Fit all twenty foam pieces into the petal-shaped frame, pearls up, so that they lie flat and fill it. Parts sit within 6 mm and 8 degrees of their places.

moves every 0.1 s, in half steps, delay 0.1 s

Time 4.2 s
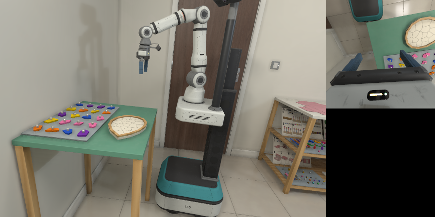C518 R471539537500600500487499401110e553445566

hold
B499500503
B496500510
B491500521
B487500535
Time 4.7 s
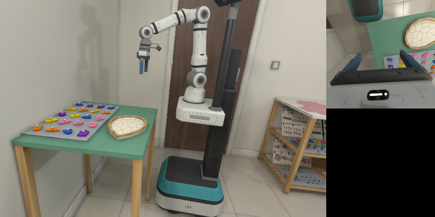C518 R472539536500600499487499401110e554445566

B483500547
R501500498 B479500560
B475499574
R503498497 B473499587
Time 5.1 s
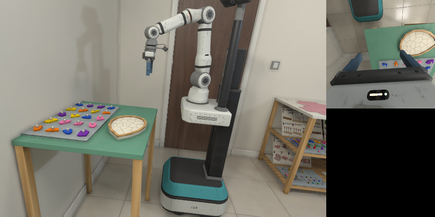C518 R484539527500600499496499400110e561445564

B470499599
B467497612
R504500500500498500500 B465496619
B464498623
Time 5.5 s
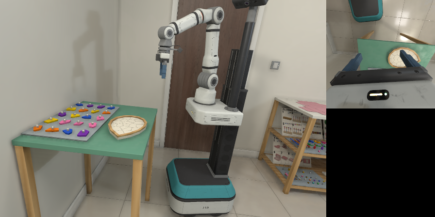C518 R509538509500600499517499401110e578445561

B464497629
B461493630
R505494509 B463495626
B465496625
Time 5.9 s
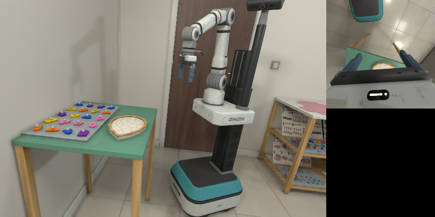C518 R538538495500600499538499408110e591445560

B464492616
B466493604
R497498501 B471497596
B471492585
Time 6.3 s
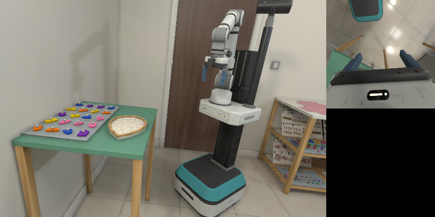C518 R577539481500600500563500423110e611445562

R497496512 B473492571
B479496556
R499508487 B483494546
R496500505500502500500 B486493531
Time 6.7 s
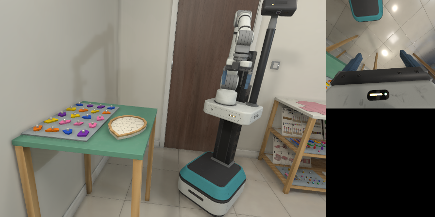C518 R598539481500600500574500433110e619445565

B493494521
hold
R495502496
R495498502
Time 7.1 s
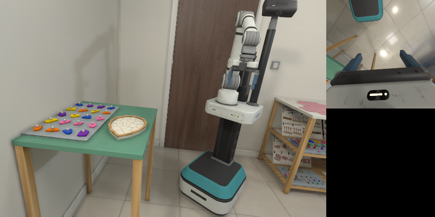C518 R604539483500600500576500435110e623445567

hold
hold
hold
hold
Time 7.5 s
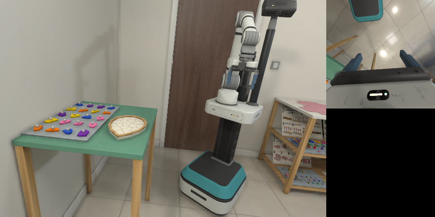C518 R604539483500600500576500435110e623445567

hold
B501500500
B505500502
B510500504
B516500506
B521500510
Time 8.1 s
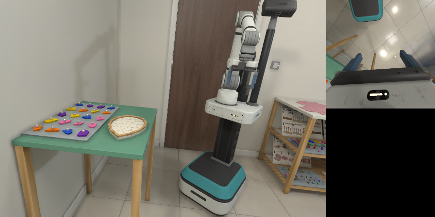C518 R603539482500600499576500435110e622445566

B527500514
B531501519
B536501524
B540502529
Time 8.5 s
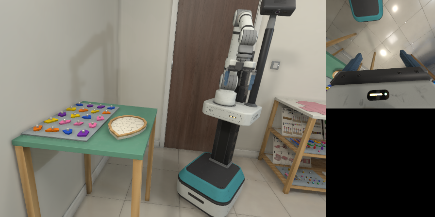C518 R596539474500600500576500436110e616445559

R501500498 B544503533
B548504536
B552505537
B554505535
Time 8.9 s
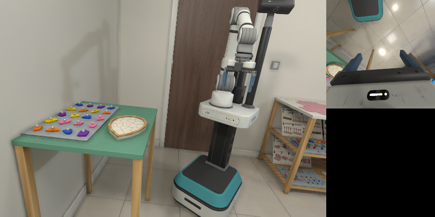C518 R590538459500600499579500439110e606445545

B556505533
B558506532
B560506531
B560506527
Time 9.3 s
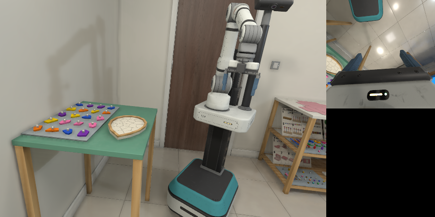C518 R585539439500600500583500445110e594445525

B560506525
B559507522
B559507519
B558506514
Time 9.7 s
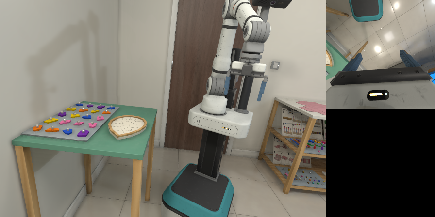C518 R580539417500600500587500451110e583445504

B557506511
R499500502 B554506508
B551505507
B547505506
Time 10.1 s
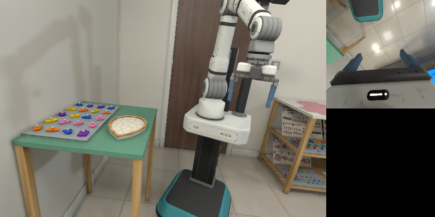C518 R577539396500600500590500457110e573445483

B544505505
R500500500 B540505503
B536505501
B530505499
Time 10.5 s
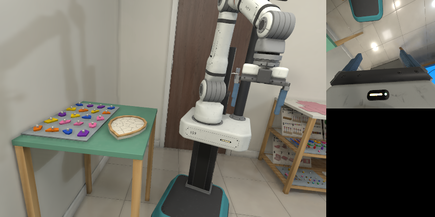C518 R574539379500600500592500461110e567445466

B526505497
B520505495
B515505492
B509505492
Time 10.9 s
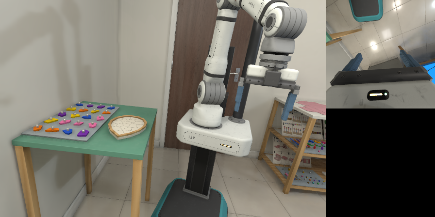C518 R572539368500600500593500464110e563445455

B504505493
hold
hold
hold
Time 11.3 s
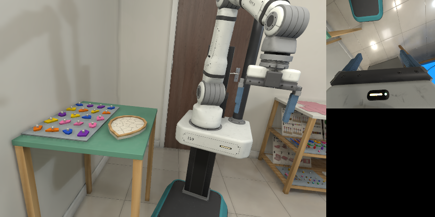C518 R571539366500600500593500464110e561445452

hold
hold
hold
B500500500
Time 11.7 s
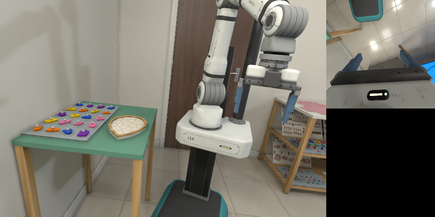C518 R570539366500600500593500463110e562445452

B500500497
B499500491
B499500481
B499500470
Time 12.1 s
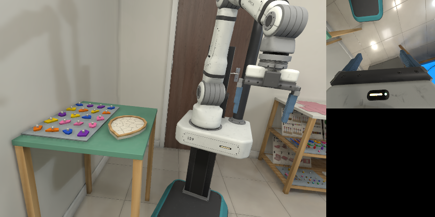C518 R570539366500600500593500463110e561445452

R498500499 B499500457
R498500499 B499500445
B500499433
R496502498 B500499423
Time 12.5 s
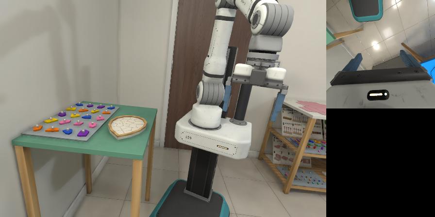C518 R561539366500600500589500455110e560445452

R497500501 B500499413
B500498404
B501498394
R496502498500502500500 B499499385
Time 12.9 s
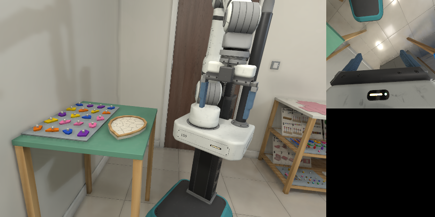C518 R542539368500600500581500441110e557445454

B501497381
R497500501 B502496378
B499498376
B498497376
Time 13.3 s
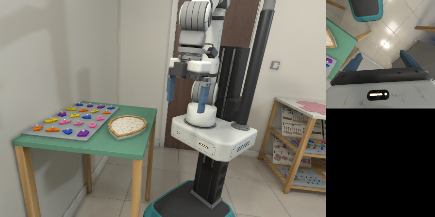C518 R516539376500600500563499423110e552445456

B501492383
B500493382
B498496382
B501490392
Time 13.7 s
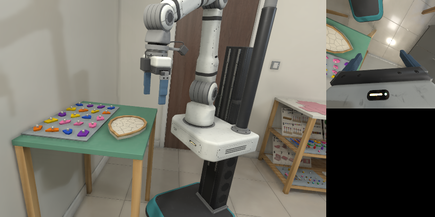C518 R495539391500600500541500409110e549445459

B501491402
B497495408
B499490419
B497489425
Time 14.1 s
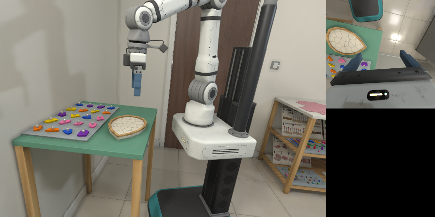C518 R478538408499600500520500402110e544445463

B495490429
B496488437
R497500503 B497486446
R497502501 B495487453
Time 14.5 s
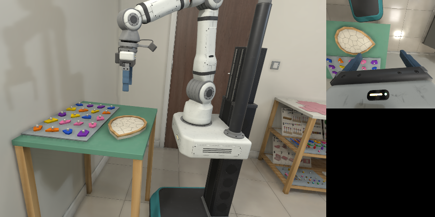C518 R468539422500600500506500400110e542445466

R508498493500498500500 B497486463
B498485476
hold
R502500495
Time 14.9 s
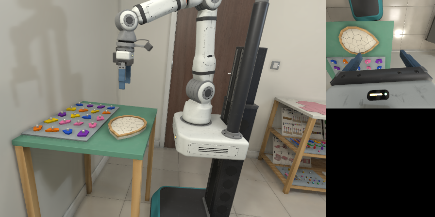C518 R465539427500600499501499400110e542445467

hold
hold
hold
hold
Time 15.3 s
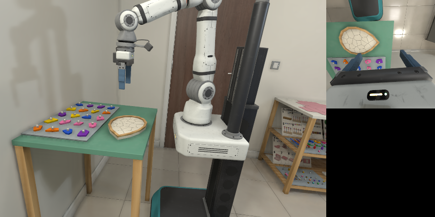C518 R465539427500600499500499400110e542445467

hold
hold
R498498505 B500500500
R493496515
R484494530
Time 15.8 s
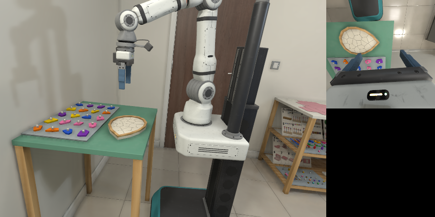C518 R465539427500600499500499400110e542445467

R478490545
R473488554
R470488557
R476490544
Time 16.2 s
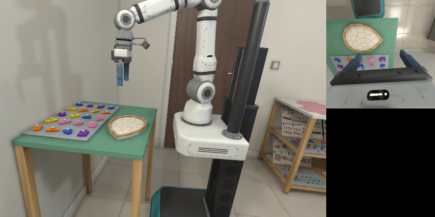C518 R461537435500600499500499400110e542445468

R484492530
R493496515
hold
hold
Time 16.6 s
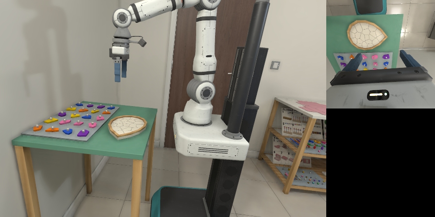C518 R458535442500600499500499400110e541445469

hold
R494498504
R483494508
R463488518
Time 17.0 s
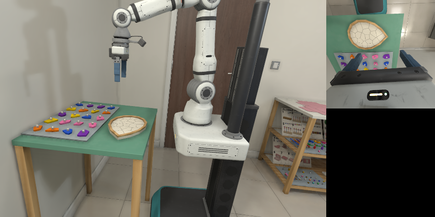C518 R457535443500600499500499400110e541445469

R443480529
R418472544
R404466553
R395464558
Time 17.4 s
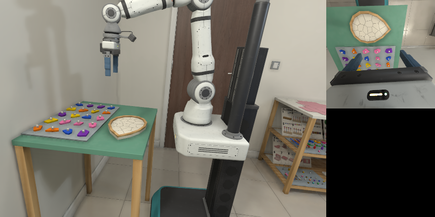C518 R444530450500600499500499400110e534446468

R395464558502500501500
R395464558
R393464557
R393464557
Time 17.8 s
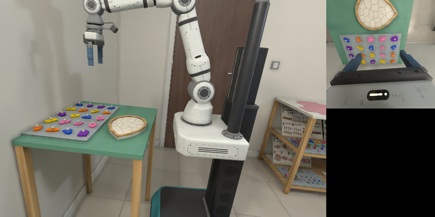C518 R422523461500600500500500400110e517451469

R396464556
R407468550
R421474543
R443482529
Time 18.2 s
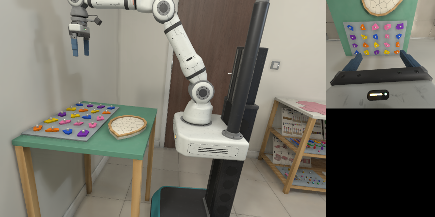C518 R400516473500600500500500400110e493463473

R465488519
R483492508
hold
hold
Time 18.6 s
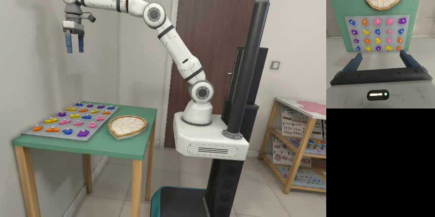C518 R395514476500600500500500400110e488467474

hold
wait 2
R500508500e500510500
R502524501e500524500
R502540501e500540500
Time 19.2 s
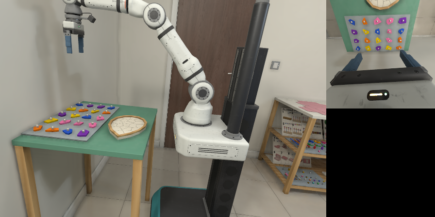C518 R395515476500600500500500400110e488467474

R500552500e500546500
R501556498e500546500
R501554498e500546500
R500550500e500546500
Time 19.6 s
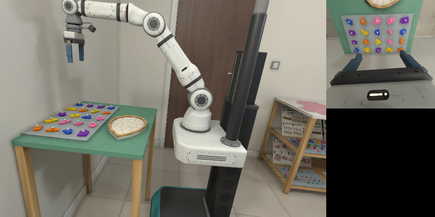C518 R395526476500600500500500400110e488476474

R500544500e498546499
R500544500e498546499
R500538500e498546499
R500528500e497544501
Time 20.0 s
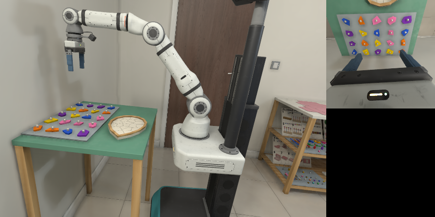C518 R395535476500600500500500400110e488485474

hold
hold
hold
hold
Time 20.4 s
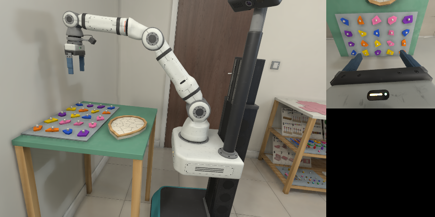C518 R395537476500600500500500400110e488491474

hold
R498506499500500500460
R493516497500502500460
R481536489499502502460
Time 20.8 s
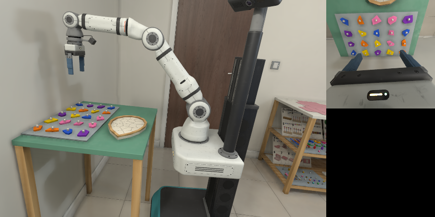C518 R395538475500600500500500400110e488491474

R467556481500502504500
R454578475500502509460
R445596471501504512460
R441604471501504512460
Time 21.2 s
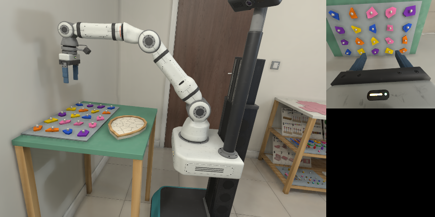C518 R388551471496600500498500400079e484494472

R440604468500504511460
R438604468500502511460
R440602468501502513466
R447592472501502512500
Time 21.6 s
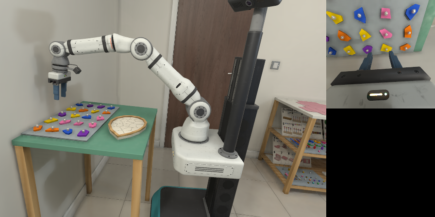C518 R375572465489599501496500400043e476502469

R455578478500504509500
R467554485499502506500
R479534488500502504500
R492514494
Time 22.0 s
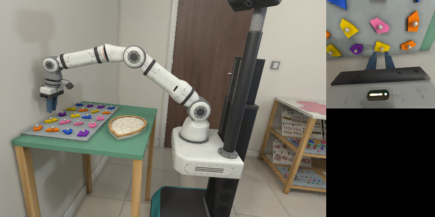C518 R367587461484599501494500400022e469512467

R496504498499500502500
R500500500
hold
R501502498
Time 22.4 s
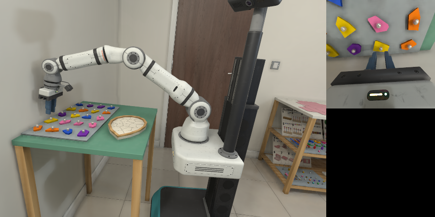C518 R366588460483599501494500400022e468513466

R500516500
R500532500
R500538500
R500532500
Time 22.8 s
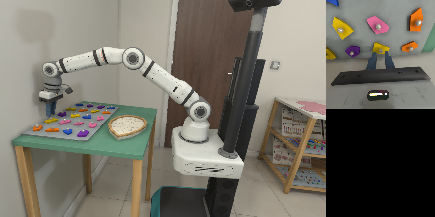C518 R366592460483599501494500400022e467513466

R502522501
R502514501
hold
R500502500
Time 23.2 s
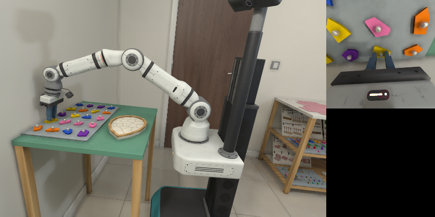C518 R366597460483599501494500400022e466515466

R500500500500500500487
hold
hold
hold
hold
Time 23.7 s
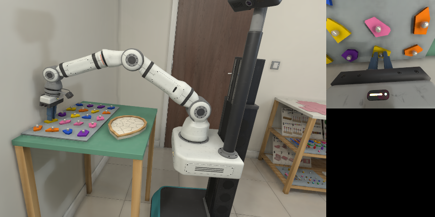C518 R366597460483599501494500400011e466515466

hold
R500498500500500500497
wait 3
R500480500
R502460501
R510452498501498503500
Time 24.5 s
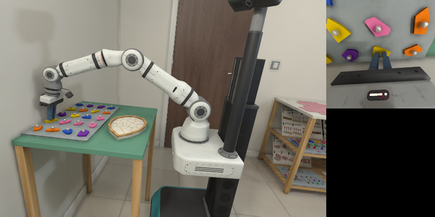C518 R366596460483599501494500400011e466515466

R521464496500494500500
R544474489500486500500
R570482486500478500500
R602484478500468500500
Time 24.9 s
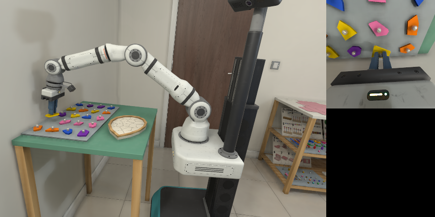C518 R370588459482598500498500400011e471508466

R623488476500462500500
R632490474501460498500
R635492473499458497500
R633496472499458497500
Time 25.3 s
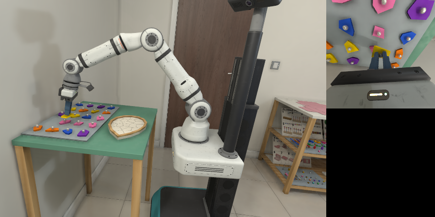C518 R393585455482598496523501403011e489490466

R633498472499458497500
R636502471501458498500
R635504473500458500500
R633508472498458499500
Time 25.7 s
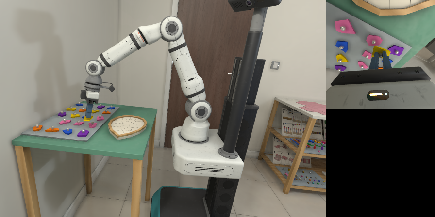C518 R421585449484598491550500414011e508478466

R631508473499460497500
R619510475501464498500
R601510480501468498500
R570508486499476497500
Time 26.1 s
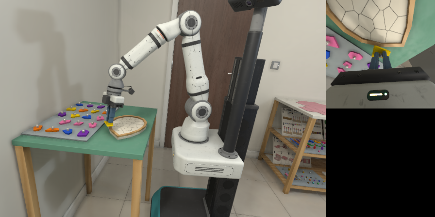C518 R447587444487598488572501431011e527472467

R544504491499486497500
R520502496
R507500499500498500500
hold
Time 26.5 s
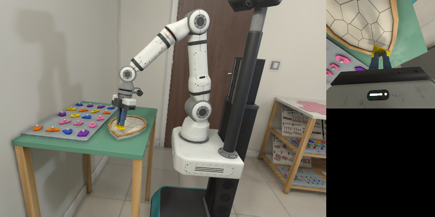C518 R458588442489598486580500440011e533470467

hold
R500510500
R499522502
R499526502
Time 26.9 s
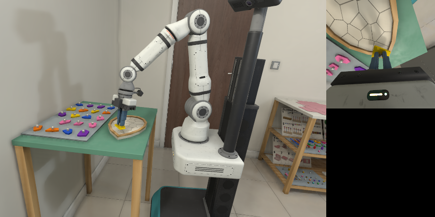C518 R458589442489598486580500440011e533470467

R499524502
R500518500
R500514500
R499508497
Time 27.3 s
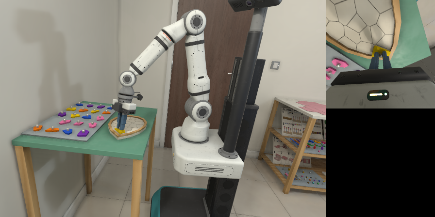C518 R458594442489598486580500440011e529471466

R500508496
hold
hold
hold
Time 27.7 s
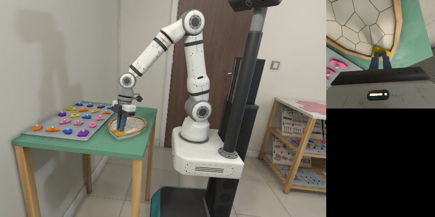C518 R457595442489598486580500440011e528471466

R500500500500500500508
hold
hold
hold
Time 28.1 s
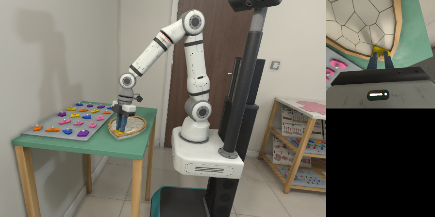C518 R457595442489598486580501440019e528471466

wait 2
R500480500
R500460500500500500503
R494454504500502500500
R484462510501504498500
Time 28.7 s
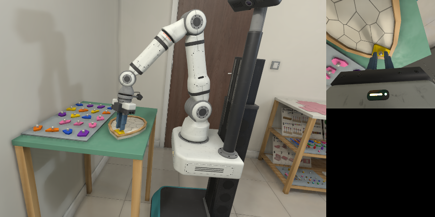C518 R457592442489598486580501440019e531471467

R464476521502510496500
R444482532503518497500
R420490545504526495500
R403492555504532495500
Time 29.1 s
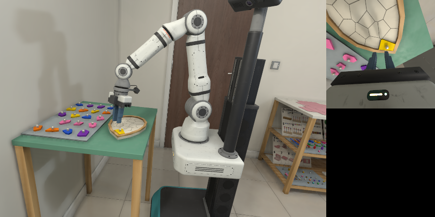C518 R451586446490599488576500435022e529471467

R396494560504534495500
R396496560506534496500
R396498560507534494500
R394500560505534494500
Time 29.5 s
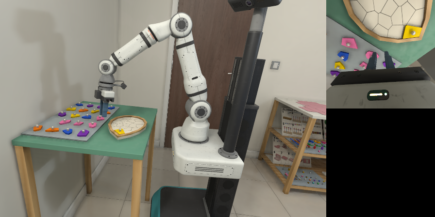C518 R431584457491599493559499419022e514476468

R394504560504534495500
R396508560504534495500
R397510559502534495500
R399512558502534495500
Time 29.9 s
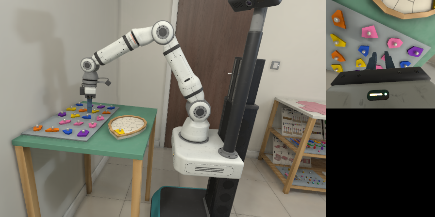C518 R409585469495600498538500407022e496485472

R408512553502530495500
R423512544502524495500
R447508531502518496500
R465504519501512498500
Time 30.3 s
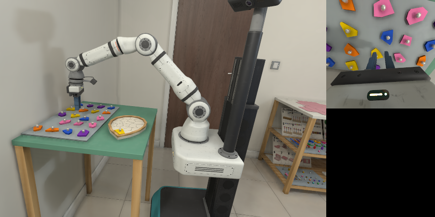C518 R390587480500600500517500402022e479499476

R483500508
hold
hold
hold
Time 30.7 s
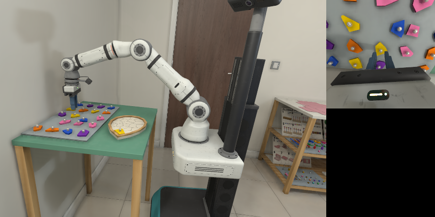C518 R386588483501600500512500401022e475504477

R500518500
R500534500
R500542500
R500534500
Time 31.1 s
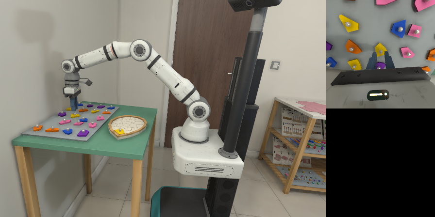C518 R386591482501600500512500401022e474505477

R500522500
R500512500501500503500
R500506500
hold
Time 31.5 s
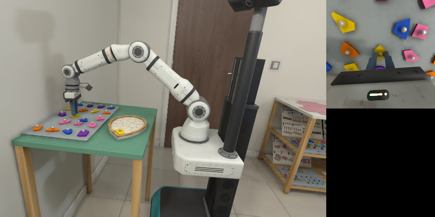C518 R385597483500600500512500401022e473506477

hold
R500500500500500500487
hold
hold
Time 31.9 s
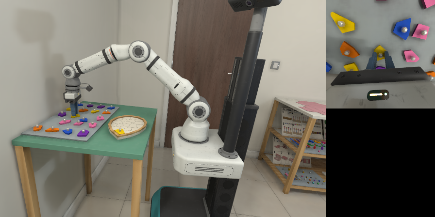C518 R385597482500600500512500401019e473506477

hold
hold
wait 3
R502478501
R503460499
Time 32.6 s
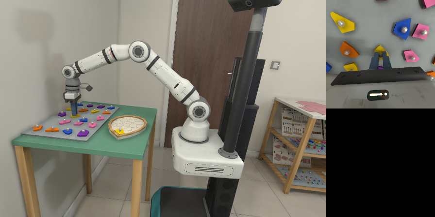C518 R385597482500600500512500401011e473506477

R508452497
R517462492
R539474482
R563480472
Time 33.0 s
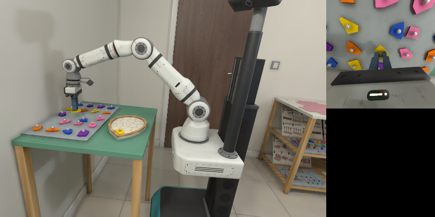C518 R388589482499600500512500401011e476502477

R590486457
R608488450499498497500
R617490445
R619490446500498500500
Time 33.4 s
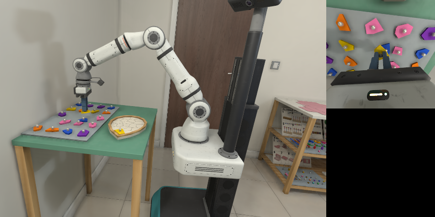C518 R407586473500600500513500401011e489490473

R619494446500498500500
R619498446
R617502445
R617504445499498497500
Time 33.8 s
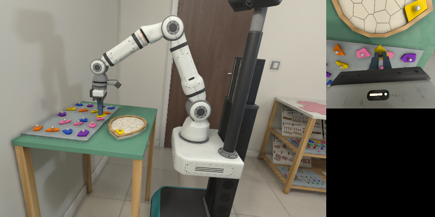C518 R431585462499600500514500401011e508478469

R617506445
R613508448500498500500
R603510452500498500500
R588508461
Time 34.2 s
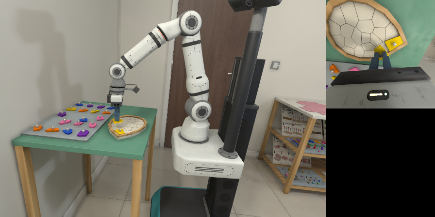C518 R454587451499600501515501401011e525472467

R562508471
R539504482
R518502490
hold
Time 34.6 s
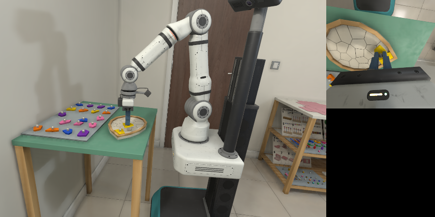C518 R466588446499600500515500401011e535470467

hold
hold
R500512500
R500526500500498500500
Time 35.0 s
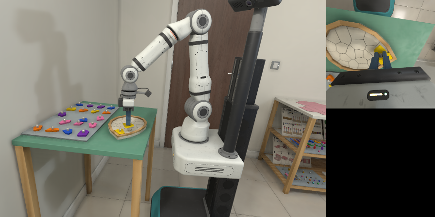C518 R466589446500600500515500401011e534470467

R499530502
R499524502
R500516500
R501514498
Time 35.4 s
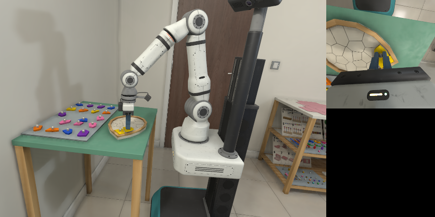C518 R466594446500600500516500401011e531471466

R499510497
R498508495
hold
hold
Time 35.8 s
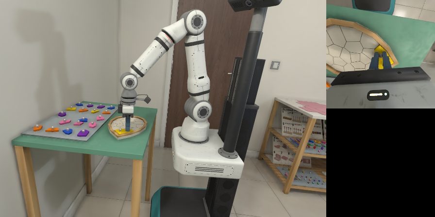C518 R466596445500600500516500401011e529471465

hold
R500500500500500500508
hold
hold
hold
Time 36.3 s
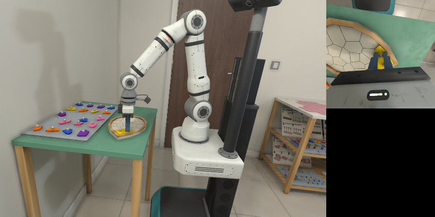C518 R466596445500600500516500401019e529471465

hold
hold
R502480501
R499460502500500500503
R494454504
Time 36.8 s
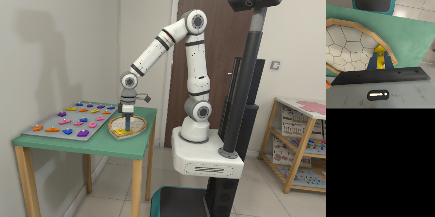C518 R466593445500600500516500401019e530471465

R482464510
R463476523499502502500
R443484538
R419490553498504504500
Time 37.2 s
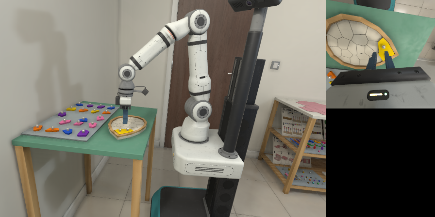C518 R461586448499600500516500401022e533470467

R401492563500504504500
R393492568499504506500
R392494570501504507500
R391496571501506507500
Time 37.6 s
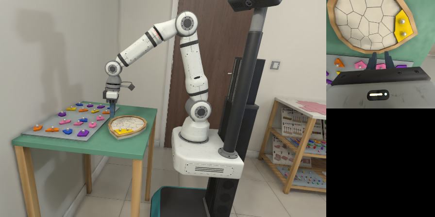C518 R441585461496600499513499401022e522473468

R391496571501504507500
R389498571499504506500
R390500569499504508500
R392502570501506507500
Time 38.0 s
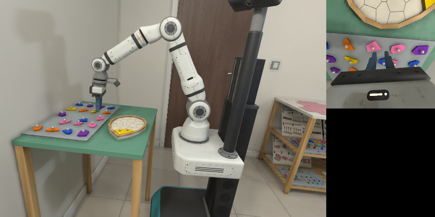C518 R419584475492600499510499400022e507479473

R391504571501504507500
R389506571501504507500
R389508571499504508500
R392508570500504509500
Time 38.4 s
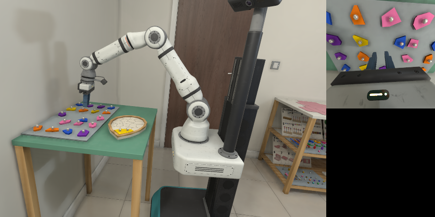C518 R396585490488599499507500400022e491489479

R394510569501504507500
R402510561501504507500
R417508552499504506500
R441504537
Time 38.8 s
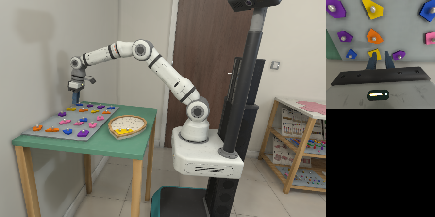C518 R376587503484599499504500400022e476504486

R461504522501502503500
R481502509
hold
R500498500
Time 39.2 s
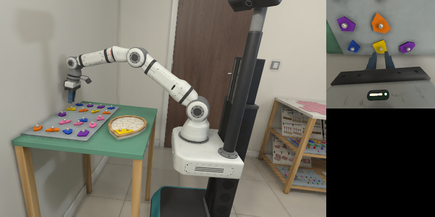C518 R369588507483598499503500400022e469513489

hold
R500502500
R500516500
R500534500
R500540500
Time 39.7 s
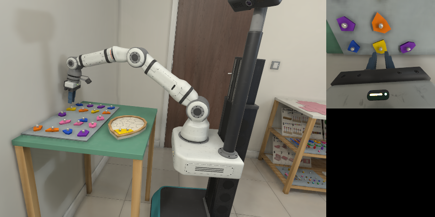C518 R369589507482598499503500400022e469513489

R502534501
R502522501
R500512500
R501506498
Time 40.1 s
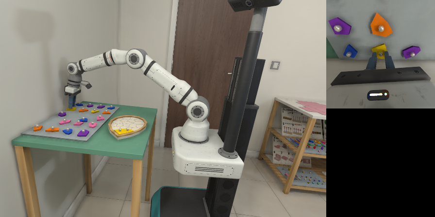C518 R369596507482598499503500400022e468515489

hold
hold
R500498500500500500487
hold
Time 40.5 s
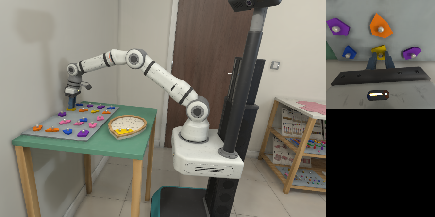C518 R369597507482598499503500400022e468515489

hold
hold
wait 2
R500480500
R502460501
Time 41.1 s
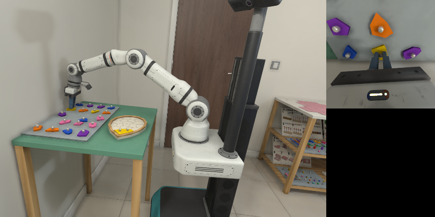C518 R369596507483598499503500400011e468515489

R506452496499504502500
R516462490499508502500
R535474476500516500500
R556482464501526498500
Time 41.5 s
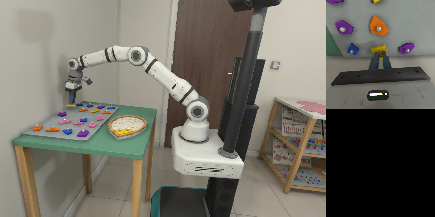C518 R371588506482598500499500400011e471511489

R579486448500536500500
R593488435500544500500
R602488430500548500500
R604492431501548498500
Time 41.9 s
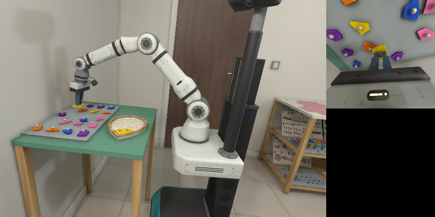C518 R387585494482598505473500404011e482496482

R604496431501548498500
R604496431500548500500
R604498431500548500500
R604500431498548499500
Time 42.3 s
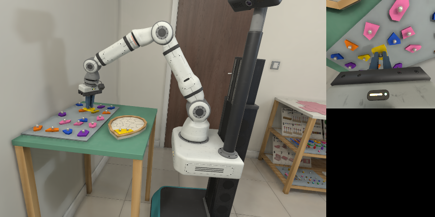C518 R409585480484598511442500418011e498484474

R603502428499550497500
R604504431501550498500
R604508431501548498500
R602508430500548500500
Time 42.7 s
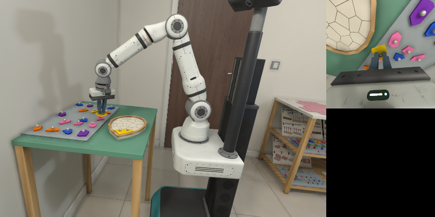C518 R430585466489598515418500443011e512477468

R592508436498544499500
R577508447498536499500
R554506463499526497500
R535504476499518497500
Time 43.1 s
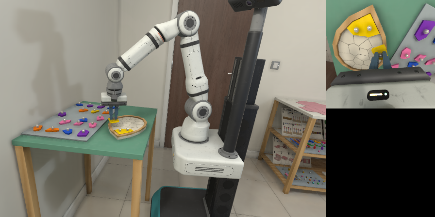C518 R448587454494598517405499468011e522473464

R517502488
R506500496500502500500
R500500500500500500500
hold
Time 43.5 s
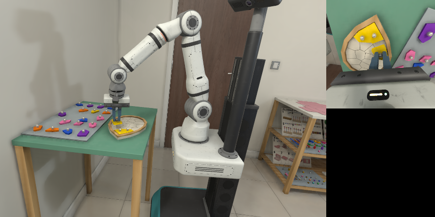C518 R451587452495598518404500473011e524473464

R498502499
R501512498
R501524498
R500528500
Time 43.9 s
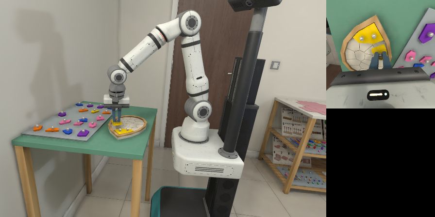C518 R451589452495598517404500473011e524473463

R500524500
R500518500
R500514500
R500510500
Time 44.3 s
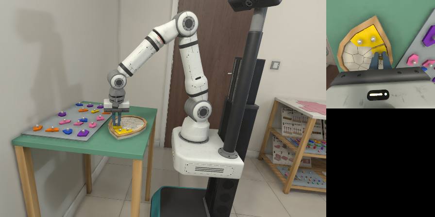C518 R451594452495598517404500473011e520474462

R499508497
hold
hold
hold
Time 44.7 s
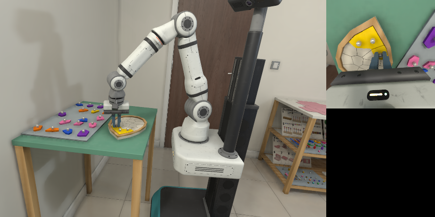C518 R451595452495598517404500473011e519474462

R500500500500500500508
hold
hold
hold
hold
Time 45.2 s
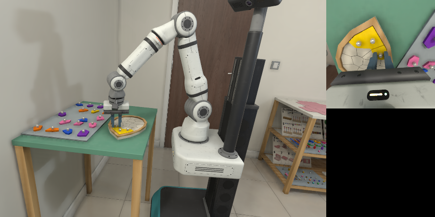C518 R451595452495598517404500473019e519474462

hold
R500480500
R499460502500500500503
R496454505
R489462515498500499500
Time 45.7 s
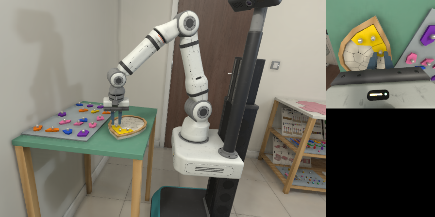C518 R451590452495598517404500473019e521473463

R475476531496502498500
R458484549496504500500
R441488568494504499500
R428490582492504499500
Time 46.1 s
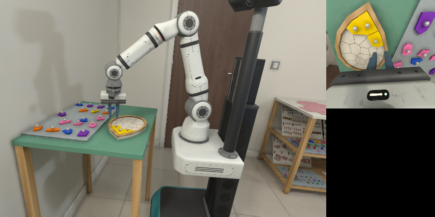C518 R444585459496599515403500475022e522473465

R421494592492506499500
R421498592493506497500
R421502592492506499500
R421506592492506499500
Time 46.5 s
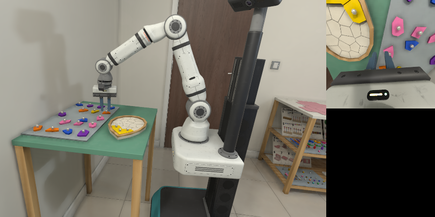C518 R428584477499600509402500478022e511477471

R423508593492506499500
R425512589492504499500
R431512581494504499500
R441512568496504500500
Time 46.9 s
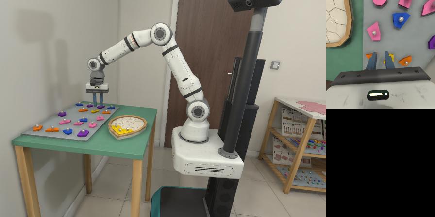C518 R413586496500600502402500482022e497485480

R458510549497504501500
R474506532497502501500
R487502514
hold
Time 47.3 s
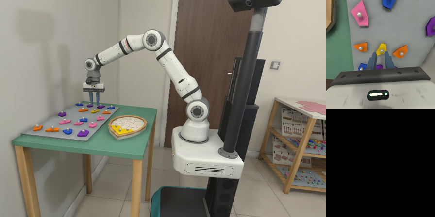C518 R404588505500600500401500484022e488492486

hold
hold
R502518501
R501534503
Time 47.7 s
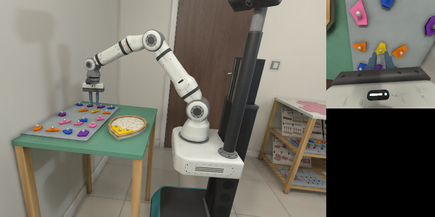C518 R404588505500600500401500484022e488492486

R501542503
R500534500
R500522500
R500512500
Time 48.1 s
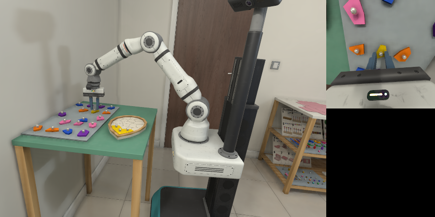C518 R404596505500600500401500484022e486494487

R500506500
hold
R500500500500500500487
hold
hold
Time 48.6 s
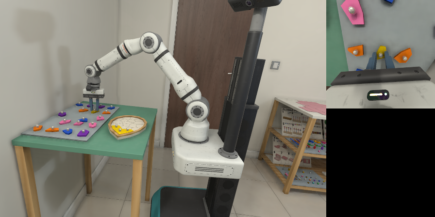C518 R404597505500600500401500484022e485495487

hold
hold
hold
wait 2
R500480500
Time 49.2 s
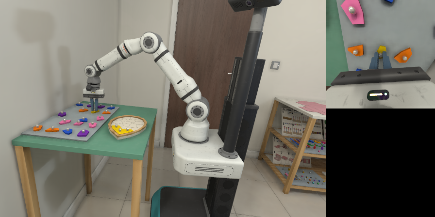C518 R404597505500600500401500484011e485495487

R503460499
R506452496500494500500
R510462493500488500500
R519476482500472500500
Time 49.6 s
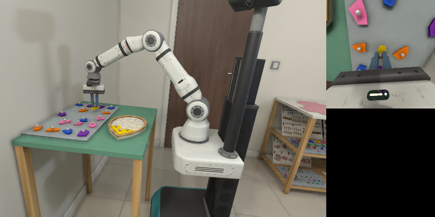C518 R405589505500600500402500480011e488492486

R530484472500456500500
R547488460500436500500
R556490453500424500500
R561490448498418499500
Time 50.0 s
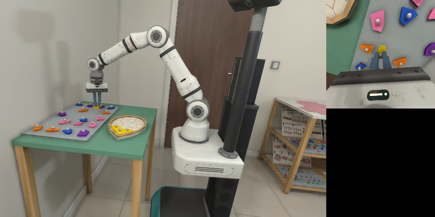C518 R412587498500600500414500449011e493488483

R561492448498416499500
R559494448498416499500
R561494448501416498500
R561496448501416498500
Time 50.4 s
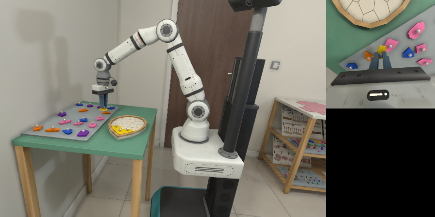C518 R426585487500600500464500407011e506479477

R561498448500416500500
R561498448498416499500
R561500448498416499500
R561502448499416497500
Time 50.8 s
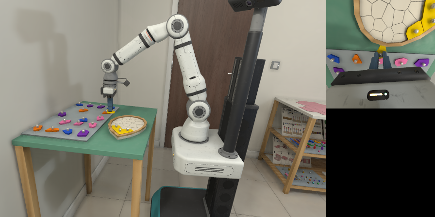C518 R437585477500600500515500401011e514476474

R561504448498418499500
R561504448500418500500
R561506448500416500500
R561506448501416498500
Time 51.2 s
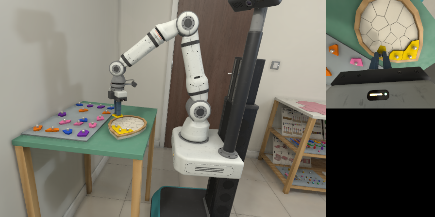C518 R449586467500600500568501426011e524472471

R558508449499418497500
R553508456498426499500
R546506462498438499500
R532504473498456499500
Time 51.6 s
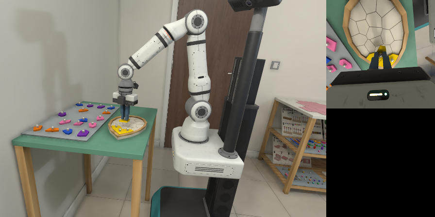C518 R461587457500600500596500473011e532470469

R519502482498472499500
R508502493500486500500
hold
R503500499
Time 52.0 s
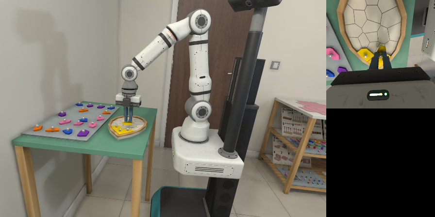C518 R464588454500600500600500491011e535470468

hold
R500502500
R498512499
R498524499
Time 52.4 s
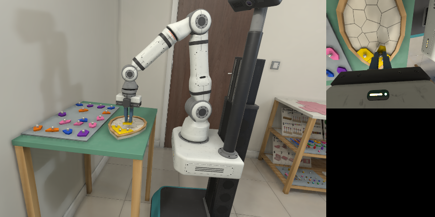C518 R465588454500600500600500491011e535470468

R500528500
R500524500
R500518500
R500514500
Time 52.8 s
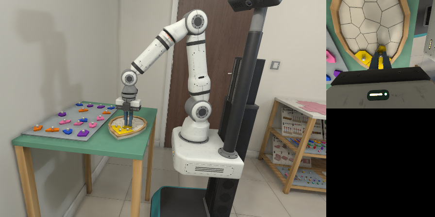C518 R464593454500600500600500491011e531471468

R499510497
R497506497
hold
hold
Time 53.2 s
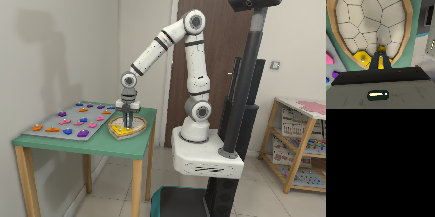C518 R464595453500600500600500491011e529471467

hold
R500500500500500500508
hold
hold
hold
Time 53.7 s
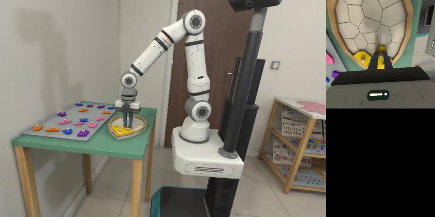C518 R464595453500600500600500491019e529471467

hold
hold
R500480500
R499462502500502500503
R495454506
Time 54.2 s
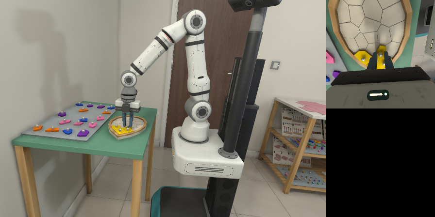C518 R464593453500600500600500491019e530471467

R488462517
R471474535500504500500
R455482556500506500500
R433490580500508500500
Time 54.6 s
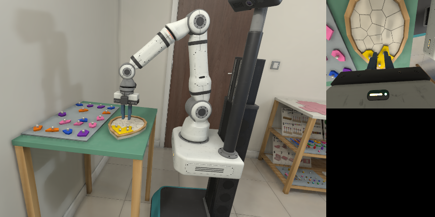C518 R460586458500600500599500488019e534470469

R421492596500510500500
R415496604500510500500
R413500605500510500500
R413506605502512501500
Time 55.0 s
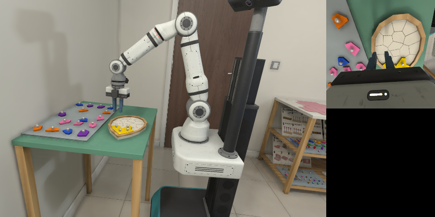C518 R442585480500600499598500481022e519474474

R413510605502512501500
R422512594502510501500
R435514580502508501500
R455510556502506501500
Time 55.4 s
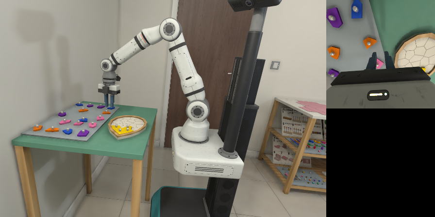C518 R428587498500600499597500474022e507479481

R471506535
R484502517
hold
hold
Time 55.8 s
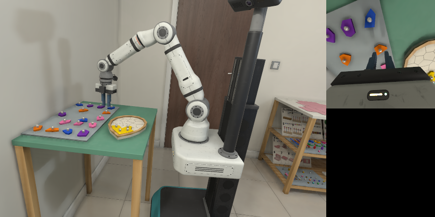C518 R422588504500600500596500473022e501483485

hold
R500518500
R500536500
R500542500
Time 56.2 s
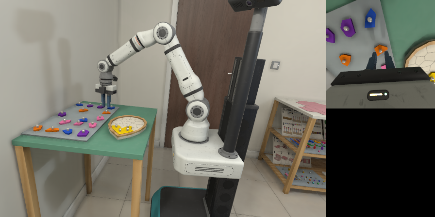C518 R422590504500600500596500473022e500483485

R500534500
R503522499
R500514500
R500506500
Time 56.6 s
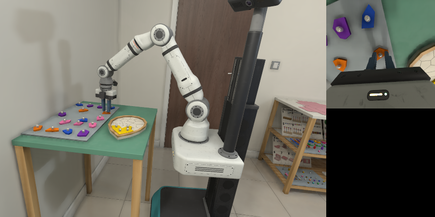C518 R422596504500600500596500473022e497485485

hold
hold
R500498500500500500487
hold
hold
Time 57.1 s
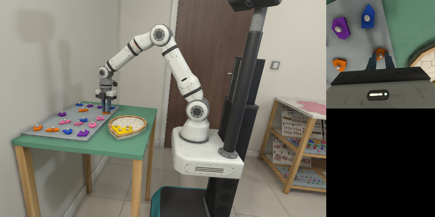C518 R422597504500600500596500473022e497485486

hold
hold
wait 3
R500480500
R501460498
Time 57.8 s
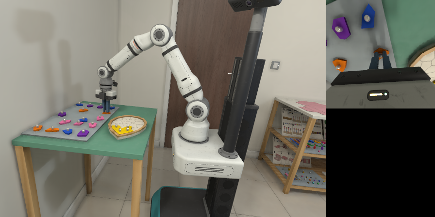C518 R422597504500600500596500473011e497485486

R505454494500498500500
R513462486500496500500
R526474468500488500500
R541480448500482500500
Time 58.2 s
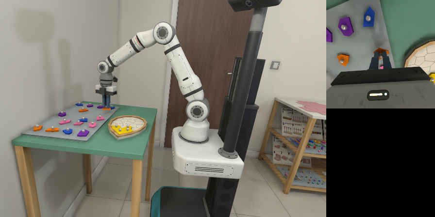C518 R423589503500600500597500474011e501483484

R557486427500474500500
R568490412498468499500
R576494405498464499500
R576496405500464500500
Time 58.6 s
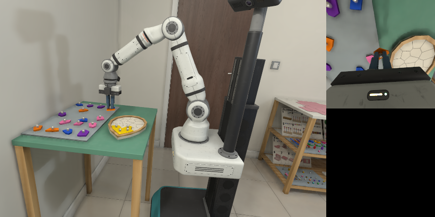C518 R434586489500600500600500491011e512477478

R576502405500464500500
R574506404499466497500
R567510416499468497500
R556508429498474499500
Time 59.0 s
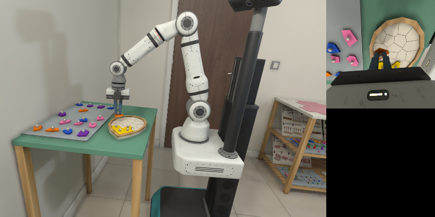C518 R449586470500600500599500516011e524472471

R540506450498480499500
R526504468498488499500
R509502484
R505502494
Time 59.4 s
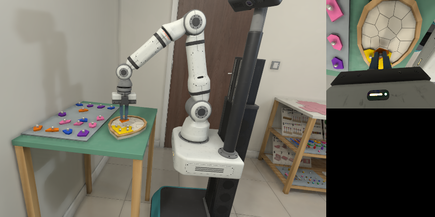C518 R458588459500600500595500530011e530471469

R501500498
R500500500
R500502500
R502514501500498500500
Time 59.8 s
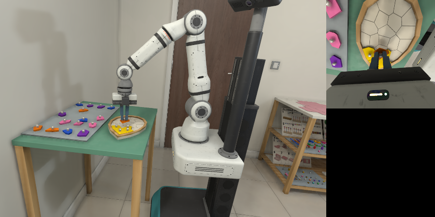C518 R459588458500600500595500530011e531471469

R502526501
R500528500
R500524500
R502518501
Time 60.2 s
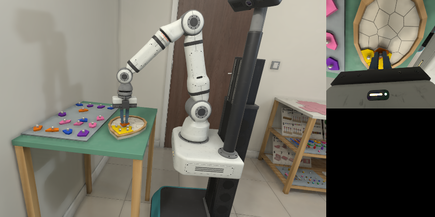C518 R459592458500600500595500531011e528471468

R500514500
R499510497
R500508496
hold
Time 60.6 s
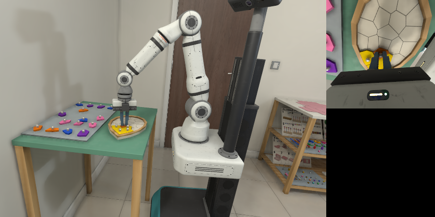C518 R459595458500600500595500531011e525472468

hold
R500502500500500500508
hold
hold
hold
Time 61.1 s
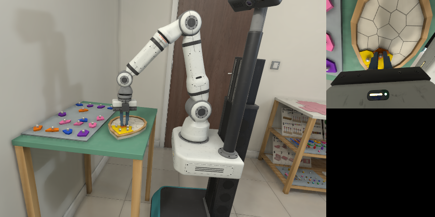C518 R459596457500600500595500531019e525472468

hold
hold
R500478500
R500460500500500500503
R494454504500502500500
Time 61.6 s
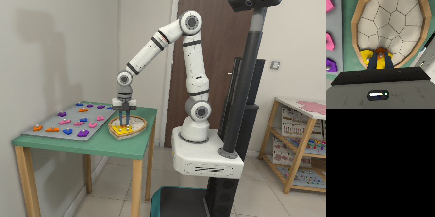C518 R459593457500600500595500531019e526472468

R484464510500504500500
R462474525500510500500
R445482539500518500500
R421488554500526500500
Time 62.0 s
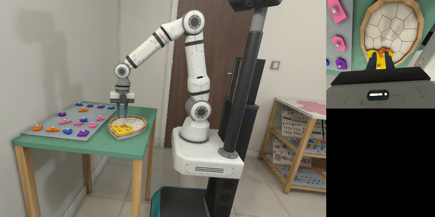C518 R452586462500600500597500525022e527472469

R403492564500530500500
R396494569500532500500
R395496571502532501500
R395498571502532501500
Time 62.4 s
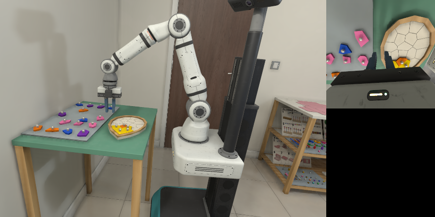C518 R435585474500600499600500506022e515475472

R395500571502532501500
R395504571502534501500
R395506571502534501500
R395508573500532500500
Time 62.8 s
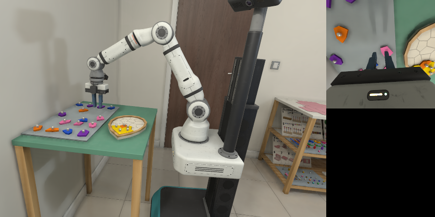C518 R413585488501600500598499482022e498484478

R395512571499532502500
R406512563501528503500
R421510552502524501500
R444508536502518501500
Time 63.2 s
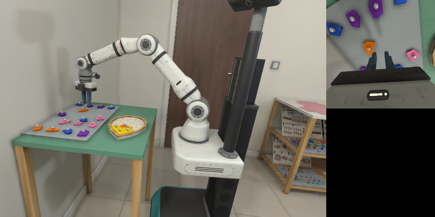C518 R393587502501600500593499462022e482497485

R465506524501512503500
R484502510
hold
R498500499500500500500
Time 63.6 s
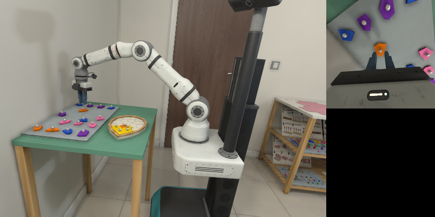C518 R387588506500600500590500456022e475505488

R500498500
hold
R502502501
R501518498
R501534498
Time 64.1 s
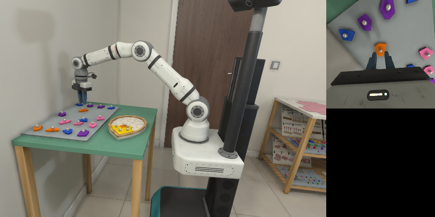C518 R387588506500600500590500456022e475505488

R501540498
R500534500
R500522500
R500514500
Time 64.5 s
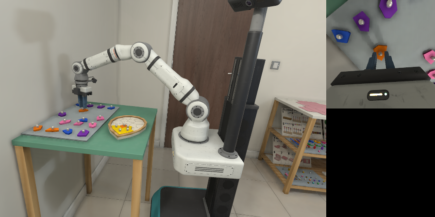C518 R387595506500600500590500456022e474507488

hold
hold
hold
R500498500500500500487
hold
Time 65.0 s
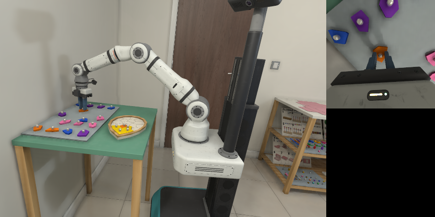C518 R387597506500600500590500456022e473508488

hold
hold
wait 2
R500480500
R503460499
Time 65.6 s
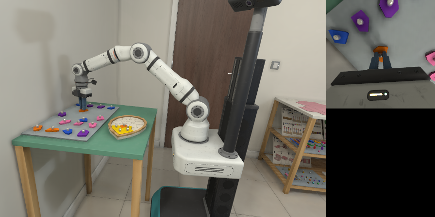C518 R387597506500600500590500456011e473507488

R508452497
R518464490500498500500
R537476477500496500500
R560482465500494500500
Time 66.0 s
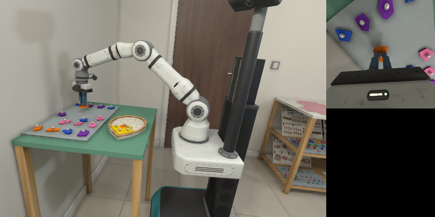C518 R388589505500600500590500456011e476504488

R584484450500492500500
R602488441500490500500
R609490433500488500500
R612492437501488498500
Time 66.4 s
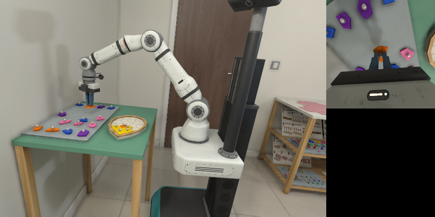C518 R404586496500600500592500461011e489491482

R610494436499488497500
R610496436499488497500
R611498434498488499500
R611500434500490500500
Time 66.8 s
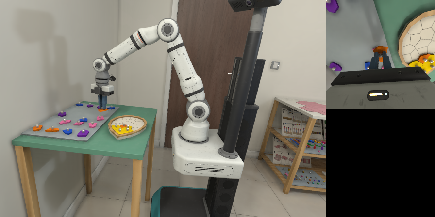C518 R429585481500600500595500470011e511477474

R610502436500490500500
R608504435499488497500
R608508435499488497500
R608508435499490497500
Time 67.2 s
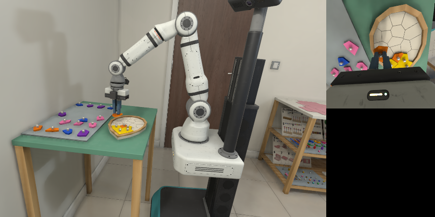C518 R449586470499600500597501476011e525472471

R598508443498490499500
R581508451498492499500
R558506465500494500500
R537504477
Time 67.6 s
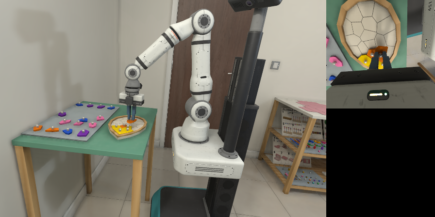C518 R469587458500600500599500483011e540469470

R516500490
hold
R500500500
hold
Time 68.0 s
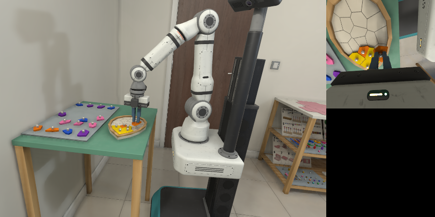C518 R474588455500600500599500484011e544469470

R500502500
R500512500
R499524502
R499528502
R498524499
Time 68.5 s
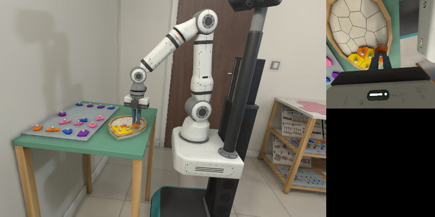C518 R474590455500600500599500484011e541469470

R500518500
R500514500
R499510497
R499506493
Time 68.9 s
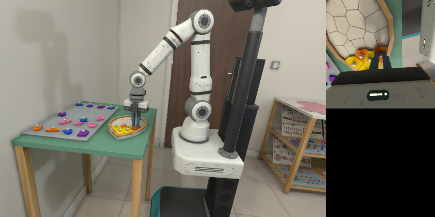C518 R474594455500600500599500484011e538470469

R499504493
hold
hold
R500500500498500499508
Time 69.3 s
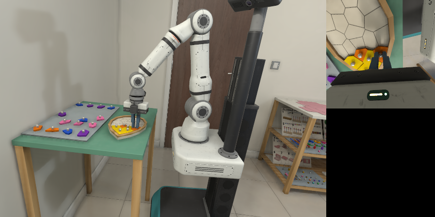C518 R473595454500600500599500484011e537470468

hold
hold
hold
hold
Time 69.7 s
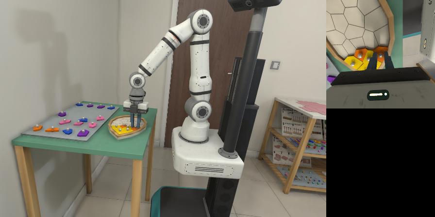C518 R473595454500600500599500484019e537470469

R500500500
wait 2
R500480500
R498460499500500500503
R492454499
R480464495
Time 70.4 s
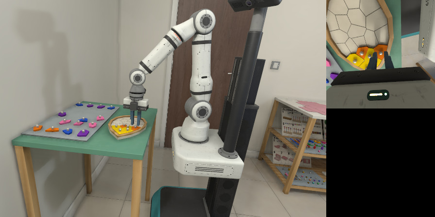C518 R473590454500600499599500484019e540469469

R456476491
R430482486
R399488481
R379492476
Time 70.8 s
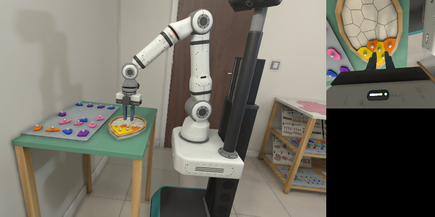C518 R463585452500600500599500484022e537470469

R369494474
R367496473
R367498473
R367500475
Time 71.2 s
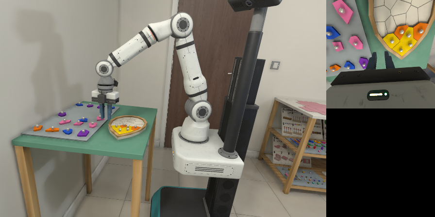C518 R436584446501600500599499484022e516475464

R368504476
R369506474
R367510473
R369512474
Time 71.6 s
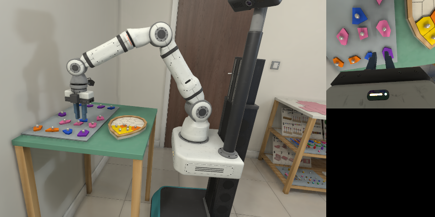C518 R409585441501600500599499484022e495487460

R383512478
R402510480
R430508486
R454506490
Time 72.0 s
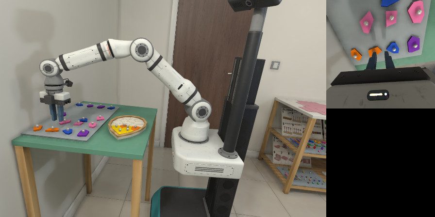C518 R387587436501600500599499484022e476503456

R477502496
hold
hold
hold
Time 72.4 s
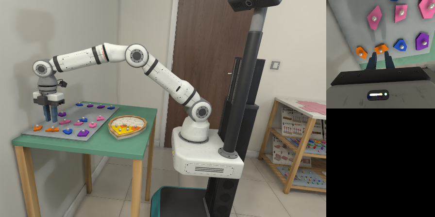C518 R383588436500600499599500484022e471510455

R503516499502500501500
R503534499
R503542499
R502534501
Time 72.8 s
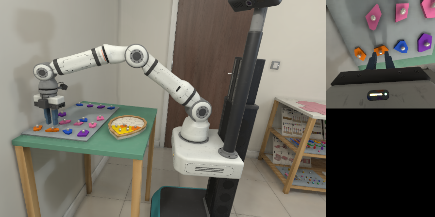C518 R383593435500600500599500484022e471510455

R502522501
R500514500
hold
hold
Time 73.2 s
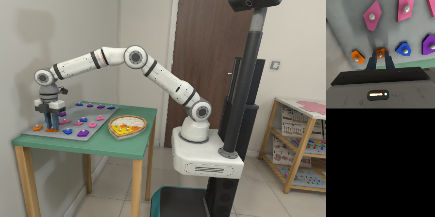C518 R383597435500600500599500484022e470511455

R500498500500500500487
hold
hold
hold
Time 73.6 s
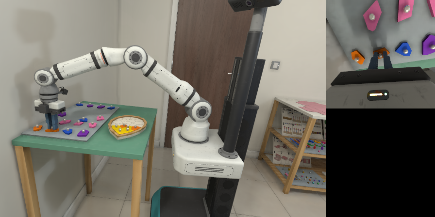C518 R383597435500600500599500484011e470511455

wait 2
R500480500
R502460501
R507452503500506500500
R516462507500512500500
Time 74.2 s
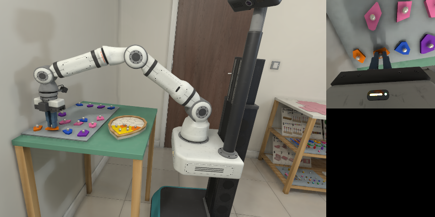C518 R383593436500600500599500484011e471510455

R536474516500526500500
R556480526500542500500
R583484535500560500500
R597488542500572500500
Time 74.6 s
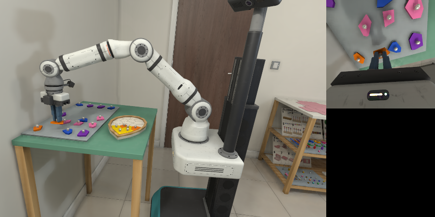C518 R390587439500600500594500467011e477502457

R607490546500578500500
R608492547500580500500
R608496547501580498500
R608500547501580498500
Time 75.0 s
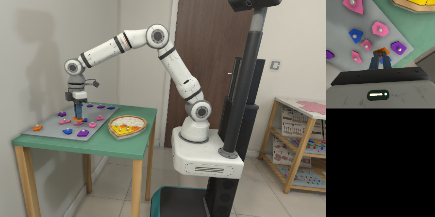C518 R410585448499600500565500424011e494487462

R606506548501580498500
R604508547500578500500
R596508541500570500500
R581508534501560498500
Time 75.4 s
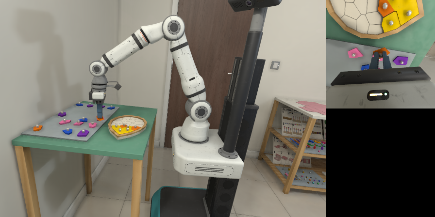C518 R432586457499600500514500401011e510477467

R557506524501542498500
R535504516501526498500
R516502507501514498500
hold
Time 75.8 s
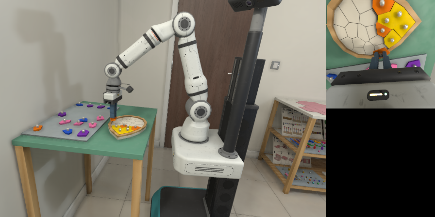C518 R445588463500600500482500402011e520474469

R500500500500500500500
hold
hold
R498512499
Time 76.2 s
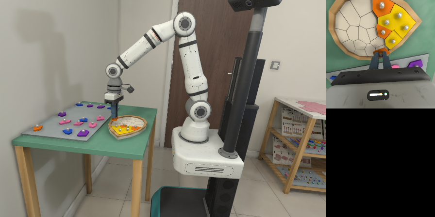C518 R445588463500600500479500402011e520474469

R498524499
R498530499
R500524500
R500518500
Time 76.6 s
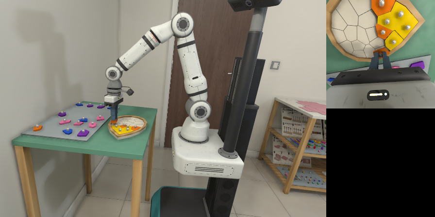C518 R445592463500600500479500402011e517474469

R500514500
R499510497
R498508495
hold
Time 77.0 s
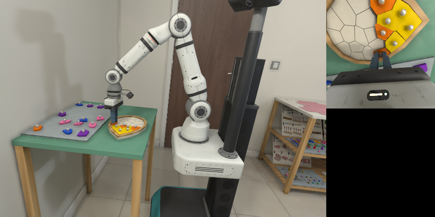C518 R445595463500600500479500402011e515475469

hold
hold
R500500500500500500508
hold
hold
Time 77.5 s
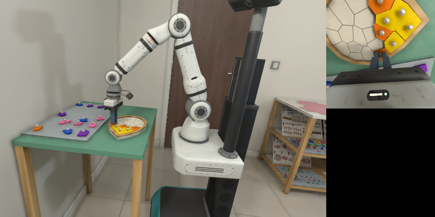C518 R445595462500600500479500402011e515475469

hold
hold
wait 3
R500480500
R500460500500500500503
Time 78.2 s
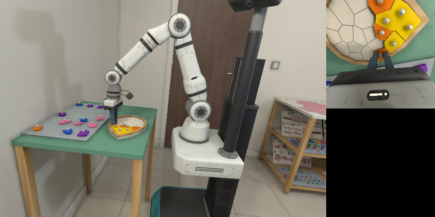C518 R445595462500600500479500402019e515475469

R495454498
R483462494499500502500
R459474488501500503500
R438484481501498503500
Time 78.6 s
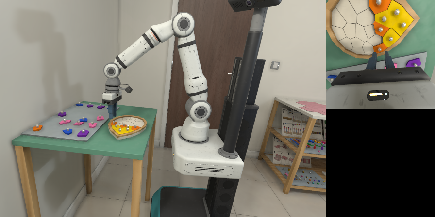C518 R442587462499600500479500402022e518474469

R412490471502498505500
R393490465501498507500
R385492463501498507500
R385496463501498507500
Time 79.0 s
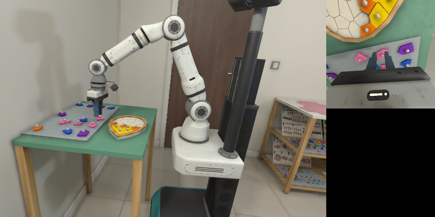C518 R424584456496600501481500402022e508478466

R383498462500498509500
R383500462502498510500
R383502462502496510500
R385506463500496509500
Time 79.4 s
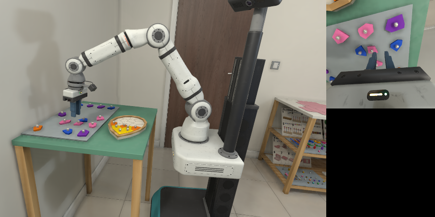C518 R400584448491600502482501402022e492488462

R385508463500498509500
R385512463500498509500
R397512466500498509500
R414510472501498507500
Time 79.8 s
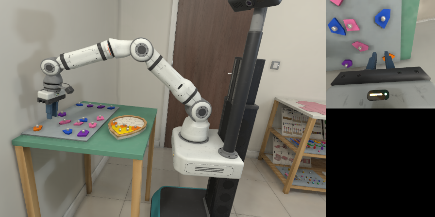C518 R377586440486599502484500401022e476503457

R438506481499498506500
R458506486500498504500
R480502495
hold
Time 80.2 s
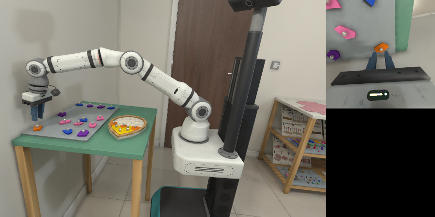C518 R366588437483598503485500401022e467517455

hold
hold
R500516500
R500534500
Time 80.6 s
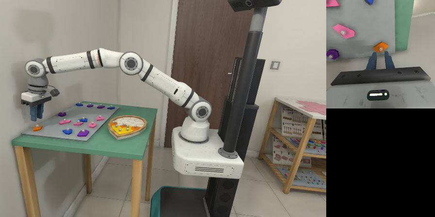C518 R365588437482598503485500401022e466518454

R500542500
R500534500
R500522500
R500514500
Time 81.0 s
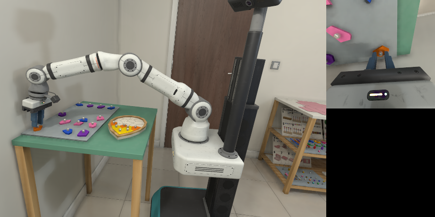C518 R365595436483598503485500401022e465520454

hold
hold
hold
R502500501500500500487
hold
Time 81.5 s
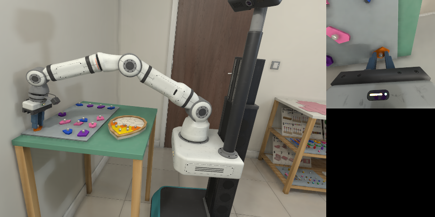C518 R365597436482598503485500401022e465520454

hold
R500498500
hold
hold
R500500500
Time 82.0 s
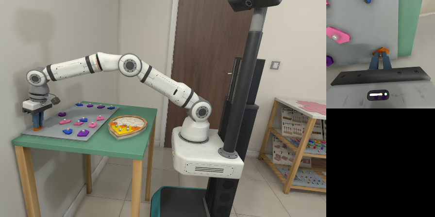C518 R365597437483598503485500401011e465520454

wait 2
R500478500
R502460501
R505452502499496502500
R515464505500486500500
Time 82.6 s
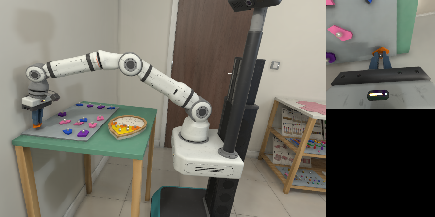C518 R365591437482598503486500401011e465519454

R533474510500470500500
R551482514500452500500
R574486520500432500500
R590490525499416497500
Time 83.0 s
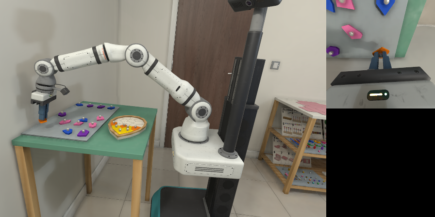C518 R373587439482598498511500401011e471509457

R597490528499408497500
R597492528498408499500
R598494527500408500500
R599494529501408498500
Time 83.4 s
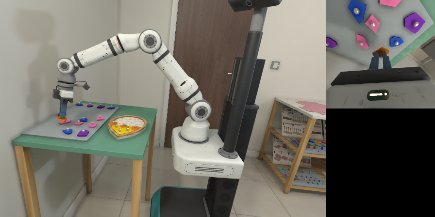C518 R392585445486598487567500426011e484494463

R601496530501406498500
R600498532499406497500
R601500530499408497500
R600502532501408498500
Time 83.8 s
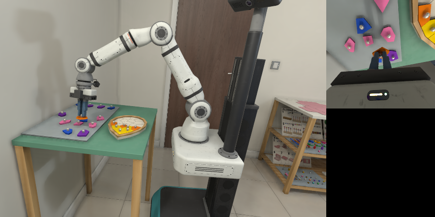C518 R415585452498598482600500490011e498483468

R600504532500408500500
R599504534500406500500
R598506536501408498500
R596506535501410498500
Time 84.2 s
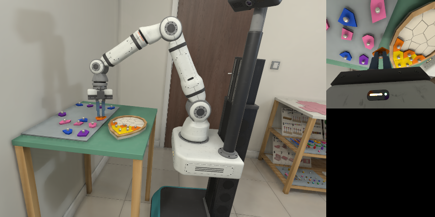C518 R433585458507598484589501546011e506479470

R587508531501418498500
R572506526501430498500
R551506519501450498500
R532502512498468499500
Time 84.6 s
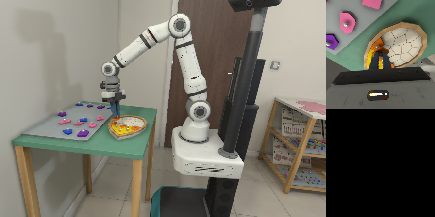C518 R449587463515598491553500585011e515475471

R516502507500484500500
R505500502
hold
hold
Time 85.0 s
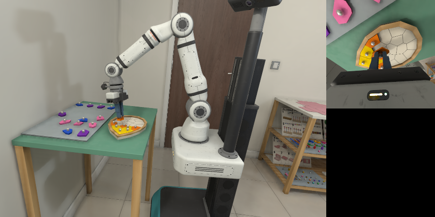C518 R452587465516598492544500590011e518474471

R500512500
R500524500500498500500
R500530500
R500524500
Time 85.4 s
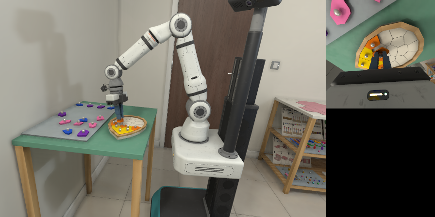C518 R452591465516598493543500590011e516475471

R501518498
R498514499
R497510497
R496506494
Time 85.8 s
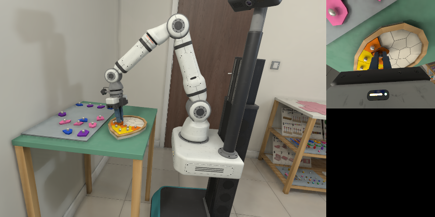C518 R452594465516598493543500590011e514476471

R498504495
hold
R500500500
hold
R500498500500500500508
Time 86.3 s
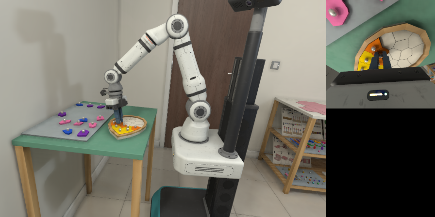C518 R452595464516598493543500590011e513476471

hold
R500500500
hold
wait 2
R500480500
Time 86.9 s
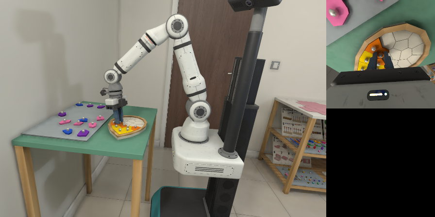C518 R452595464516598493543500590019e513476471

R500460500500502500503
R494454504500504500500
R484464510501508503500
R462476520502520505500
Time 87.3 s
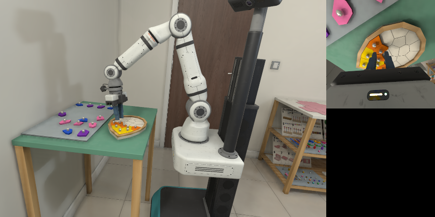C518 R451589464516598492544500590022e516475471

R442486531506534507500
R416496545508546510500
R399504553512554512500
R403508555512554512500
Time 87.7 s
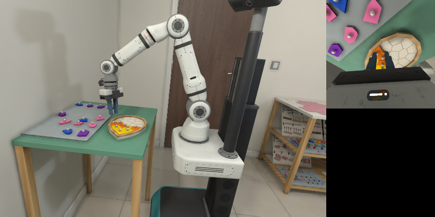C518 R440586470509599493562500578022e513476473

R418512546511546509500
R440510535509532509500
R462506520506522505500
R482502510
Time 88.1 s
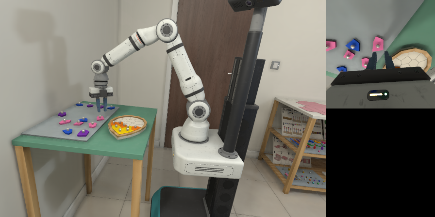C518 R423588479502600498584500555022e502481475

hold
R499500502
hold
R500502500
R503518499
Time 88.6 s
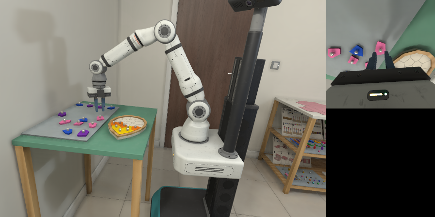C518 R421588481501600500586500551022e501482475

R503534499
R502540501
R500534500
R502522501
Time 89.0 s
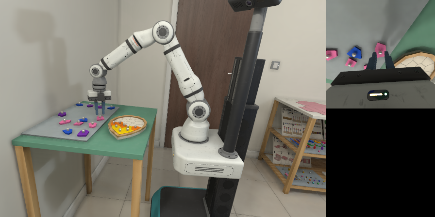C518 R421593481501600500586500551022e499483476

R500512500
R500504500
R500502500
hold
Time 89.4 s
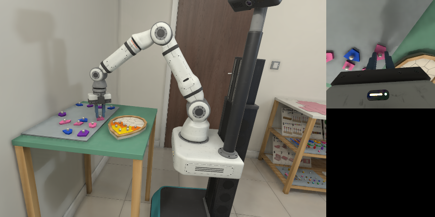C518 R421597481501600500586500551022e497484476

R500500500501500503487
hold
R500498500500500500500
hold
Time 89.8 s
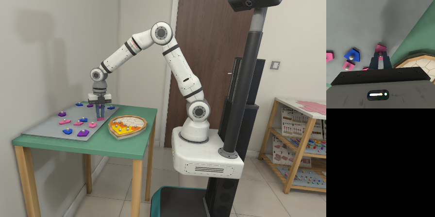C518 R421597481499600500586500551011e497484476

hold
hold
R500480500
R500460500500502500500
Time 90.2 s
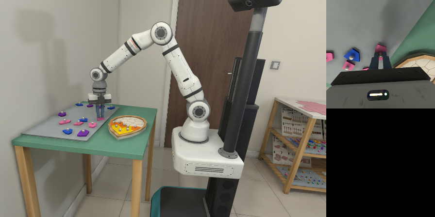C518 R421597481500600500586500551011e497484476

R504454500500506500500
R508464497500512500500
R517476497500528500500
R525486494500546500500
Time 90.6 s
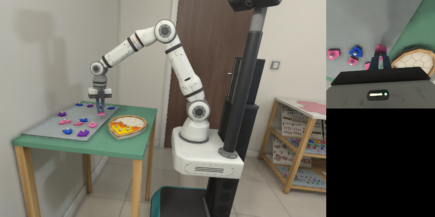C518 R422588480500600500589500545011e501482475

R537492490500564500500
R543494488500578500500
R547494488500584500500
R547494488501586498500
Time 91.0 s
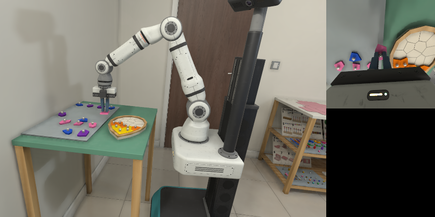C518 R430587479500600500600500499011e508479474

R548494487501586498500
R548494487500586500500
R549496489500586500500
R547498488500586500500
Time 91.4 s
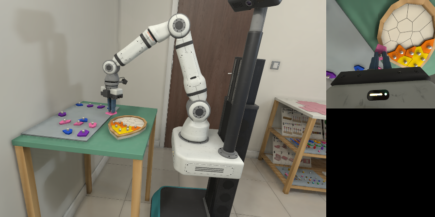C518 R439586476500600500582500442011e516475473

R547498488501586498500
R548498487501588498500
R547498488500588500500
R547500488500586500500
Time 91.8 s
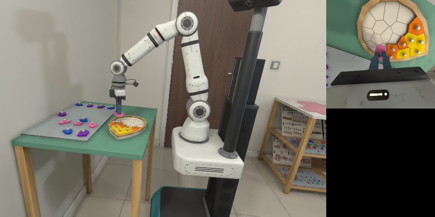C518 R450585473500600500526500404011e526472472

R547502488500586500500
R547502488500586500500
R547502488500586500500
R548502487500586500500
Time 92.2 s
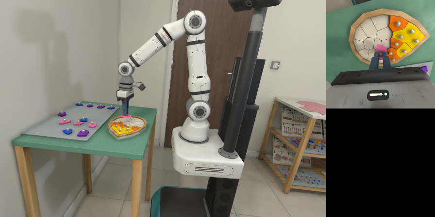C518 R458586471500600500474500403011e532470472

R548504487501586498500
R547504488500586500500
R547504488500586500500
R547504488500586500500
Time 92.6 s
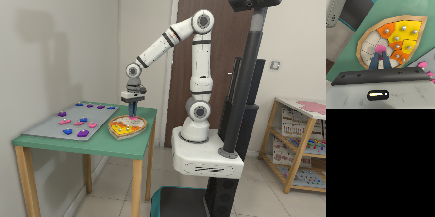C518 R468587469500600500423500436011e540469471

R543504488500576500500
R535504491500564500500
R525504494500546500500
R517502497501530498500
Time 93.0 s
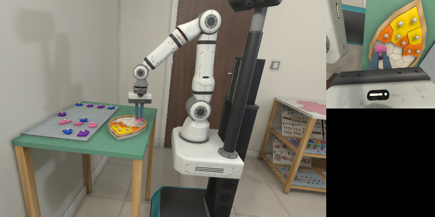C518 R476587467500600500402500481011e547469471

R507500499500514500500
hold
hold
hold
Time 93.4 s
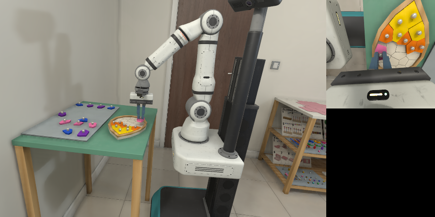C518 R478588466500600500400500490011e549469471

R498514499
R496526500
R497530501
R500524500
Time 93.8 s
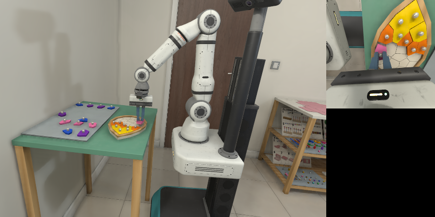C518 R477591466500600500400500490011e546469471

R500516500500502500500
R498512499
R501510498
R504508495
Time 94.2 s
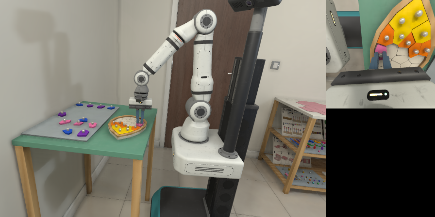C518 R477595466500600500400500491011e542469471

R502504496
hold
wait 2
R500500500500500500508
hold
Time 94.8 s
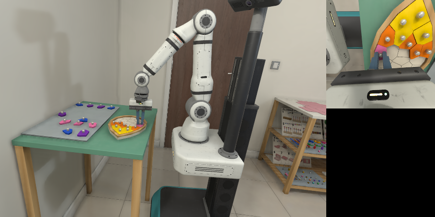C518 R477595466500600500400500491011e542469471

hold
hold
hold
hold
R500480500
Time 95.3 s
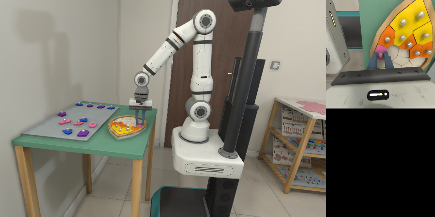C518 R477595466500600500400500491019e541469471

R500460500500500500503
R494454499
R481462498
R459476494
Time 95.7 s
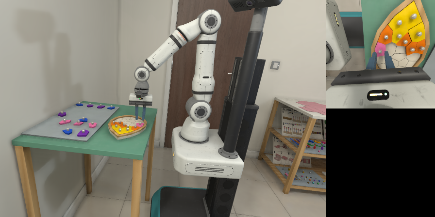C518 R477588466500600500400500491022e547469471

R434484490
R410490486
R389492483
R380496483
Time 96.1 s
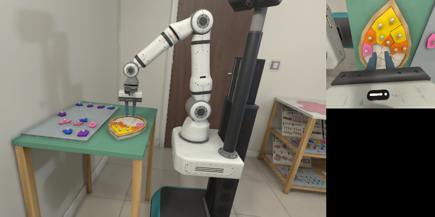C518 R462585463500600500400500491022e538469470

R378502482
R380506483
R383510482
R394512483
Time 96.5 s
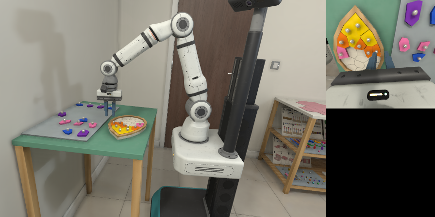C518 R438585460501600500400501491022e517474468

R410512486
R436508491
R460506495
R482502496
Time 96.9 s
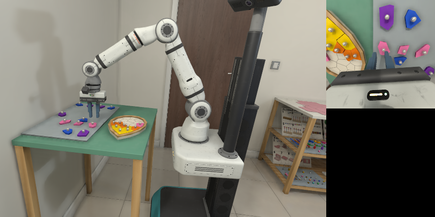C518 R421588457501600500400501491022e502482466

hold
hold
hold
hold
R499518502
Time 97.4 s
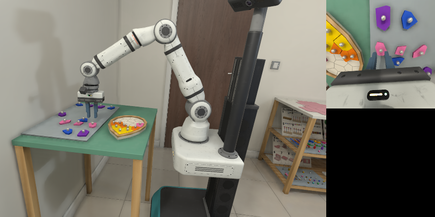C518 R420588457500600500400500491022e500483466

R499534502
R501542503
R502534501
R502522501
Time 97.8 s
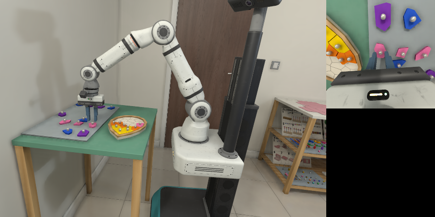C518 R420594457500600500400500491022e497485466

R500514500
R500506500
hold
R500500500500500500487
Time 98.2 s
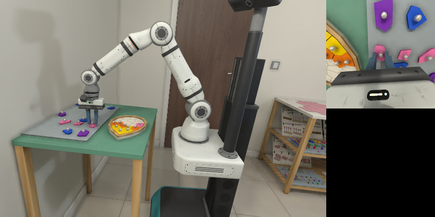C518 R420597457500600500400500491022e496485466

hold
hold
hold
hold
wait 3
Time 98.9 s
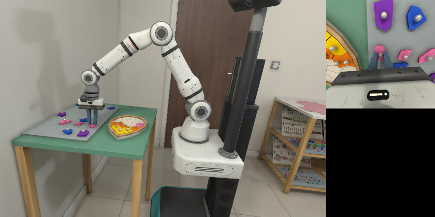C518 R420597457500600500400500491012e496485466

hold
hold
R500478500
R500460500500498500500
R504454500500494500500
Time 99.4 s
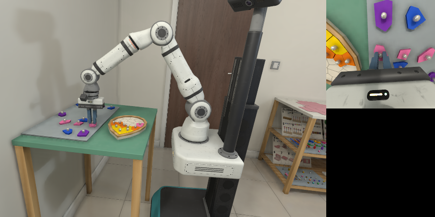C518 R420594457500600500400500491011e496485466

R508464501500486500500
R518476504500470500500
R530484507500452500500
R542490508500432500500
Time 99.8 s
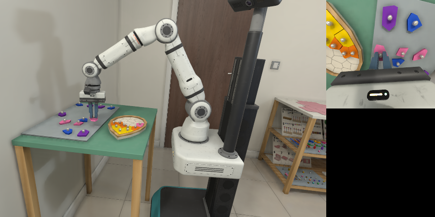C518 R422588458500600500403500476011e501482466

R551492510498418499500
R555494509499412497500
R555494509501410498500
R555496509500408500500
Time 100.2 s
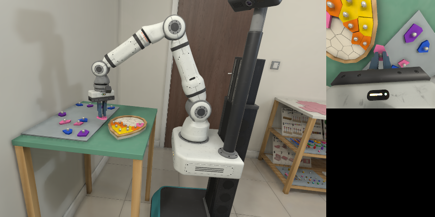C518 R432586460500600500431500427011e509478468

R555496509500408500500
R555498509500410500500
R555500509501410498500
R555500509499408497500
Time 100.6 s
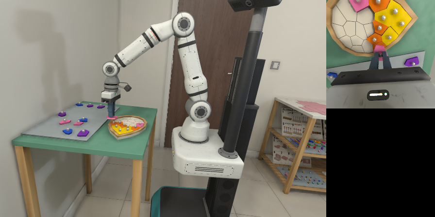C518 R443586461499600500489500401011e519474469

R555502509499408497500
R555502509500410500500
R557504510500410500500
R556504512500410500500
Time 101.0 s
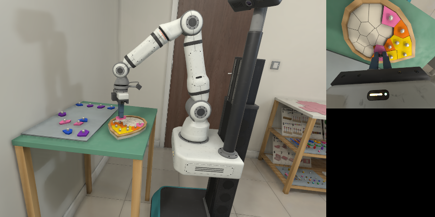C518 R455586464500600500551500414011e527471470

R554506511501410498500
R549504509501418498500
R541504506500432500500
R529504504498452499500
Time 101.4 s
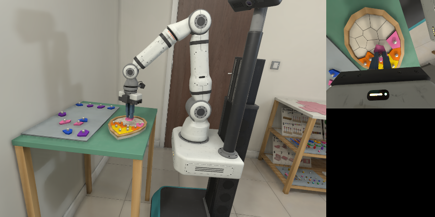C518 R465587466500600500590500457011e536470471

R518502504500470500500
R507500503501484498500
hold
R500500500
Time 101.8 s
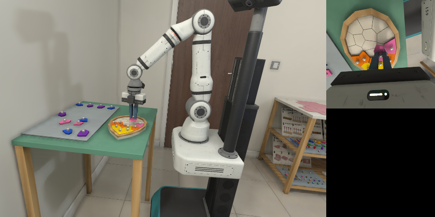C518 R468588466500600500597500476011e540469471

hold
R501502498
R499514497
R499526497
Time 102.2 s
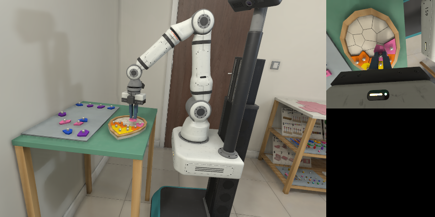C518 R468588466500600500597500476011e540469471

R499528497499500502500
R500524500
R500518500
R500514500
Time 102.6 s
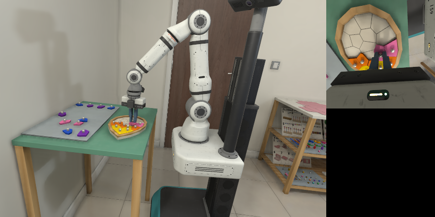C518 R468594466500600500597500476011e536470471

R502508496
R503506493
R501504494
hold
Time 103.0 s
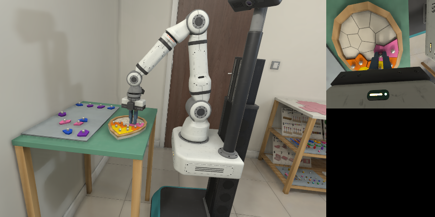C518 R469595465500600500597500476011e534470470

hold
hold
R500500500500500500508
hold
hold
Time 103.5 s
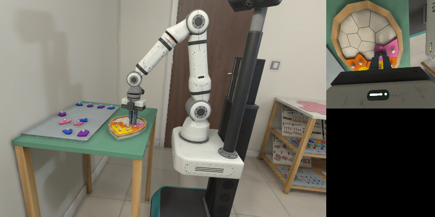C518 R468596465500600500597500476015e534470470

hold
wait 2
R500480500
R500460500500500500503
R494454499
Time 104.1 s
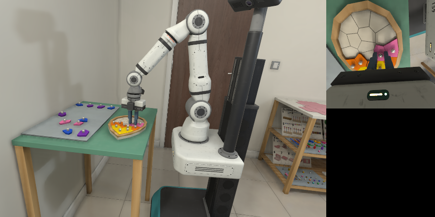C518 R468595465500600500597500476019e535470470

R483462499
R460476497
R439484494
R414490492500502500500
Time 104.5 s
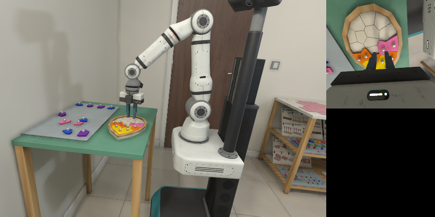C518 R465587464499600500597501476022e538470471

R395490490
R387494488500502500500
R386498490500502500500
R386502490500502500500
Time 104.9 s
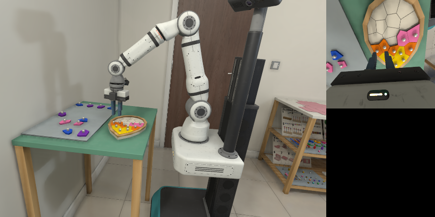C518 R445585462500600500597500475022e522473469

R386504490
R387508488499502502500
R389510489
R399512490499502502500
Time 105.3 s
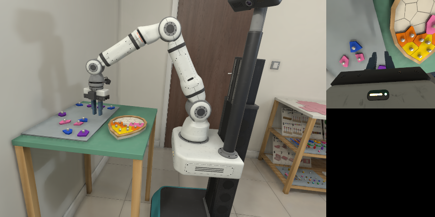C518 R422586460500600500596500474022e503481468

R414512492
R439508494502502501500
R462504496
R484500497
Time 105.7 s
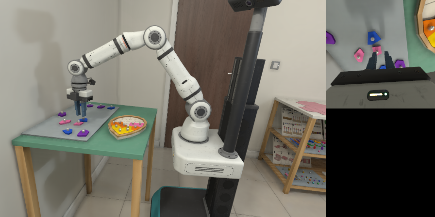C518 R404588458501600500596499473022e489490466

R496500500499500502500
hold
hold
R500516500
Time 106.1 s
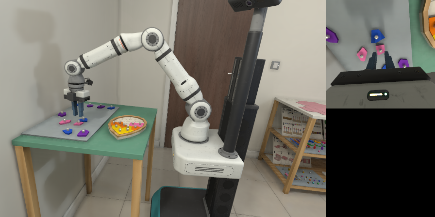C518 R402588458500600500596500472022e487492466

R501534498
R501542498
R500534500
R500522500
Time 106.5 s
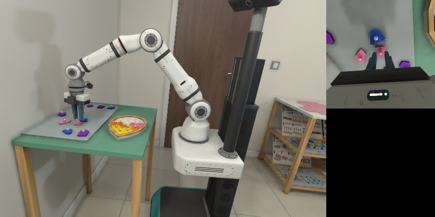C518 R402594458500600500596500472022e485493466

R500514500
hold
hold
hold
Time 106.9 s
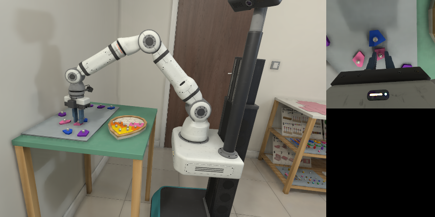C518 R402597458500600500596500472022e484494466

R500500500500500500487
hold
hold
hold
hold
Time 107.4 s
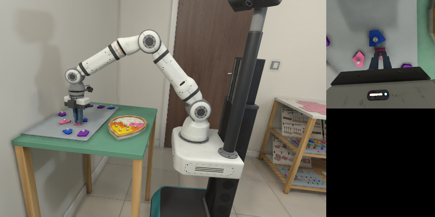C518 R402597458500600500596500472011e484494466

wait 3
R502478501
R502460501
R508452501500506500500
R519462502500514500500
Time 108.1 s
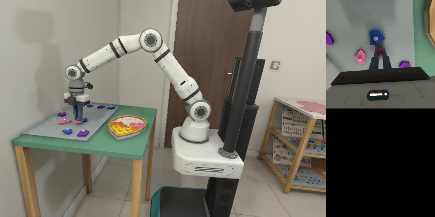C518 R402592458500600500596500472011e485493466

R541474506500528500500
R564480509500544500500
R591486513500564500500
R609488516500578500500
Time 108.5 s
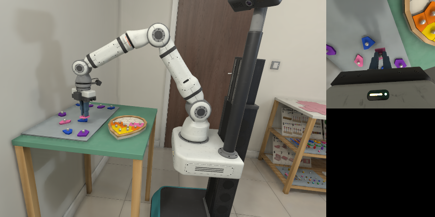C518 R412587459500600500587500450011e493487467

R622492518500584500500
R622496518501586498500
R620504517501586498500
R618506516501584498500
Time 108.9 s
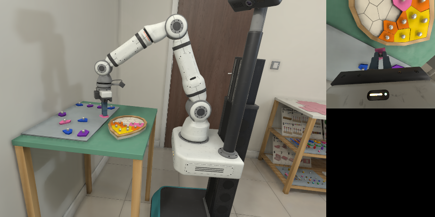C518 R436586463500600500544500410011e511477469

R607508516500576500500
R591508513500564500500
R564508509500546500500
R540504505499530497500
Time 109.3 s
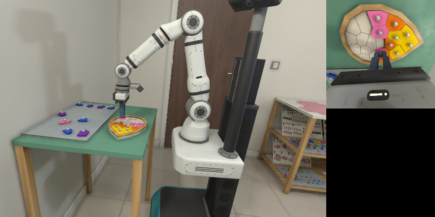C518 R456588466499600500495500400011e528471470

R519502502499514497500
hold
hold
R500500500500500500500
R500502500
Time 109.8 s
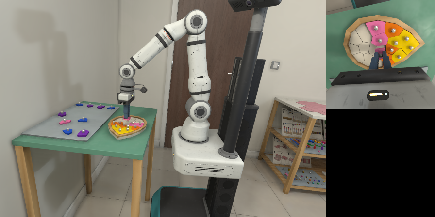C518 R460588466500600500486500401011e532470471

R500512500
R498524499
R498528499
R498524499
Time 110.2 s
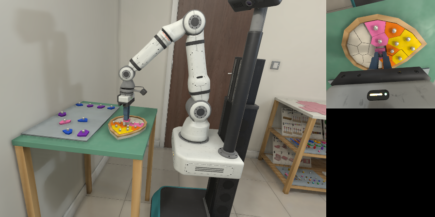C518 R460591466500600500485500401011e530471471

R500518500
R500514500
R501510498
R501508494
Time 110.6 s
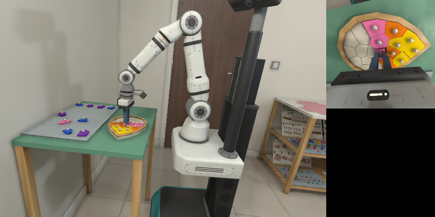C518 R460595466500600500485500401011e527472470

hold
hold
hold
R500500500500500500508
hold
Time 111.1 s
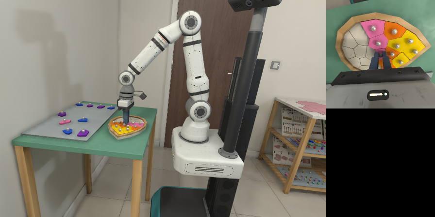C518 R460596466500600500485500401011e526472470

hold
hold
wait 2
R500478500
R500460500500500500503
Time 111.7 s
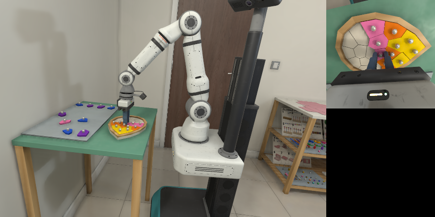C518 R460596466500600500485500401019e526472470

R493454501
R480464504502500501500
R454476510501500503500
R428482514500500504500
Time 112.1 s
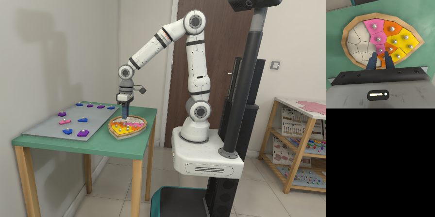C518 R458588466500600500485500401022e531471470

R399488520500500504500
R378490526501500507500
R367494528501500507500
R365494527502500510500
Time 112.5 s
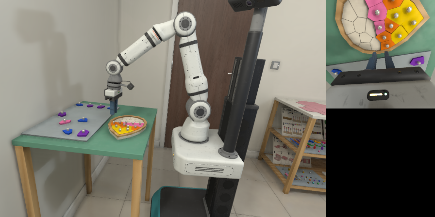C518 R439585469496600500485500401022e519474471

R365498527502500510500
R367500528502500510500
R364504529500500509500
R365506527500500509500
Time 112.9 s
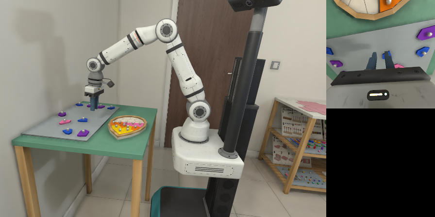C518 R412584475491600501485500401022e500483473

R365508527502500510500
R367510528502500510500
R381510525
R401510521501502507500
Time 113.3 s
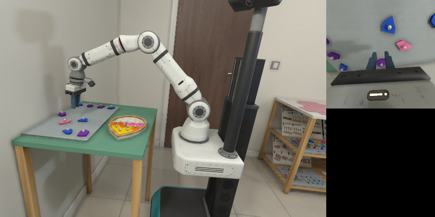C518 R385586480486599502485500401022e481497475

R428508514
R455504508502500505500
R476502505
hold
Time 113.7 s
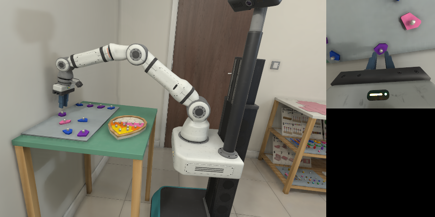C518 R368588484483598503485500401022e469511477

hold
hold
R501516498
R501534498
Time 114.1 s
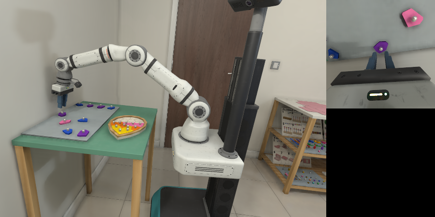C518 R368588484482598503485500401022e469511477

R501542498
R500534500
R500522500
R500512500
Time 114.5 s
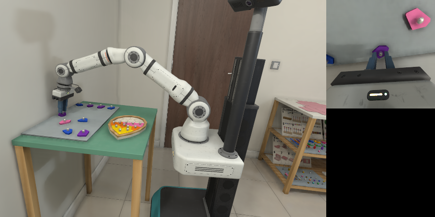C518 R368595484482598503485500401022e468512477

R502506501
hold
R500500500
R500498500500500500487
hold
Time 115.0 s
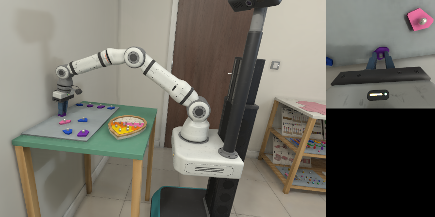C518 R368597484482598503485500401022e468513477

hold
hold
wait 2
R500478500
R503460499
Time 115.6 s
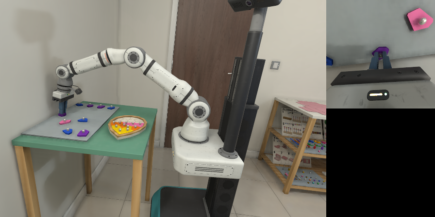C518 R368597484482598503485500401011e468513477

R510452498499496502500
R521462496498492499500
R545472494498484499500
R572480491500474500500
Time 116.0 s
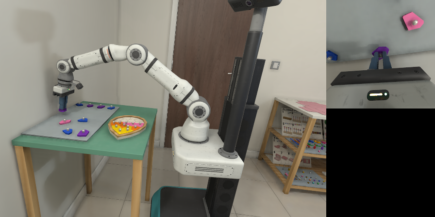C518 R370589483482598502488500401011e471509477

R602484487500464500500
R624486484500456500500
R635490482501452498500
R638492481501450498500
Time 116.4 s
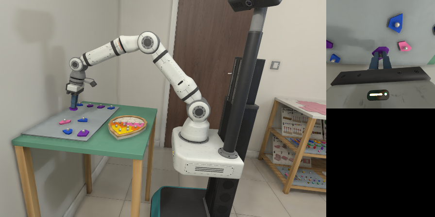C518 R388585481482598498511500401011e486493476

R638498481499450497500
R638502481499450497500
R638506481499450497500
R634508481498452499500
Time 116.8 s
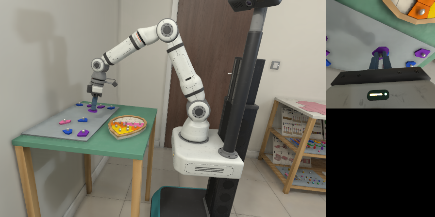C518 R416585477483598492544500410011e506479475

R619510484498456499500
R602510487501462498500
R572508491501474498500
R547506493499484497500
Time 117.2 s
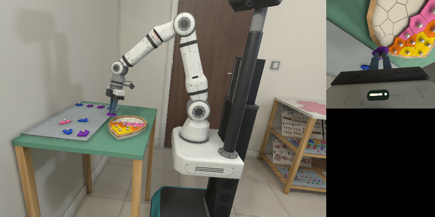C518 R441587474486598487570501428011e523473474

R521502496499492497500
hold
R500500500
hold
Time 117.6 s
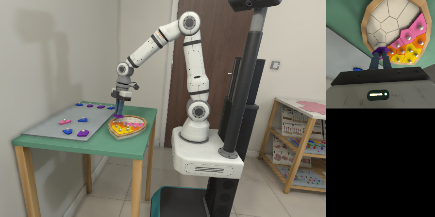C518 R447587473488598486575500434011e527472474

R500502500
R499512502
R499524502
R499528502
R502524501
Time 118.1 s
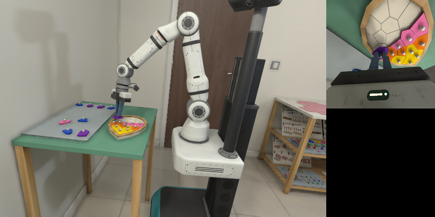C518 R447590473489598486575500434011e525472474

R502518501
R500514500
R496510498
R494508495
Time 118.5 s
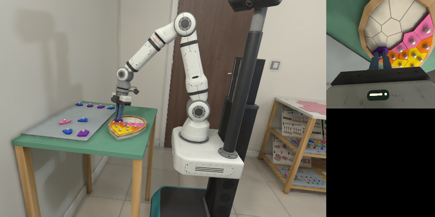C518 R447594473489598486575499434011e522473475

hold
hold
hold
R501500498499500502508
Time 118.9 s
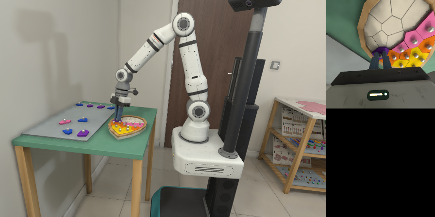C518 R446595473489598486575500434011e521473475

hold
hold
hold
hold
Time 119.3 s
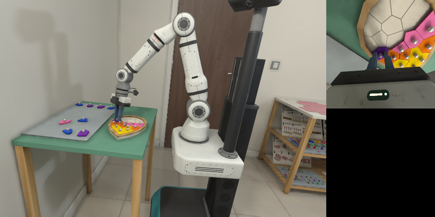C518 R446595473488598486575500434019e521473475

hold
R500480500
R499460502501500498503
R492454499503502499500
R480462495503508499500
R456476491503516499500
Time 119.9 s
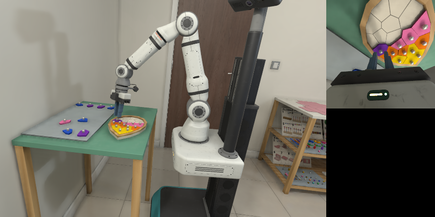C518 R446589473488598487575500433022e525472474

R431482488503526497500
R401490481505536494500
R382492475506544492500
R372498473506548492500
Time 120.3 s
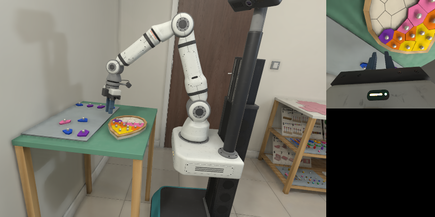C518 R433585470489599491562500422022e517475473

R370502472504550491500
R370506472504550491500
R372510473504548491500
R386514475503542493500
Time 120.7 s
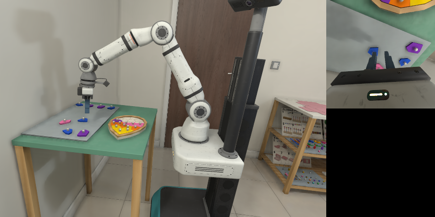C518 R407585464494600498532500405022e494486469

R404514479501536494500
R432510485500526496500
R456506491501518498500
R480502495
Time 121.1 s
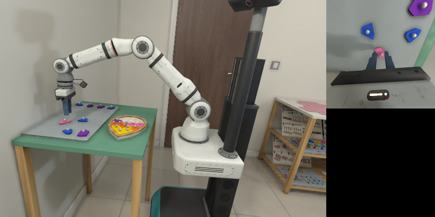C518 R387588460500600500507500400022e476502467

hold
R500498500
hold
hold
hold
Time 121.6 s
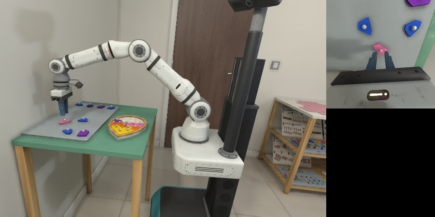C518 R384588459500600500503500400022e474505466

R500518500
R500534500
R500542500
R502534501
R502522501
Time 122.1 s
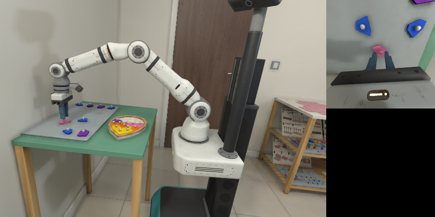C518 R384593459500600500503500400022e473506466

R500514500
hold
R500502500
hold
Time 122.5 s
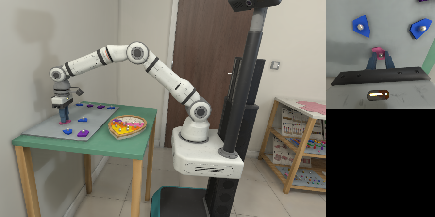C518 R384597459500600500503500400022e472507466

R500498500499500502487
hold
hold
hold
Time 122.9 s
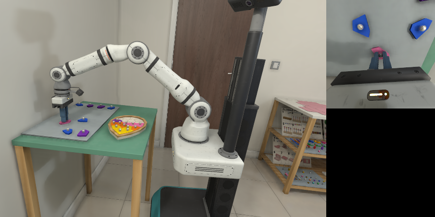C518 R384597459499600500503500400011e472507466

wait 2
R502480501
R502460501
R508452501500504500500
R521462503501508498500
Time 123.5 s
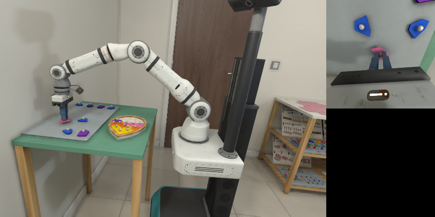C518 R384593459499600500503500400011e473505466

R544474509500516500500
R570480514500524500500
R599484519500534500500
R620486521500540500500
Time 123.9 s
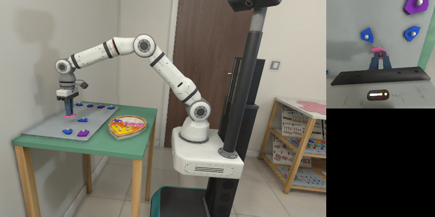C518 R393587461499600500493500400011e481497467

R630490524500544500500
R632492524498546499500
R630496524499546497500
R632500524501546498500
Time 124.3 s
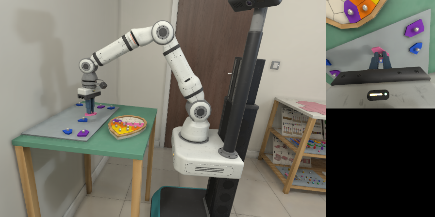C518 R417585465499600500463499407011e500482470

R632506524501546498500
R629510525501546498500
R615510523501540498500
R597508518500534500500
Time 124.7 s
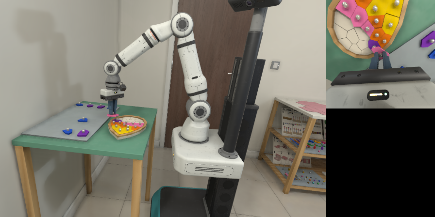C518 R444586471499600500435500424011e520473471

R569506512500524500500
R544504509501516498500
R518504504
R506502501
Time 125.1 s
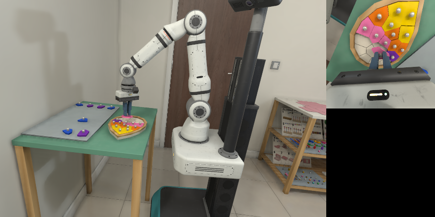C518 R460588474499600500422500437011e532470472

hold
hold
R500512500
R502526501
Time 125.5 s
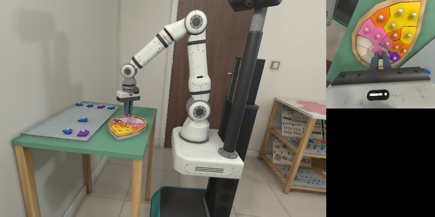C518 R460588474500600500422500438011e533470472

R502530501
R499524502
R500518500
R500514500
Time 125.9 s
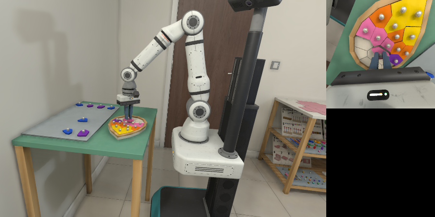C518 R461593474500600501422500437011e529471472

R499510497
R496506494
R496504494
hold
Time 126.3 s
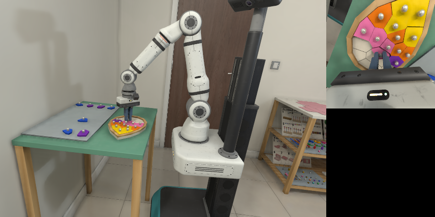C518 R460595473500600501422500437011e527472472

hold
R500502500498500499508
hold
hold
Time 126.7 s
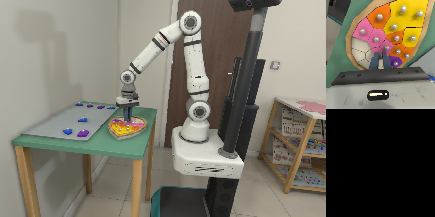C518 R460595473500600500422500437013e527472472

hold
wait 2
R500478500
R499460502500500500503
R497454507499498502500
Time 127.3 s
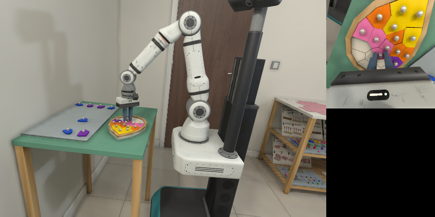C518 R460593473500600500422500437019e529471472

R490462517500496500500
R474474539500490500500
R459482561500486500500
R443488586500480500500
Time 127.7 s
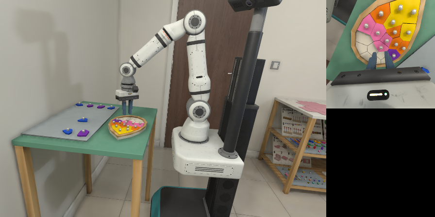C518 R458586477500600500424500435022e531471473

R432490603500474500500
R426496611500472500500
R425502613502472501500
R424506615502472501500
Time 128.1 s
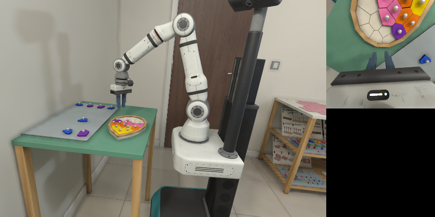C518 R443584499500600499438499422022e516475481

R425510613502472501500
R432514601502474501500
R444514585502478501500
R459510561502484501500
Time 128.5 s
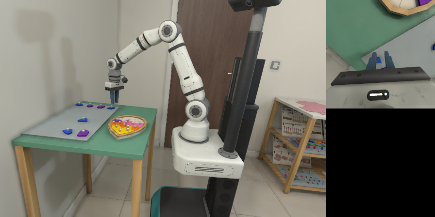C518 R430586518500600499452499412022e505481490

R474506539502490501500
R487502518
R497500507500498500500
hold
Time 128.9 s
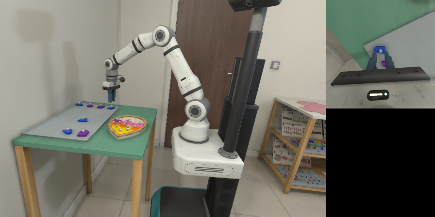C518 R424588527500600500459500409022e500486495

hold
R501518498
R500534500
R500542500
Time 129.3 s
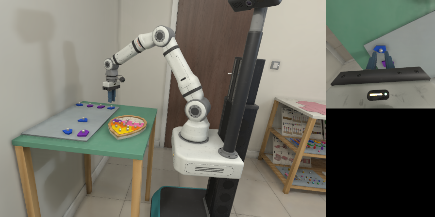C518 R424589528500600500459500409022e499486495

R500534500
R500524500
R500514500
hold
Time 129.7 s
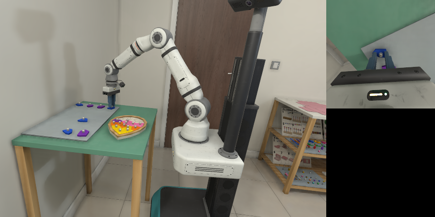C518 R424596528500600500459500409022e496488496

hold
hold
R500500500500500500487
hold
hold
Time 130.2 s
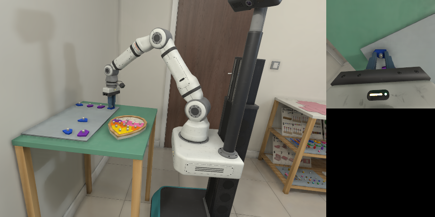C518 R424597528500600500459500409018e496489496

hold
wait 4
R500478500
R501460498
R503454493
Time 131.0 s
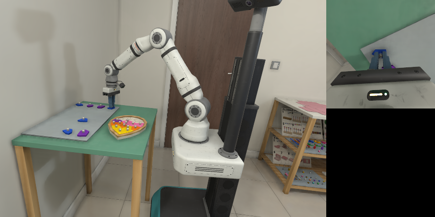C518 R424596528500600500459500409011e496488496

R510462483500498500500
R523474460500494500500
R536480435500490500500
R548486408500486500500
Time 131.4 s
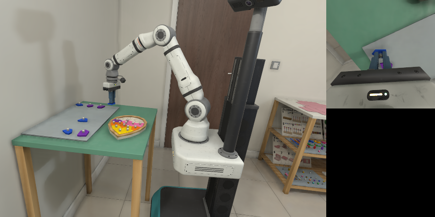C518 R427587522500600500462500408011e504482491

R558490392500484500500
R564496384500482500500
R564502384500482500500
R557508394499484497500
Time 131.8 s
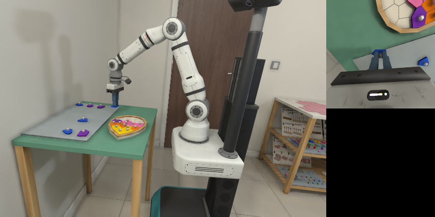C518 R437586503499600500471500404011e513477482

R548510410499488497500
R532508438498492499500
R523506460498494499500
R511502481
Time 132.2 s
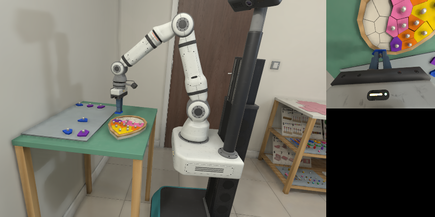C518 R447588484500600500480500402011e522473475

hold
hold
hold
R500514500
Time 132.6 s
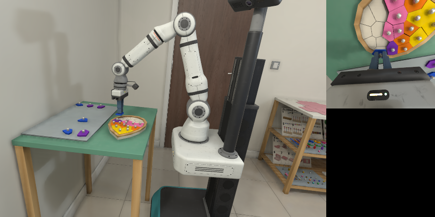C518 R448588482500600500481500402011e522473475

R500526500
R500530500
R500524500
R500518500
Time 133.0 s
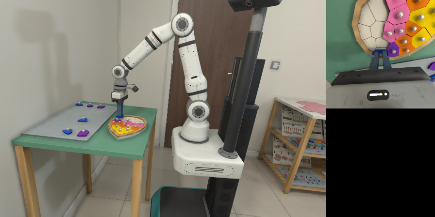C518 R448592482501600500481500402011e519474475

R500514500
R496510498
R495506498
R495504498
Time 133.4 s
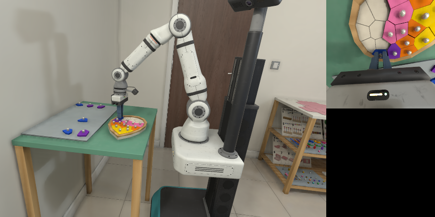C518 R448595482501600500481500402011e517475475

R498502499499500502500
hold
hold
R498500499500500500508
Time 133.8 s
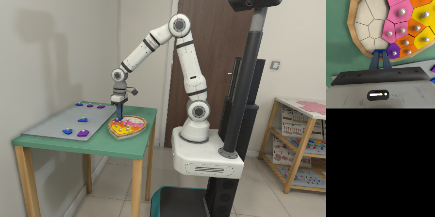C518 R447595482500600500481500402011e517475475

hold
hold
hold
R502500501
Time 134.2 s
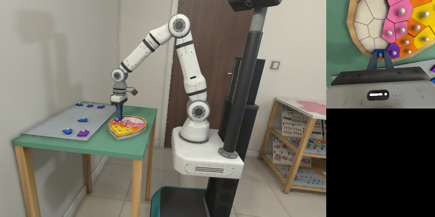C518 R447595482500600500481500402019e516475475

hold
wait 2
R500480500
R499460502500500500503
R493454506
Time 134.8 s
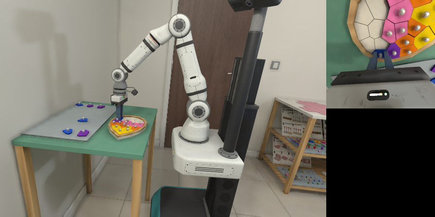C518 R447595482500600500481500402019e517475475

R485462513
R466474526500498500500
R446482541
R424488562
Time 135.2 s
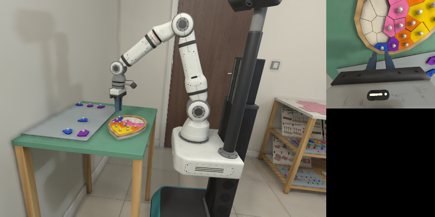C518 R444586485500600500482499402022e520474476

R407490574
R399494582502498501500
R399498582
R399502582500498500500
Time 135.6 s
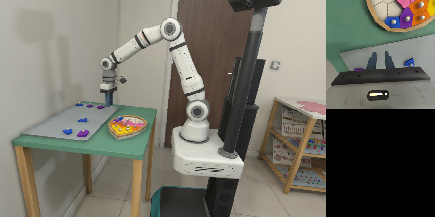C518 R426584499500600499482499402022e506480482

R399504582500498500500
R399508582
R400512580502498501500
R411514572
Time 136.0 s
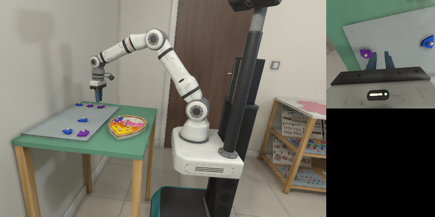C518 R406585515501600499484499401022e489492491

R424514560
R448508542
R465506528501498503500
R483502512
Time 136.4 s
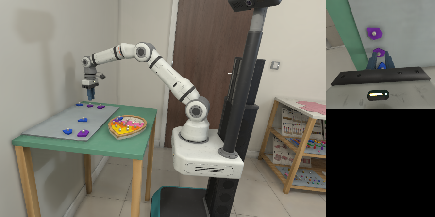C518 R390588528501600500484500401022e476508498

hold
hold
hold
R500518500
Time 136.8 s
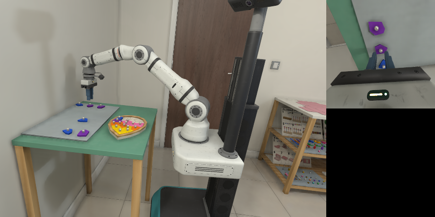C518 R388588529500600500485500401022e474510499

R500536500
R500542500
R500534500
R500522500
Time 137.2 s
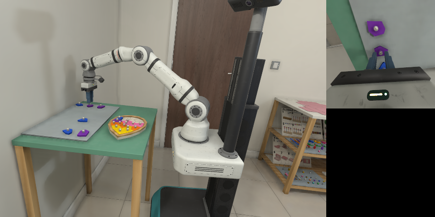C518 R388594530500600500485500401022e474511500

R500514500
R500506500
hold
hold
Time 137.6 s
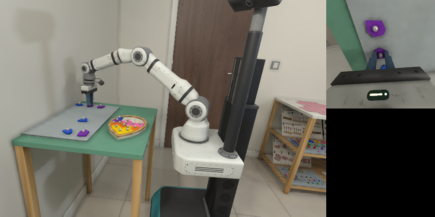C518 R388597530500600500485500401022e473512500

R500498500500500500487
hold
hold
hold
hold
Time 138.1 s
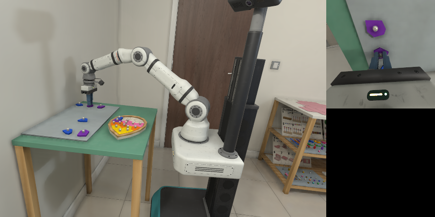C518 R388597530500600500485500401011e473512500

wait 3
R500480500
R503460499
R506452496500502500500
R516462490
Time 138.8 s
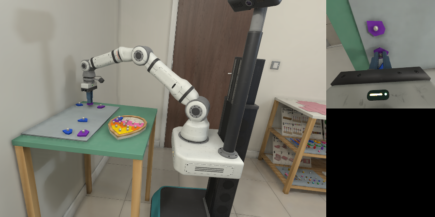C518 R388592529499600500485500401011e474511500

R530474476500502500500
R552482462500504500500
R575486446500506500500
R589488435500508500500
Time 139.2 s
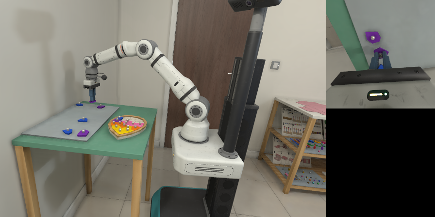C518 R396587524500600500483500402011e479503496

R597488427500508500500
R599490426498508499500
R598494428499508497500
R598496430499508497500
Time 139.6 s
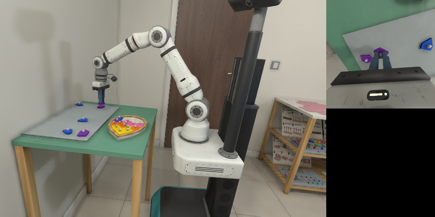C518 R415585509499600500477500403011e495487488

R597500427500508500500
R597504427500508500500
R597506427498508499500
R593510430499506497500
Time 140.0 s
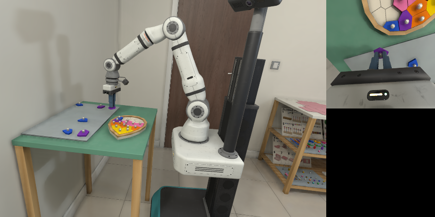C518 R435585495499600500472500404011e511477480

R585510438499506497500
R572508447500506500500
R552506462
R532504477498502499500
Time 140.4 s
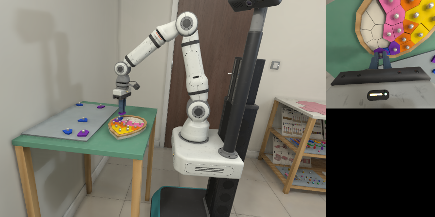C518 R452587483499600500467500405011e524472475

R514502489
hold
hold
hold
R500514500
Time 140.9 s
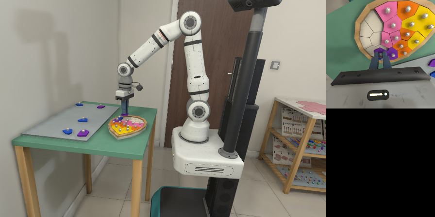C518 R454588481500600500467500406011e528471474

R502526501
R500530500
R500522500
R500516500
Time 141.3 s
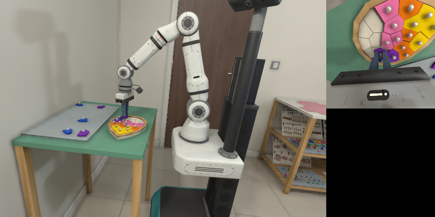C518 R455592481500600500467500406011e525472474

R500514500
R497510497
R496508494
hold
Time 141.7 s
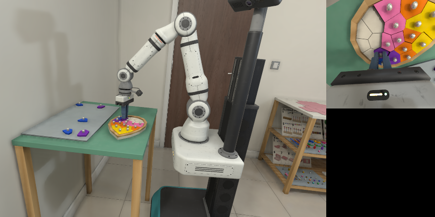C518 R454595480500600500467500406011e523473474

hold
hold
R501500498500500500508
hold
hold
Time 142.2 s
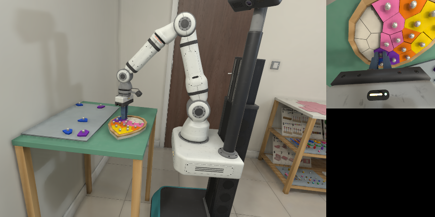C518 R454595480500600500467500406012e522473474

hold
hold
hold
R500480500
R498460499500500500503
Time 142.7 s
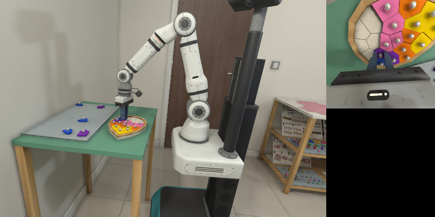C518 R454595480500600500467500406019e522473474

R494454495502496501500
R485462489500490500500
R469474475500476500500
R452482461500462500500
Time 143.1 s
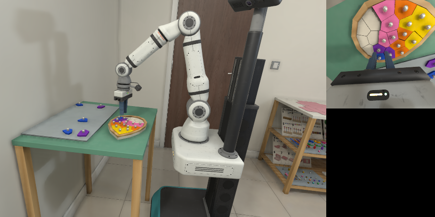C518 R452587478500600500472500404022e526472473

R430490442500446500500
R415492431500436500500
R408494426500430500500
R409498424500428500500
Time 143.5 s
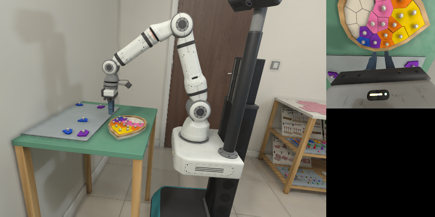C518 R438585466500600500510500401022e518474471

R407502423498428499500
R407504423498430499500
R407508423499430502500
R411512425499430502500
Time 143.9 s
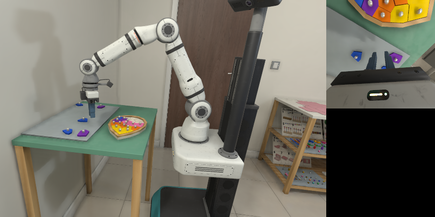C518 R419585450501600500557500418022e502482465

R419514432500436500500
R431512445498448499500
R450508460497462501500
R469504475499476502500
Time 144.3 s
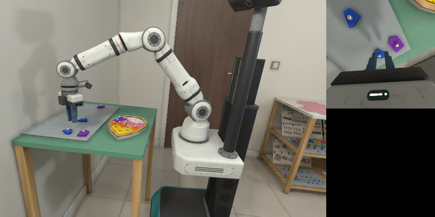C518 R403588437501600500586499449022e488492458

R486502487
hold
R500500500499500502500
hold
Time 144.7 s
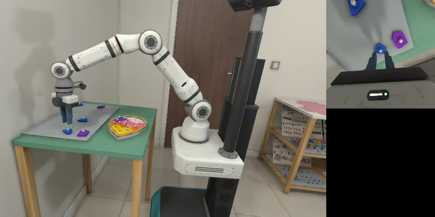C518 R401588434500600500589500455022e485495456

hold
R500518500
R500534500
R500542500
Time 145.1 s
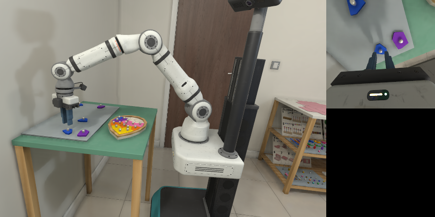C518 R401590435500600500589500455022e485495456

R502534501
R502522501
R500514500
hold
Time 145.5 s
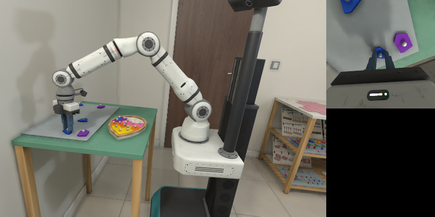C518 R401596435500600500589500455022e483497455

hold
hold
R500498500500500500487
hold
hold
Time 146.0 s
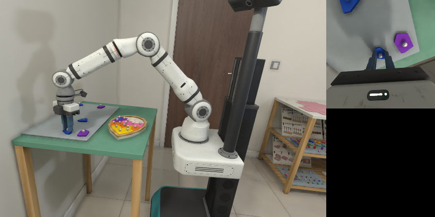C518 R401597435500600500589500455020e482498455

hold
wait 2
R500480500
R502460501
R506454505500506500500
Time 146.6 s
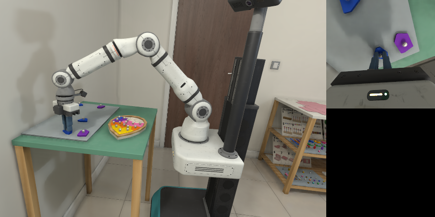C518 R401596435500600500589500455011e483497455

R514462513500514500500
R527474528500530500500
R545480542500548500500
R563486559500568500500
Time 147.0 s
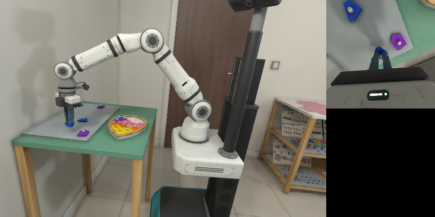C518 R403588437500600500584500446011e487493457

R575488571500582500500
R581490578500590500500
R583492579501590498500
R584494577501590498500
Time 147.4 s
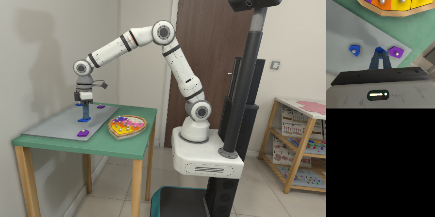C518 R417586451499600500544500410011e499483464

R584498577501590498500
R581500578500592500500
R581504578500592500500
R583506579501592498500
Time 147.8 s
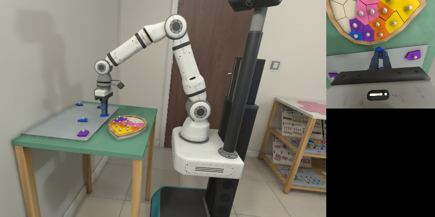C518 R434585467500600499482499402011e513476470

R582508576503588499500
R572510568503580499500
R562508557501568498500
R543506541500548500500
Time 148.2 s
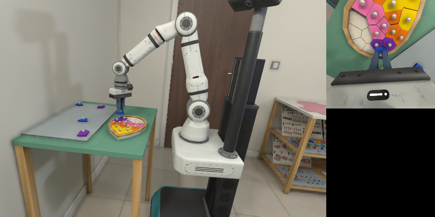C518 R450587482500600500428500431011e525472475

R527504528500530500500
R512502512503516499500
hold
R500500500
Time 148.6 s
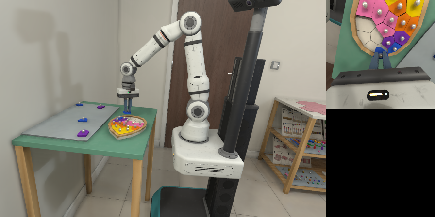C518 R457588489500600500413500451011e529471476

R500500500500498500500
hold
hold
R500512500
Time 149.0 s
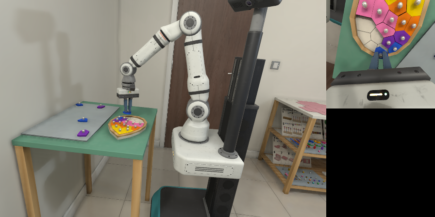C518 R457588489500600500413500451011e529471476

R498524499
R498530499
R500524500
R502518501
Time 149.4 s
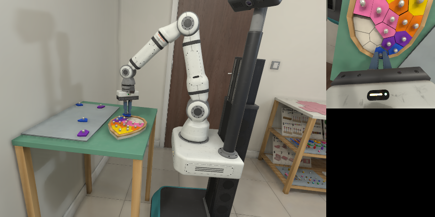C518 R456592489500600500413500451011e526472476

R500514500
R496510498
R494508499
R494506499
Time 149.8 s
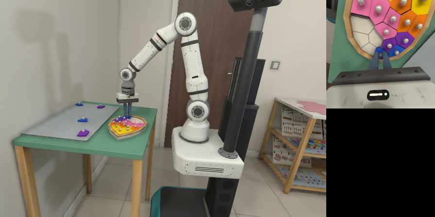C518 R456595489500600500413500451011e524473477

hold
hold
hold
R500500500500502500508
hold
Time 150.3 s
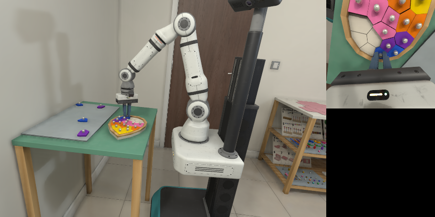C518 R456595488500600500413500451011e523473477

hold
hold
hold
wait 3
R500478500
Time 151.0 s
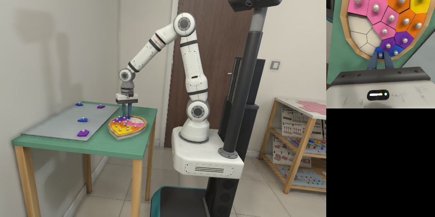C518 R456596488500600500412500452019e522473477

R499460502500498500503
R493454506
R482464510500496500500
R458474520502492501500
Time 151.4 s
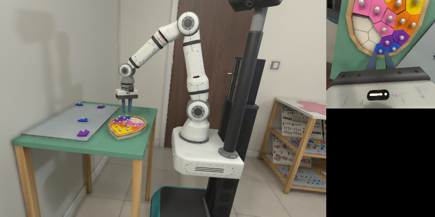C518 R455589489500600500413500451022e526472476

R432482533504488502500
R406490548505484504500
R387492556505480504500
R377492563506476505500
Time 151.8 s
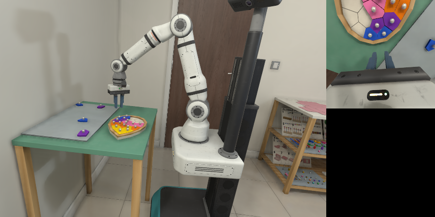C518 R440585496498600502418500443022e519474478

R374494564506476505500
R375498562506476505500
R375500562506478507500
R375504562506476507500
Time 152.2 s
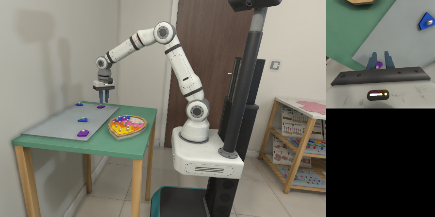C518 R414584509495600506429500430022e501483484

R375506562506476507500
R375508562506476507500
R376512560505478509500
R389512555505480509500
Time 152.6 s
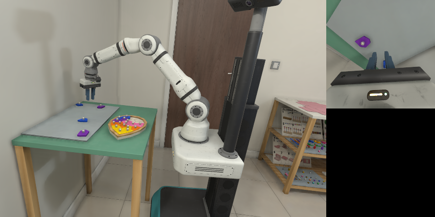C518 R389585521490599508441500419022e483497491

R406512548504482506500
R432506533502488505500
R455506521503492503500
hold
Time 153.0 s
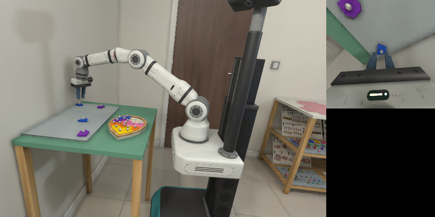C518 R372587530485599508450500413022e470516498

R493500501
R500498500499500502500
hold
hold
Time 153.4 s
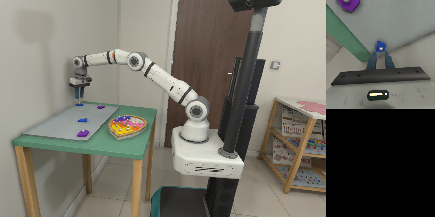C518 R370588531484598508451500413022e468519498

R500518500
R500534500
R500542500
R500534500
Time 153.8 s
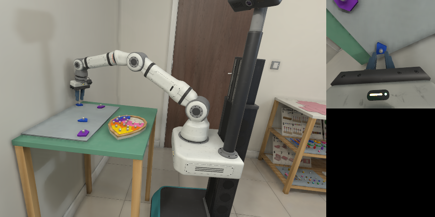C518 R370592531484598508451500413022e468519498

R500522500
R500514500
hold
hold
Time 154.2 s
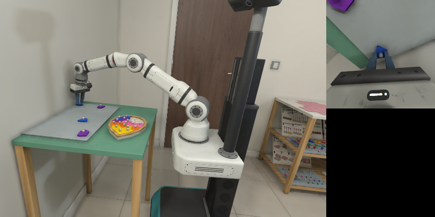C518 R370597531484598508451500413022e467521499

R503498499500500500487
hold
R500498500
hold
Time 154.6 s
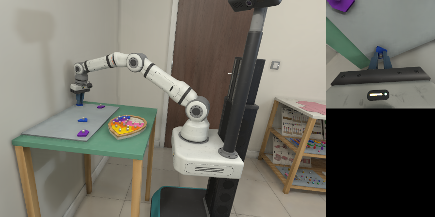C518 R371596531484598508451500413011e467520499

hold
hold
R500480500
R503460499
R508452497
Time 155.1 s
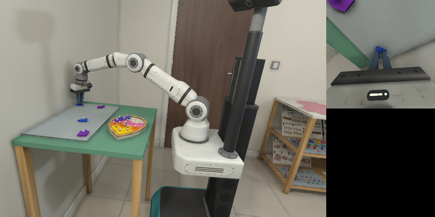C518 R370596531484598508451500413011e467521499

R519462491500498500500
R541476483500492500500
R566482471500488500500
R593486459500486500500
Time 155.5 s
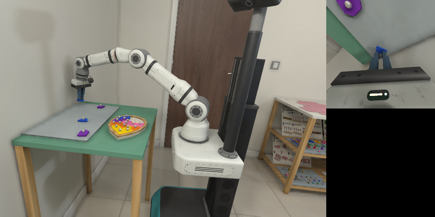C518 R374588529484598508453500412011e471513497

R610488451500484500500
R621488447500482500500
R623490446499480497500
R621494445499480497500
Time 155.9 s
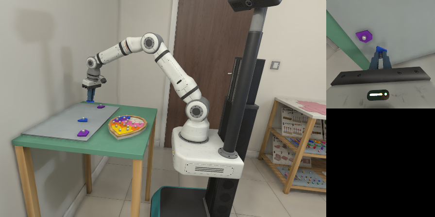C518 R395585520482598507463500407011e488493491

R621498447499480497500
R622500448498480499500
R622500448498480499500
R621502445501482498500
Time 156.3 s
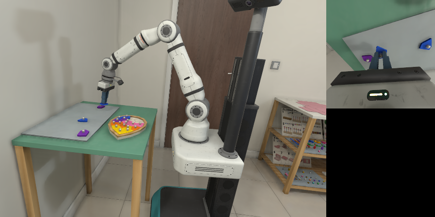C518 R420585509482598504477500403011e508479484

R621504445501482498500
R621508445499480497500
R618508448498480499500
R607510454499482497500
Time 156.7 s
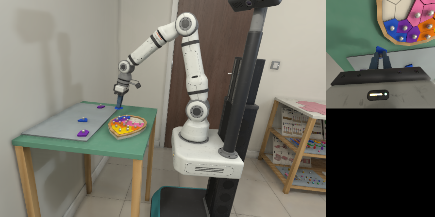C518 R445585498482598502490500401011e528472478

R590508462499486497500
R563506472499490497500
R540504481500494500500
R519502491
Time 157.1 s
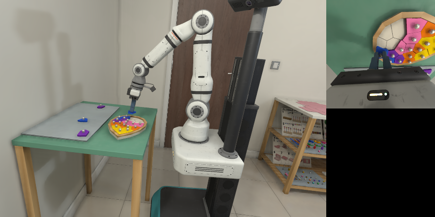C518 R463587490482598500500500400011e543469473

hold
hold
hold
R500512500
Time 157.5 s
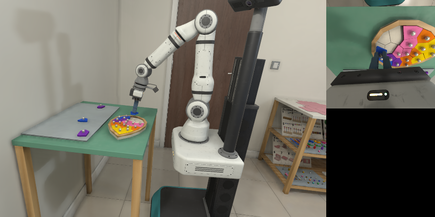C518 R466587489482598500502500400011e545469473

R502524501
R502530501498498499500
R502524501
R500518500500500500500
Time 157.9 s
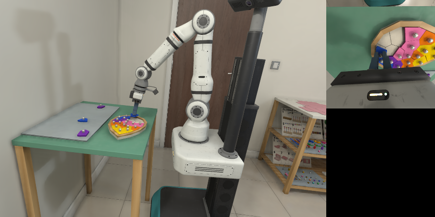C518 R466591489482598499502500400011e542469474

R500512500
R497510503
R497508507
hold
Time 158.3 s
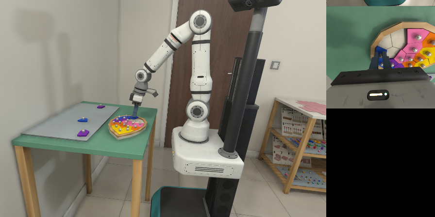C518 R466594489482598499502500400011e539469474

R499500502
hold
hold
R500500500500500500508
hold
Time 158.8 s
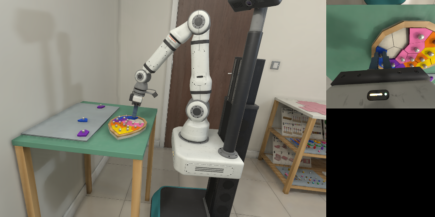C518 R466595490482598499502500400011e538469475

hold
hold
hold
hold
R500480500
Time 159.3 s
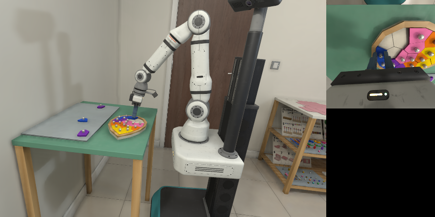C518 R466595490482598499502500400019e538469475

R498460499500500500503
R492454499500504500500
R481464498501512498500
R456476495500526496500
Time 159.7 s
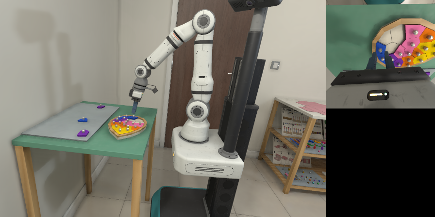C518 R465588490482598500500500400022e543469474

R431482493501542494500
R401490490499560493500
R382494488497574492500
R372498486495580491500
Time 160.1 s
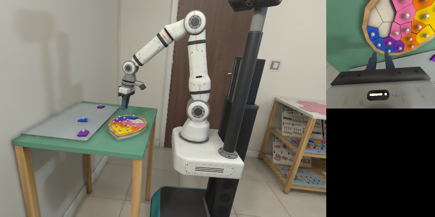C518 R449585488487599504467500406022e533470474

R369502485495580491500
R370506483493580492500
R374510483492580494500
R387514484493572497500
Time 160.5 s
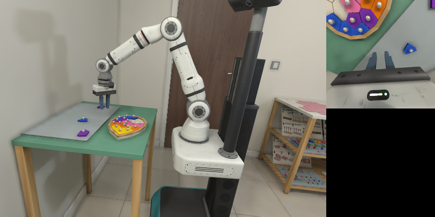C518 R419586484498600504417501444022e502481476

R404514485494560499500
R430510490496542500500
R456504495496528500500
R479502497497514501500
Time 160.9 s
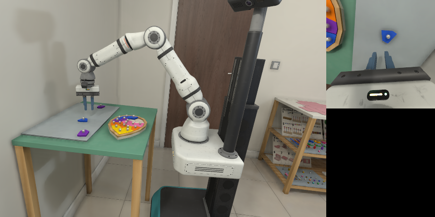C518 R405588482501600501404501471022e490489476

hold
R500500500
hold
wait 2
R501500494
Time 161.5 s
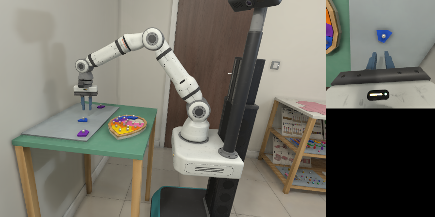C518 R403588482500600500403500475022e488491476

R501500483
R500500461
R499498445
R499498449
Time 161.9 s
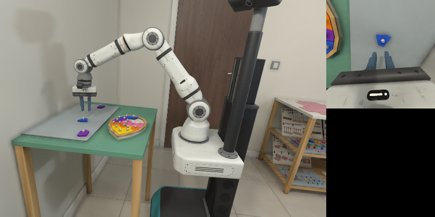C518 R403588476500600500403500475022e488491475

R500500465
R501500483
hold
hold
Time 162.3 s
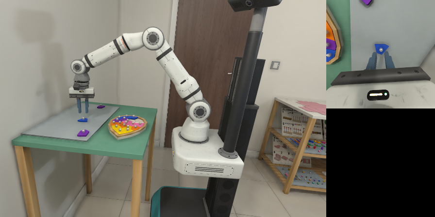C518 R403588470500600500403500475022e488491471

hold
R500518500
R501536498
R501542498
R499532497
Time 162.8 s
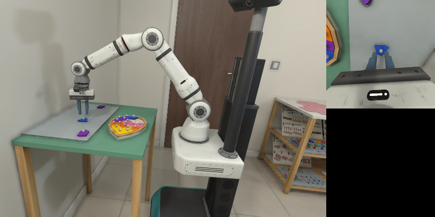C518 R403592470500600500403500475022e487492471

R500522500
R500514500
R500506500
hold
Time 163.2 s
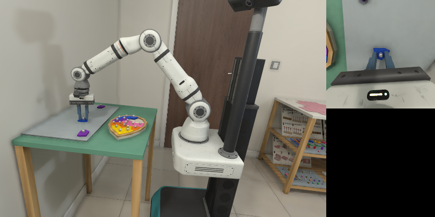C518 R403597470500600500403500475022e485493471

hold
R502500501500500500487
hold
hold
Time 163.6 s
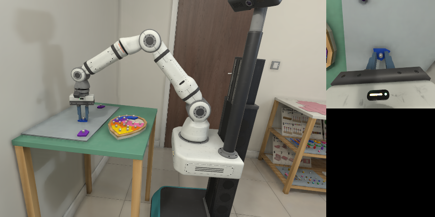C518 R403597470500600500403500475022e485493471

hold
R500498500
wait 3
R500480500
R500460500
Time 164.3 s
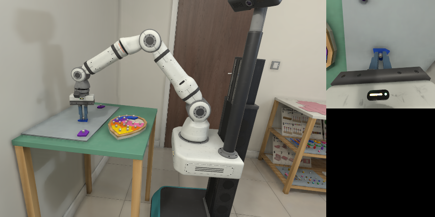C518 R403597470500600500403500475011e485493471

R506454501500494500500
R514464502500488500500
R530474507500472500500
R548482511500456500500
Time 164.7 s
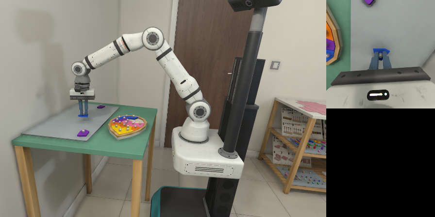C518 R404589470500600500404500471011e489490471

R569486513500438500500
R581488515500426500500
R588490518500418500500
R590492519499418497500
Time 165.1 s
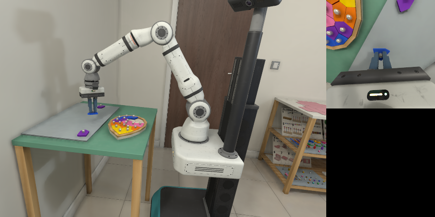C518 R417586472499600500423500436011e499483472

R590494519499418497500
R591496517501416498500
R591498517500416500500
R590500519500418500500
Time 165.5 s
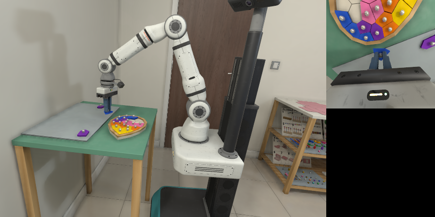C518 R435585476500600500471500404011e514476473

R588504518501418498500
R588506518501416498500
R589506516499416497500
R588506518498418499500
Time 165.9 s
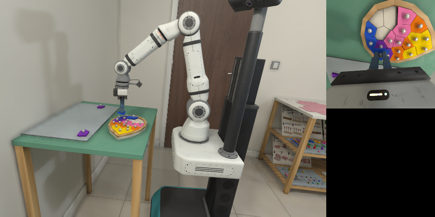C518 R456586481500600500536500407011e532471474

R578508516500426500500
R567508513501438498500
R547506508501456498500
R530504507501472498500
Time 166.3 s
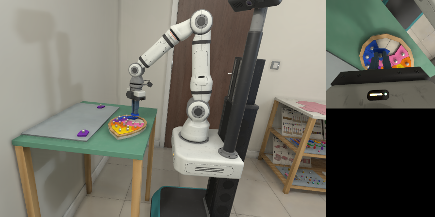C518 R469587483500600500573500431011e541469473

R514502504500486500500
hold
hold
hold
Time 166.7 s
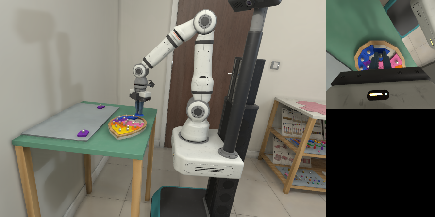C518 R473588484500600500581500442011e544469473

R500512500
R500524500
R498528499500498500500
R498524499
R500518500
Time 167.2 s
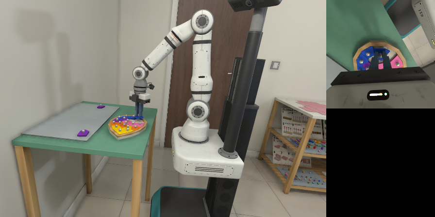C518 R473592484500600500581500442011e540469473

R499514502
R500510504
R502508505
hold
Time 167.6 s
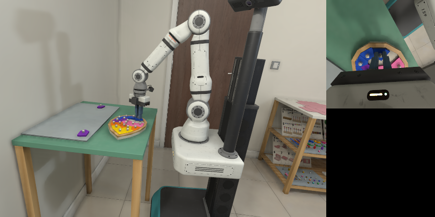C518 R473595485500600500582500442011e538470474

hold
hold
R500500500500500500508
hold
hold
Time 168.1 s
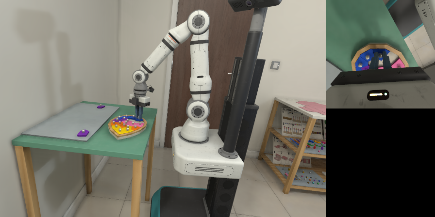C518 R473595485500600500582500442011e537470474

hold
hold
hold
R499478502
R498460499500502500503
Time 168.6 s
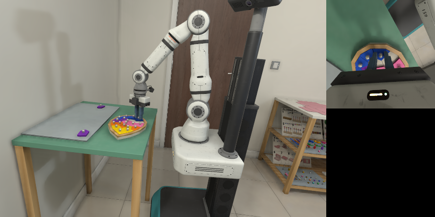C518 R473595485500600500582500442019e537470474

R495454496500504500500
R486464487501510498500
R467474472501522498500
R449482453500536500500
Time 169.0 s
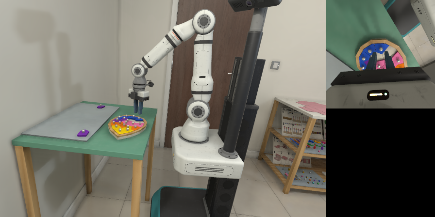C518 R471587483500600500578500438022e542469473

R429488435500550500500
R415490422500562500500
R405494413500566500500
R404498411499568502500
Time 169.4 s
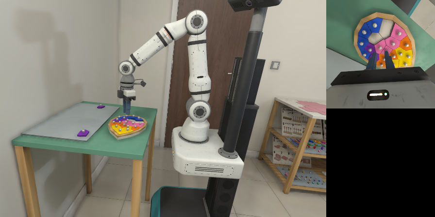C518 R456584469501600500551500414022e533470472

R406502411499568502500
R405504413499568502500
R404510412499568502500
R405514413499566502500
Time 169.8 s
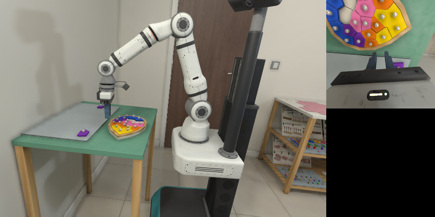C518 R437585451500600500505500400022e517475466

R416514423499560502500
R429512435499552502500
R448510455499538502500
R468506470499524502500
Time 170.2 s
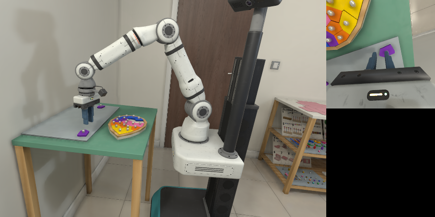C518 R421587436500600500466500406022e501483459

R484502486
hold
hold
hold
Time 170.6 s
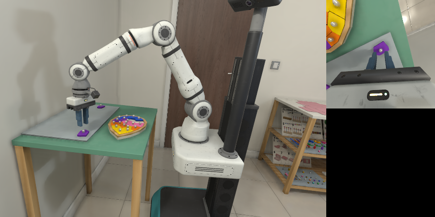C518 R418588433500600500459500409022e497485457

R502518501
R502536501
R500542500
R500532500
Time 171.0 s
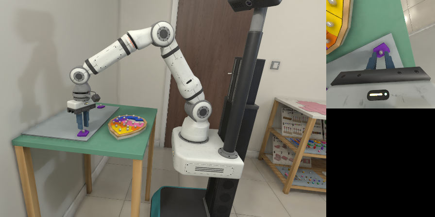C518 R418594434500600500460500409022e495487456

R502522501
R500514500
hold
hold
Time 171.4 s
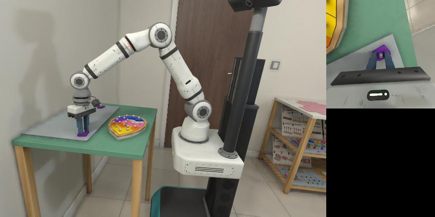C518 R418597434500600500460500409022e494488456

R500498500500500500487
hold
hold
hold
hold
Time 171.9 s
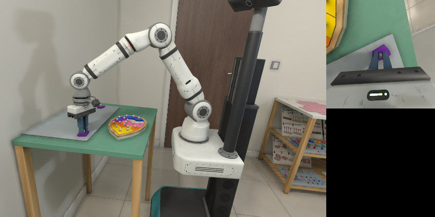C518 R418597434500600500460500409011e494488456

hold
hold
R500500500500500500497
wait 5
R502480501
R502462501
R506454505500496500500
R515462511501488498500
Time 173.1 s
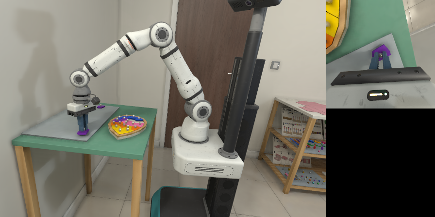C518 R418593434500600500460500409011e496487456

R532472526501472498500
R553480539500456500500
R576486554498436499500
R589488565498422499500
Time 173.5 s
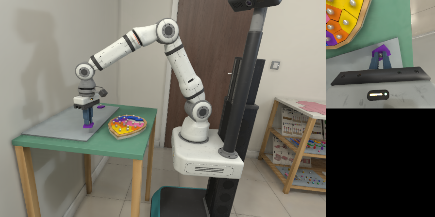C518 R425587438500600500477500403011e503482459

R598490570500416500500
R599492571500416500500
R599498571501416498500
R599502573501416498500
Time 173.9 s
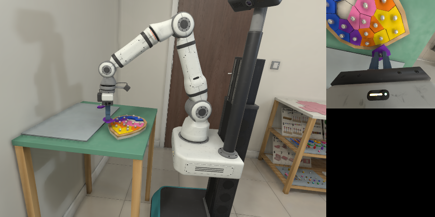C518 R443585452499600499533500405011e520474466

R599506573501414498500
R598506570501416498500
R588508564501424498500
R573510553501436498500
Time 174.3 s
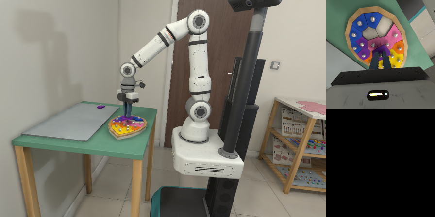C518 R463586467500600500580500440011e536470471

R553508537500454500500
R533504524500472500500
R517502512503486499500
hold
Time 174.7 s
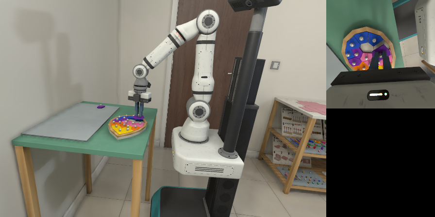C518 R475588475500600499596500471011e546469472

hold
hold
R497512501
R497524501500498500500
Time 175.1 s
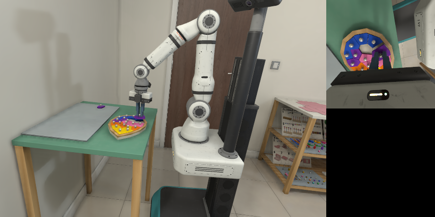C518 R476588476500600501596500473011e546469472

R498530499
R500524500
R500518500
R500512500
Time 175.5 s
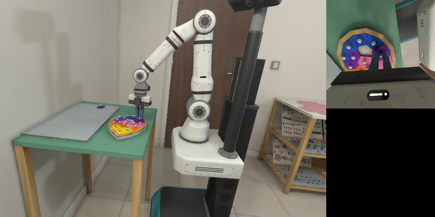C518 R475593476501600501597500474011e542469472

R500510500
R500508500
hold
hold
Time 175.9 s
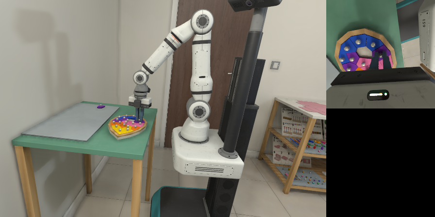C518 R475595476500600501597500474011e540469472

hold
R500500500499500502508
hold
hold
hold
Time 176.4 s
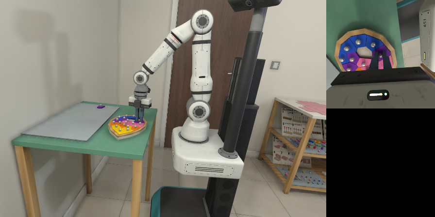C518 R475595476500600500597501474019e540469472

hold
hold
R500480500
R500460500500500500503
R494454504
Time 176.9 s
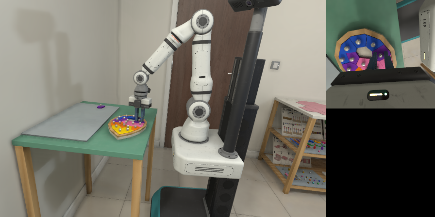C518 R475594476500600500597500474019e541469472

R486464511
R463476527
R446482541
R423488558
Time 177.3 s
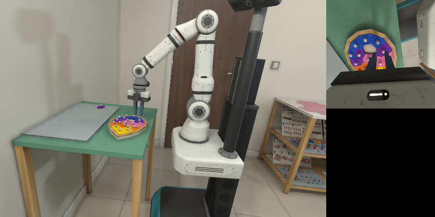C518 R472586478499600500597501474022e544469472

R407492570
R399494577
R398496579
R399498577500500500500
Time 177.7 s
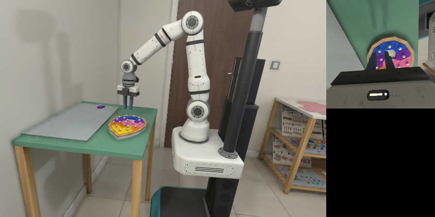C518 R454584492500600500597500474022e529471476

R399500577
R399504577
R399506577
R399510577
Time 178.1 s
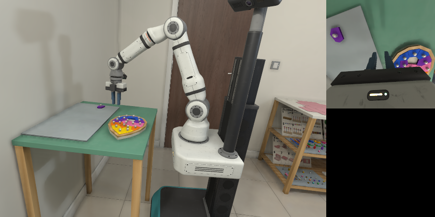C518 R434584507500600499597499474022e510478484

R400512575
R410512569
R423510558
R446508541
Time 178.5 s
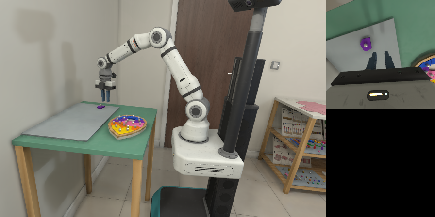C518 R414587522501600499597499474022e494489493

R466504526
R484502510
R494500504
hold
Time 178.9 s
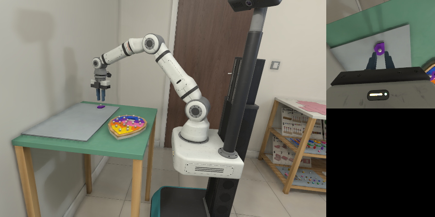C518 R406588529500600500597500474022e487496497

hold
R500518500
R500534500
R500542500
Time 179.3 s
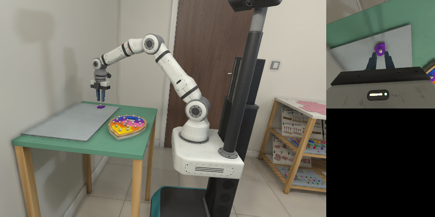C518 R406590529500600500597500474022e487496497

R500534500500502500500
R500524500
R500514500
hold
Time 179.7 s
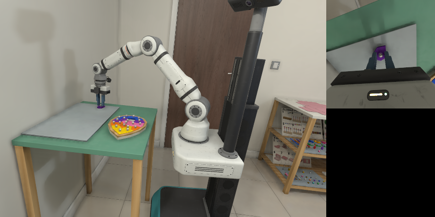C518 R406597529500600500596500473022e485498498

hold
R500500500500500500487
hold
hold
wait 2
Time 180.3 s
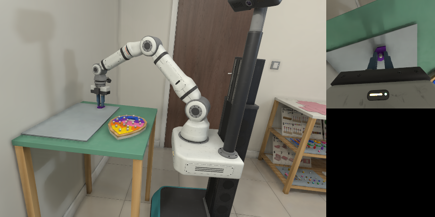C518 R406597529500600500596500473013e484499498

hold
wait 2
R501478498
R503460499
R507452494500504500500
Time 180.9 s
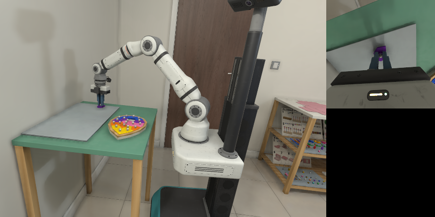C518 R406595529500600500596500473011e485498498

R517462488500514500500
R533472471500530500500
R553480456500546500500
R576484438500566500500
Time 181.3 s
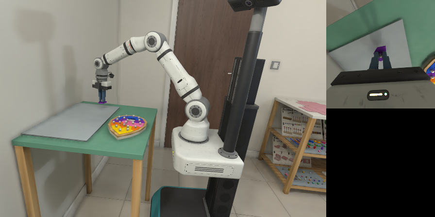C518 R410587525500600500592500460011e490493496

R593488426501580498500
R601488418501588498500
R601494416500588500500
R601498416500590500500
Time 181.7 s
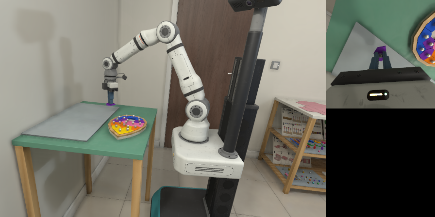C518 R429585510500600500556500417011e504481487

R601502416500590500500
R600506416499588497500
R598510419498586499500
R589510428498578499500
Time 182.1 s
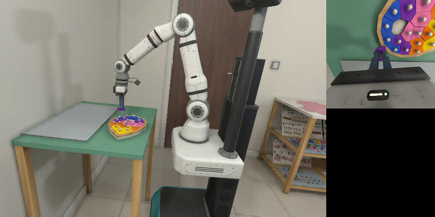C518 R449586493500600500497500400011e522473478

R576510438500568500500
R553508456499548497500
R533504471498530499500
R515502487498516499500
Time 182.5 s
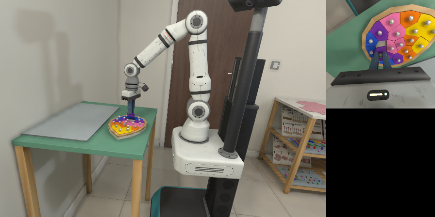C518 R463588482500600500456500410011e534470474

hold
R500500500
hold
R500502500
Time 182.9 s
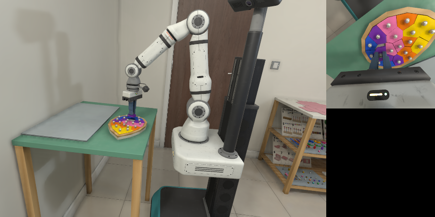C518 R465588481500600500452500412011e536470473

R498512499
R497524501500498500500
R497528501
R500524500
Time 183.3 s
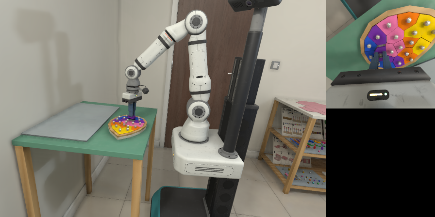C518 R464591481500600500453500412011e534470473

R501518498
R500514500
R500510500
R500508500
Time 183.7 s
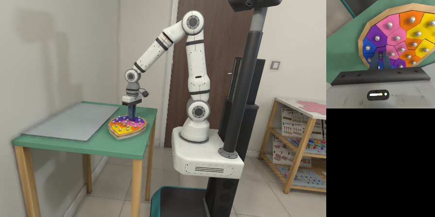C518 R464595481500600500453500412011e531471474

hold
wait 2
R500500500500500500508
hold
hold
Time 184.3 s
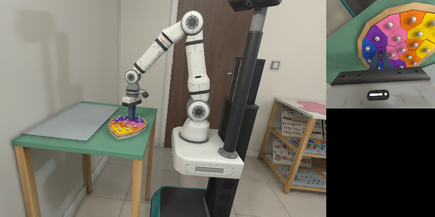C518 R464595480500600500453500412011e530471474

hold
hold
hold
R500480500
R500460500500500500540
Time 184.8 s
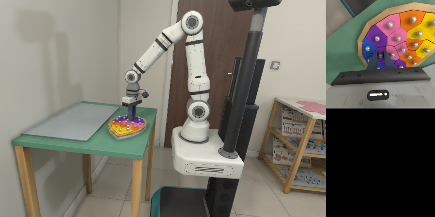C518 R464596480500600500453500412019e530471474

R496448498500498500540
R494448495501496498540
R483444488500492496540
R476434480498488495540
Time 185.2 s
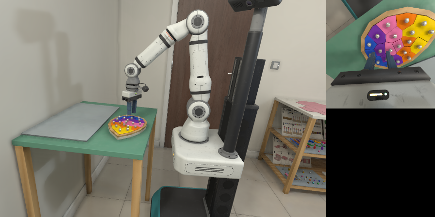C518 R464586480500600500454500411035e536470473

R465420471497482492540
R457408465495476491540
R453404463496474489540
R453410463496476489539
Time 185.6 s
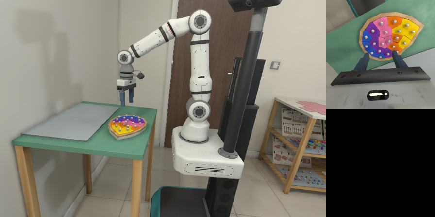C518 R457571475505600498465500406071e537470472

R458424468498478490500
R464438473497482492500
R476458480498486495500
R483474488497492497500
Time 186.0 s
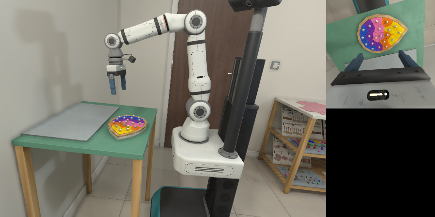C518 R449554468512599498480500402107e531471471

R494488495499496497500
hold
hold
hold
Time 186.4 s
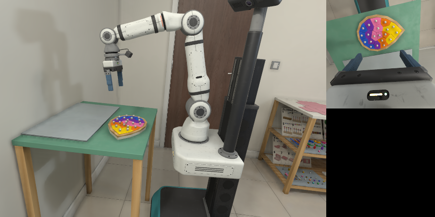C518 R447551466514599498484500401110e529471471

hold
hold
hold
hold
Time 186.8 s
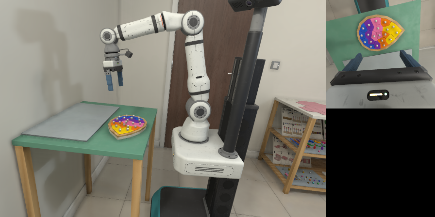C518 R447551466514599498484500401110e529471471

hold
hold
hold
hold
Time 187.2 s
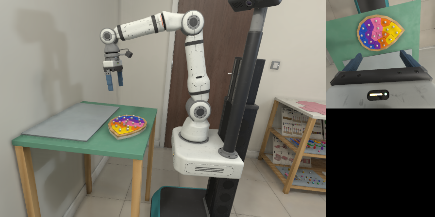C518 R447551466514599498484500401110e529471471

done
